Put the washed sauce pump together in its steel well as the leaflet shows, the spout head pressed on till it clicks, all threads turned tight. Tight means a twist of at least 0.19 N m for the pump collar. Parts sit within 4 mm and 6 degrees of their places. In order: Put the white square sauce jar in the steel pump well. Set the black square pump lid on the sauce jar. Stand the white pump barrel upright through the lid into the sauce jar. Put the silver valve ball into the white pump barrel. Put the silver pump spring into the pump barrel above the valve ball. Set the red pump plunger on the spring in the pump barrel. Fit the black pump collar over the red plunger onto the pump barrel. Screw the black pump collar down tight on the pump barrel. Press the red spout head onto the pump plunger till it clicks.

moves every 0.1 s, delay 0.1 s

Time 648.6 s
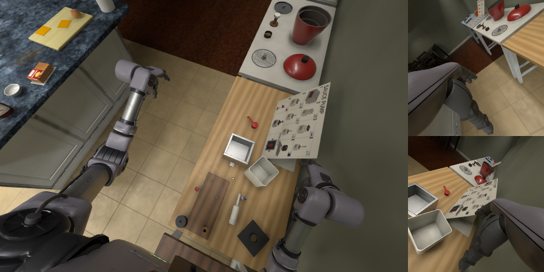C568 R595663268500600500541500591096t515488623i526605624m505606625r484606622l460602603e551652184 L447663376500600500459500409096t515512623i526395624m505394625r484394622l460398603e421636278 E524569

hold
R500492500
R500480500
R500466500
R500456500
R501457500
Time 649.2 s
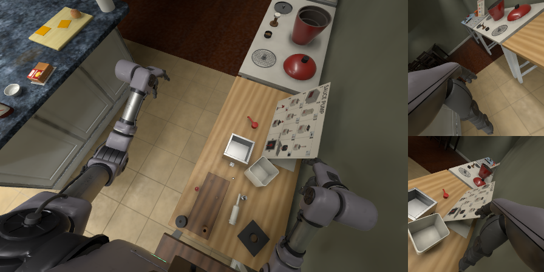C568 R595647268500600500541500591096t515488623i526605624m505606625r484606622l460602603e556652190 L447663376500600500460500409096t515512623i526395624m505394625r484394622l460398603e421636278 E524569

R501467501
R500481500
R499492500
hold
R500500500
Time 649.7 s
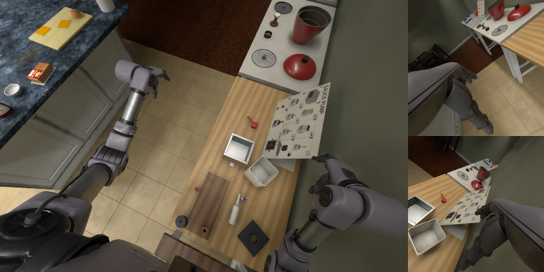C568 R595641268500600500541500591096t515488623i526605624m505606625r484606622l460602603e560650196 L447663376500600500459500409096t515512623i526395624m505394625r484394622l460398603e421636278 E524569

hold
B499503500
B497511500
B495521500
B492532500
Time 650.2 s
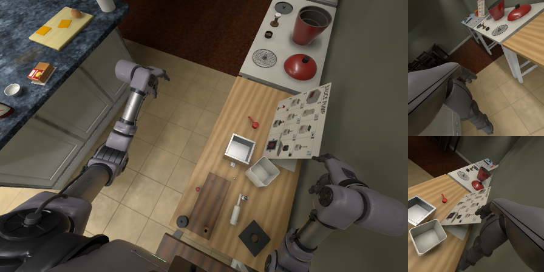C569 R591640269500600500541500591096t515488623i526605624m505606625r484606622l460602603e557649198 L442663378500600500460500409096t515512623i526395624m505394625r484394622l460398603e418636280 E524569

B489542500
B487551500
B486557500
B485562500
B484565500
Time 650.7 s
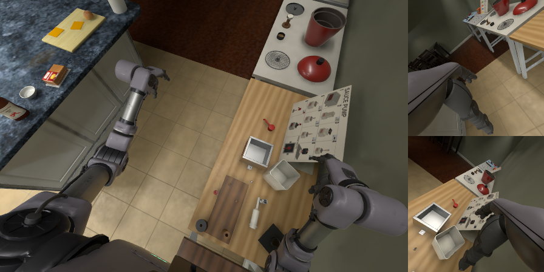C569 R588644272500600500540500592096t515488623i526605624m505606625r484606622l460602603e553654201 L439667380500600500460500408096t515512623i526395624m505394625r484394622l460398603e413640282 E524569

B483567500
B483566500
B484562500
B486557500
B487552500
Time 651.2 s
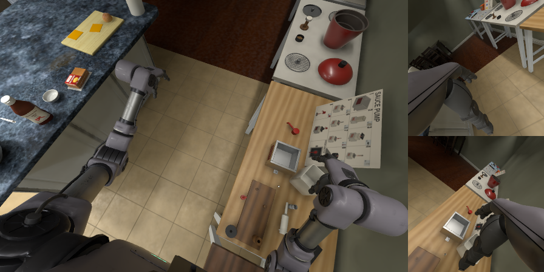C569 R589640269500600500540500591096t515488623i526605624m505606625r484606622l460602603e554649198 L441662378500600500460500409096t515512623i526395624m505394625r484394622l460398603e415636280 E524569

B489543500
B491535500
B494525500
B497513500
hold
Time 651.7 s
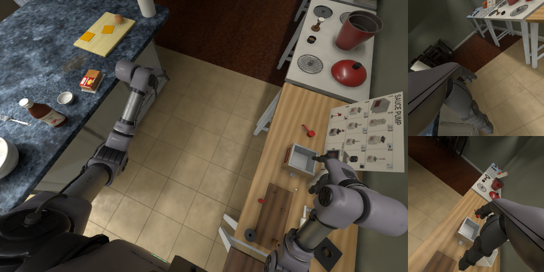C569 R596638275500600500540500592096t515488623i526605624m505606625r484606622l460602603e562647203 L447660382500600500460500408096t515512623i526395624m505394625r484394622l460398603e422633284 E524569

hold
hold
hold
hold
E499500
E487498
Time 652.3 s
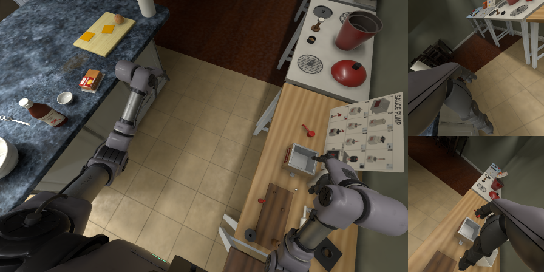C569 R598638275500600500540500592096t515488623i526605624m505606625r484606622l460602603e563647203 L448660382500600500461500408096t515512623i526395624m505394625r484394622l460398603e423634284 E524569

E462494
E429488
E396483
E370479
E354476
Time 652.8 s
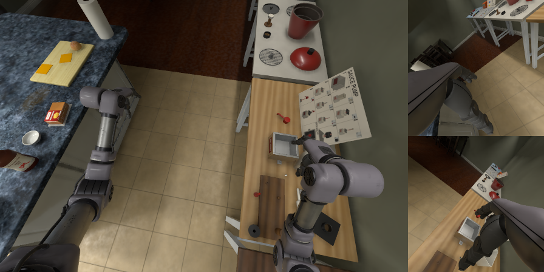C566 R585642293500600500517500598096t515488623i526605624m505606625r484606622l460602603e568652215 L415665363500600500483500402096t515512623i526395624m505394625r484394622l460398603e413638262 E502565

E349475
E356477
E374480
E402484
E436489
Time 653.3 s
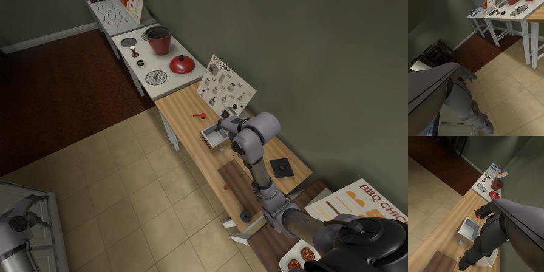C559 R520643331500600500445500583096t515488623i526605624m505606625r484606622l460602603e562652263 L349665264500600500556500417096t515512623i526395624m505394625r484394622l460398603e418639189 E460558

hold
hold
hold
hold
hold
hold
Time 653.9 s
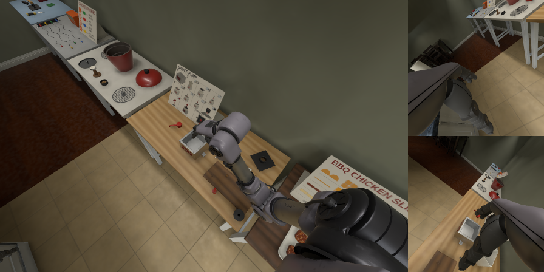C557 R500644333500600500428500569096t515488623i526605624m505606625r484606622l460602603e555653276 L347666231500600500572500431096t515512623i526395624m505394625r484394622l460398603e430640173 E454557

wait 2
Rr501487501l501497502
Rr503461494l505476506
Rr505440468l511445493
Rr503451451l512441464
Rr501477454l506465452
hold
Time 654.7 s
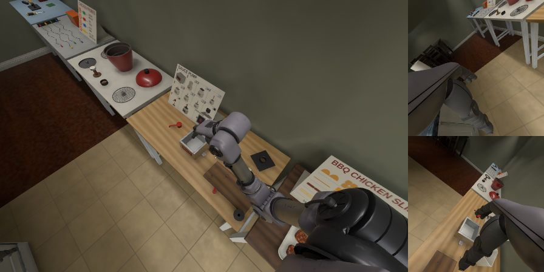C557 R500644333500600500428500569096t515488623i526605624m505606625r489541582l473538583e555653276 L347666231500600500572500431096t515512623i526395624m505394625r484394622l460398603e430640173 E454557

Rl500500489
Rt500501500i500499500m500499500l500501496
R504505507501502501500t500504501i500496501m500496500r500500499
R510513516503504502500t500507501i499493501m500493500
R518522526504507503500t500509501i499491501m500490500
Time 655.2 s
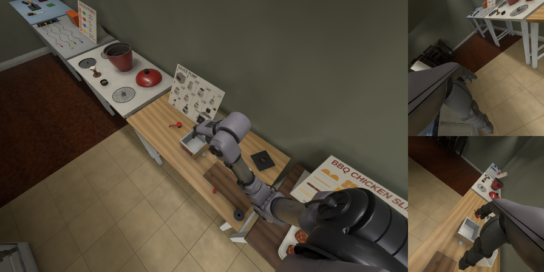C557 R502646337499600502430498571095t515492624i525601625m505602625r489540566l473538559e562653277 L347666231500600500572500431096t515512623i526395624m505394625r484394622l460398603e430640173 E454557

R521528532505509505500t500510500i499490500m500489500
R523531535506510505500t500510500i499490500m500489500
R523532535507510505500t500511500i499490500m500489500
R522534534507510505500t500511500i499490500m500490500
R522536534507511505500t500511500i499490500m500490500
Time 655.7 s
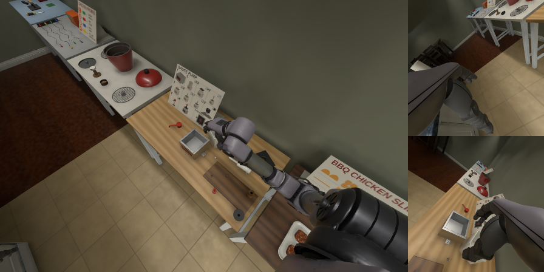C557 R513662355492599512444485581061t515509624i524584626m505585625r489540566l473538559e591645281 L347666231500600500572500431096t515512623i526395624m505394625r484394622l460398603e430639173 E454557

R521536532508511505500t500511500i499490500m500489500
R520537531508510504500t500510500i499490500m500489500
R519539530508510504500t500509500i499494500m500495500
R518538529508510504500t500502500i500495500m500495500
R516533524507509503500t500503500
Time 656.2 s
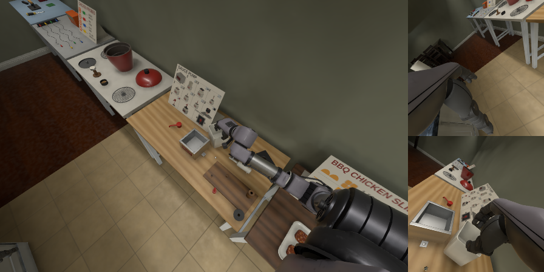C557 R523682372489596527462471588035t515522624i523571626m505572625r489540566l473538559e594645278 L347666231500600500572500431096t515512623i526395624m505394625r484394622l460398603e430640173 E454557

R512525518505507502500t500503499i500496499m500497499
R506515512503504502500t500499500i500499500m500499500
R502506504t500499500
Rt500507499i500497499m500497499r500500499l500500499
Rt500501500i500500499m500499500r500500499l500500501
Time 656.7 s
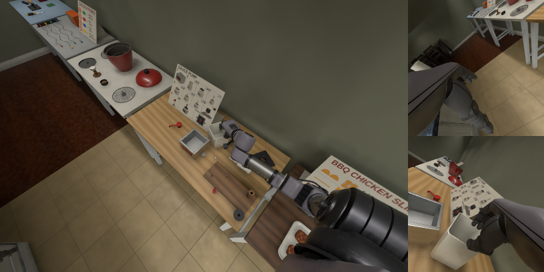C557 R527689378488594532468466588032t515523624i522569626m505569625r489540566l473538559e592646277 L347666231500600500572500431096t515512623i526395624m505394625r484394622l460398603e430640173 E454557

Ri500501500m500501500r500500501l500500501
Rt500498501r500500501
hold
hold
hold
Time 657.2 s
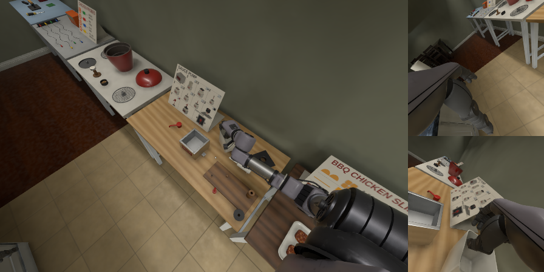C557 R527689377488594532468466588030t515525625i522569625m505570625r489540566l473538560e591646277 L347666231500600500572500431096t515512623i526395624m505394625r484394622l460398603e430640173 E454557

R512498494
R526496488
R538498483
R541500481500501500500
R536502482
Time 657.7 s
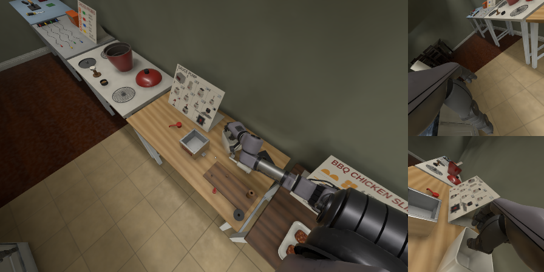C557 R541688371489594532469466589030t515525625i522569625m505570625r489540566l473538560e609636276 L347666231500600500572500431096t515512623i526395624m505394625r484394622l460398603e430639173 E454557

R527503487500500500500
R515503493
hold
hold
hold
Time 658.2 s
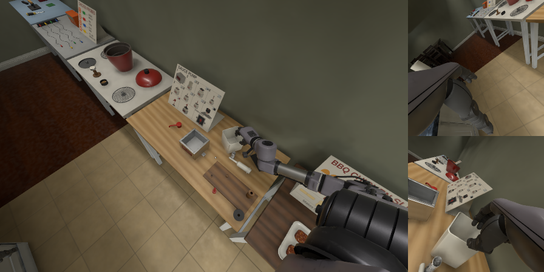C557 R548689367488594532469466589030t515525625i522569625m505570625r489540566l473538560e618629276 L347666231500600500572500431096t515512623i526395624m505394625r484394622l460398603e430640173 E454557

hold
hold
R500510501
R501520502t500503500i500498500m500499500
R501524501t500506500i500495500m500496500
R500522500t500506500m500496500
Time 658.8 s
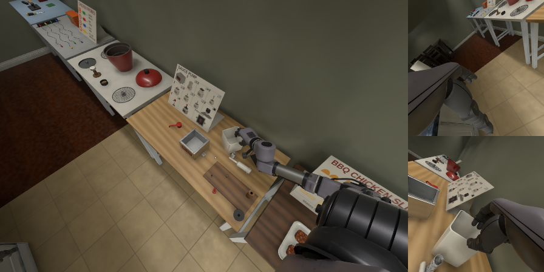C557 R548694368489594532469466589028t515526625i522568625m505569625r489540566l473538560e613633273 L347666231500600500572500431096t515512623i526395624m505394625r484394622l460398603e430640173 E454557

R500521500t500505500i500495500m500496500
R500520499t500505500i500495500m500496500
R500516500t500505500i500495500m500496500
R500512500t500505500i499495500m500495500
R500506500t500505500i499495500m500495500
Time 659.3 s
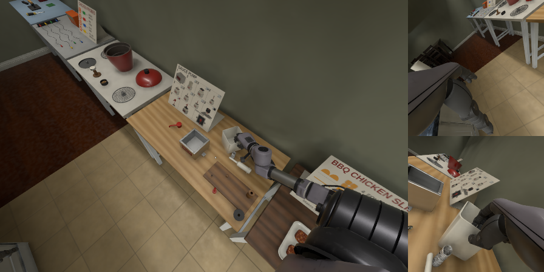C557 R548704368489594532469466589012t515535625i522560625m505562625r489540566l473538560e608639271 L347666231500600500572500431096t515512623i526395624m505394625r484394622l460398603e430640173 E454557

R500502500500499500500t500505500i499494500m500495500
Rt500505500i499494500m500495500
Rt500500499i499494499m500495500
Ri500499499m500495500
Rt500502499i500498499m500497500
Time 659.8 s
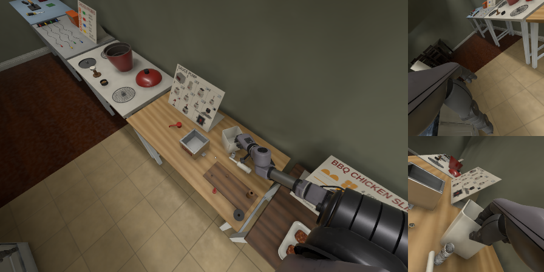C557 R548705368488594532468466588002t515538625i521554626m505555625r489540566l473538560e607639271 L347666231500600500572500431096t515512623i526395624m505394625r484394622l460398603e430640173 E454557

Rt502521494i499491497m500495497r500500498l500500498
Rt504536484i499483493m500488492r500500497
Rt507544473i498476488m500481487r500500497l500500497
R500499500t507541474i498475487r500500497
R500492501i498474487m500479487r500500497l500500498
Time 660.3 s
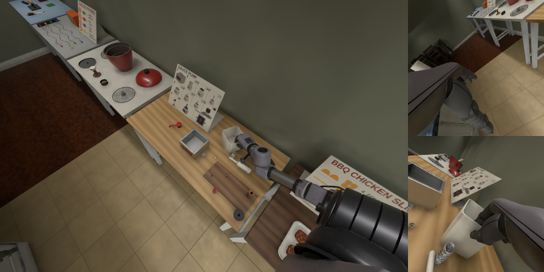C557 R548705368488594532468466588000t514543624i521554626m505554625r489540563l473538557e608639271 L347666231500600500572500431096t515512623i526395624m505394625r484394622l460398603e430640173 E454557

R500481501t508540476r500500497l500500498
R497471501r500500497l500500498
R493464500500497500500
R486460500500494500500t508540475r500501497l500501498
R480457500500492500500
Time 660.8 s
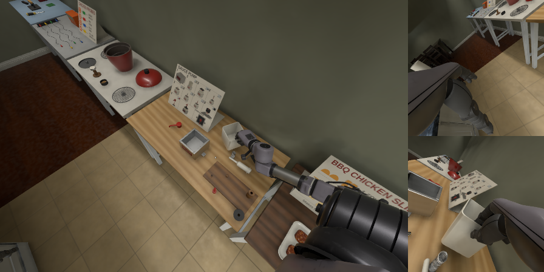C557 R546693368487594531465466588000t514542624i521553626m505554625r489540559l473538555e615631276 L347666231500600500572500431096t515512623i526395624m505394625r484394622l460398603e430639173 E454557

R471461500500490500500
R463470500501489499500r500501499l500501498
R455480500501489500500
R451490500500489500500
R450497500500489500500t509540475r500501499l500501499
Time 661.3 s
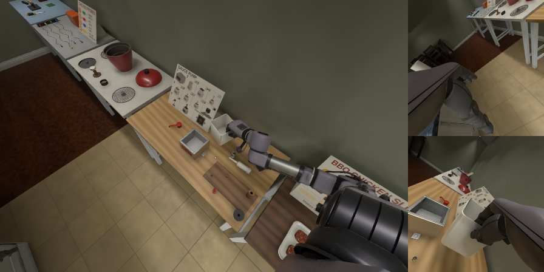C557 R528677368482594529450466580000t514542624i521553626m505554625r488542556l472539552e607637280 L347666231500600500572500431096t515512623i526395624m505394625r484394622l460398603e430640173 E454557

R449502500501490500500
R450505500501491500500
R449506500500490500500
R456505501500491500500
R469503500500494500500
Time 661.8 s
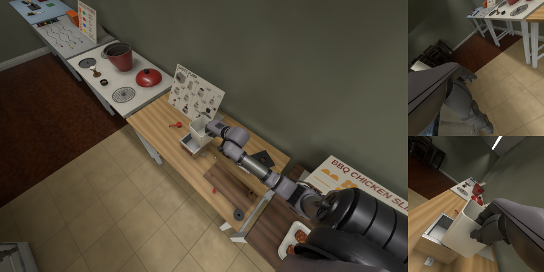C557 R500679368477594525436467569000t515542624i521553626m505554625r488543556l472540551e578650278 L347666231500600500572500431096t515512623i526395624m505394625r484394622l460398603e430640173 E454557

R482502500501497500500
hold
R499499500
R501499500500500500500
hold
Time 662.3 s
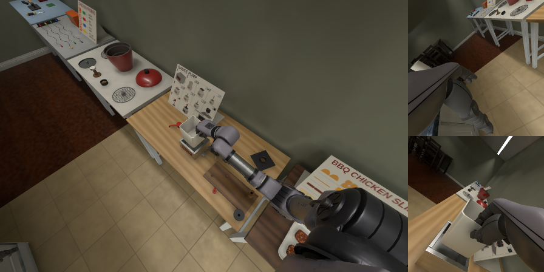C557 R494680368477594524433466566000t515542624i521553626m505554625r488543556l472540551e572652278 L347666231500600500572500431096t515512623i526395624m505394625r484394622l460398603e430640173 E454557

hold
hold
hold
R501500501
hold
hold
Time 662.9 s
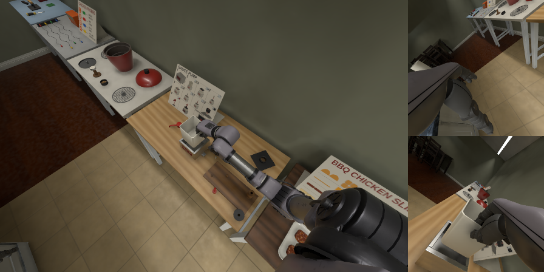C557 R494680368477594524433467566000t515542624i521553626m505554625r488543556l472540551e572651278 L347666231500600500572500431096t515512623i526395624m505394625r484394622l460398603e430640173 E454557

hold
R500503499498499499500
R499507499497498499500
R499510500498499499500
R499513500
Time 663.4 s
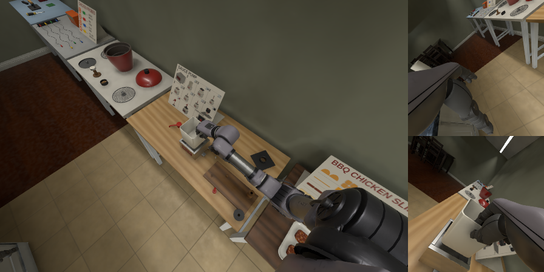C557 R494683367478595521431470566000t515542624i521553626m505554625r488543556l472540551e572651279 L347666231500600500572500431096t515512623i526395624m505394625r484394622l460398603e430640173 E454557

R500517500
R500520500
R500524500
R499528500t509540476m500479486
R500526500
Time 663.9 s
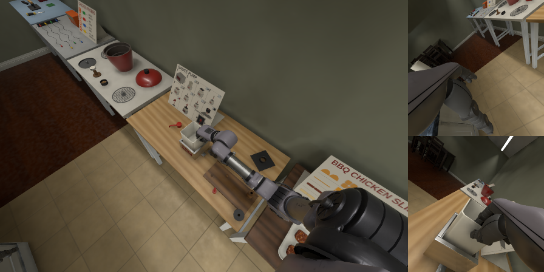C557 R494695367478595521431470566000t515542624i521553626m505554625r488543556l472540551e569652277 L347666231500600500572500431096t515512623i526395624m505394625r484394622l460398603e430640173 E454557

R500523500
R500517500
R500511500500500500500t506532483i498480490m500484490
R500505500t502511496i499493497m500494497
R500502500t500499500i500501500m500501500
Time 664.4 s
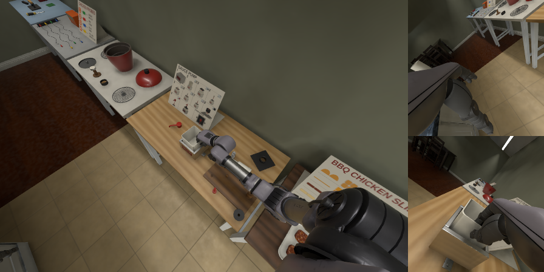C557 R494703367478595521431470566000t515541624i521554626m505554625r488543556l472540551e566653276 L347666231500600500572500431096t515512623i526395624m505394625r484394622l460398603e430640173 E454557

hold
Ri500501500m500501500
Rt500500499
Rt500498499i500503499m500503499
Rt500493499i501506499m500507499r500499503l500499502
Rt500489500i501509499m500509500r500499505l500499504
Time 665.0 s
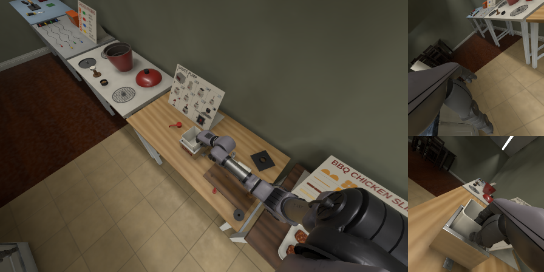C557 R494703367478595521431470566010t515535624i522560625m505560625r488542557l472540552e566653276 L347666231500600500572500431096t515512623i526395624m505394625r484394622l460398603e430640173 E454557

Ri501508500m500509501r500499506l500499504
Rm500504501r500499506l500499505
R500498500r500499505l500499504
R500487500m500499500l500499504
R501476500t500498500i500502500m500501499
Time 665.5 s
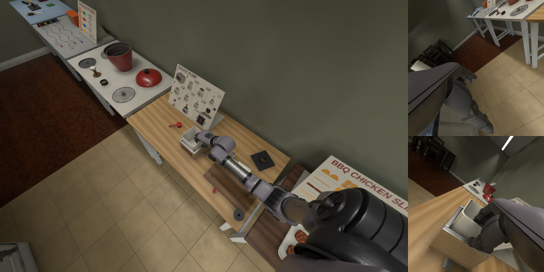C557 R493701367478595521432470566023t515528624i522566625m505566626r489541565l473538558e567653276 L347666231500600500572500431096t515512623i526395624m505394625r484394622l460398603e430640173 E454557

R506470500499501500500t500495500i500505500m500505499
R513473498498502499500t500492500i501508500m500508500r500500501
R529486495498503498500t500490500i501510500m500510500
R543501493497505497500t500489500i501510500m500511500
R552508492496507497500t500491500i501508500m500509500
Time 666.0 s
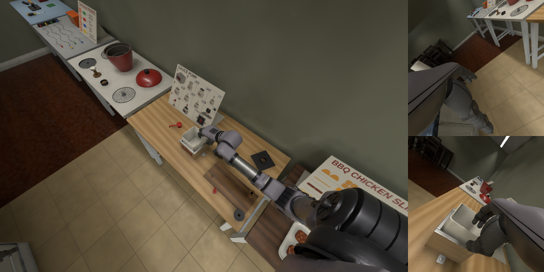C557 R505691365482596519434474571046t515517624i523577625m505577625r489541566l473538560e581650276 L347666231500600500572500431096t515512623i526395624m505394625r484394622l460398603e430640173 E454557

R553509492496507497500
R552509492497507497500
R554510492497507497500
R553512492496507497500
R552512492496507497500
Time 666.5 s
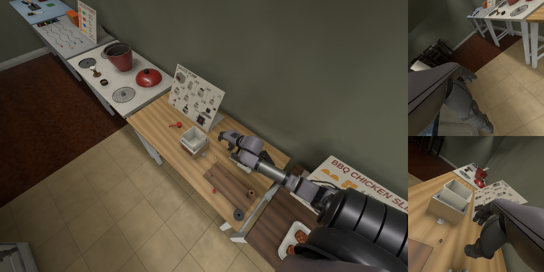C557 R534697361489598514443482580056t515511624i524582625m505582625r489541566l473538560e607638275 L347666231500600500572500431096t515512623i526395624m505394625r484394622l460398603e430639173 E454557

R551514492496507497500
R552516492496507497500
R552517492496507498500
R551517493496507498500
R550518493495507498500
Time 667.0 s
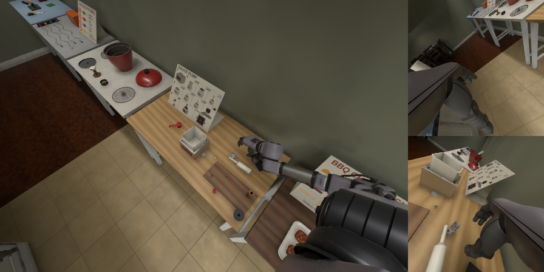C557 R564706356496600507455491589056t515511624i524582625m505582625r489541566l473538560e623622276 L347666231500600500572500431096t515512623i526395624m505394625r484394622l460398603e430639173 E454557

R550519493495507498500
R550519492496507497500
R547518492496507497500
R537514494497505498500
R524509497498503499500
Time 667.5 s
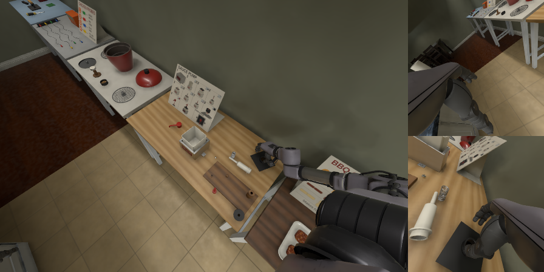C557 R586714352500600501464499593056t515511624i524582625m505583625r489541566l473538560e629615276 L347666231500600500572500431096t515512623i526395624m505394625r484394622l460398603e430640173 E454557

R513504498
hold
hold
R500500500500501500500
R500500500
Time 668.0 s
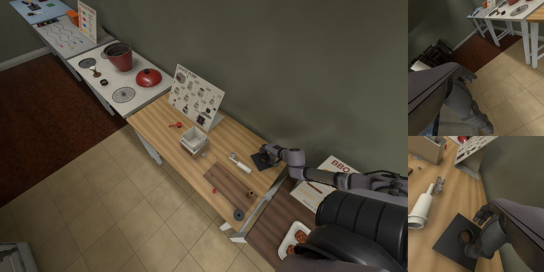C557 R590715352500600500466500594056t515511624i524582625m505583625r489541566l473538560e629614276 L347666231500600500572500431096t515512623i526395624m505394625r484394622l460398603e430640173 E454557

hold
hold
hold
R499500500
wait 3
R500508501
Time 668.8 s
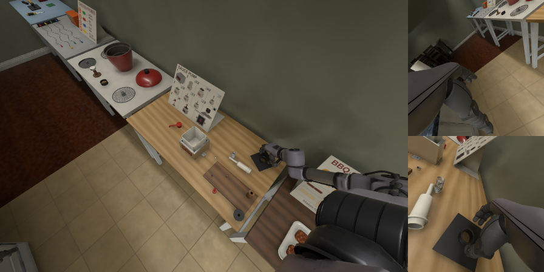C557 R589715352500600500466500594056t515511624i524582625m505583625r489541566l473538560e629614276 L347666231500600500572500431096t515512623i526395624m505394625r484394622l460398603e430640173 E454557

R500516501
R499519500
R499516500t500503500i500498500m500498500
R500512500t500506500i500495500m500495500
R500508500
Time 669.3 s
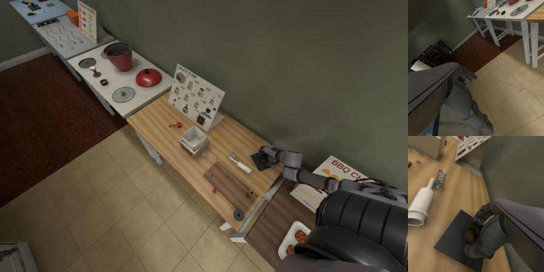C557 R589723352500600500466500594054t515513624i524581625m505581625r489541566l473538560e623624272 L347666231500600500572500431096t515512623i526395624m505394625r484394622l460398603e430640173 E454557

R500505500t500504500i500495500m500495500
Rt500504500i500495500m500495500
Ri500495500m500495500
Rt500503500i500495500m500495500
Rt500503500i500495500m500495500
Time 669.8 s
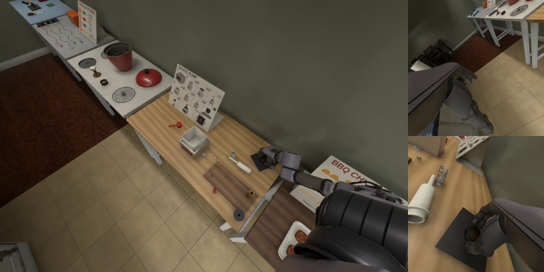C557 R589724352500600500466500594039t515519624i523573625m505573625r489541566l473538560e622625271 L347666231500600500572500431096t515512623i526395624m505394625r484394622l460398603e430640173 E454557

Rt500499500i500501500m500498500
Rt501508499i500497499m500498499r500500499l500500499
Rt501516497i500494499m500495498r500500497l500500497
Rt502522495i499490498m500491497
Ri499490498r500500497l500500498
R500493500t502521495i499488497m500489496r500500497l500500498
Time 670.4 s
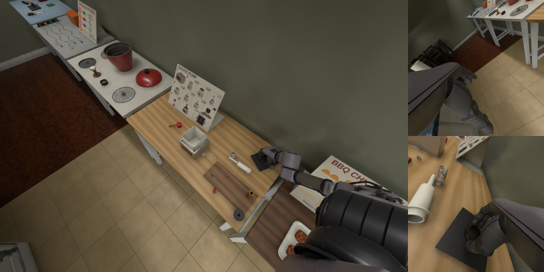C557 R589724352500600500466500594035t515521624i523571625m505572625r489541563l473538557e622625271 L347666231500600500572500431096t515512623i526395624m505394625r484394622l460398603e430640173 E454557

R498480501l500500498
R490470503500503500500m500489497r500500497l500500498
R476468506500508500500l500500498
R464467509500512500500i499489498r500501497l500501498
R459466510500514500500
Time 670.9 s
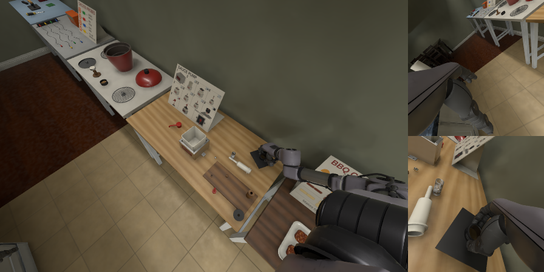C557 R580710354500600500476500597035t515521624i523571625m505571625r488541559l473538553e627616277 L347666231500600500572500431096t515512623i526395624m505394625r484394622l460398603e430640173 E454557

R458466510500514500500r500501498l500501498
R456466511500514500500
R457467511500514500500r500501498l500501498
R457466511500514500500
R457468511500514500500
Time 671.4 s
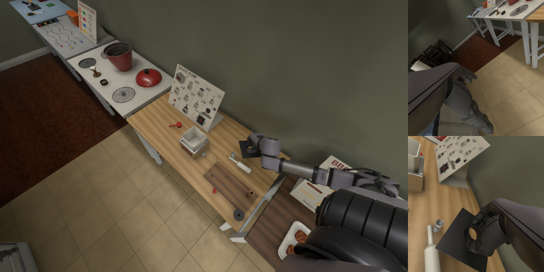C557 R560694359500600500500500600035t515521624i523571625m505571625r488542556l472540551e617627281 L347666231500600500572500431096t515512623i526395624m505394625r484394622l460398603e430640173 E454557

R456471511500514500500
R454476511500515499500
R451481512500515499500
R448487513500515500500
R446493514500516500500
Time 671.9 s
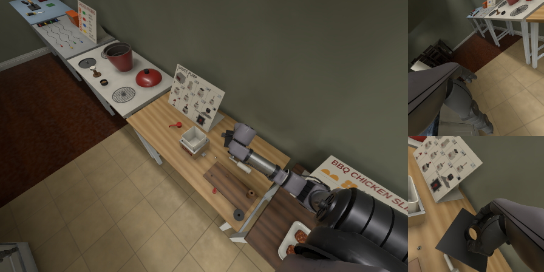C557 R536681365499600500527500596035t515521624i523571625m505571625r488543555l472540551e579649281 L347666231500600500572500431096t515512623i526395624m505394625r484394622l460398603e430640173 E454557

R445500513500515499500
R446506513500515499500
R447509513500514499500
R446510513501514500500
R447511513501514500500
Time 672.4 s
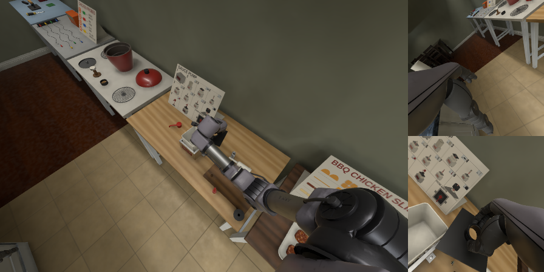C557 R507682373500600499552501585035t515521624i523571625m505571625r488543555l472540551e538647286 L347666231500600500572500431096t515512623i526395624m505394625r484394622l460398603e430640173 E454557

R449511512500514500500
R456509511500511500500
R469506507501508500500
R483504504501505500500
R493501501
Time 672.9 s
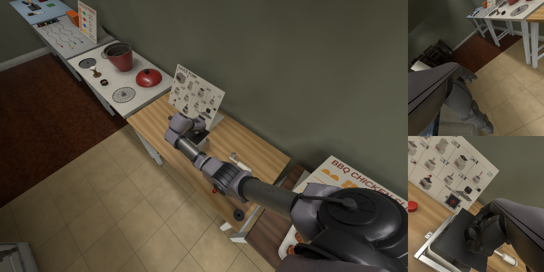C557 R485687378500600500569500573035t515521624i523571625m505571625r488543555l472540551e516633294 L347666231500600500572500431096t515512623i526395624m505394625r484394622l460398603e430640173 E454557

hold
R500500500
hold
hold
R500503499500503501500
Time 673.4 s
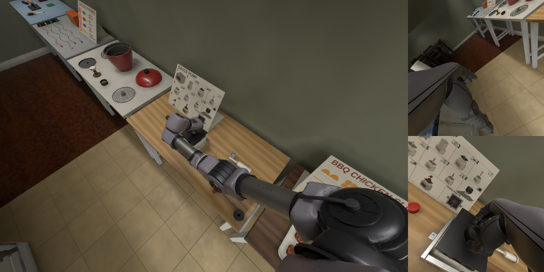C557 R484687378500600500569500572035t515521624i523571625m505571625r488543555l472540551e516632294 L347666231500600500572500431096t515512623i526395624m505394625r484394622l460398603e430640173 E454557

R500506499501506501500
R499508499
R499508499501502500500
R500509499500501500500
R500509500t502516497i499492498m500492498
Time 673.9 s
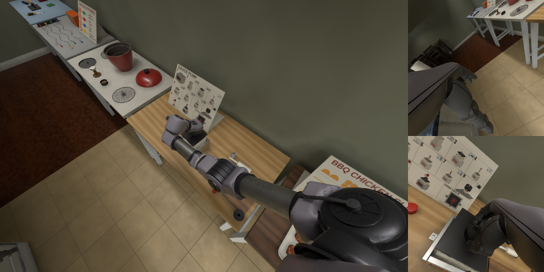C557 R484690378499600502574499568035t515521624i523571625m505571625r488543555l472540551e515631295 L347666231500600500572500431096t515512623i526395624m505394625r484394622l460398603e430640173 E454557

R500506501t500505499i500497499m500497499
R500503500t500499500i500501500m500501500
R500501500
Ri500501500m500501500
Rt501500500i500501500m500501500
Rt500498500i500503500m500503500
Rt500494500i501507500m500507500r500499503l500499502
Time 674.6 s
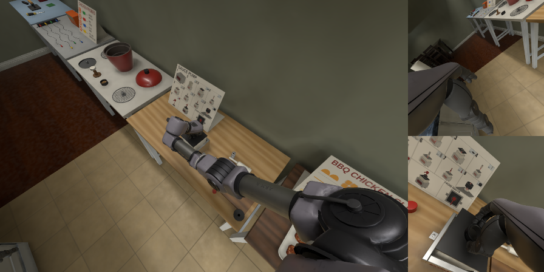C557 R484693378499600501574500568040t515518624i523573625m505573625r488543555l472540551e514630295 L347666231500600500572500431096t515512623i526395624m505394625r484394622l460398603e430640173 E454557

R500499500m500506500r500498506l501498505
R501488500t500497500r500497507l501498507
R503477499t501500500i500501500r500499506l500499505
R516481492502499502500t500498500i500503500m500503500r500500504l500500504
R532493482504499504500t500496500i500505500m500505500r500500503
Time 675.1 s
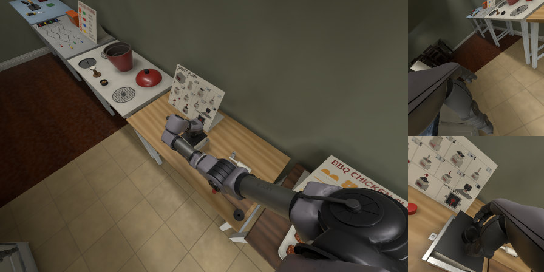C557 R485687378499600502574500568051t515514624i523579625m505580625r489540564l473538558e518635292 L347666231500600500572500431096t515512623i526395624m505394625r484394622l460398603e430639173 E454557

R545504474506499506500r500500502
R549509473507498507500
R550511473507498506500
R551512472507498506500
R551514472507498507500
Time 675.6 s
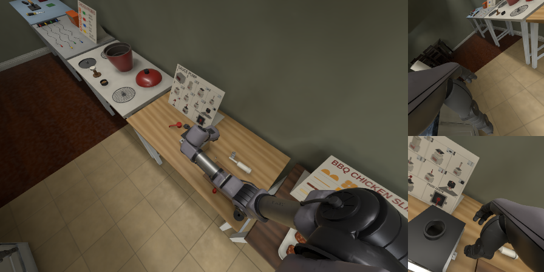C557 R508689365487598513571500570059t515510624i524584625m505584625r489540566l473538559e548653273 L347666231500600500572500431096t515512623i526395624m505394625r484394622l460398603e430639173 E454557

R550515473507498507500
R548516474506498507500
R549517473506498507500
R548518474507499507500
R548520474507499507500
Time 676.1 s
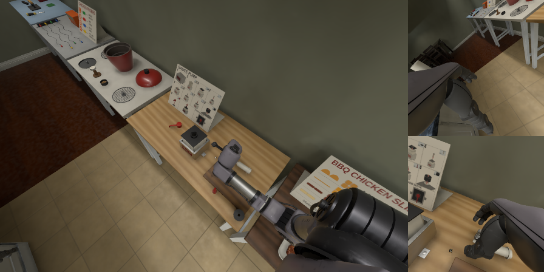C557 R534697351474593525569500573060t515510624i524584625m505584625r489540566l473538559e584653255 L347666231500600500572500431096t515512623i526395624m505394625r484394622l460398603e430639173 E454557

R547521474506498508500
R547522474506498508500
R546522475507498507500
R544521476506498507500
R535516481505498506500
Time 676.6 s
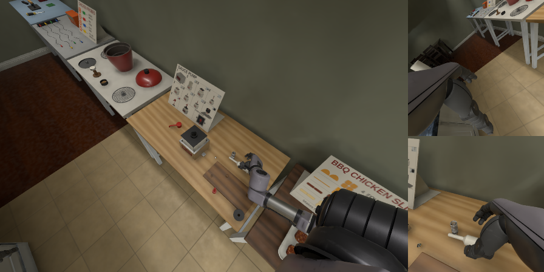C557 R561709336460585535566500575060t515510624i524584625m505584625r489540566l473538559e612637244 L347666231500600500572500431096t515512623i526395624m505394625r484394622l460398603e430639173 E454557

R525511487503499504500
R512506493502500502500
hold
R501501500
hold
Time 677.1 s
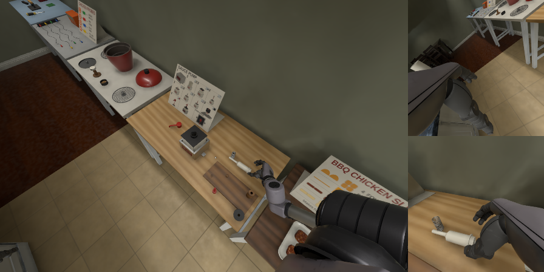C557 R567712332457582538566500575060t515510624i524584625m505584625r489540566l473538559e617633243 L347666231500600500572500431096t515512623i526395624m505394625r484394622l460398603e430640173 E454557

R500501500
R497509502
R495519504t500503500i500499500m500499500
R494524505t500506500i500495500m500495500
R495524505t500506500
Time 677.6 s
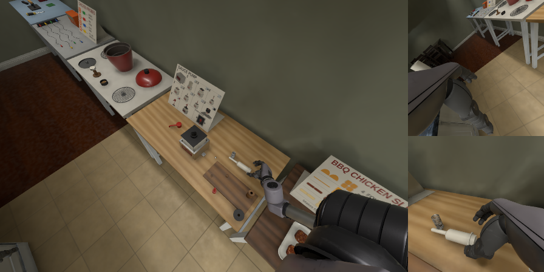C557 R566719334457582538566500575055t515512624i524583625m505583625r489540566l473538559e612637244 L347666231500600500572500431096t515512623i526395624m505394625r484394622l460398603e430640173 E454557

R496519504499500500500t500505500i500495500m500495500
R496513503t500504500i500495500m500495500
R498507501t500503500i500495500m500495500
Rt500503500i500495500m500495500
R501500500t500503500i500495500m500495500
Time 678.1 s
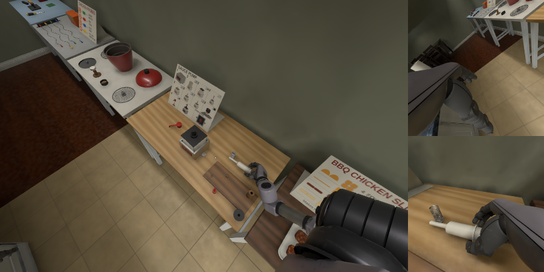C557 R564725335457582537566500575042t515518624i523575625m505575625r489540566l473538559e608641245 L347666231500600500572500431096t515512623i526395624m505394625r484394622l460398603e430640173 E454557

Rt500504500i500495500m500495500
Rt500504500i500495500m500495500
Rt500499500i500495500m500500499
Ri500495500m500500499
Ri500495500
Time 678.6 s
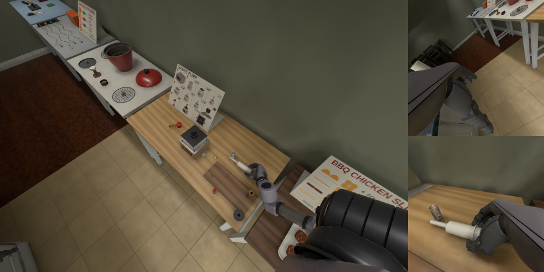C557 R564725335457582537566500575036t515519624i522567626m505572625r489540566l473538559e608641245 L347666231500600500572500431096t515512623i526395624m505394625r484394622l460398603e430640173 E454557

Rt500505500i500498500m500498500
Rt502519496i499493498m500492498r500500498l500500498
Rt503529492i499489496m500488496r500500497
Rt502525493i499488496r500500497l500500497
Ri499486495m500488496r500500497
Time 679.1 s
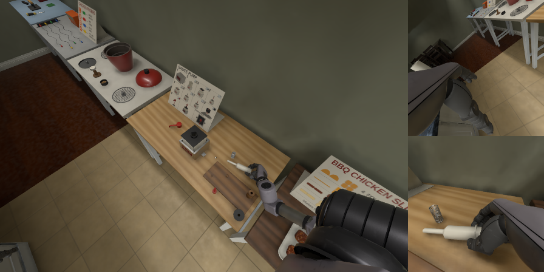C557 R564725335457582537566500575026t515526623i522565625m505568624r489540564l473538558e608641245 L347666231500600500572500431096t515512623i526395624m505394625r484394622l460398603e430640173 E454557

Ri499485495r500500497l500500498
Rm500489497r500500497l500500498
Rr500500497l500500498
R500499500
R500489500t503522494i499487496r500501497l500501498
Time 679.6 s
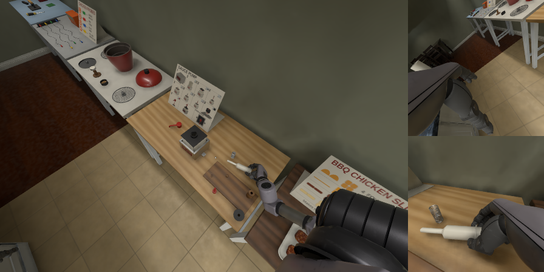C557 R564725335457582537566500575025t514525624i522564625m505567624r489540559l473538554e608641245 L347666231500600500572500431096t515512623i526395624m505394625r484394622l460398603e430640173 E454557

R499476500
R496468502501498498500
R491466505501495495500t503524492i499486495r500501499l500501498
R484468509501492491500t503527491i499484495m500488496r500502499
R478470512502490488500t503522494i499487496m500490497
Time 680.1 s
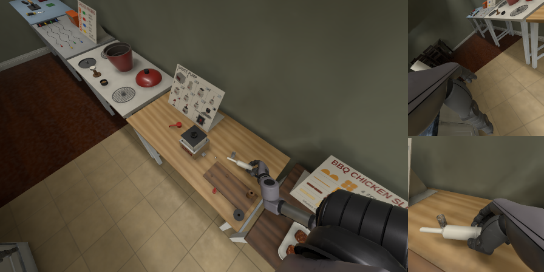C557 R562711336459584536562497578025t514525624i522564625m505567625r488542556l472539552e613637245 L347666231500600500572500431096t515512623i526395624m505394625r484394622l460398603e430640173 E454557

R474472513502488486500l500501499
R473472513502487485500m500490496
R474472513502487485500t503522493
R474472513502488486500
R475473512502488486500
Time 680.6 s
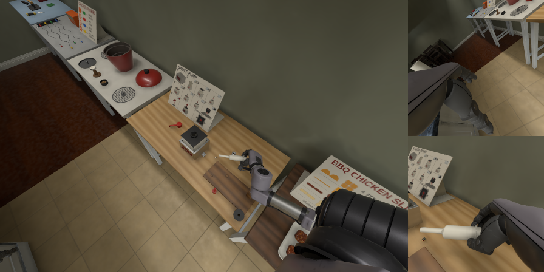C557 R548695344477592531538479590025t514525624i522564625m505567625r488543556l472540550e607642249 L347666231500600500572500431096t515512623i526395624m505394625r484394622l460398603e430640173 E454557

R474473512502488486500
R474472513503487485500
R474472513502487485500
R475473513502488486500
R475473512502488486500
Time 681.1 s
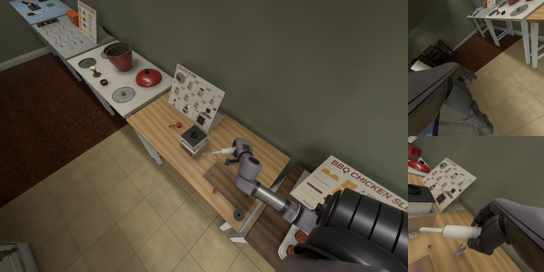C557 R535681350494595531510470595025t514525624i522564625m505567625r488543556l472540550e594649254 L347666231500600500572500431096t515512623i526395624m505394625r484394622l460398603e430640173 E454557

R474473512502487485500
R474473512502487486500
R475473512502488486500
R475473512502488485500t503524493i499486495m500489496
R474473512502488485500t503522493i499487495m500490496
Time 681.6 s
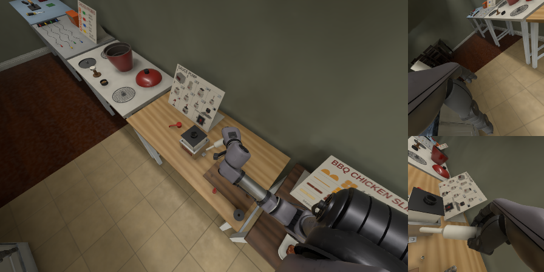C557 R524668356510593534482468593025t514525624i522564625m505567625r488543556l472540550e574655261 L347666231500600500572500431096t515512623i526395624m505394625r484394622l460398603e430640173 E454557

R474474512502488486500t503525492i499485495m500488496
R475474512502488486500t504529490i499484494m500487495
R475475511502488486500t503526492i499486495m500489496
R474477511503487486500t503525492
R474481512504487486500
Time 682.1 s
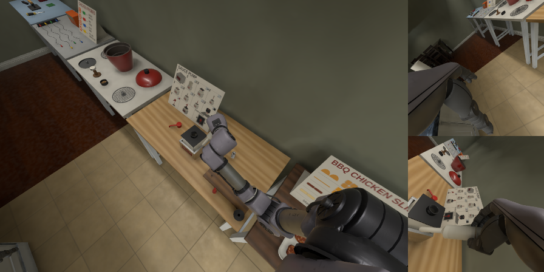C557 R510654363526587542454473585025t514525624i522564625m505567625r488543556l472540550e553655268 L347666231500600500572500431096t515512623i526395624m505394625r484394622l460398603e430640173 E454557

R473485512505487487500t504529490i499484494m500487495
R472489512506487488500t505532488i499482493m500485494
R472494512507486488500
R473499513508486489500
R473505513509486490500
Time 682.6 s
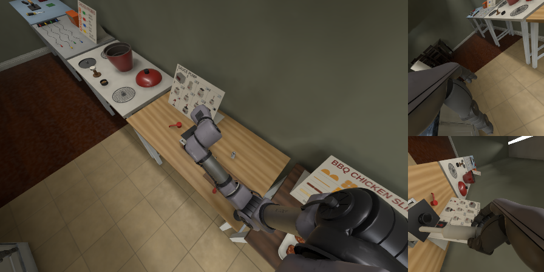C557 R496647370533575558429479568025t515526624i522563625m505567625r488543556l472540550e540652270 L347666231500600500572500431096t515512623i526395624m505394625r484394622l460398603e430640173 E454557

R473510512509486491500
R477512510509488493500
R482512509507490495500
R489508505504494498500
R496503502
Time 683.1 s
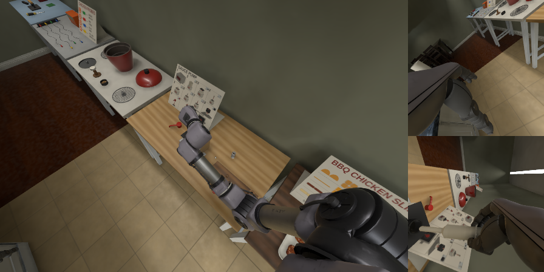C557 R484652376529561574414482549025t515526624i522563625m505567625r488543556l472540550e537652270 L347666231500600500572500431096t515512623i526395624m505394625r484394622l460398603e430640173 E454557

Rt504529489i499483494m500486494
Rt503521494i499487496m500490496
hold
hold
R500504500502500499500
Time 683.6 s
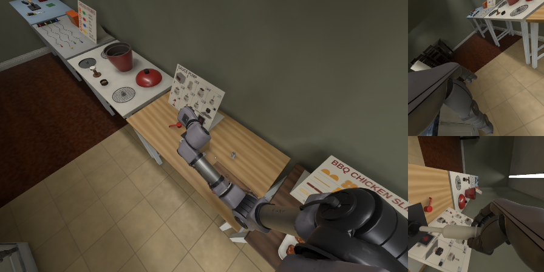C557 R484652376528561574414481548025t515525624i522564625m505567625r488543556l472540550e537652270 L347666231500600500572500431096t515512623i526395624m505394625r484394622l460398603e430640173 E454557

R499508500504500498500
R499511499504500498500
R499513500
R500520500501500499500
R500527500
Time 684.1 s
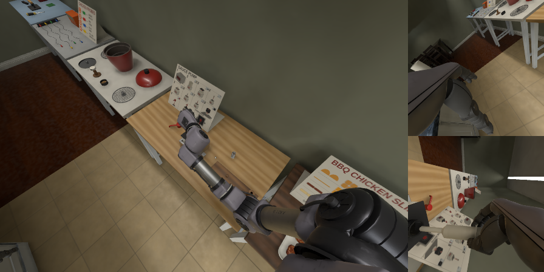C557 R483657377530556577414481547025t515525624i522564625m505567625r488543556l472540550e539653268 L347666231500600500572500431096t515512623i526395624m505394625r484394622l460398603e430640173 E454557

R500530499
R500529500
R500524500
R500519500
R500514500
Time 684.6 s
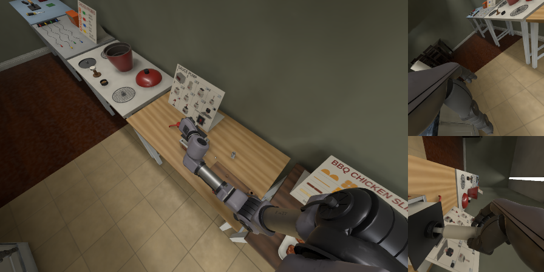C557 R483671376530556577414481547025t515525624i522564625m505567625r488543556l472540550e542653268 L347666231500600500572500431096t515512623i526395624m505394625r484394622l460398603e430640173 E454557

R500514500500499500500
R500517500
R500520500
R500523500
R500524500
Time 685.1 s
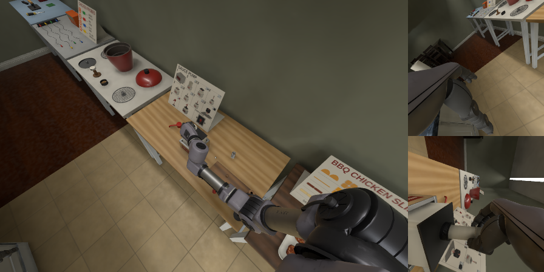C557 R483680376530556578413482546025t515525624i522564625m505567625r488543556l472540550e544653269 L347666231500600500572500431096t515512623i526395624m505394625r484394622l460398603e430640173 E454557

R500520500
R500515500t502517496i499490497m500493498
R500508501t501506499i500497499m500497499
Rt500499500i500501500m500501500
hold
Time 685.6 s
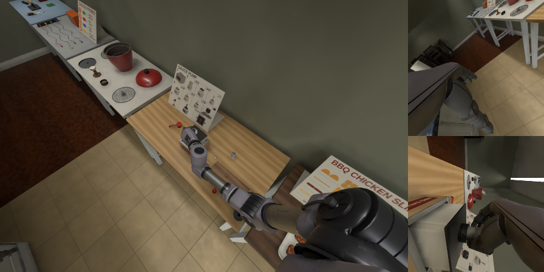C557 R483688376530556578413482546028t515524624i522565625m505568625r488543556l472540550e544653271 L347666231500600500572500431096t515512623i526395624m505394625r484394622l460398603e430640173 E454557

R500500500i500501500m500501500
Rt500499500m500501500
Rt500497500i500503500m500503500
Rt500493500i501509500m500508500r500499503l500499503
Rt500491500i501514500m500511500r500499505l501498505
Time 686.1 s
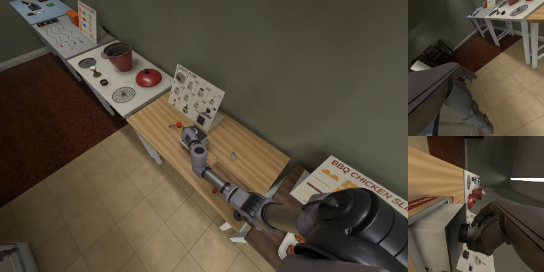C557 R483689376530556578413481546033t515521624i522567625m505571625r488543556l472540550e544653271 L347666231500600500572500431096t515512623i526395624m505394625r484394622l460398603e430640173 E454557

Rt500491500i501513500m500510500r500499505l501497506
Rt500495500i501507500m500505500r500499505l500499505
Rt500498500r500499505l500500504
Rr500499504
hold
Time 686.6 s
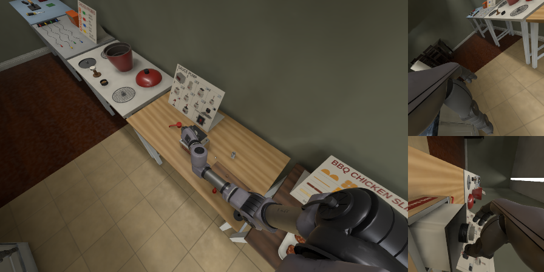C557 R483688376530556578413481546055t515512624i524581626m505581625r489541564l473538558e544653271 L347666231500600500572500431096t515512623i526395624m505394625r484394622l460398603e430640173 E454557

R500499499r500499501
R498491495
R497480489t500501500i500499500m500499500
R504477485497500501500t500505500i500496500m500496500
R516481484493498502500t500508500i499492500m500493500
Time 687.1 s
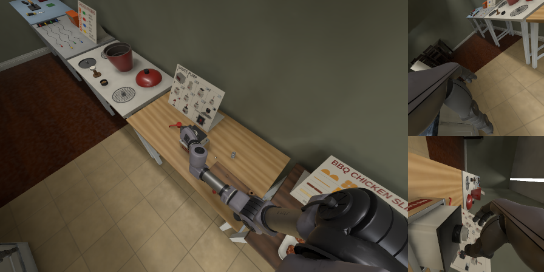C557 R484681372528559576413482546049t515515624i523579626m505579625r489540566l473538559e544654266 L347666231500600500572500431096t515512623i526395624m505394625r484394622l460398603e430640173 E454557

R531491485487496503500t500511500i499490500m500490500
R541500486484495504500t500509500i499494500m500494500
R544506487482494504500t500503500i500495500m500496500
R543509488482493504500t500503500m500497500
R538513490482493504500t501505499i500495499m500497499
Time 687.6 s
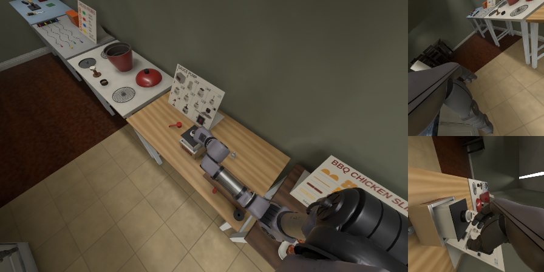C557 R503682364517578560410487541031t515524624i522569626m505570625r489540566l473538559e566655264 L347666231500600500572500431096t515512623i526395624m505394625r484394622l460398603e430639173 E454557

R534518491481494504500t500499500i500499500m500500501
R527524494480494503500t500501500i500499500m500499500
R522530497480494503500t501509498i500496499m500496499r500500498l500500499
R516535499481494503500t500501500i500501500m500499500r500500501l500500501
R512539500480494503500i500502500r500500501
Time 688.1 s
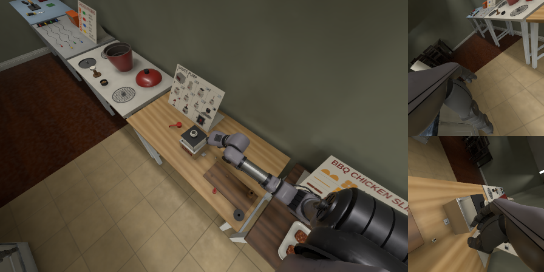C557 R516697360506595532406495533021t516530623i522566625m505567624r489540565l473538559e587648276 L347666231500600500572500431096t515512623i526395624m505394625r484394622l460398603e430639173 E454557

R506542501481494503500
R503545503481494503500
R501539502484495502500t500499500
R500529502488496501500
R500517501493498501500
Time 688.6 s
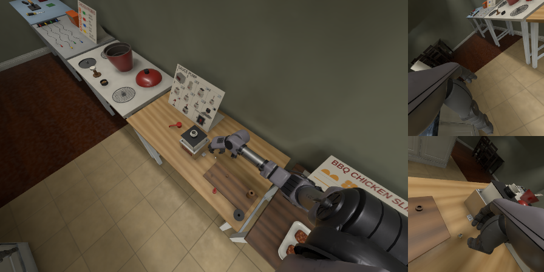C557 R517718360501600503403500524028t515526624i522568625m505568625r489540566l473538560e580646288 L347666231500600500572500431096t515512623i526395624m505394625r484394622l460398603e430640173 E454557

hold
hold
hold
R499507495
R498514490
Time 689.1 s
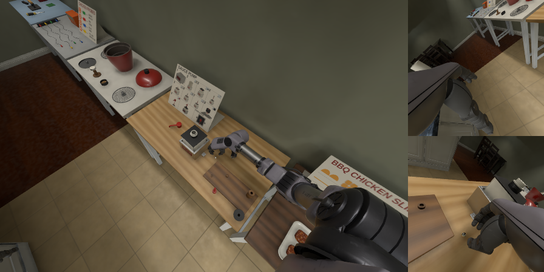C557 R517721359500600500403500524028t515526624i522568625m505568625r489540566l473538560e578646289 L347666231500600500572500431096t515512623i526395624m505394625r484394622l460398603e430640173 E454557

R499518490
R500516495t500501500i500499500m500498500
R500512500t500504500i500496500m500495500
R499509500
Rt500504500i500496500m500495500
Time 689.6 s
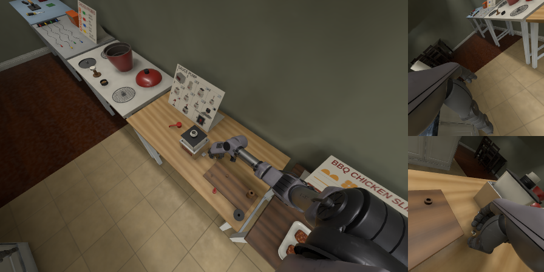C557 R517728357500600500403500524021t515529624i522565625m505564625r489540566l473538560e575648287 L347666231500600500572500431096t515512623i526395624m505394625r484394622l460398603e430640173 E454557

Rt500503500i500496500m500495500
Rt500503500i500496500m500495500
Rt500504500i500495500m500495500
Rt500504500i500495500m500495500
Rt500505500i500495500m500495500
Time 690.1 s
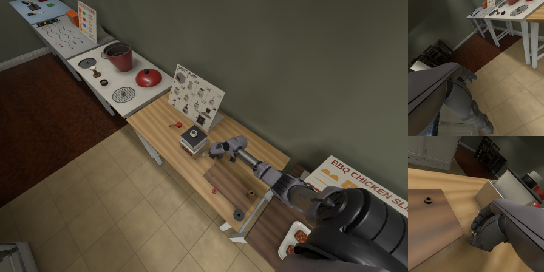C557 R517728357500600500403500524011t515532624i521559625m505557625r489540566l473538560e574648287 L347666231500600500572500431096t515512623i526395624m505394625r484394622l460398603e430640173 E454557

Rt500505500i500495500m500495500
Rt500501500i500495500m500499500
Rt500504499i500499500m500498499
Rt501507498i500499499m500497498r500500498l500500498
Rr500500497
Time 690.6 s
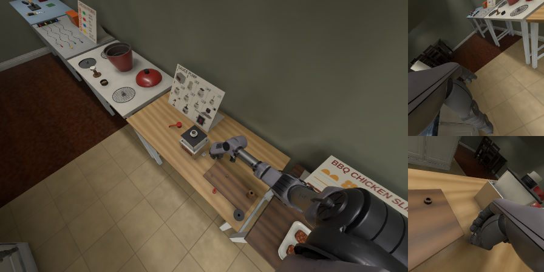C557 R517728357500600501403500524008t515532625i521556626m505554626r489540566l473538560e574648287 L347666231500600500572500431096t515512623i526395624m505394625r484394622l460398603e430640173 E454557

Ri500498499r500500497l500500497
Rm500498499r500500497
R500500499
R500499499r500501498l500500498
hold
R500498501
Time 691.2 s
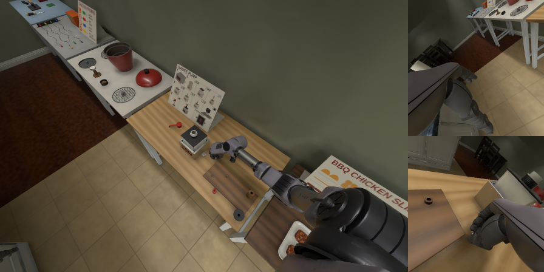C557 R517728356500600500403500524007t515533625i521556625m505554626r489540561l473538556e575648287 L347666231500600500572500431096t515512623i526395624m505394625r484394622l460398603e430640173 E454557

R500496501
R500494500
R500489500
R499482500
R497469502
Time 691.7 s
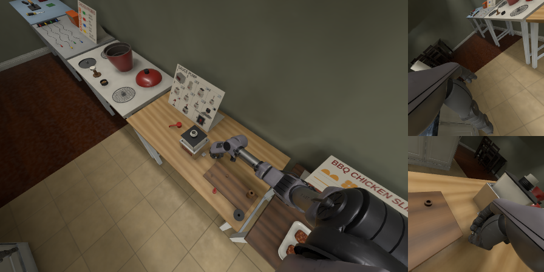C557 R517724357500600500403500524007t515533625i521556625m505554626r489541561l473538555e578647287 L347666231500600500572500431096t515512623i526395624m505394625r484394622l460398603e430640173 E454557

R496459503499500500500
R494451505
R493449505
R492448505
R490450506
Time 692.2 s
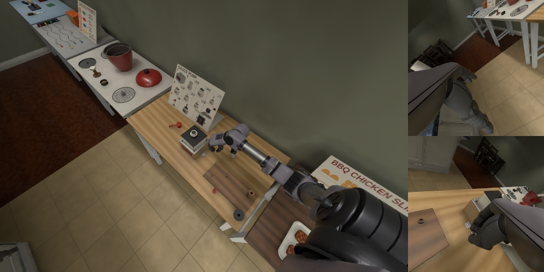C557 R514700358500600500403500524007t515533625i521556625m505554626r489541561l473538555e586643291 L347666231500600500572500431096t515512623i526395624m505394625r484394622l460398603e430640173 E454557

R484452510
R476458514
R467468520
R461481524
R458494527
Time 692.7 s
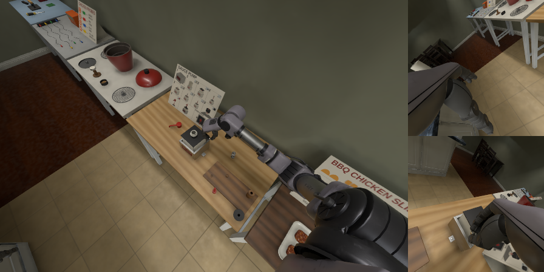C557 R502679366500600500403500524007t515533625i521556625m505554626r489541561l473538555e572641300 L347666231500600500572500431096t515512623i526395624m505394625r484394622l460398603e430640173 E454557

R458502526t499505499i500497499
R465506521
R474506516
R487504508
hold
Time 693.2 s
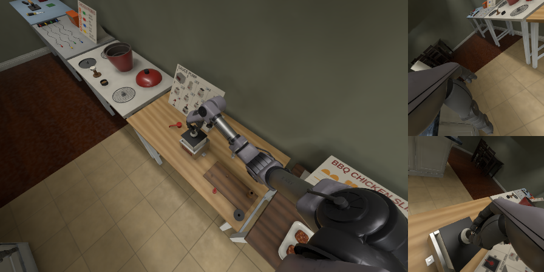C557 R484680377500600499403500524007t514533625i521556625m505555626r489541561l473538555e548638305 L347666231500600500572500431096t515512623i526395624m505394625r484394622l460398603e430640173 E454557

R500501500
hold
Rt501506498
R501503500
R502507500
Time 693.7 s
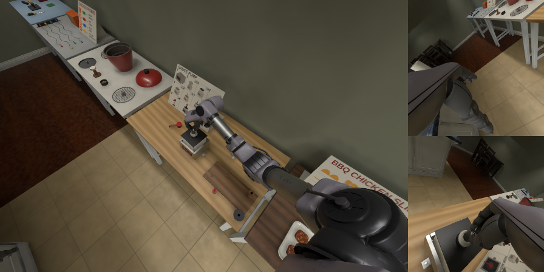C557 R484681378500600500403500524007t514533624i521556625m505555626r489541561l473538555e548638305 L347666231500600500572500431096t515512623i526395624m505394625r484394622l460398603e430640173 E454557

R502510500
R501510500t501504499i500498499m500498499
R500507500t500501500i500499500m500499500
Rt500499500i500501500m500501500
R500501500
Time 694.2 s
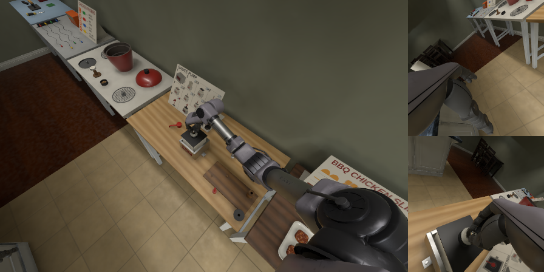C557 R484684378500600500403500524009t515532625i521557626m505555626r489541561l473538555e548638304 L347666231500600500572500431096t515512623i526395624m505394625r484394622l460398603e430640173 E454557

Rt500499500i500501500m500501500
Ri500501500m500501500
Rt500497500i500503500m500503500
Rt500494500i501508500m500508500r500500502l500500501
Ri501508500m500510500r500499503l500500503
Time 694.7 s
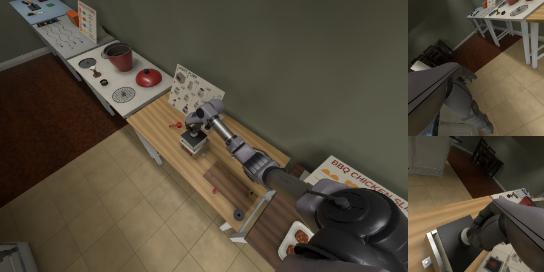C557 R484685377500600500403500524016t514529625i522561625m505559626r489541561l473538555e548638304 L347666231500600500572500431096t515512623i526395624m505394625r484394622l460398603e430640173 E454557

Rt500498500r500499504l500500503
Rl500500503
Rr500500502
R501498500i500501500
R504489499t501497500i500504500m500504500
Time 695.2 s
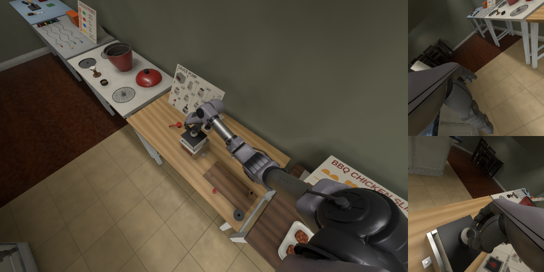C557 R484684377500600500403500524025t514527625i522567625m505567626r489540566l473538559e548638304 L347666231500600500572500431096t515512623i526395624m505394625r484394622l460398603e430640173 E454557

R510481497t501494500i501507500m500507500
R525486494
R540496490
R549503487
R550506486
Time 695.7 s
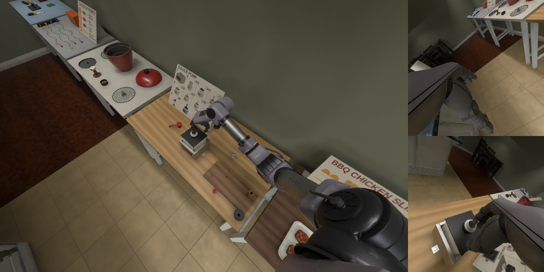C557 R499679374500600500403500524038t515521625i523573625m505574626r489540566l473538559e568640303 L347666231500600500572500431096t515512623i526395624m505394625r484394622l460398603e430639173 E454557

R549513487
R547518488
R545524488
R543528489
R541532489
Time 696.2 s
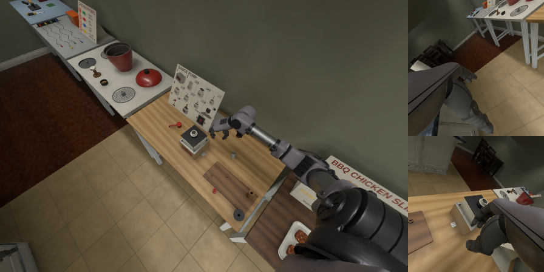C557 R524690367500600500403500524038t515521625i523573625m505574626r489540566l473538559e596633299 L347666231500600500572500431096t515512623i526395624m505394625r484394622l460398603e430640173 E454557

R538533490500500500500
R537534490
R535532491
R528526493
R519518495
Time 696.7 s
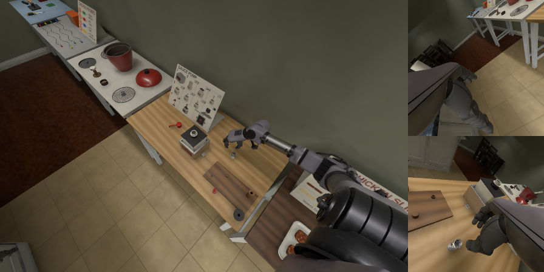C557 R542706362500600500403500524038t515521625i523573625m505574626r489540566l473538559e606629294 L347666231500600500572500431096t515512623i526395624m505394625r484394622l460398603e430640173 E454557

R510509498
hold
R500500500
hold
R499502499
R498508496
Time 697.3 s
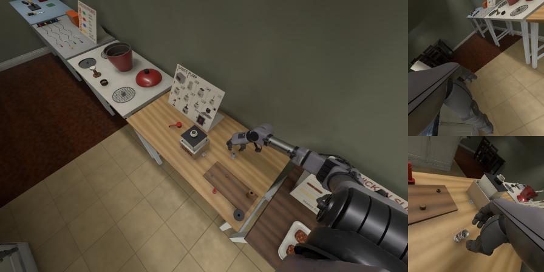C557 R545709361500600500403500524038t515521625i523573625m505574626r489540566l473538559e607629294 L347666231500600500572500431096t515512623i526395624m505394625r484394622l460398603e430640173 E454557

R498514493
R498516494
R499515498t500503500i500498500m500497500
R500512500t500507500i500495500m500494500
R500509499m500494500
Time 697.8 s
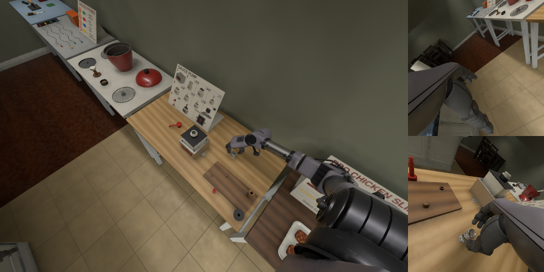C557 R544716359500600500403500524035t515522625i523572625m505572626r489540566l473538559e603633291 L347666231500600500572500431096t515512623i526395624m505394625r484394622l460398603e430640173 E454557

R500505499t500505500i500495500m500494500
Rt500505500i500495500m500494500
Rt500505500i500495500m500494500
Rt500505500i499495500m500494500
Rt499500500i499494500m500499499
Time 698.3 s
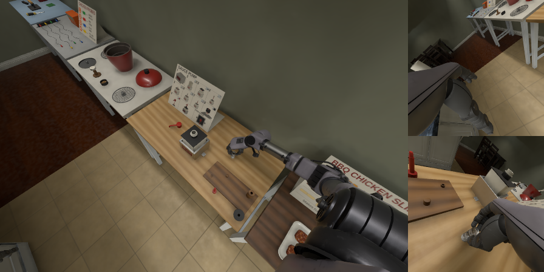C557 R544718359500600500403500524019t515530625i522565626m505563626r489540566l473538559e602634291 L347666231500600500572500431096t515512623i526395624m505394625r484394622l460398603e430640173 E454557

Rt500507498i500497499m500496498
Rt502519493i499493497m500491495r500500498l500500498
Rt504530488i499489495m500486494r500500497
Rt503523492i499490497m500488496r500500497l500500497
Rt502521493i499489497r500500497
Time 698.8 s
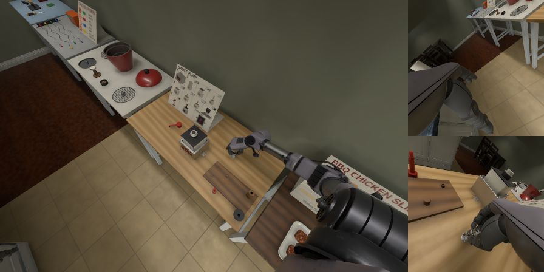C557 R544718359500600500403500524015t515533624i522563625m505562625r489540563l473538557e602634291 L347666231500600500572500431096t515512623i526395624m505394625r484394622l460398603e430640173 E454557

R499498500m500488495r500500497l500500498
R498487501r500500497l500500498
R496475502
R485466506r500501497l500501498
R473463508
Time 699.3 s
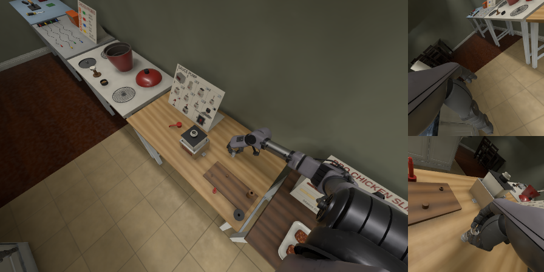C557 R542709360500600500403500524015t515532624i522563625m505562626r489540559l473538554e606631293 L347666231500600500572500431096t515512623i526395624m505394625r484394622l460398603e430639173 E454557

R463461510500500501500r500501498l500501498
R462462511
R461461512r500501499l500501498
R460461512500500501500
R460461512
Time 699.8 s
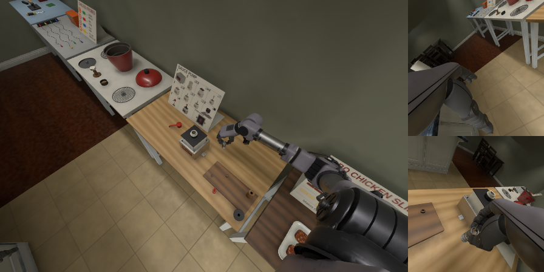C557 R524690365500600500403499524015t515532624i522563625m505562626r488542556l472540551e596633299 L347666231500600500572500431096t515512623i526395624m505394625r484394622l460398603e430640173 E454557

R460461512
R460464512
R457467513
R453476514500500501500
R451486515
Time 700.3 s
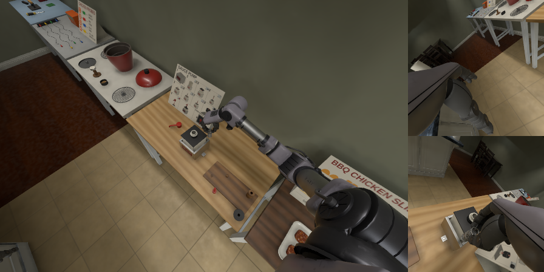C557 R502671372499600500403499524015t515532624i522563625m505562626r488542556l472540551e571637305 L347666231500600500572500431096t515512623i526395624m505394625r484394622l460398603e430640173 E454557

R456500512t504523491i499489496m500488494r500501499
R466509509t504526490i499487496m500486494
R481509505501500500500t504529488i499486495m500485493
Rt504530487i499485494
hold
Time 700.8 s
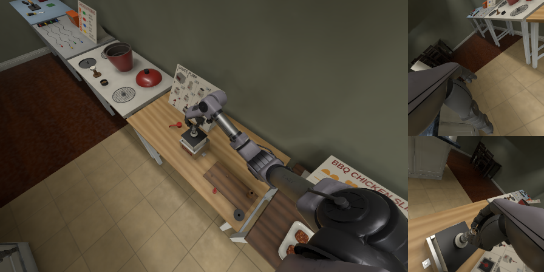C557 R484672377498600500403498524015t515532624i522562625m505561626r488543555l472540551e552637306 L347666231500600500572500431096t515512623i526395624m505394625r484394622l460398603e430640173 E454557

hold
hold
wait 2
R501501501
hold
hold
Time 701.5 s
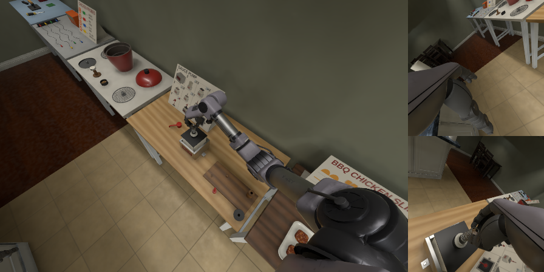C557 R485672377498600501403498524014t515533624i522563625m505561626r488543555l472540551e552637306 L347666231500600500572500431096t515512623i526395624m505394625r484394622l460398603e430640173 E454557

hold
R500501500
R500503499501500501500
R500505499502500501500
R500506499
R499506500501500500500
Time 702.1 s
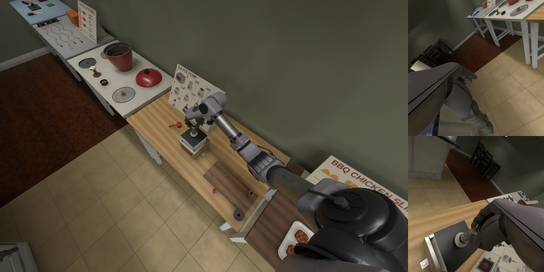C557 R485673377497600502403496524014t515533624i522563625m505561626r488543555l472540551e553638305 L347666231500600500572500431096t515512623i526395624m505394625r484394622l460398603e430640173 E454557

R500506500
R500506500
R500506500
R500506500
R500506500
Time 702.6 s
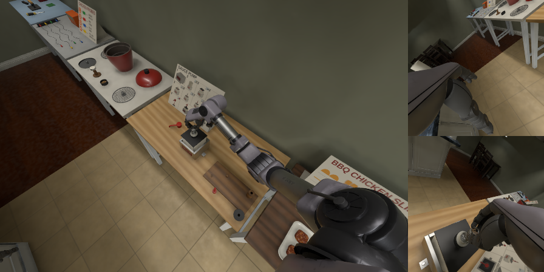C557 R485677377497600503403496524014t515533624i522563625m505561626r488543555l472540551e552639304 L347666231500600500572500431096t515512623i526395624m505394625r484394622l460398603e430640173 E454557

R500506500
R500505500
R500505500
R500505500
R500506500
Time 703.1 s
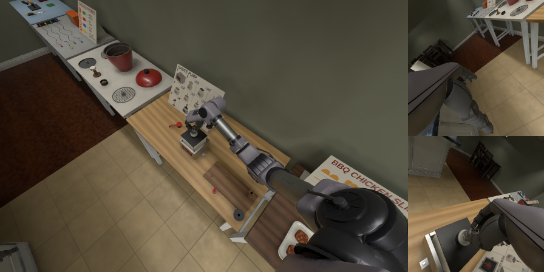C557 R485680377497600503403496524014t515533624i522563625m505561626r488543555l472540551e552639304 L347666231500600500572500431096t515512623i526395624m505394625r484394622l460398603e430640173 E454557

R500506500
R500506500
R500506500
R500505500
R500505499t503524491i499488496m500487494
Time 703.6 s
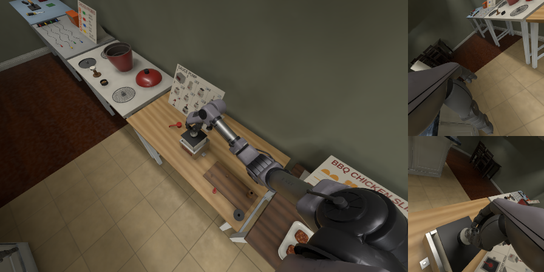C557 R485683377497600503403496524014t515533624i522563625m505561626r488543555l472540551e551640303 L347666231500600500572500431096t515512623i526395624m505394625r484394622l460398603e430640173 E454557

R500504500t501509497i500495498m500495498
R500503500t500499500i500501500m500501500
hold
Ri500501500
Rt500500499i500501500m500501500
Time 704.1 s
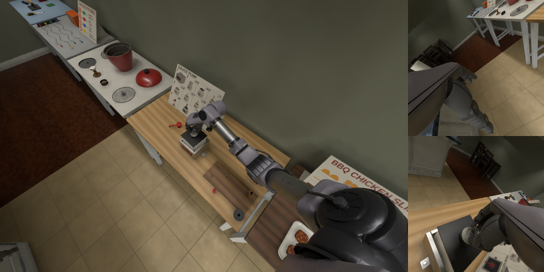C557 R485685377497600503403496524019t515530624i522564625m505563626r488543555l472540551e551640303 L347666231500600500572500431096t515512623i526395624m505394625r484394622l460398603e430640173 E454557

Rt500498500i500502500m500502500
Rt500494500i501506500m500507499r500499503l500499502
Rt500493500i501506500r500499505l500499504
Rt500496500r500499505l500499504
Ri500501500m500501500r500499505l500499505
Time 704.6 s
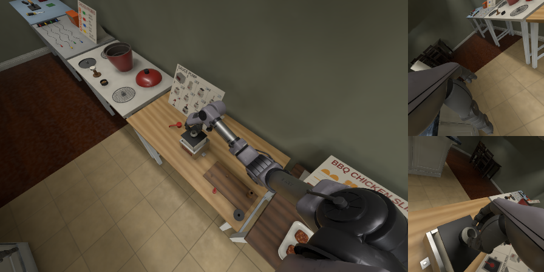C557 R485684377497600503403496524031t515524624i523570625m505570625r488542559l473539554e551640303 L347666231500600500572500431096t515512623i526395624m505394625r484394622l460398603e430640173 E454557

R501495498t500501500r500498506l500499505
R503486493t500507499i500497499m500497499r500499504l500499503
R507485482t500501500i500499500m500499500r500499503l500500502
R514496466t500501500r500500501l500500501
R519509454499500499500t501507498i500497499m500496499r500500499l500500499
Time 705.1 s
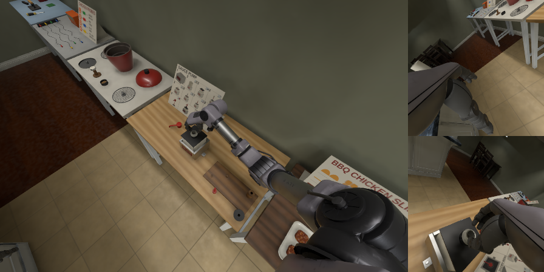C557 R487680372497600503403496524027t515527624i523570625m505569625r489540566l473538559e559643298 L347666231500600500572500431096t515512623i526395624m505394625r484394622l460398603e430640173 E454557

R521513450t500499500i500499500m500499500r500500501l500499500
R521514450t500503500i500498500m500498500r500500499
R521516450498500500500t499495501i500501501m500502501r500500501l500500501
R521518450498500499500
R520519452
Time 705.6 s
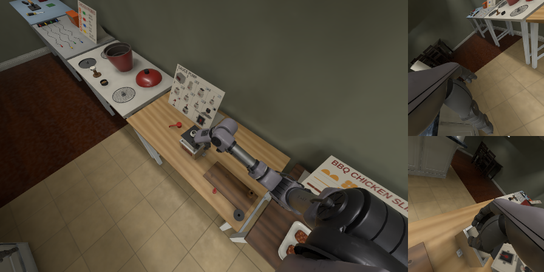C557 R498687345498600502403498524025t515528624i522568625m505568625r489540566l473537560e577650279 L347666231500600500572500431096t515512623i526395624m505394625r484394622l460398603e430640173 E454557

R519520452
R520522453499499499500
R519523455
R519524454499500499500
R516521459
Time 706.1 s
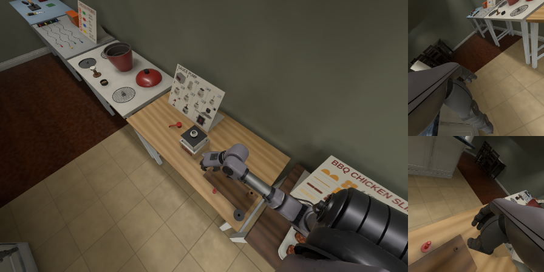C557 R509699318500600501403499524028t515526624i522569625m505568625r489540566l473537560e588651254 L347666231500600500572500431096t515512623i526395624m505394625r484394622l460398603e430640173 E454557

R513517468
R508510481499500500500
R504505491
hold
hold
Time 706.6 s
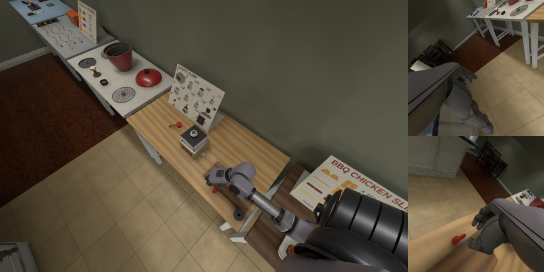C557 R513704308500600500403500524028t515526624i522569625m505568625r489540566l473537560e590650244 L347666231500600500572500431096t515512623i526395624m505394625r484394622l460398603e430640173 E454557

hold
R500509496
R500518492t500501500i500498500m500498500
R500522492t500504500i500495500m500495500
R500521497m500495500
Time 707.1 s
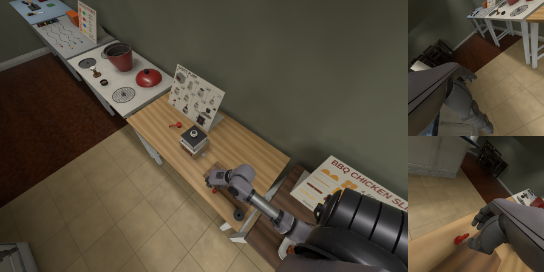C557 R513709306500600500403500524027t515526624i522568625m505567625r489540566l473537560e588651241 L347666231500600500572500431096t515512623i526395624m505394625r484394622l460398603e430640173 E454557

R500520500t500504500i500495500m500495500
R500520500t500503500i500495500m500495500
R500515500t500503501i500495500m500495500
R500510500t500503501i499495500m500495500
R500505500t500504500i499495500m500495500
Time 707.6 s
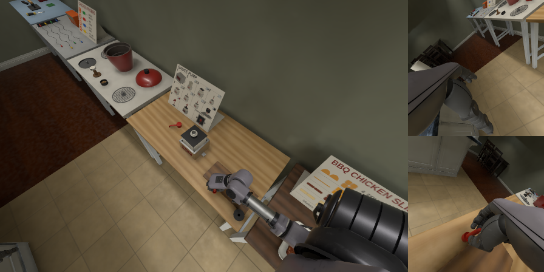C557 R513719306500600500403500524013t515532625i522560625m505559625r489540566l473537560e586651241 L347666231500600500572500431096t515512623i526395624m505394625r484394622l460398603e430640173 E454557

Rt500506500i499494500m500495500
Rt500506500i499494500m500495500
R500500500t500502499i500498499m500499499
Rt501508497i500496498m500497498r500500499l500500499
Rt502515494i500494497m500494496r500500497l500500497
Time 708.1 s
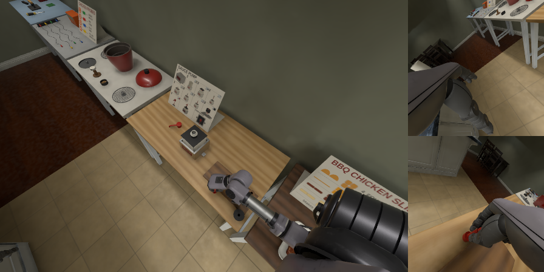C557 R513720306500600500403500524005t515535625i521555626m505554626r489540566l473537560e586651241 L347666231500600500572500431096t515512623i526395624m505394625r484394622l460398603e430640173 E454557

Rt502518493i499492496m500492496
Rt502516494r500500497l500500497
Ri499490496m500492496r500500497l500500498
Rr500500497l500500498
Rr500500497l500500498
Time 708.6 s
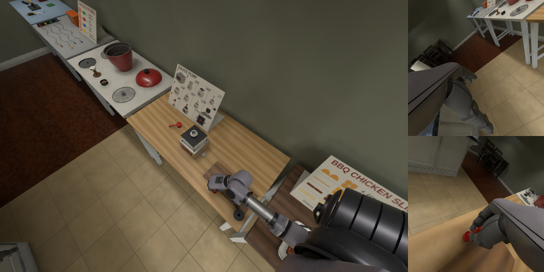C557 R513720306500600500403500524002t515537624i521555625m505554625r489540561l473538556e586651241 L347666231500600500572500431096t515512623i526395624m505394625r484394622l460398603e430640173 E454557

hold
R500493501r500501497l500501498
R499481503
R496471511
R490467524t501515495r500501499l500501498
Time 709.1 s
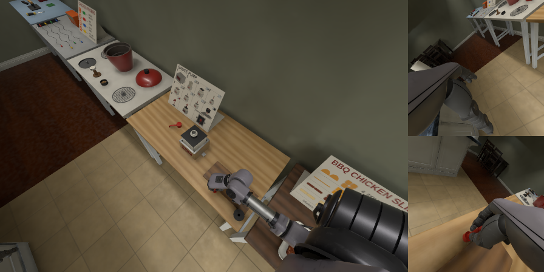C557 R513713307500600500403500524002t515537624i521554625m505554625r488541557l473538553e587651243 L347666231500600500572500431096t515512623i526395624m505394625r484394622l460398603e430640173 E454557

R486465535
R484465540500500501500
R484466541i499491497r500501499l500501499
R483465541500500501500
R483465541501500501500
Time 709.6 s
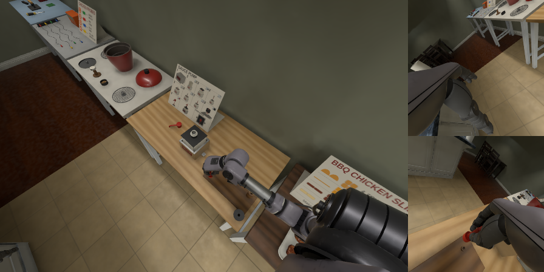C557 R505696326499600500403499524002t515537624i521554625m505554625r488542556l472540551e584652265 L347666231500600500572500431096t515512623i526395624m505394625r484394622l460398603e430640173 E454557

R484466541501500501500
R484466541500500501500
R484466541500500501500
R483468543501500501500
R482472545501500501500
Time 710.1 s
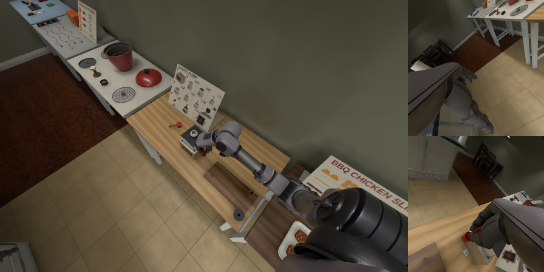C557 R496678348497600501403497524002t515537624i521554625m505554625r488543556l472540550e574647288 L347666231500600500572500431096t515512623i526395624m505394625r484394622l460398603e430640173 E454557

R481480547
R480489550501500502500
R482500545
R485509538
R489511524
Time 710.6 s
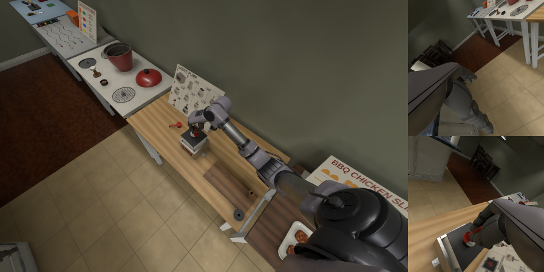C557 R486672374495600501403495524002t514537624i521554625m505554625r488543556l472540550e556639304 L347666231500600500572500431096t515512623i526395624m505394625r484394622l460398603e430640173 E454557

R495507510
hold
hold
R500500500
R500501500500500501500
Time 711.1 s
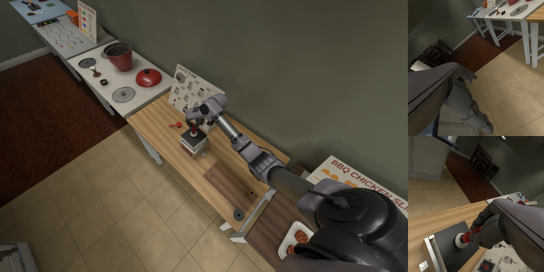C557 R485674377495600502403495524002t514537624i521554625m505554625r488543556l472540550e553638305 L347666231500600500572500431096t515512623i526395624m505394625r484394622l460398603e430640173 E454557

R500504500499500501500
R501506500499500501500
R500506500499500501500
R500506500
R499506500
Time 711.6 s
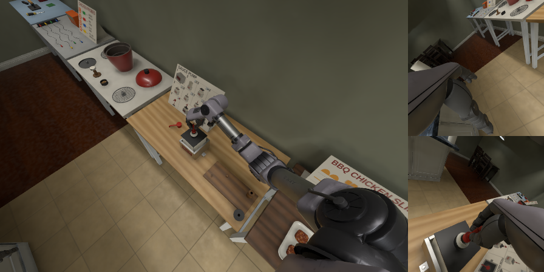C557 R485676377493600500403493524002t514537624i521554625m505554625r488543556l472540550e554638305 L347666231500600500572500431096t515512623i526395624m505394625r484394622l460398603e430640173 E454557

R500506500
R500506500
R500506500
R500505500
R500505500
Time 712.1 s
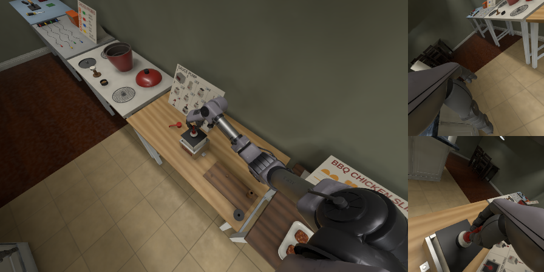C557 R485679377493600500403493524002t514537624i521554625m505554625r488543556l472540550e553639305 L347666231500600500572500431096t515512623i526395624m505394625r484394622l460398603e430640173 E454557

R500506500t502513496i499492497m500494497
R500505500t501505499i500497499m500498499
Rt500499500i500501500m500501500
R500501500
Ri500501500m500501500
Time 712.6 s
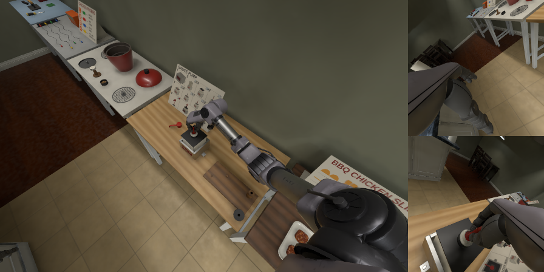C557 R485682377493600500403493524005t515535624i521556626m505555625r488543556l472540550e553639304 L347666231500600500572500431096t515512623i526395624m505394625r484394622l460398603e430640173 E454557

Rt500499500i500501500
Rt500498500i500503500m500503500
Rt500493500i501508500m500508500r500499502l500499502
Ri501509500m500509500r500499505l501498505
R500497500t500496500i501505500m500506500r500499505l501497506
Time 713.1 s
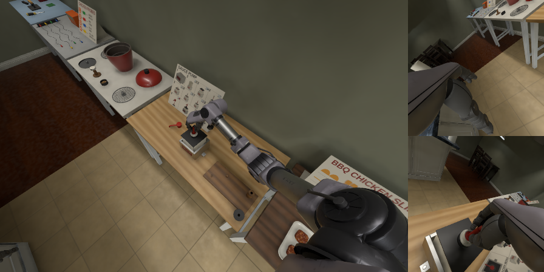C557 R485682377493600500403493524015t515531624i522561626m505561625r488542557l472539552e553639304 L347666231500600500572500431096t515512623i526395624m505394625r484394622l460398603e430640173 E454557

R500486500t501500500m500502500r500499506l500499505
R500475500r500499505l500500504
R501469499r500499504
R503471494t500498500i500502500m500501500l500500502
R511485481499501499500t500494500i501505500m500505500
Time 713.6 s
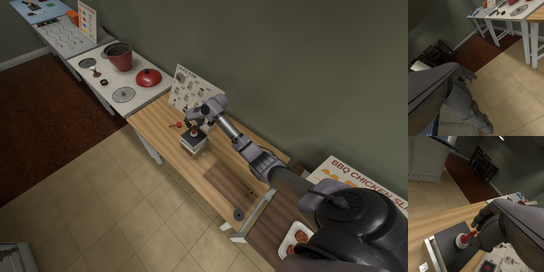C557 R485671376493600501403493524020t515530624i522564626m505565625r489540565l473538559e556638306 L347666231500600500572500431096t515512623i526395624m505394625r484394622l460398603e430640173 E454557

R519501467499503499500t500491500i501508500m500508500
R524513458t500490500i501510500m500510500
R525517456500503500500t500489500i501511500m500511500
R525517456500503499500t500489500i501511500m500511500
R526518455499503499500t500488500i501511500m500511500
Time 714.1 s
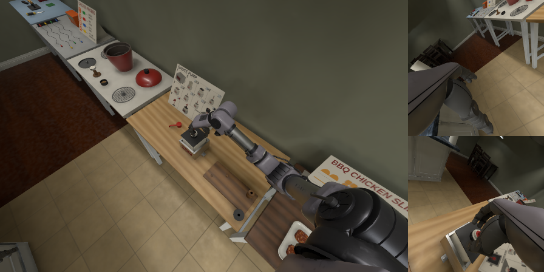C557 R497674355495600501404495529051t515514624i523580626m505580625r489540566l473538560e576645292 L347666231500600500572500431096t515512623i526395624m505394625r484394622l460398603e430639173 E454557

R525518456499503499500t500490500i501509500m500509500
R525517457499503499500m500506500
R525518456499503500500
R525519455499503500500
R524520457500503499500
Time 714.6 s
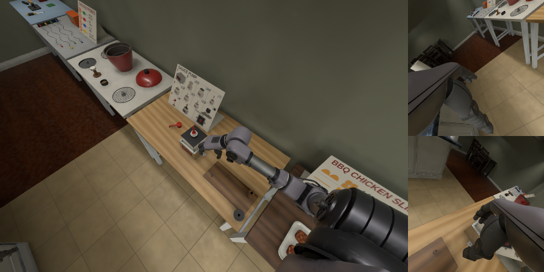C557 R509683334496600501406496534069t515505624i524589626m505589625r489540566l473538560e597645272 L347666231500600500572500431096t515512623i526395624m505394625r484394622l460398603e430639173 E454557

R524521458500503499500
R524522458499503499500
R524522458499503499500
R523523458500503499500
R524525457500503499500
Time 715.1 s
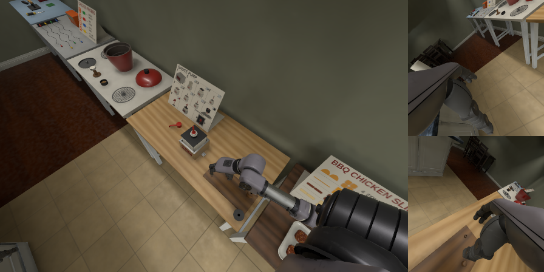C557 R522694312497600501408497540070t515505624i524589626m505589625r489540566l473538560e606642245 L347666231500600500572500431096t515512623i526395624m505394625r484394622l460398603e430639173 E454557

R524524458499503499500
R524524459499503499500
R524524459500503499500
R523524459500503499500
R523523460500503499500
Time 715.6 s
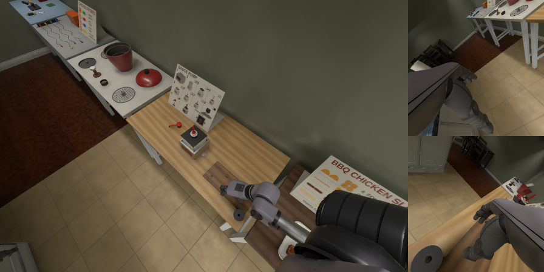C557 R535707289499600500411499545070t515505624i524589626m505589625r489540566l473538560e607633219 L347666231500600500572500431096t515512623i526395624m505394625r484394622l460398603e430640173 E454557

R520520465
R515515474499502499500
R509509485
R504504493
R501501498
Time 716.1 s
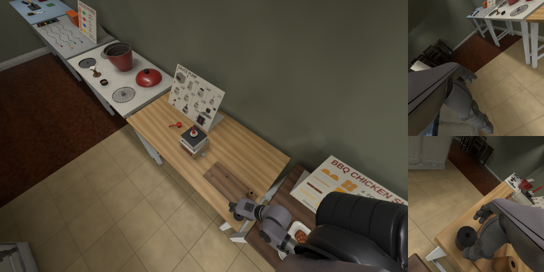C557 R543715275500600500412500548070t515504624i524589626m505589625r489540566l473538560e606627208 L347666231500600500572500431096t515512623i526395624m505394625r484394622l460398603e430640173 E454557

hold
hold
hold
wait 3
R499508501
R498516501
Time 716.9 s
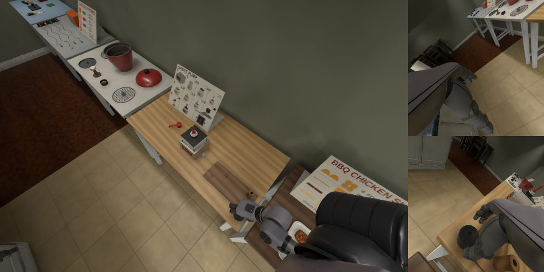C557 R543716275500600500412500548070t515504624i524589626m505589625r489540566l473538560e606628209 L347666231500600500572500431096t515512623i526395624m505394625r484394622l460398603e430640173 E454557

R498518501
R499516501t500502500i500499500m500498500
R500512500501500500500t500506500i500496500m500495500
R500509500m500495500
Rt500505500i500496500m500495500
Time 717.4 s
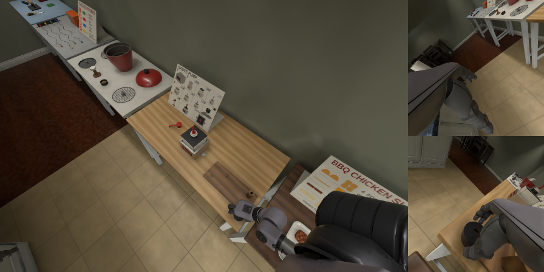C557 R542724275500600500412500548061t515509624i524586626m505585625r489540566l473538560e603631210 L347666231500600500572500431096t515512623i526395624m505394625r484394622l460398603e430640173 E454557

Rt500504500i500496500m500495500
Rt500504500i500496500m500495500
Rt500504500i500495500m500495500
Rt500504500i500495500m500495500
Rt500504500i500495500m500498500
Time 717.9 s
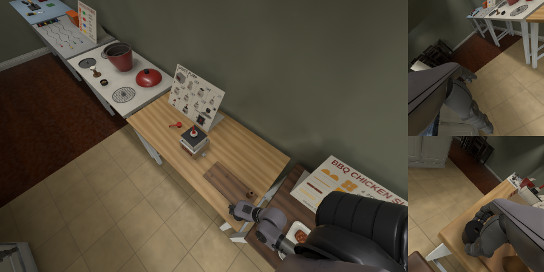C557 R542724275500600501412500548050t515514625i523578626m505578626r489540566l473538560e603631210 L347666231500600500572500431096t515512623i526395624m505394625r484394622l460398603e430640173 E454557

Rt500499500i500495500m500501500
Rt499500500i500499500m500499500
Rt500508499i500497499m500495499l500500499
Rt501517498i500494499m500491498r500500497l500500497
Rt502522496i499490498m500490497
Rr500500497l500500497
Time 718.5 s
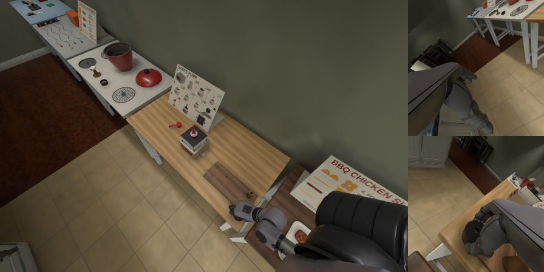C557 R542724275500600500412500548046t515515624i523576625m505577625r489540563l473538557e603631210 L347666231500600500572500431096t515512623i526395624m505394625r484394622l460398603e430640173 E454557

Rt501521496i499489498m500489497r500500497l500500498
Rl500500498
Rr500500497l500500498
hold
R500495500t502521496r500501497l500501498
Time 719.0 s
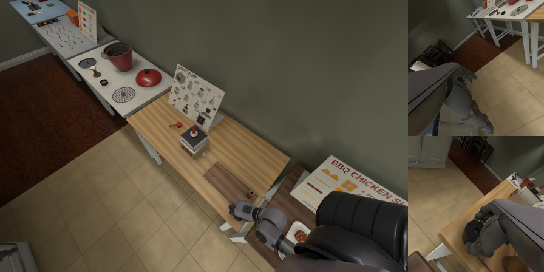C557 R542724275500600500412500548046t515516624i523576625m505577625r489540559l473538554e603631210 L347666231500600500572500431096t515512623i526395624m505394625r484394622l460398603e430640173 E454557

R500490500
R500492500
Rr500501499l500501499
hold
hold
R500497500r500501499l500501499 L500498500
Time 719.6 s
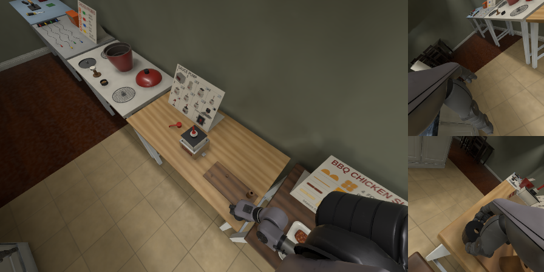C557 R542721275500600500412500548046t515516624i523576625m505577625r488542557l472539552e604630210 L347666231500600500572500431096t515512623i526395624m505394625r484394622l460398603e430640173 E454557

R500491500e501491501 L500491500e500491500
R500483500e501482501 L500483500e500482500
R500476500e501476501 L499476500e500477500
R500474500e502477500 L500475500e499478500
R500474500e502477499 L500474500e499478500
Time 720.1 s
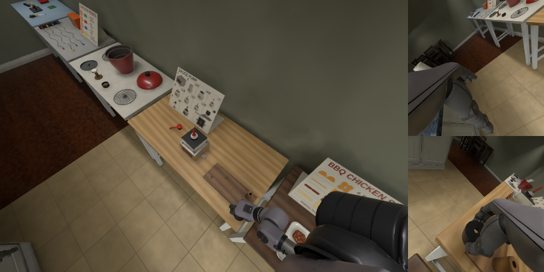C557 R545716275500600500412500547046t515516624i523576625m505577625r488543556l472540551e608626209 L351661228500600500573500432096t515512623i526395624m505394625r484394622l460398603e434636171 E454557

R500479500e501479500 L500478500e500479500
R500485500e499481502 L500485500e502480500
R500493500e499489503 L500493500e502488500
hold
hold
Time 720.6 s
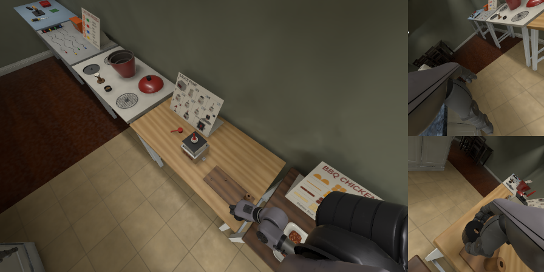C557 R540720273500600500411500546046t515516624i523576625m505577625r488543556l472540551e603628209 L346664224500600500574500433096t515512623i526395624m505394625r484394622l460398603e431638169 E454557

hold
hold
L500500500
B504502497
B511505493
B519509487
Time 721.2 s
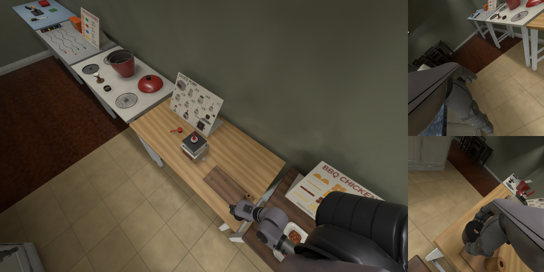C557 R539719273500600500412500547046t515516624i523576625m505577625r488543556l472540551e602628209 L345664226500600500573500432096t515512623i526395624m505394625r484394622l460398603e429637170 E454557

B526514482
B533518477
B540521472
B547523468
B552526464
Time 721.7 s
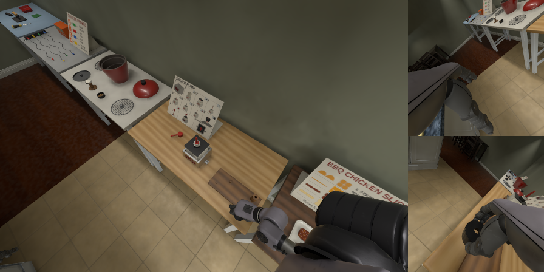C557 R539720276500600500414500551046t515516624i523576625m505577625r488543556l472540551e598629208 L342665238500600500570500429096t515512623i526395624m505394625r484394622l460398603e423639177 E454557

B555527462
B559529458
B561530457
B563531456
B565532456
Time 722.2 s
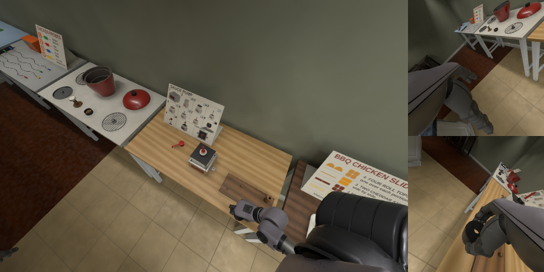C557 R537723280500600500414500550046t515516624i523576625m505577625r488543556l472540551e597632213 L341668241500600500571500429096t515512623i526395624m505394625r484394622l460398603e422641181 E454557

B564531456
B563531456
B560530458
B558529460
B554527463
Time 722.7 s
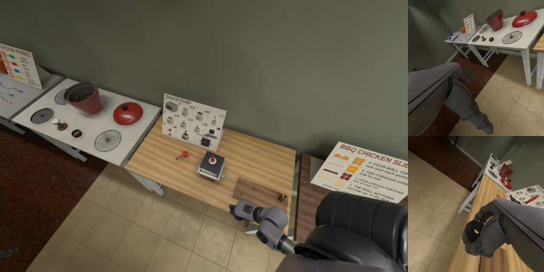C557 R539721275500600500414500551046t515516624i523576625m505577625r488543556l472540551e600630208 L343666237500600500570500429096t515512623i526395624m505394625r484394622l460398603e425640177 E454557

B549524466
B542521470
B536519474
B530516479
B523512484
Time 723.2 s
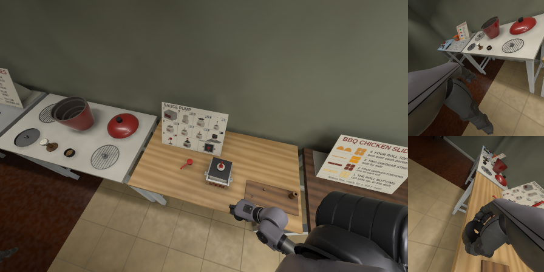C558 R539723275500600500413500549046t515516624i523576625m505577625r488543556l472540551e602632208 L344668233500600500571500430096t515512623i526395624m505394625r484394622l460398603e428641173 E454557

B515508489
B507504495
hold
hold
R498494506500497500500
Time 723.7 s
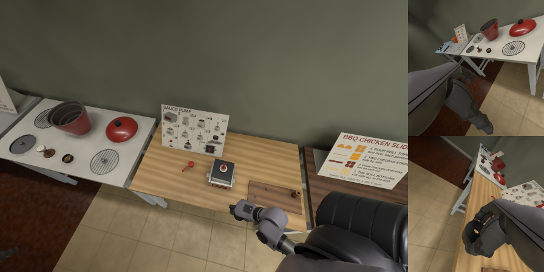C557 R544719276500600500412500547046t515516624i523576625m505577625r488543556l472540551e607628211 L350664230500600500573500432096t515512623i526395624m505394625r484394622l460398603e433637173 E454557

R496486514500493500500
R493476525500489500500
R491470531500486500500
R489465536500483500500
R489464537499482500500
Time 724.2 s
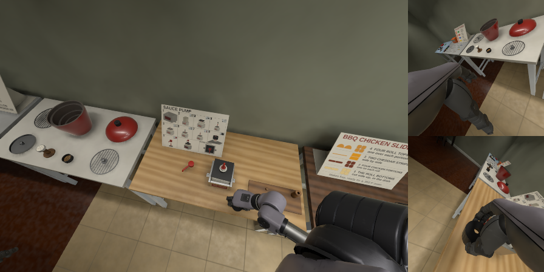C557 R539704291500600501403500524046t515516624i523576625m505577625r488543556l472540551e617630230 L349664230500600500573500432096t515512623i526395624m505394625r484394622l460398603e433637173 E454557

R489463537499482500500
R488463538500482500500
R488464537500483500500
R488464538500483500500
R489463539499482500500
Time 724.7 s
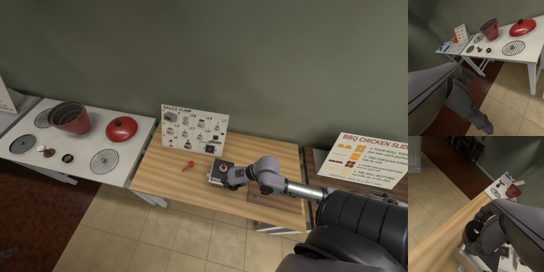C557 R533685310500600501400500492046t515516624i523576625m505577625r488543556l472540551e628618276 L349664230500600500573500432096t515512623i526395624m505394625r484394622l460398603e433637173 E454557

R489464537499482500500t503521496m500489498
R489469536500482500500
R490477533500482500500
R491487529500482500500
R493498524500482500500
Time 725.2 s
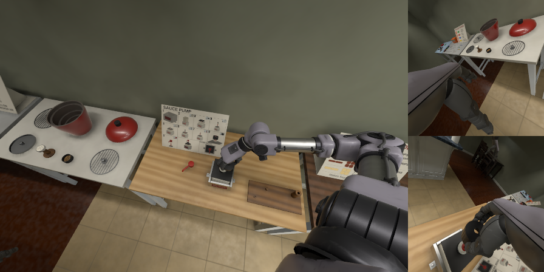C557 R528673327501600501407501462046t516516624i523576625m505577625r488543556l472540551e621604305 L349664230500600500573500432096t515512623i526395624m505394625r484394622l460398603e433637173 E454557

R495511513499484500500
R497519507499487500500
R499515502500493500500
hold
hold
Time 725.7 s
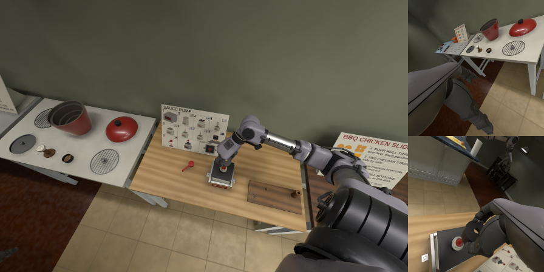C557 R527678331500600500416500446046t516516624i523576625m505577625r488543556l472540551e611621300 L349664230500600500573500432096t515512623i526395624m505394625r484394622l460398603e433637173 E454557

hold
hold
hold
R500501501496500499500t500521496i499490499
R499502502493500498500
R498503502490500497500
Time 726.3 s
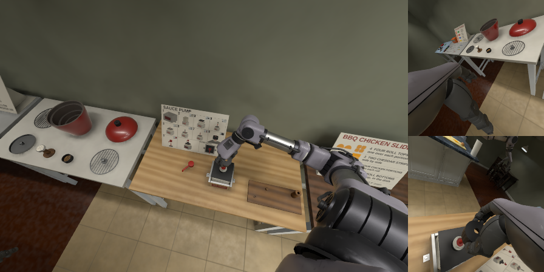C557 R527679331501600495416499446046t515516624i523576626m505577626r488543556l472540551e608623300 L349664230500600500573500432096t515512623i526395624m505394625r484394622l460398603e433637173 E454557

R499504502488500496500
R499504503489500496500
R499502502492500497500
hold
R500500500499500499500
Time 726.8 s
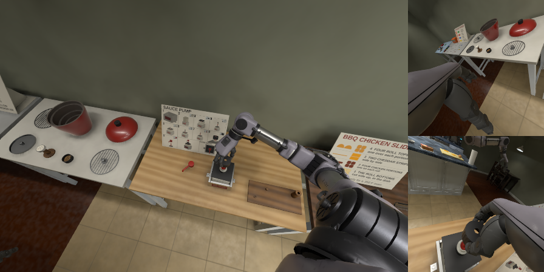C557 R526680331507598480416494446046t515516624i523575626m505577626r488543556l472540551e600629301 L349664230500600500573500432096t515512623i526395624m505394625r484394622l460398603e433637173 E454557

hold
hold
R500507500
R500514500
R500519500
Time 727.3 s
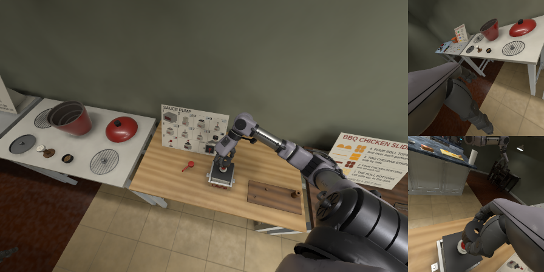C557 R526683331507598479416495447046t515516624i523575626m505577626r488543556l472540551e598631299 L349664230500600500573500432096t515512623i526395624m505394625r484394622l460398603e433637173 E454557

R500519500500500499500
R500517500
R500514500500500500500
R501512500
R500512500
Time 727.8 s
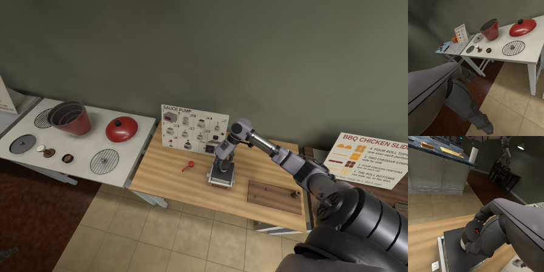C557 R527692331507597479416495447046t515516624i523575626m505577626r488543556l472540551e594635296 L349664230500600500573500432096t515512623i526395624m505394625r484394622l460398603e433637173 E454557

R500514500
R500515500
R500514500
R500510501
R500509500t503521496
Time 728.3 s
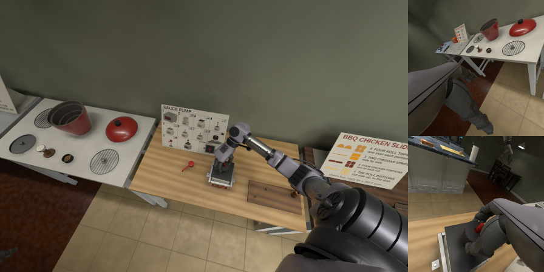C557 R527699331507597479416495447046t515516624i523575626m505577626r488543556l472540551e590638294 L349664230500600500573500432096t515512623i526395624m505394625r484394622l460398603e433637173 E454557

R500508500
R500505500
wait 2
Rt501511499i500495500m500495499
Rt500499500i500499500m500499500
Ri500501500m500501500
hold
Rt500500499i500501500m500501500
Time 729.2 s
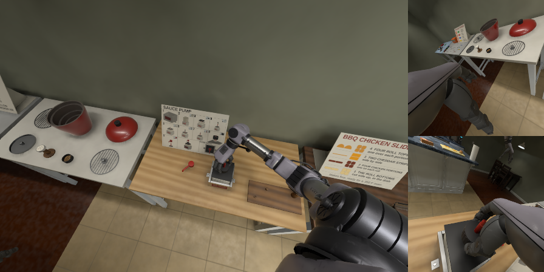C557 R527701331507598479416495447050t516513624i523578626m505579626r488543556l472540551e589639294 L349664230500600500573500432096t515512623i526395624m505394625r484394622l460398603e433637173 E454557

Rt500499500i500501500m500501500
Rt500495500i501505500m500505500
Rt500493501i501508500m500508500r500498505l500499504
Rt500496500m500506500r500497506l501498505
Rm500502500r500497507l501498506
R500500500500498500500t499501500r500499505l500499504
R500500500501496501500r500500504l500500503
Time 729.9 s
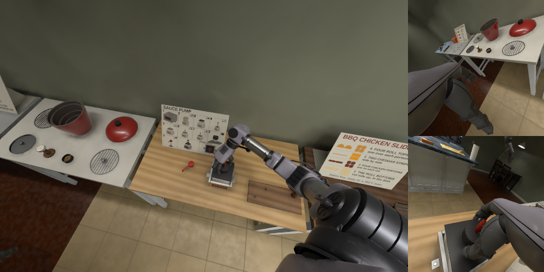C557 R527701331508598479416495446063t516508624i524585626m505586626r489540563l473538557e588639294 L349664230500600500573500432096t515512623i526395624m505394625r484394622l460398603e433637173 E454557

R500500500502492502500l500500502
R500499500503488502500
R500499500504486503500
R500499500505484503500
R501499500504483503500
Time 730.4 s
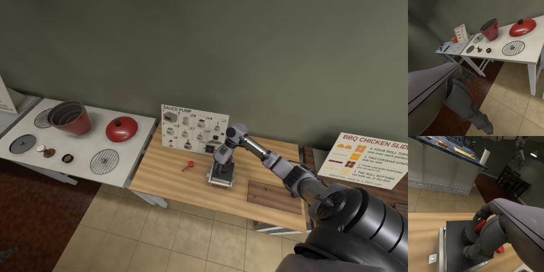C557 R527701331507599486428495431062t515508625i524585626m505585626r489540566l473538559e585640294 L349664230500600500573500432096t515512623i526395624m505394625r484394622l460398603e433637173 E454557

R500499500504483504500
R501499500505483504500
R501499499505483503500
R500499499504484503500
R500499500503486502500
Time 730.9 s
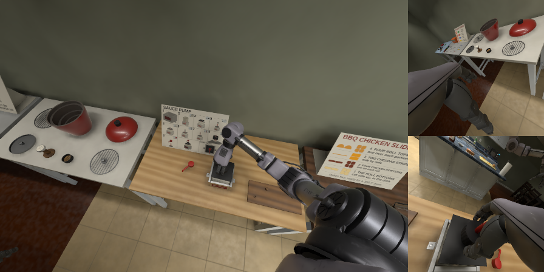C557 R527700331503600496453498412062t515508625i524585626m505585626r489540566l473538559e580642293 L349664230500600500573500432096t515512623i526395624m505394625r484394622l460398603e433637173 E454557

R501499501503490502500t500502500i500498500m500496500
R500499500502493501500t500504500i500497500m500495500
R500500500501496500500i500497500m500495500
R499500500t500504500i500496500m500494500
Rt500504500i500496500m500494500
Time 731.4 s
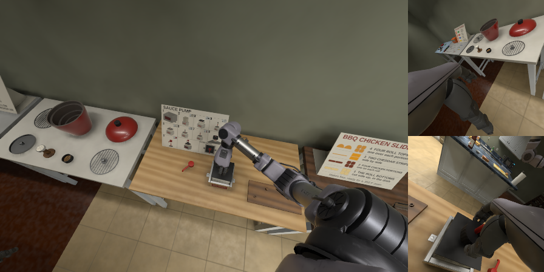C557 R527700332500600500466500406055t515512625i524583626m505580626r489540566l473538559e578643292 L349664230500600500573500432096t515512623i526395624m505394625r484394622l460398603e433637173 E454557

Ri500496500m500499500
Rt500504500i500495500
R501500500500511500500t500499499i499495499
R501501500500531500500t500503499i500498499m500496499
R501501500501546500500t501511499i500495499m500492498r500500498l500500498
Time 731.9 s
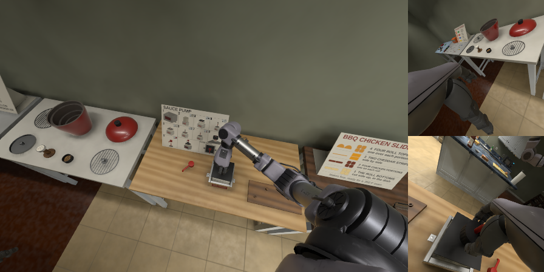C557 R527700331501600500448500414049t515514624i523577625m505579626r489540566l473538559e585641292 L349664230500600500573500432096t515512623i526395624m505394625r484394622l460398603e433637173 E454557

R500500501501551501500t501518498i499491499m500489498r500500497
R499500500500552501500t501519497i499490499m500489497r500500497l500500497
R500500500500552501500t501520496i499489498m500487497r500500497
R500500500501553501500r500500497l500500498
R500500500501552501500r500500497l500500498
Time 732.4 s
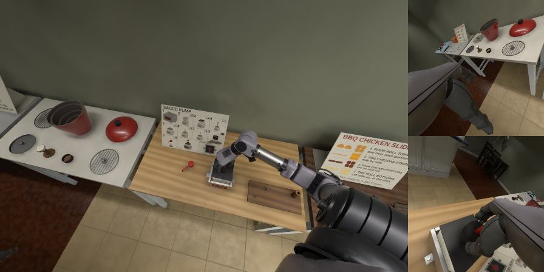C557 R527700331502600499402501482045t515517624i523576625m505578625r489540562l473538556e607635282 L349664230500600500573500432096t515512623i526395624m505394625r484394622l460398603e433637173 E454557

R499500500501551501500r500501497l500500498
R499500501501552501500
R499500500502553501500r500501498l500501498
R500500500502551500500
R500500500501553500500
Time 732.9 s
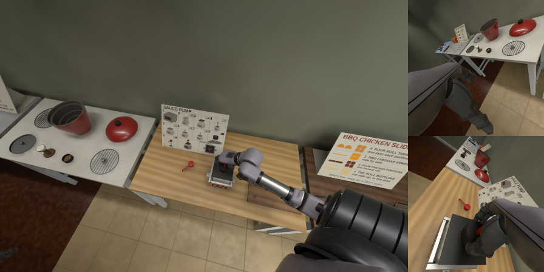C557 R527700331500600499427500569045t515516624i523576625m505577626r488541558l473538553e599645256 L349664230500600500573500432096t515512623i526395624m505394625r484394622l460398603e433637173 E454557

R499500500501552499500i499490499r500501499l500501498
R500501500501552499500
R500501500501552499500
R500500500500552499500
R500500500500551499500
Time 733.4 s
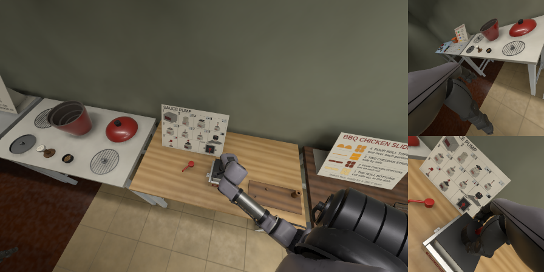C557 R526701332499600500514500599045t515516624i523576625m505577626r488542557l472540551e572653243 L349664230500600500573500432096t515512623i526395624m505394625r484394622l460398603e433637173 E454557

R500501500500552499500
R500500500500553499500
R500500499500553499500t501510499i500495499m500494499
R500500499500553499500t501500500i500500501m500499500
R500500500499529499500t500499500i500501500m500501500
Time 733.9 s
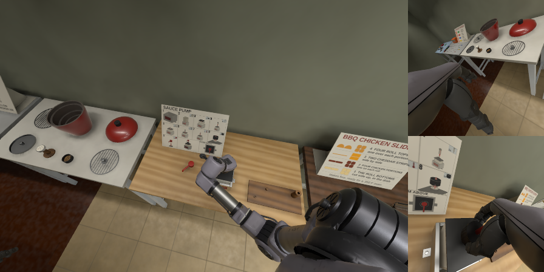C557 R526701332499600501588501547046t514516624i523576625m505578626r488542556l472540551e552654256 L349664230500600500573500432096t515512623i526395624m505394625r484394622l460398603e433637173 E454557

R500500500499489499500
R501501499499460499500t500500499i500501500m500501500
R501500498500449499500t500499500m500501500
R500499499500447500500t500496500i500505500m500505500
R500499499500448500500t500495500i501507499m500505499r500499504l500499504
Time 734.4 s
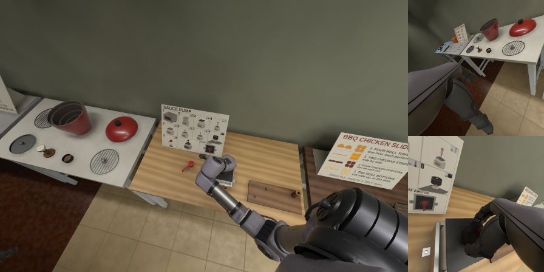C557 R526701332500600499555501583053t515512624i523579626m505581626r488542556l472540551e562654246 L349664230500600500573500432096t515512623i526395624m505394625r484394622l460398603e433637173 E454557

R500499500501448501500t500496500r500498506
R500500500501447501500t500499501r500498506l500499505
R501500499500447501500r500499505l500499505
R500499500500448501500t500501500r500500504
R501498500500447501500
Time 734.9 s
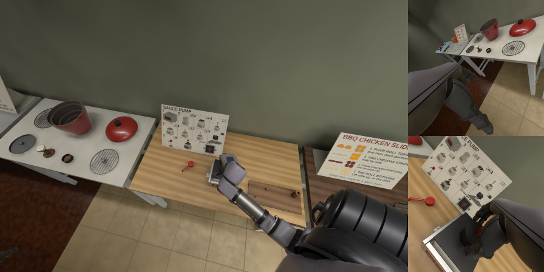C557 R526701331501600499474501596061t515509625i524585625m505584625r489540564l473538558e588650247 L349664230500600500573500432096t515512623i526395624m505394625r484394622l460398603e433637173 E454557

R501499500500447501500l500500501
R500499500500447501500i500499500
R500499500499449501500
R500499500499448501500
R501498501499448501500
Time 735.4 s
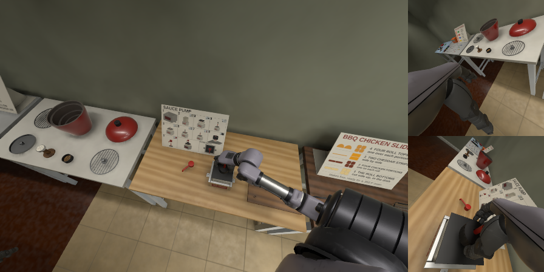C557 R527701331501600501406501534060t515509624i524584625m505584625r489540566l473538559e608638272 L349664230500600500573500432096t515512623i526395624m505394625r484394622l460398603e433637173 E454557

R501498500498449501500
R500498501498448501500
R499499501499448500500
R499499500499448500500
R500499500499447500500t500504500i500496500m500497500
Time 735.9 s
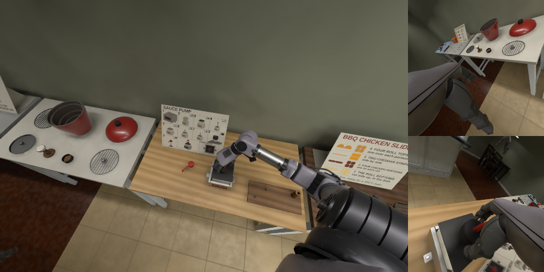C557 R527701332500600501417501444060t515509624i524584625m505584625r489540566l473538559e596638290 L349664230500600500573500432096t515512623i526395624m505394625r484394622l460398603e433637173 E454557

R500499501499447500500t500505500i499494500m500495500
R499499500499459499500t500505500
R499499500499480499500t500504500i500501500m500495500
R501499500499494498500t500504500m500495500
Rt500504500m500499500
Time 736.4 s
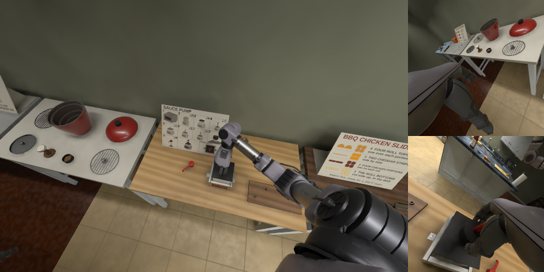C557 R527700332499600500469500405050t515515624i524581625m505579625r489540566l473538559e578643292 L349664230500600500573500432096t515512623i526395624m505394625r484394622l460398603e433637173 E454557

Rt500499500m500501500
R500501500500511500500t501507499i500496500m500496499r500500499
R500501500500531500500t501514498i499492500m500492498r500500497l500500497
R501501500500546500500t501520496i499489499m500490497
R501501499500551501500t502519497i499491499m500490498r500500497
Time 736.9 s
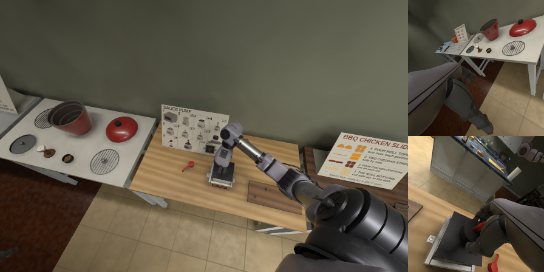C557 R527700332501600500444501417046t514518624i523580625m505578625r489540564l473538558e589640291 L349664230500600500573500432096t515512623i526395624m505394625r484394622l460398603e433637173 E454557

R501500499500553501500t503520496i499490499m500489498r500500497l500500498
R500500499500552501500l500500498
R499501498501553501500i499490499r500500497l500500498
R499501498501553501500l500501498
R499500498501552501500r500501497l500501498
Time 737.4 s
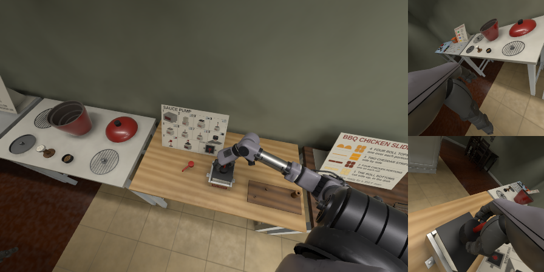C557 R527701332501600500400501498045t514518624i523579625m505577625r489540560l473538554e608636278 L349664230500600500573500432096t515512623i526395624m505394625r484394622l460398603e433637173 E454557

R499500498501552501500
R499501498501552501500r500501498l500501498
R499500499501553500500
R499500499501552500500
R498501499501553500500t503520496r500501499l500501499
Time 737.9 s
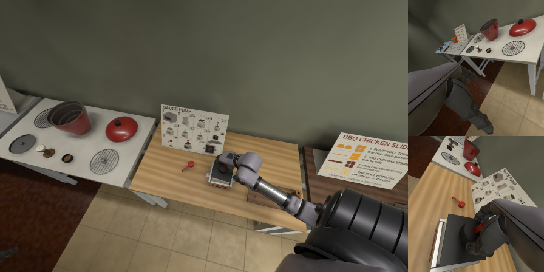C557 R527701331500600499440501580045t514518624i523579625m505577625r488541557l472539551e595647251 L349664230500600500573500432096t515512623i526395624m505394625r484394622l460398603e433637173 E454557

R498501499501553499500
R498500499501553499500
R498500500501553499500
R499501500500552499500
R499500500500553500500
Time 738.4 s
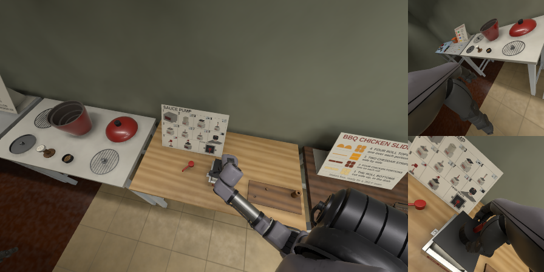C557 R527701331499600500539501592045t515518624i523579625m505577625r488542556l472540551e567654243 L349664230500600500573500432096t515512623i526395624m505394625r484394622l460398603e433637173 E454557

R499500500500553500500
R499501501500552499500t501510499i500495500m500495499
R499500501500552499500t500501500i500501500m500500501
Rt500499500m500501500
R500500501499489499500i500501500
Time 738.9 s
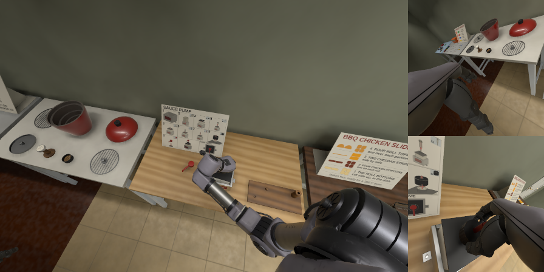C557 R526701331499600501595501532049t514516624i523580625m505578626r488542556l472540551e551654257 L349664230500600500573500432096t515512623i526395624m505394625r484394622l460398603e433637173 E454557

R501501500499460499500t501500500i500501500m500501499
R501501499500450499500t501500500i500502500
R500500499500447500500t500496500i500505500m500505500r500500501
R500499500500448501500t500493500m500506500r500498505l500499504
R501499500501447501500t500495500m500504500r500498506l501497505
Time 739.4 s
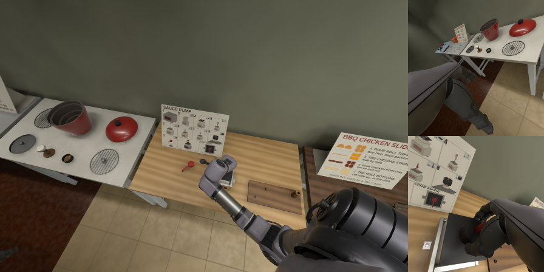C557 R526701331500600499547501588055t515513624i524584625m505582625r488542556l472540551e567654244 L349664230500600500573500432096t515512623i526395624m505394625r484394622l460398603e433637173 E454557

R501500500501447501500i500499500r500498506l501498506
R501500500500447501500i500499500r500500505l500499505
R500499500500448501500r500500504
R500499500500448501500l500500502
R500499500500448501500
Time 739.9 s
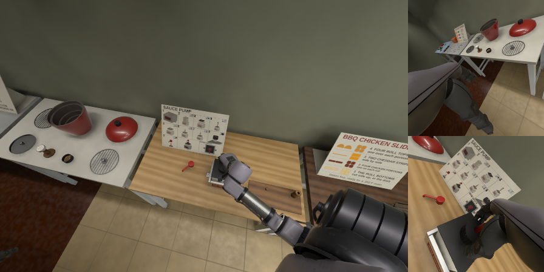C557 R527701331501600500456501590060t515509624i524584625m505584625r489540565l473538559e593648250 L349664230500600500573500432096t515512623i526395624m505394625r484394622l460398603e433637173 E454557

R500499501500447501500
R500499500499447501500
R500499500499447501500
R500498500499448501500
R500499500498447501500
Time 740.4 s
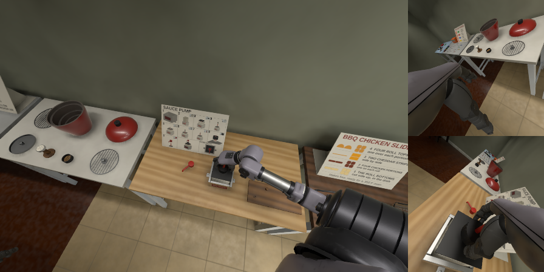C557 R527701331501600501401501515060t515509624i524584625m505584625r489540566l473538559e608636277 L349664230500600500573500432096t515512623i526395624m505394625r484394622l460398603e433637173 E454557

R500499501498448501500
R500498501499447501500
R500498500499448500500
R499499500499447499500t500504500i500497500m500497500
R499499500499448499500t500505500i500495500m500495500
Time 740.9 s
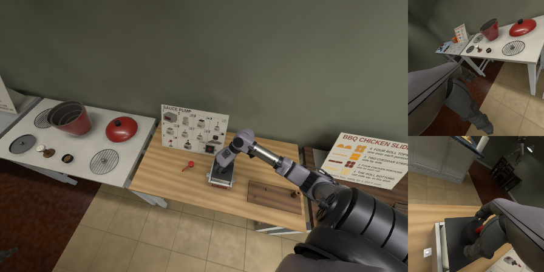C557 R527701331500600501430501428060t515509624i524584625m505584625r489540566l473538559e590640291 L349664230500600500573500432096t515512623i526395624m505394625r484394622l460398603e433637173 E454557

R499499500498460499500t500505500i500495500
R499499500498480499500t500504500i500495500m500495500
Rt500504500i500495500m500495500
Rt500499500i500495500m500495500
Rt500501500i500499500m500499500
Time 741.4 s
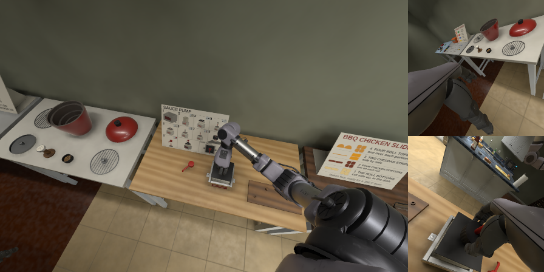C557 R527701331500600500469500405048t515514625i523577625m505578625r489540566l473538559e577643292 L349664230500600500573500432096t515512623i526395624m505394625r484394622l460398603e433637173 E454557

R500500500500511500500t501509499i500497499m500497499r500500499l500500499
R500501500501531500500t501518497i500494499m500494498r500500497l500500497
R501501499501546500500t502522496i499491498m500491497
R500501498500552500500i499491499r500500497l500500498
R499501498500553501500i499489499m500489498r500500497l500500498
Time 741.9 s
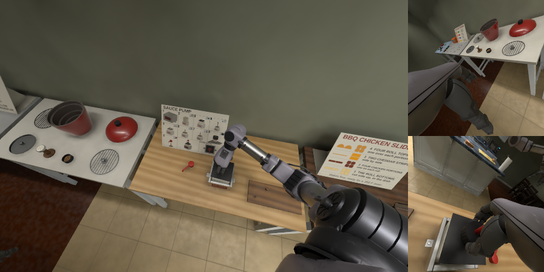C557 R527701331501600500429501430046t514516624i523576625m505578625r489540563l473538557e595639289 L349664230500600500573500432096t515512623i526395624m505394625r484394622l460398603e433637173 E454557

R499500499500552501500l500500498
R500500499500553501500t502520496r500500497l500500498
R500501499501552501500
R499501499501553501500i499490498r500501497l500501498
R499501499501553501500
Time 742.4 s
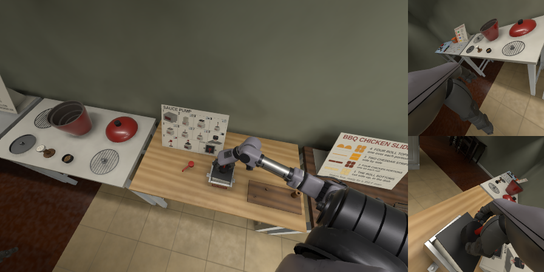C557 R526701331501600499401501517045t515516624i523576626m505577625r489540559l473538554e608638272 L349664230500600500573500432096t515512623i526395624m505394625r484394622l460398603e433637173 E454557

R499501500501552500500
R499501500501553500500r500501499l500501498
R499501500501552499500
R500501500501554499500
R500501500501554499500r500501499l500501499
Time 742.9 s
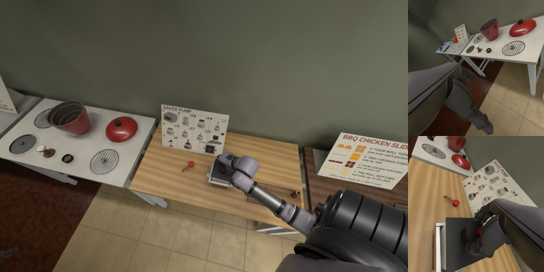C557 R526701331499600499456500590045t514516624i523576625m505578625r488542557l472539551e588650247 L349664230500600500573500432096t515512623i526395624m505394625r484394622l460398603e433637173 E454557

R500501500500553499500
R500500501500553499500
R501501501500552499500
R501501500500553499500
R501500500500553499500
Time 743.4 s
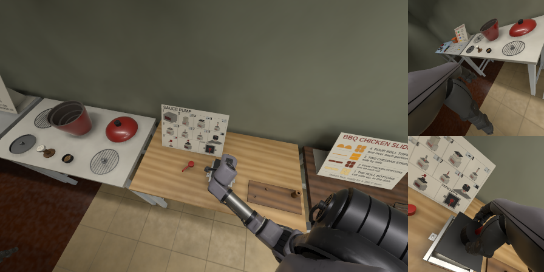C557 R526701332499600500548501588046t515516624i523576625m505577625r488543556l472540550e562654246 L349664230500600500573500432096t515512623i526395624m505394625r484394622l460398603e433637173 E454557

R501500500500553499500t501510499i500495499m500495499
R501501500500552499500t499500500i500499500m500499500
Rt500499500i500501500m500501500
R500500499499489499500
R500500498499460500500t501500500i500501500m500501500
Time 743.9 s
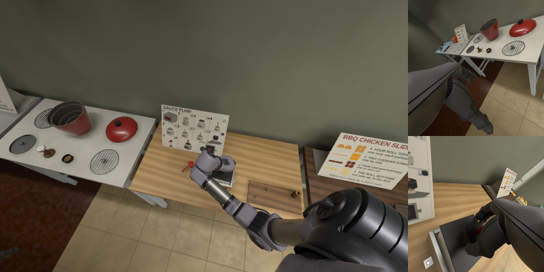C557 R526701332500600501594500534049t514514624i523577625m505579625r488543556l472540550e552654255 L349664230500600500573500432096t515512623i526395624m505394625r484394622l460398603e433637173 E454557

R500500498499449500500t500499500i500501500m500501500
R499500499500447500500t500496500i501505500m500505500r500500501
R499500499501446500500t500494500i501508500m500506500r500498505l500499504
R500500499501448500500t500496500i501505500m500504500r500497506
R500499500501448501500t500499500r500498507l500499504
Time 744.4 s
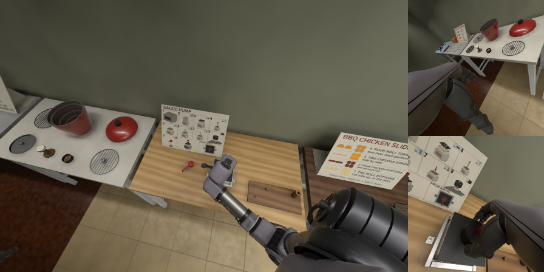C557 R526702331501600499529500596060t515509624i524584625m505584625r488541559l472539552e571653243 L349664230500600500573500432096t515512623i526395624m505394625r484394622l460398603e433637173 E454557

R500499500500448501500r500499505l500499505
R501499499500448501500
R500499499500447501500r500500502l500499504
R501499499500448501500
R500499500500448501500
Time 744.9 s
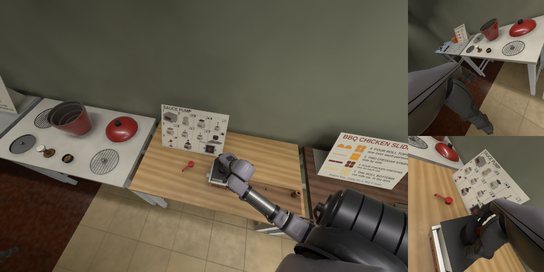C557 R526702331501600500432501573061t515509624i524584625m505584625r489540566l473538559e598646254 L349664230500600500573500432096t515512623i526395624m505394625r484394622l460398603e433637173 E454557

R501499500499448501500
R501498501499448501500
R501498501499447501500
R501499500498447501500
R500499501498448501500
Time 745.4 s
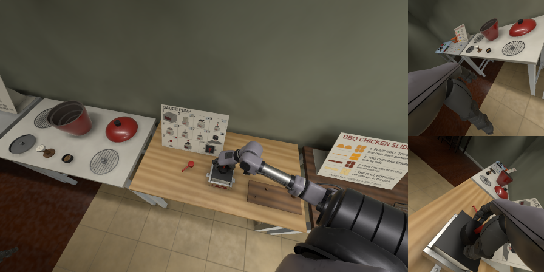C557 R527702331501600501400501496061t515509624i524584625m505584625r489540566l473538560e607636281 L349664230500600500573500432096t515512623i526395624m505394625r484394622l460398603e433637173 E454557

R500499501499448500500
R499498501499447500500
R499499501499449500500t500504500i500496500m500496500
R500499501499448500500t500505500i500495500m500495500
R499499500499458499500t500505500i500495500m500495500
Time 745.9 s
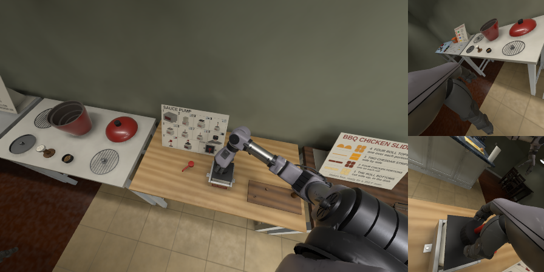C557 R527701331499600501444501417057t515511624i524582625m505582625r489540566l473538560e584642291 L349664230500600500573500432096t515512623i526395624m505394625r484394622l460398603e433637173 E454557

R499499500499478499500t500504500i500495500m500495500
Rt500504500i500495500m500501500
R501499500t500500501i500499500m500499500
Rt501508499i500497499m500496499r500500499l500500499
Rt501516498i499493499m500492498r500500497l500500497
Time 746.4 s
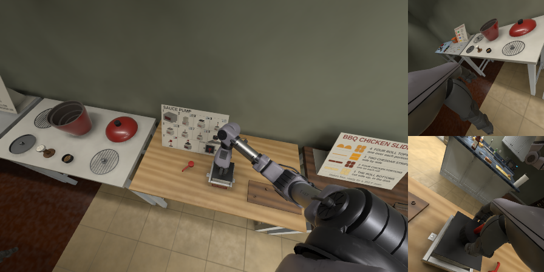C557 R527701331500600500470500405050t515514625i523578625m505579625r489540566l473538560e577644292 L349664230500600500573500432096t515512623i526395624m505394625r484394622l460398603e433637173 E454557

Rt501521496i499491499m500491498
Ri499490499m500491498r500500497l500500498
Rt502520496i499488499m500489498r500500497l500500498
R500500500500503500500l500500498
R500501500500521500500t502520496r500500497l500500498
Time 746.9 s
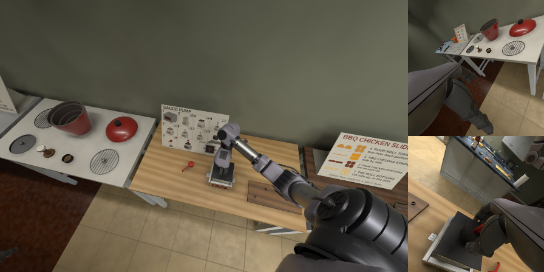C557 R527701331500600500469500405046t515516624i523577625m505577625r489540561l473538556e578644292 L349664230500600500573500432096t515512623i526395624m505394625r484394622l460398603e433637173 E454557

R500501501500540500500i499489498l500500498
R501501501500550500500t502521496r500501497l500501498
R500501500500552500500
R499501500500552501500r500501498l500501498
R499501500501553501500
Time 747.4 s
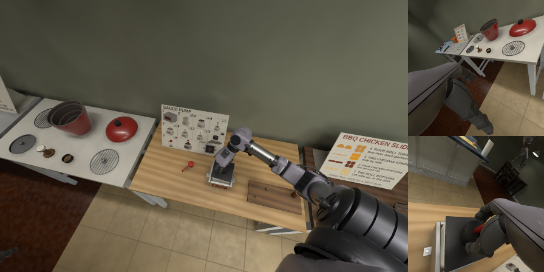C557 R526701331501600499408501461046t514516624i523577625m505576625r488541557l473539553e601637287 L349664230500600500573500432096t515512623i526395624m505394625r484394622l460398603e433637173 E454557

R500501500501553501500
R500501499501552501500t503521496r500502499l500501499
R500501500501552500500
R499501500501553500500
R500501500501552500500
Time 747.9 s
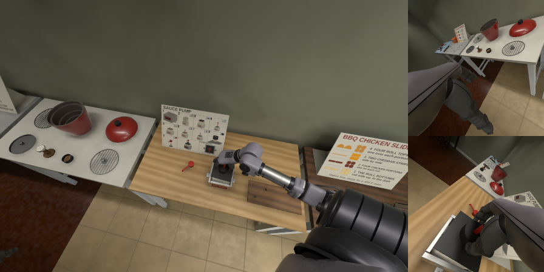C557 R526701331500600499410501545046t515516624i523577625m505576625r488543556l472540551e604642264 L349664230500600500573500432096t515512623i526395624m505394625r484394622l460398603e433637173 E454557

R500501499501552500500
R500501499501552500500
R500501499501552499500
R500501500500552499500
R500501500500553499500
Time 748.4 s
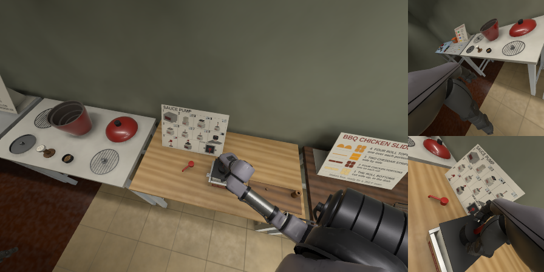C557 R526701331499600499484500599046t515516624i523577625m505576625r488543556l472540551e580652244 L349664230500600500573500432096t515512623i526395624m505394625r484394622l460398603e433637173 E454557

R500501500500552499500
R500501500500553499500
R500501499500553499500
R500501499500552499500t502516497i499492499m500493498
R500501499499553499500t501505500i500497500m500498500
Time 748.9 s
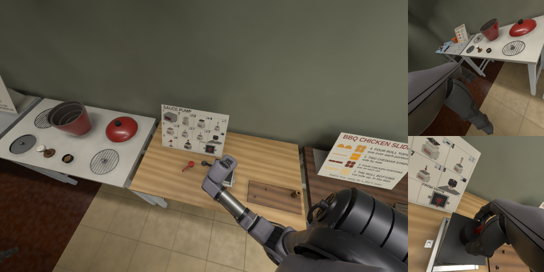C557 R526702331499600500571501571046t515516624i523577625m505576625r488543556l472540551e557654250 L349664230500600500573500432096t515512623i526395624m505394625r484394622l460398603e433637173 E454557

R500501499499546499500t500499500i500501500m500501500
R500500500499511499500
R500501500499472499500i500501500m500501500
R501501498500452499500t500499500i500501500
R500500499500447500500t500497500i500503500m500503500
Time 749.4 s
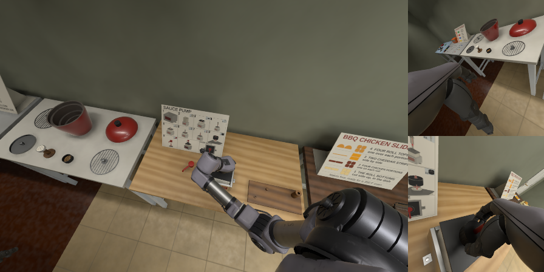C557 R526702331500600500576500565051t515513624i523579625m505578625r488543556l472540551e557654250 L349664230500600500573500432096t515512623i526395624m505394625r484394622l460398603e433637173 E454557

R500500500500448500500t500494500i501506500m500506500r500499503l500499502
R500500500501448500500t500496500r500498506l500498505
R500499500501447501500i500502500r500497507l501498505
R500499499500448501500r500498506l500499505
R500499500500448501500t500501500r500499504l500500504
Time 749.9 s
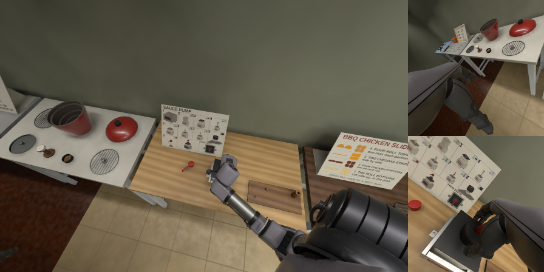C557 R526702331500600499501501600061t515509624i524585625m505584625r489540562l473538556e580652244 L349664230500600500573500432096t515512623i526395624m505394625r484394622l460398603e433637173 E454557

R500500500500449501500r500500503
R500499500500448501500
R500499500500448501500
R500499500500448501500
R501500500499448501500
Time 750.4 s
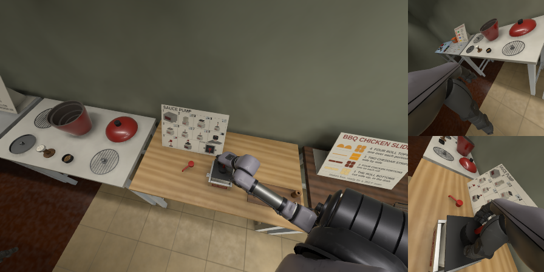C557 R526702331501600501414501551060t515509624i524584625m505584625r489540566l473538559e604642263 L349664230500600500573500432096t515512623i526395624m505394625r484394622l460398603e433637173 E454557

R501499500499449501500
R501499501499448500500
R500499500499448500500
R500498500498448500500
R500498501498448500500
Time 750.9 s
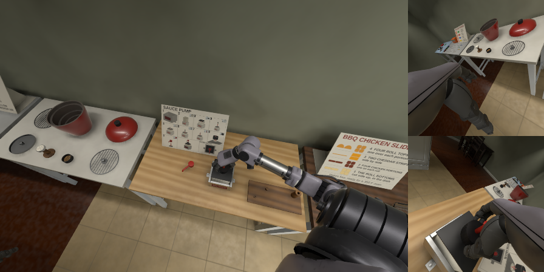C557 R527702331501600501408501460060t515509624i524584625m505584625r489540566l473538559e602637286 L349664230500600500573500432096t515512623i526395624m505394625r484394622l460398603e433637173 E454557

R500499501498447500500t500502500i500498500m500498500
R499500500499447500500t500505500i500495500m500495500
R499499500499451500500m500495500
R500499500499469499500t500504500i500495500m500495500
R500499500499487499500t500504500i500495500m500495500
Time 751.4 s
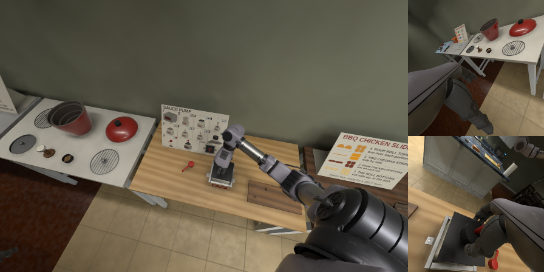C557 R526702331499600501465500406052t515513624i523580625m505580625r489540566l473538559e578644291 L349664230500600500573500432096t515512623i526395624m505394625r484394622l460398603e433637173 E454557

Rt500499500i500495500m500495500
Ri500498500m500500499
R500500500500504499500t500509499i500497500m500497499r500500499
R500500501500522499500t501522497i499493499m500492498r500500497l500500498
R500501500500542500500t502532493i499487497m500486496
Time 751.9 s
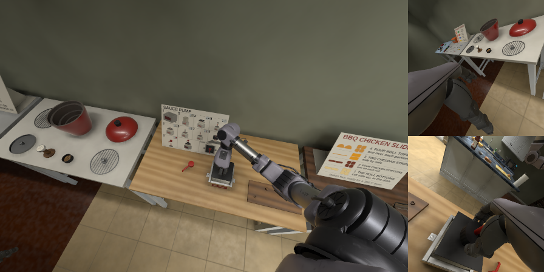C557 R526702331500600500464500407048t515514624i523576626m505577625r489540565l473538559e580643291 L349664230500600500573500432096t515512623i526395624m505394625r484394622l460398603e433637173 E454557

R500501500500552501500t503531492i499485496m500484495r500500497l500500497
R499501500500554501500t504532492i499483496m500482495r500500497
R499500500500555501500l500500498
R499500500501554501500r500500497l500500498
R499501500501555501500l500500498
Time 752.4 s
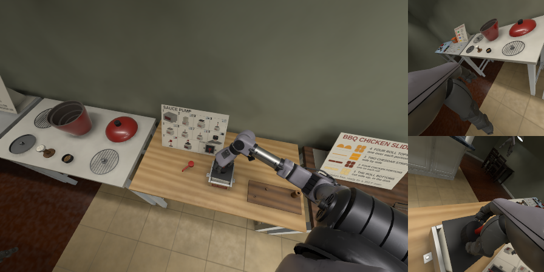C557 R526702331501600499403501474045t514516624i523576625m505577625r489540561l473538555e605636282 L349664230500600500573500432096t515512623i526395624m505394625r484394622l460398603e433637173 E454557

R499501500501554501500t504532491r500501497l500501498
R499500501501554501500
R500500501501554501500r500501498l500501498
R499501501501555500500
R499501501501555500500
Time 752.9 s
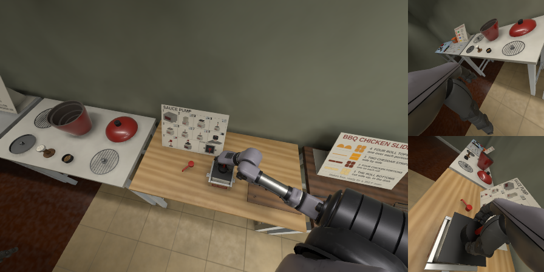C557 R526702331500600499425501566045t515516624i523576625m505577625r488541557l473539552e599646256 L349664230500600500573500432096t515512623i526395624m505394625r484394622l460398603e433637173 E454557

R499500501501555499500r500501499l500501499
R500500501501552499500
R500500501501542499500
R500500500501531499500
R500500500501525499500
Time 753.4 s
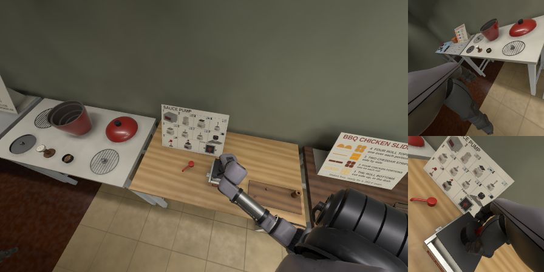C557 R526702332499600499502501600045t515516624i523575625m505576625r488542556l472540551e576653244 L349664230500600500573500432096t515512623i526395624m505394625r484394622l460398603e433637173 E454557

R500500501501523499500
R500500501500524500500
R500500501500524500500
R500500501500523499500
R501500500500522499500
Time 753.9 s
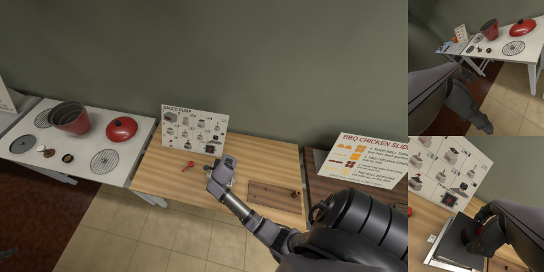C557 R526702332499600500547500588045t512516624i523575625m505577625r488542556l472540551e565654245 L349664230500600500573500432096t515512623i526395624m505394625r484394622l460398603e433637173 E454557

R501500500500516500500
R501500500500508500500
R501500500500503499500
R500500500500503499500
R500500500500503500500
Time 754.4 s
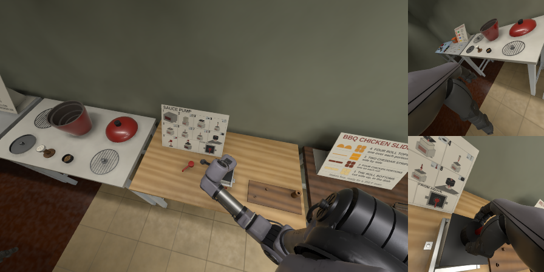C557 R526702332500600500562500579045t514516624i523575625m505576625r488542556l472540551e561654247 L349664230500600500573500432096t515512623i526395624m505394625r484394622l460398603e433637173 E454557

R500500500500503500500
R500500500501505500500
R500500500501508500500
R500500500500509500500
R500500500500509500500
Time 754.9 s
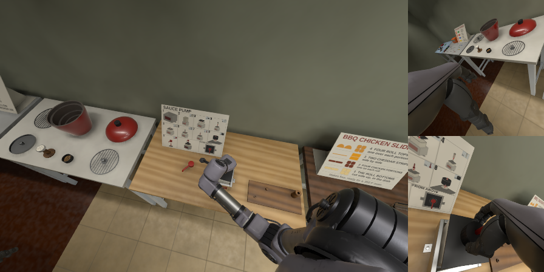C557 R526702332499600500569500573045t514516624i523575625m505576625r488542556l472540551e559654249 L349664230500600500573500432096t515512623i526395624m505394625r484394622l460398603e433637173 E454557

R501500500500509500500
R500500500500509499500t505533491r500501500
R500500500500509499500
R500500500500509500500
R500500500500509500500
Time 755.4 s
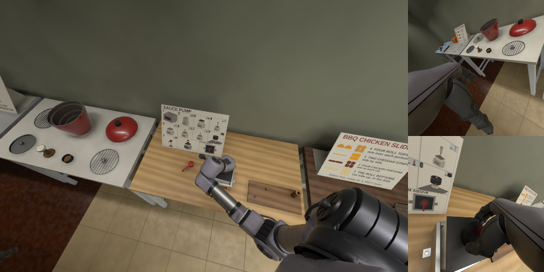C557 R526702332500600500581500559045t515516624i523575625m505576625r488543556l472540551e555654252 L349664230500600500573500432096t515512623i526395624m505394625r484394622l460398603e433637173 E454557

R500500500500509500500
R500500500500509500500
R501500500500510500500
R500500500500509499500
R500500500500509499500
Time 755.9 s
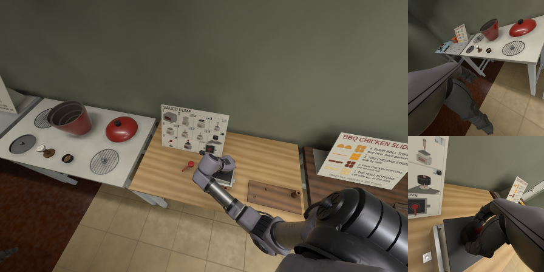C557 R526702332500600500589500545045t515516624i523575625m505576625r488543556l472540551e553654255 L349664230500600500573500432096t515512623i526395624m505394625r484394622l460398603e433637173 E454557

R500500500500509500500
R501500500500510500500
R501500500500509500500
R501500500500509499500
R501500499500507499500
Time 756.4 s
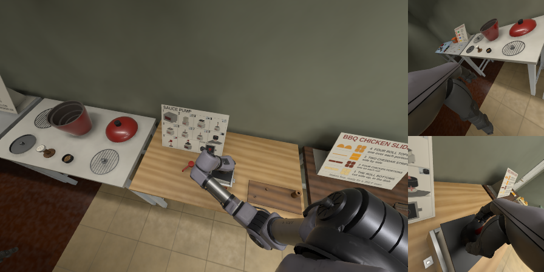C557 R526702332499600500595501532045t513516624i523575625m505576625r488543556l472540551e550654259 L349664230500600500573500432096t515512623i526395624m505394625r484394622l460398603e433637173 E454557

R501500499500505500500t507533491i499485497
R501500499500504500500
R501500499500504500500
R501500499500504500500
R501500500500504499500
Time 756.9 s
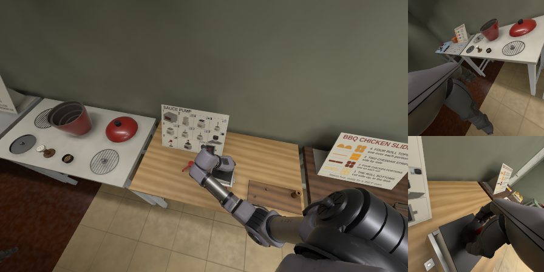C557 R526702332499600500597501524045t513516624i523575625m505576625r488543556l472540551e550653260 L349664230500600500573500432096t515512623i526395624m505394625r484394622l460398603e433637173 E454557

Rt509533491
hold
R500500500500500500500
hold
hold
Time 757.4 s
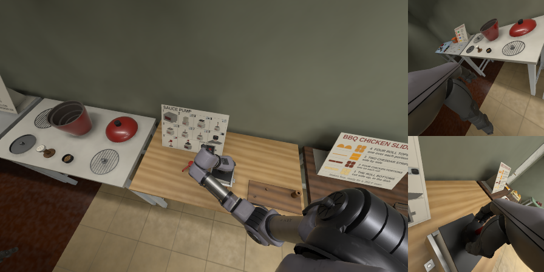C557 R526702332500600500597500523045t514516624i523574625m505576625r488543556l472540551e549653260 L349664230500600500573500432096t515512623i526395624m505394625r484394622l460398603e433637173 E454557

hold
hold
R501500500500496500500
R501500499500491500500
R501500499500490500500
R500500500500491500500t503526494i499489498m500488497
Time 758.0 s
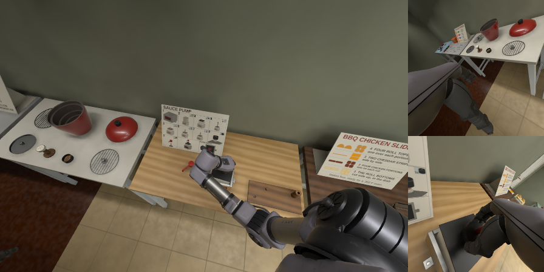C557 R526702332500600500594500534045t518516624i523575625m505575625r488543556l472540551e551654258 L349664230500600500573500432096t515512623i526395624m505394625r484394622l460398603e433637173 E454557

Rt499509499i500496499m500496499
R500500501501498500500t497500500i500499500m500501500
R500500500t497499500i500500499m500501500
Ri500501500m500501500
Rt499500500m500501500
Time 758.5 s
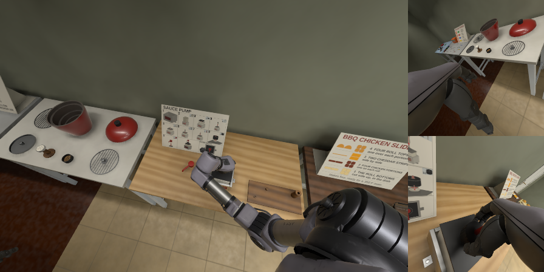C557 R526702332500600501592500538050t517513624i523577625m505578625r488543556l472540551e552654256 L349664230500600500573500432096t515512623i526395624m505394625r484394622l460398603e433637173 E454557

Rt499498500i500503501m500503500
Rt499494500i501506500m500507500r500499503l500499502
Rt499495500m500506500r500498506l501498505
Rt499499500m500502500r500497507l501498506
Rt499502500r500498506l500499505
Rr500499504l500500503
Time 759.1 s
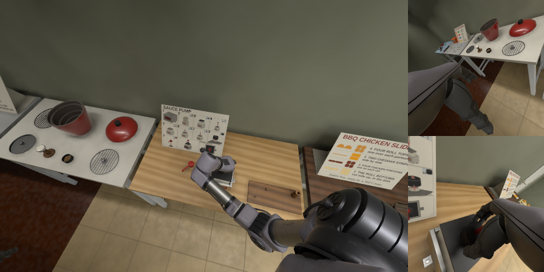C557 R526702332500600501592500538059t515509625i524583625m505583625r489540563l473538557e552654256 L349664230500600500573500432096t515512623i526395624m505394625r484394622l460398603e433637173 E454557

Rl500500502
hold
Rr500500501
Rt500499500i500501500m500502500
hold
R500500500500497500500m500501500
R500500500500483500500
R499500499499467500500
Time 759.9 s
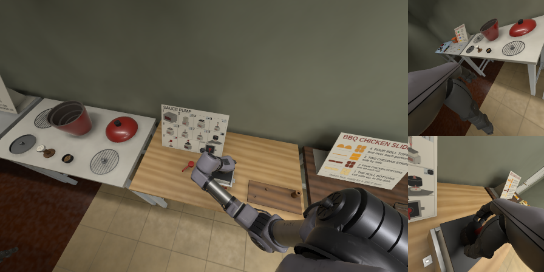C557 R526702332500600500585500553060t515510625i524584625m505584625r489540566l473538559e553654255 L349664230500600500573500432096t515512623i526395624m505394625r484394622l460398603e433637173 E454557

R500500498500459499500
R500499499500457500500
R500499499500456500500
R500500499501459501500t500501500i500498500m500498500
R500500499501471501500t500505500i499495500m500495500
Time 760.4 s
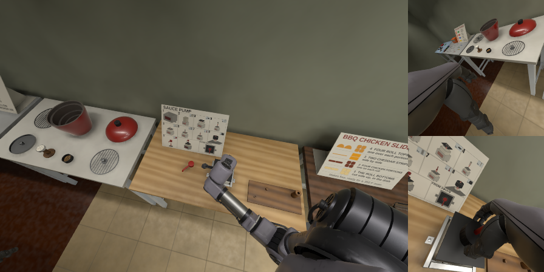C557 R526702332500600500532500595059t515510625i524583625m505584625r489540566l473538559e568653244 L349664230500600500573500432096t515512623i526395624m505394625r484394622l460398603e433637173 E454557

R500500499500483501500i499495500m500495500
R500499500500493501500t500504500i500495500m500495500
Rt500504500i500495500m500495500
R500500500t500499500i500495500m500495500
Rt500505499i500498500m500498499
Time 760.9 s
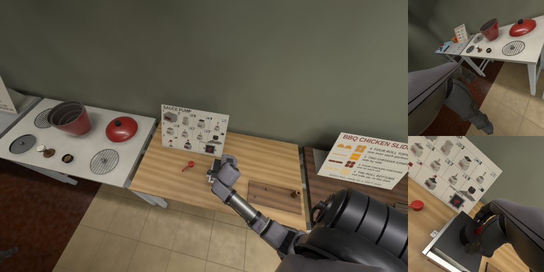C557 R526702332499600500517500599049t515513625i523576625m505577626r489540566l473538559e573653243 L349664230500600500573500432096t515512623i526395624m505394625r484394622l460398603e433637173 E454557

Rt501518497i500493499m500493498r500501498l500500498
Rt502530494i499488498m500488497r500500497
R500500499t502532492i499486497m500486496r500500497l500500497
Rt503532492i499483497m500483496r500500497
Rm500483495r500500497l500500498
Rr500500497l500500498
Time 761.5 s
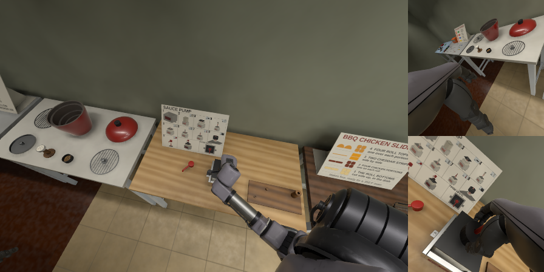C557 R526702331499600500517500599045t515516624i523576625m505577625r489540562l473538556e573653242 L349664230500600500573500432096t515512623i526395624m505394625r484394622l460398603e433637173 E454557

Rr500500497l500500498
hold
R501501499500502500500t503532491r500501497l500501498
R500501499500506500500
R500501499500508499500
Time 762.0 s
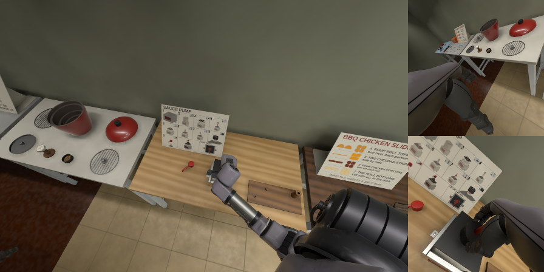C557 R526702331499600500519500598045t515516624i523576625m505577625r488541557l473538553e572653242 L349664230500600500573500432096t515512623i526395624m505394625r484394622l460398603e433637173 E454557

R500501500500509500500r500501499l500501498
R501501500500510500500
R501501500500510500500
R501501499499509499500
R502501499499506499500t508532492r500501500l500501500
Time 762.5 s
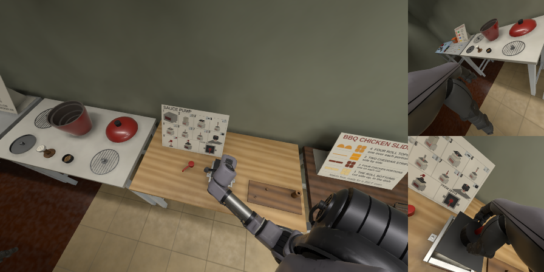C557 R526702332499600501534499594045t511516624i523575625m505577625r488542556l472539551e568654243 L349664230500600500573500432096t515512623i526395624m505394625r484394622l460398603e433637173 E454557

R502501499500505500500
R501500499500500500500t511532492
hold
hold
hold
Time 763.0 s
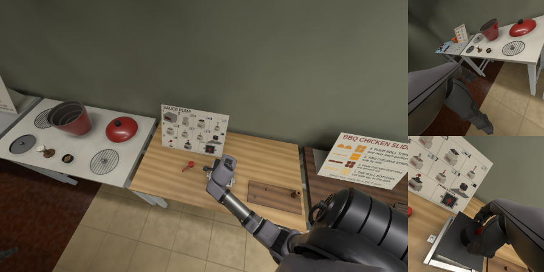C557 R526702332500600501536500593045t512516624i523575625m505577625r488543556l472540551e567654243 L349664230500600500573500432096t515512623i526395624m505394625r484394622l460398603e433637173 E454557

hold
R501501499500496500500
R501501499500491500500t510533492
R501500499500490500500
R501500499500491500500t505525495i499488498m500487497
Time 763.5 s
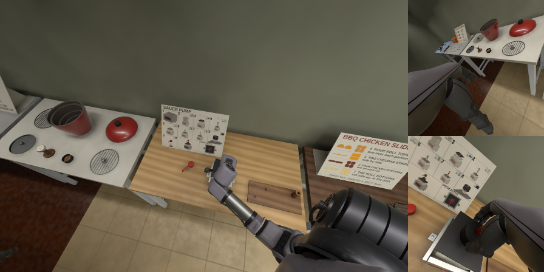C557 R526702331500600501526500597045t517516625i523576626m505576625r488543556l472540551e570653243 L349664230500600500573500432096t515512623i526395624m505394625r484394622l460398603e433637173 E454557

R501500499500495500500t500508499i500495499m500496499
Rt496499500i500499500m500501500
R500500500500500500500i500499500
Rt497499500i500500499m500501500
Ri500501500m500501500
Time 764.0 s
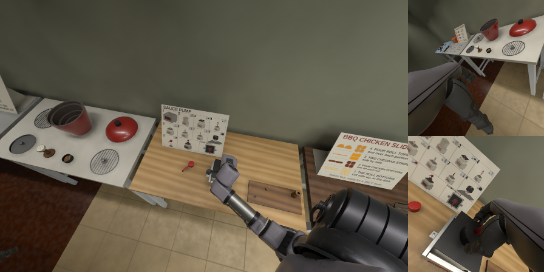C557 R526702331500600500521500598050t515513625i523577625m505578626r488543556l472540551e572653242 L349664230500600500573500432096t515512623i526395624m505394625r484394622l460398603e433637173 E454557

Rt499498499i500503500m500503500
R500500500t500494499i501506500m500506500r500499503l500499502
Rr500499505l501498505
Rt501499500i500503500m500502500r500499505l501497506
Rr500499505l500499505
Rt500503501r500499504l500500504
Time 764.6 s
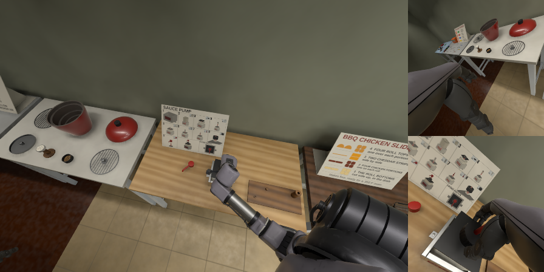C557 R526702331500600501521500598060t515509624i524583625m505584626r488542561l473538556e572653242 L349664230500600500573500432096t515512623i526395624m505394625r484394622l460398603e433637173 E454557

Rr500499504
Rt500501500
hold
R500498500
R500488500
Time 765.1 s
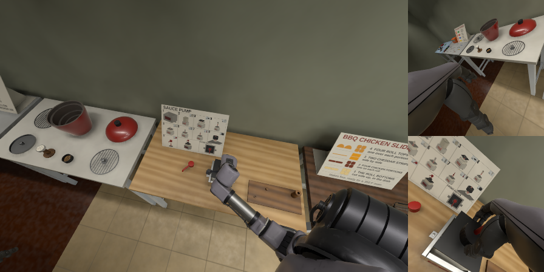C557 R526702331500600501521500598057t515511624i524583625m505583626r489540566l473538559e572653242 L349664230500600500573500432096t515512623i526395624m505394625r484394622l460398603e433637173 E454557

R498477501500499500500t500502500i500498500m500498500
R487473506500495500500t500503500i500499500
R476479511499490500500t501512499i500494500m500494499r500500498l500500499
R467496515499486500500t500501500i500499500m500499500r500499500l500499500
R464514517500483499500i500499500
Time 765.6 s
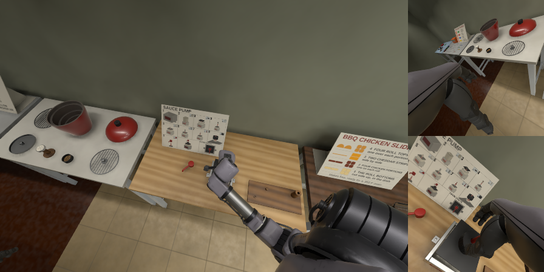C557 R517692335500600500508500600046t515518624i523579625m505579625r489540565l473538559e565654247 L349664230500600500573500432096t515512623i526395624m505394625r484394622l460398603e433637173 E454557

R463528516500481500500r500500501l500500501
R463534516500481500500
R464537516500481500500
R464539516500481501500
R466539516501482501500
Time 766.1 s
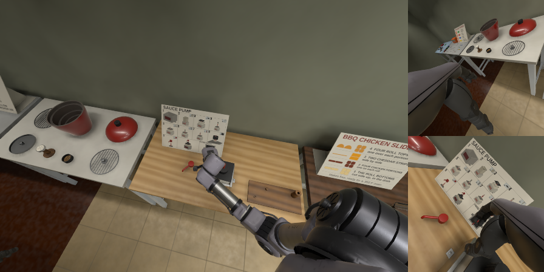C557 R497710344501600499473501596052t515513624i523580625m505581626r489540566l473538560e554654257 L349664230500600500573500432096t515512623i526395624m505394625r484394622l460398603e433637173 E454557

R467538515501482501500
R467537515500482501500
R468536514500483501500
R476527511501488500500
R485518507500492500500
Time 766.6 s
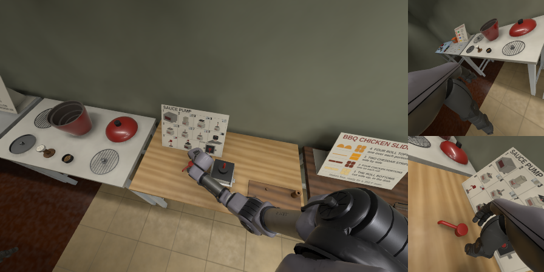C557 R481728351501600500446501584052t515513624i523580625m505581626r489540566l473538560e540650272 L349664230500600500573500432096t515512623i526395624m505394625r484394622l460398603e433637173 E454557

R494509503500496501500
hold
hold
R500500500500500500500
R499501500
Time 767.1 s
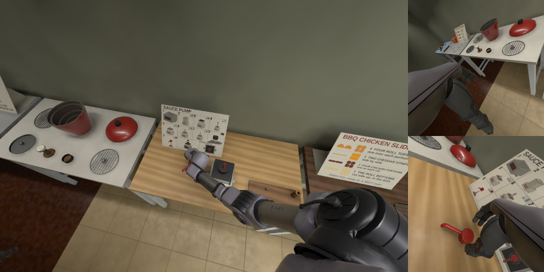C557 R479730352500600500443500582052t515513624i523580625m505581626r489540566l473538560e538649274 L349664230500600500573500432096t515512623i526395624m505394625r484394622l460398603e433637173 E454557

R500509500
R500517500500499500500
R500519501
R500516501t500502500i500498500m500498500
R500513500t500506500i500495500m500495500
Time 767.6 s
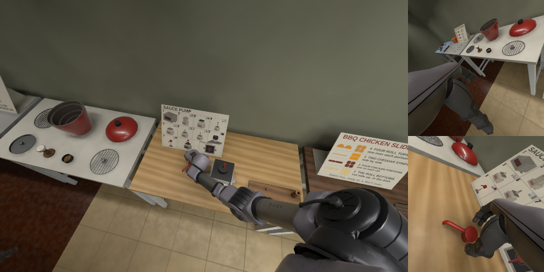C557 R479737352500600500443500582052t515513624i523580625m505581626r489540566l473538560e534646278 L349664230500600500573500432096t515512623i526395624m505394625r484394622l460398603e433637173 E454557

R500510500m500495500
R500505500t500505500i500495500m500495500
Rt500504500i500495500m500495500
Rt500504500i500495500m500495500
Rt500504500i500495500m500494500
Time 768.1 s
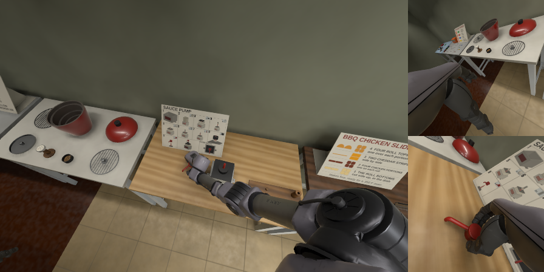C557 R479740352500600500443500582037t515521624i523572625m505573626r489540566l473538560e532645280 L349664230500600500573500432096t515512623i526395624m505394625r484394622l460398603e433637173 E454557

Rt500504500i499495500m500494500
Rt500504500i499494500m500494500
Rt500501500i500499500m500499500
Rt502518496i499492498m500493497r500500499l500500498
R500498500t504534488i499484495m500485493r500500497
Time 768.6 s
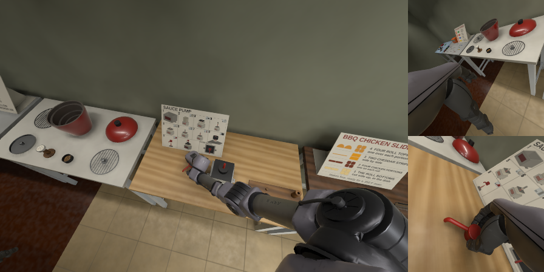C557 R479740352500600500443500582030t515523625i522568626m505567626r489540566l473538559e532645280 L349664230500600500573500432096t515512623i526395624m505394625r484394622l460398603e433637173 E454557

R501487500t505544480i498478492m500480490l500500497
R503474499500499500500t505542481r500500497
R511464494500495500500t505542481i498476491m500478490r500500497l500500498
R519460491500492500500l500500498
R526456488500489500500r500500497l500500498
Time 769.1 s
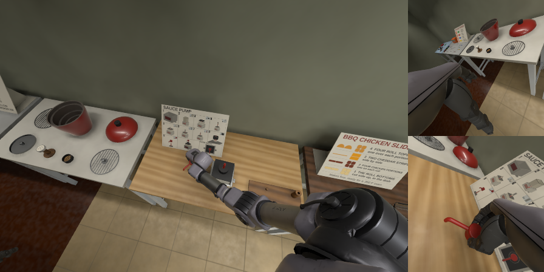C557 R485724349500600500436500577027t514526624i522567625m505567625r489540561l473538555e545651270 L349664230500600500573500432096t515512623i526395624m505394625r484394622l460398603e433637173 E454557

R529454488500488500500
R530453487500487500500t506542480r500501497l500501498
R530453487500487500500
R530453487499487500500
R530453487499487500500t507542480r500501499l500501498
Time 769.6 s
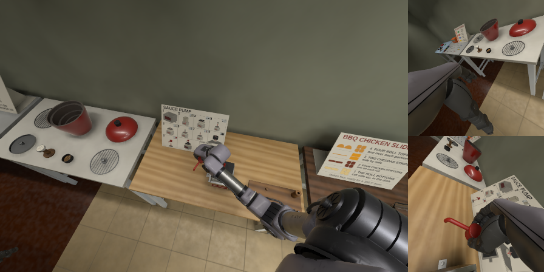C557 R499701343500600501422499562026t514526624i522567625m505567625r488541557l473539553e569653265 L349664230500600500573500432096t515512623i526395624m505394625r484394622l460398603e433637173 E454557

R531453487500487500500
R532455487500487500500
R536462485499487500500r500501499l500501499
R541468483499485500500
R539485483499486500500
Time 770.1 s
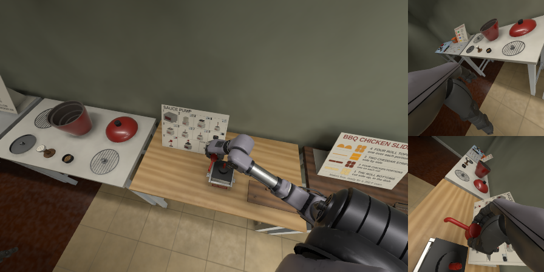C557 R517680335500600502409499541026t514526624i522568625m505567625r488543556l472540551e604639276 L349664230500600500573500432096t515512623i526395624m505394625r484394622l460398603e433637173 E454557

R532501486499489500500
R519506491499494500500
R508503497
hold
hold
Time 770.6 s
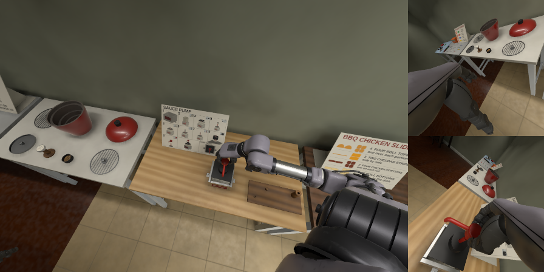C557 R526680331500600501405499531026t514526624i522567625m505567625r488543556l472540551e620624282 L349664230500600500573500432096t515512623i526395624m505394625r484394622l460398603e433637173 E454557

hold
hold
R499500501
R499500502
hold
hold
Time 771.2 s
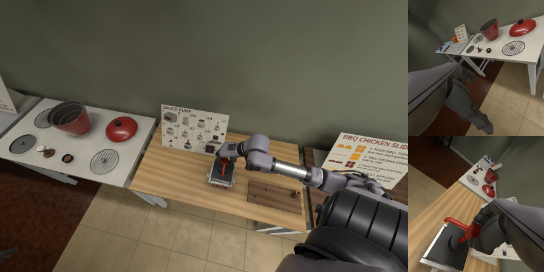C557 R526680331500600501405499532026t514526624i522567625m505567625r488543556l472540551e619625282 L349664230500600500573500432096t515512623i526395624m505394625r484394622l460398603e433637173 E454557

hold
R501500499
R502502499
R502505498
R501506499501501500500
R500506499
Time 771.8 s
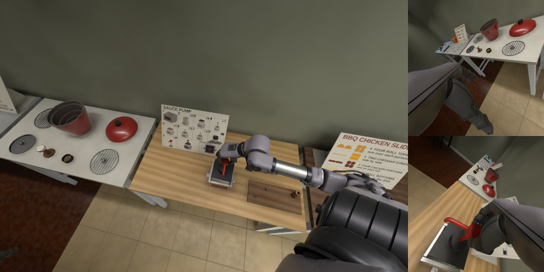C557 R527682331500600502405499532026t514526624i522567625m505567625r488543556l472540551e619626281 L349664230500600500573500432096t515512623i526395624m505394625r484394622l460398603e433637173 E454557

R500505500
R500505500
R500506500
R500506500
R500507500
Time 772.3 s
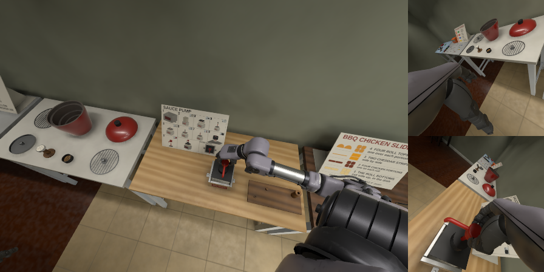C557 R527684331499600502405499532026t514526624i522567625m505567625r488543556l472540551e617629278 L349664230500600500573500432096t515512623i526395624m505394625r484394622l460398603e433637173 E454557

R501508500
R501508499
R501509499
R501511499
R502510499499500500500
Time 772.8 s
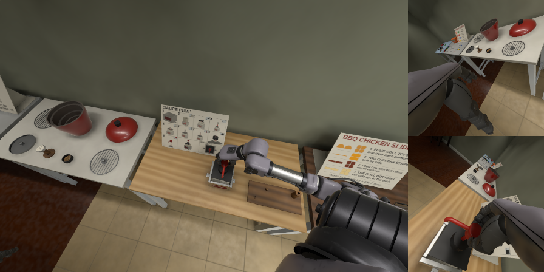C557 R526686331499600503405498532026t514526624i522567625m505567625r488543556l472540551e616631276 L349664230500600500573500432096t515512623i526395624m505394625r484394622l460398603e433637173 E454557

hold
R502506499
hold
hold
hold
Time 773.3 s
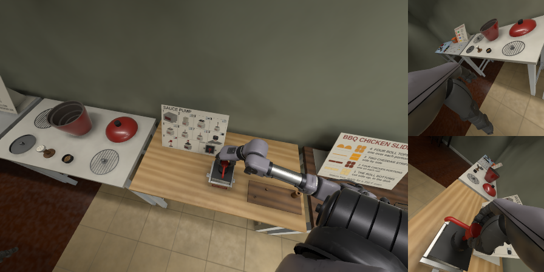C557 R526687331499600502405498532025t515526624i522566625m505566624r488543556l472540551e616631276 L349664230500600500573500432096t515512623i526395624m505394625r484394622l460398603e433637173 E454557

R501503499
R501501499
R501499499
R501497499t503533488i499483495m500484494
R501496500t501512497i500494498m500494498
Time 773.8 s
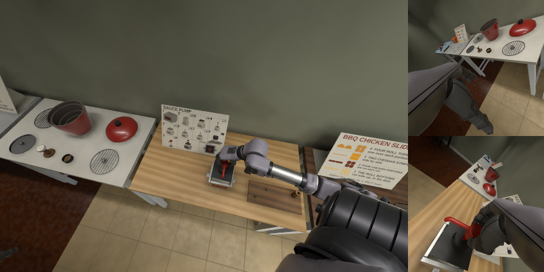C557 R527687331499600502405498532026t514526624i522567625m505566625r488543556l472540551e616630277 L349664230500600500573500432096t515512623i526395624m505394625r484394622l460398603e433637173 E454557

Rt500499500i500500499m500499500
R500499500i500501500m500500499
Rm500501499
Rt500501499i500501500
Rt500498499i500502500m500502500
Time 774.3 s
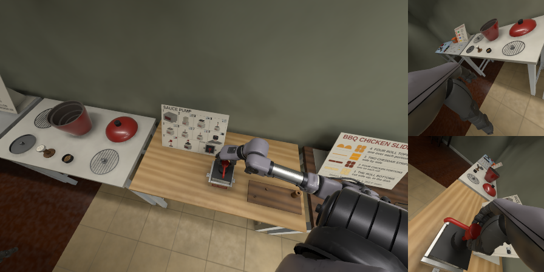C557 R527686331499600502405499532031t514523624i522569625m505568625r488543556l472540551e617629277 L349664230500600500573500432096t515512623i526395624m505394625r484394622l460398603e433637173 E454557

Rt501494500i501507500m500507501r500499503l500499502
R500499500t501491500i501510500m500511500r500499505l501498505
R500491500t500494500i501507500m500508500r500499505l501497506
R500480500t500498500i500502500m500502500r500499505l500499505
R501472501r500499505l500500504
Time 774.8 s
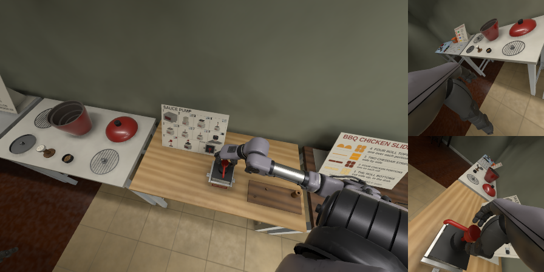C557 R527682331499600502405499532048t515515624i523578625m505578625r488541562l473537557e619626281 L349664230500600500573500432096t515512623i526395624m505394625r484394622l460398603e433637173 E454557

R501471501r500499504
R500480500
R499491499t500501500
hold
hold
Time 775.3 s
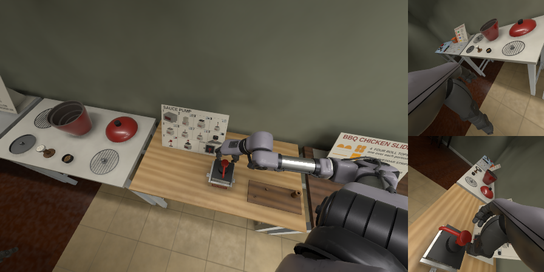C557 R527673331499600502405499532046t515516624i523577625m505577625r489540566l473538559e624614290 L349664230500600500573500432096t515512623i526395624m505394625r484394622l460398603e433637173 E454557

R489498504
R475495507
R460492508500500500500
R455489509
R460490508
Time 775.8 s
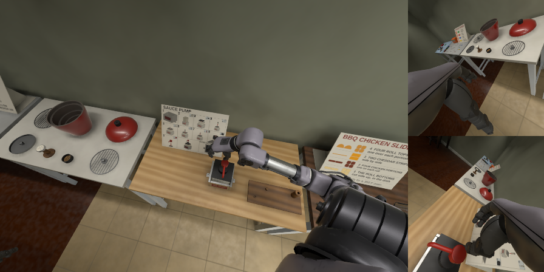C557 R512670334499600502405498532046t515516624i523577625m505577625r489540566l473538559e601639281 L349664230500600500573500432096t515512623i526395624m505394625r484394622l460398603e433637173 E454557

R472493506
R487497503
R496499501
hold
hold
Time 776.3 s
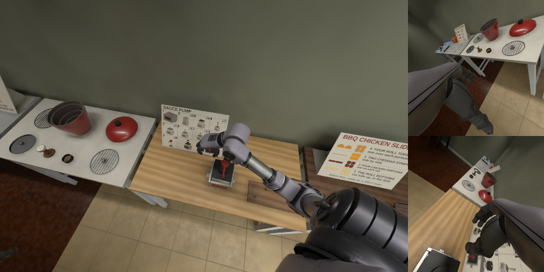C557 R505668335499600502405499532046t515516624i523577625m505577625r489540566l473538559e587646279 L349664230500600500573500432096t515512623i526395624m505394625r484394622l460398603e433637173 E454557

hold
hold
hold
hold
hold
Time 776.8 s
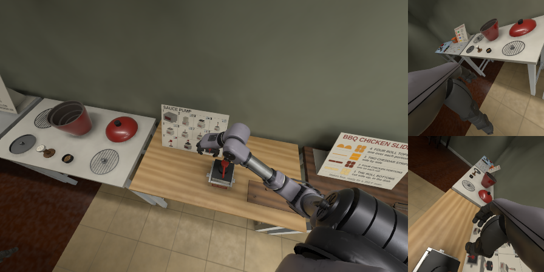C557 R505669335499600502405499532046t515516624i523577625m505577625r489540566l473538559e588646279 L349664230500600500573500432096t515512623i526395624m505394625r484394622l460398603e433637173 E454557

hold
hold
hold
hold
hold
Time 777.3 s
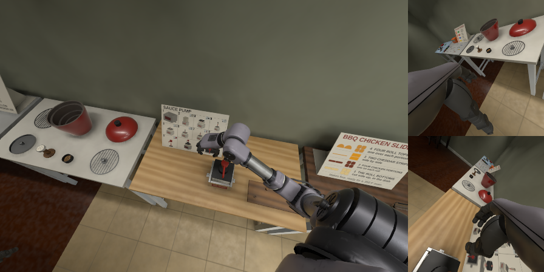C557 R505669335499600502405499532046t515516624i523577625m505577625r489540566l473538559e588646279 L349664230500600500573500432096t515512623i526395624m505394625r484394622l460398603e433637173 E454557

done
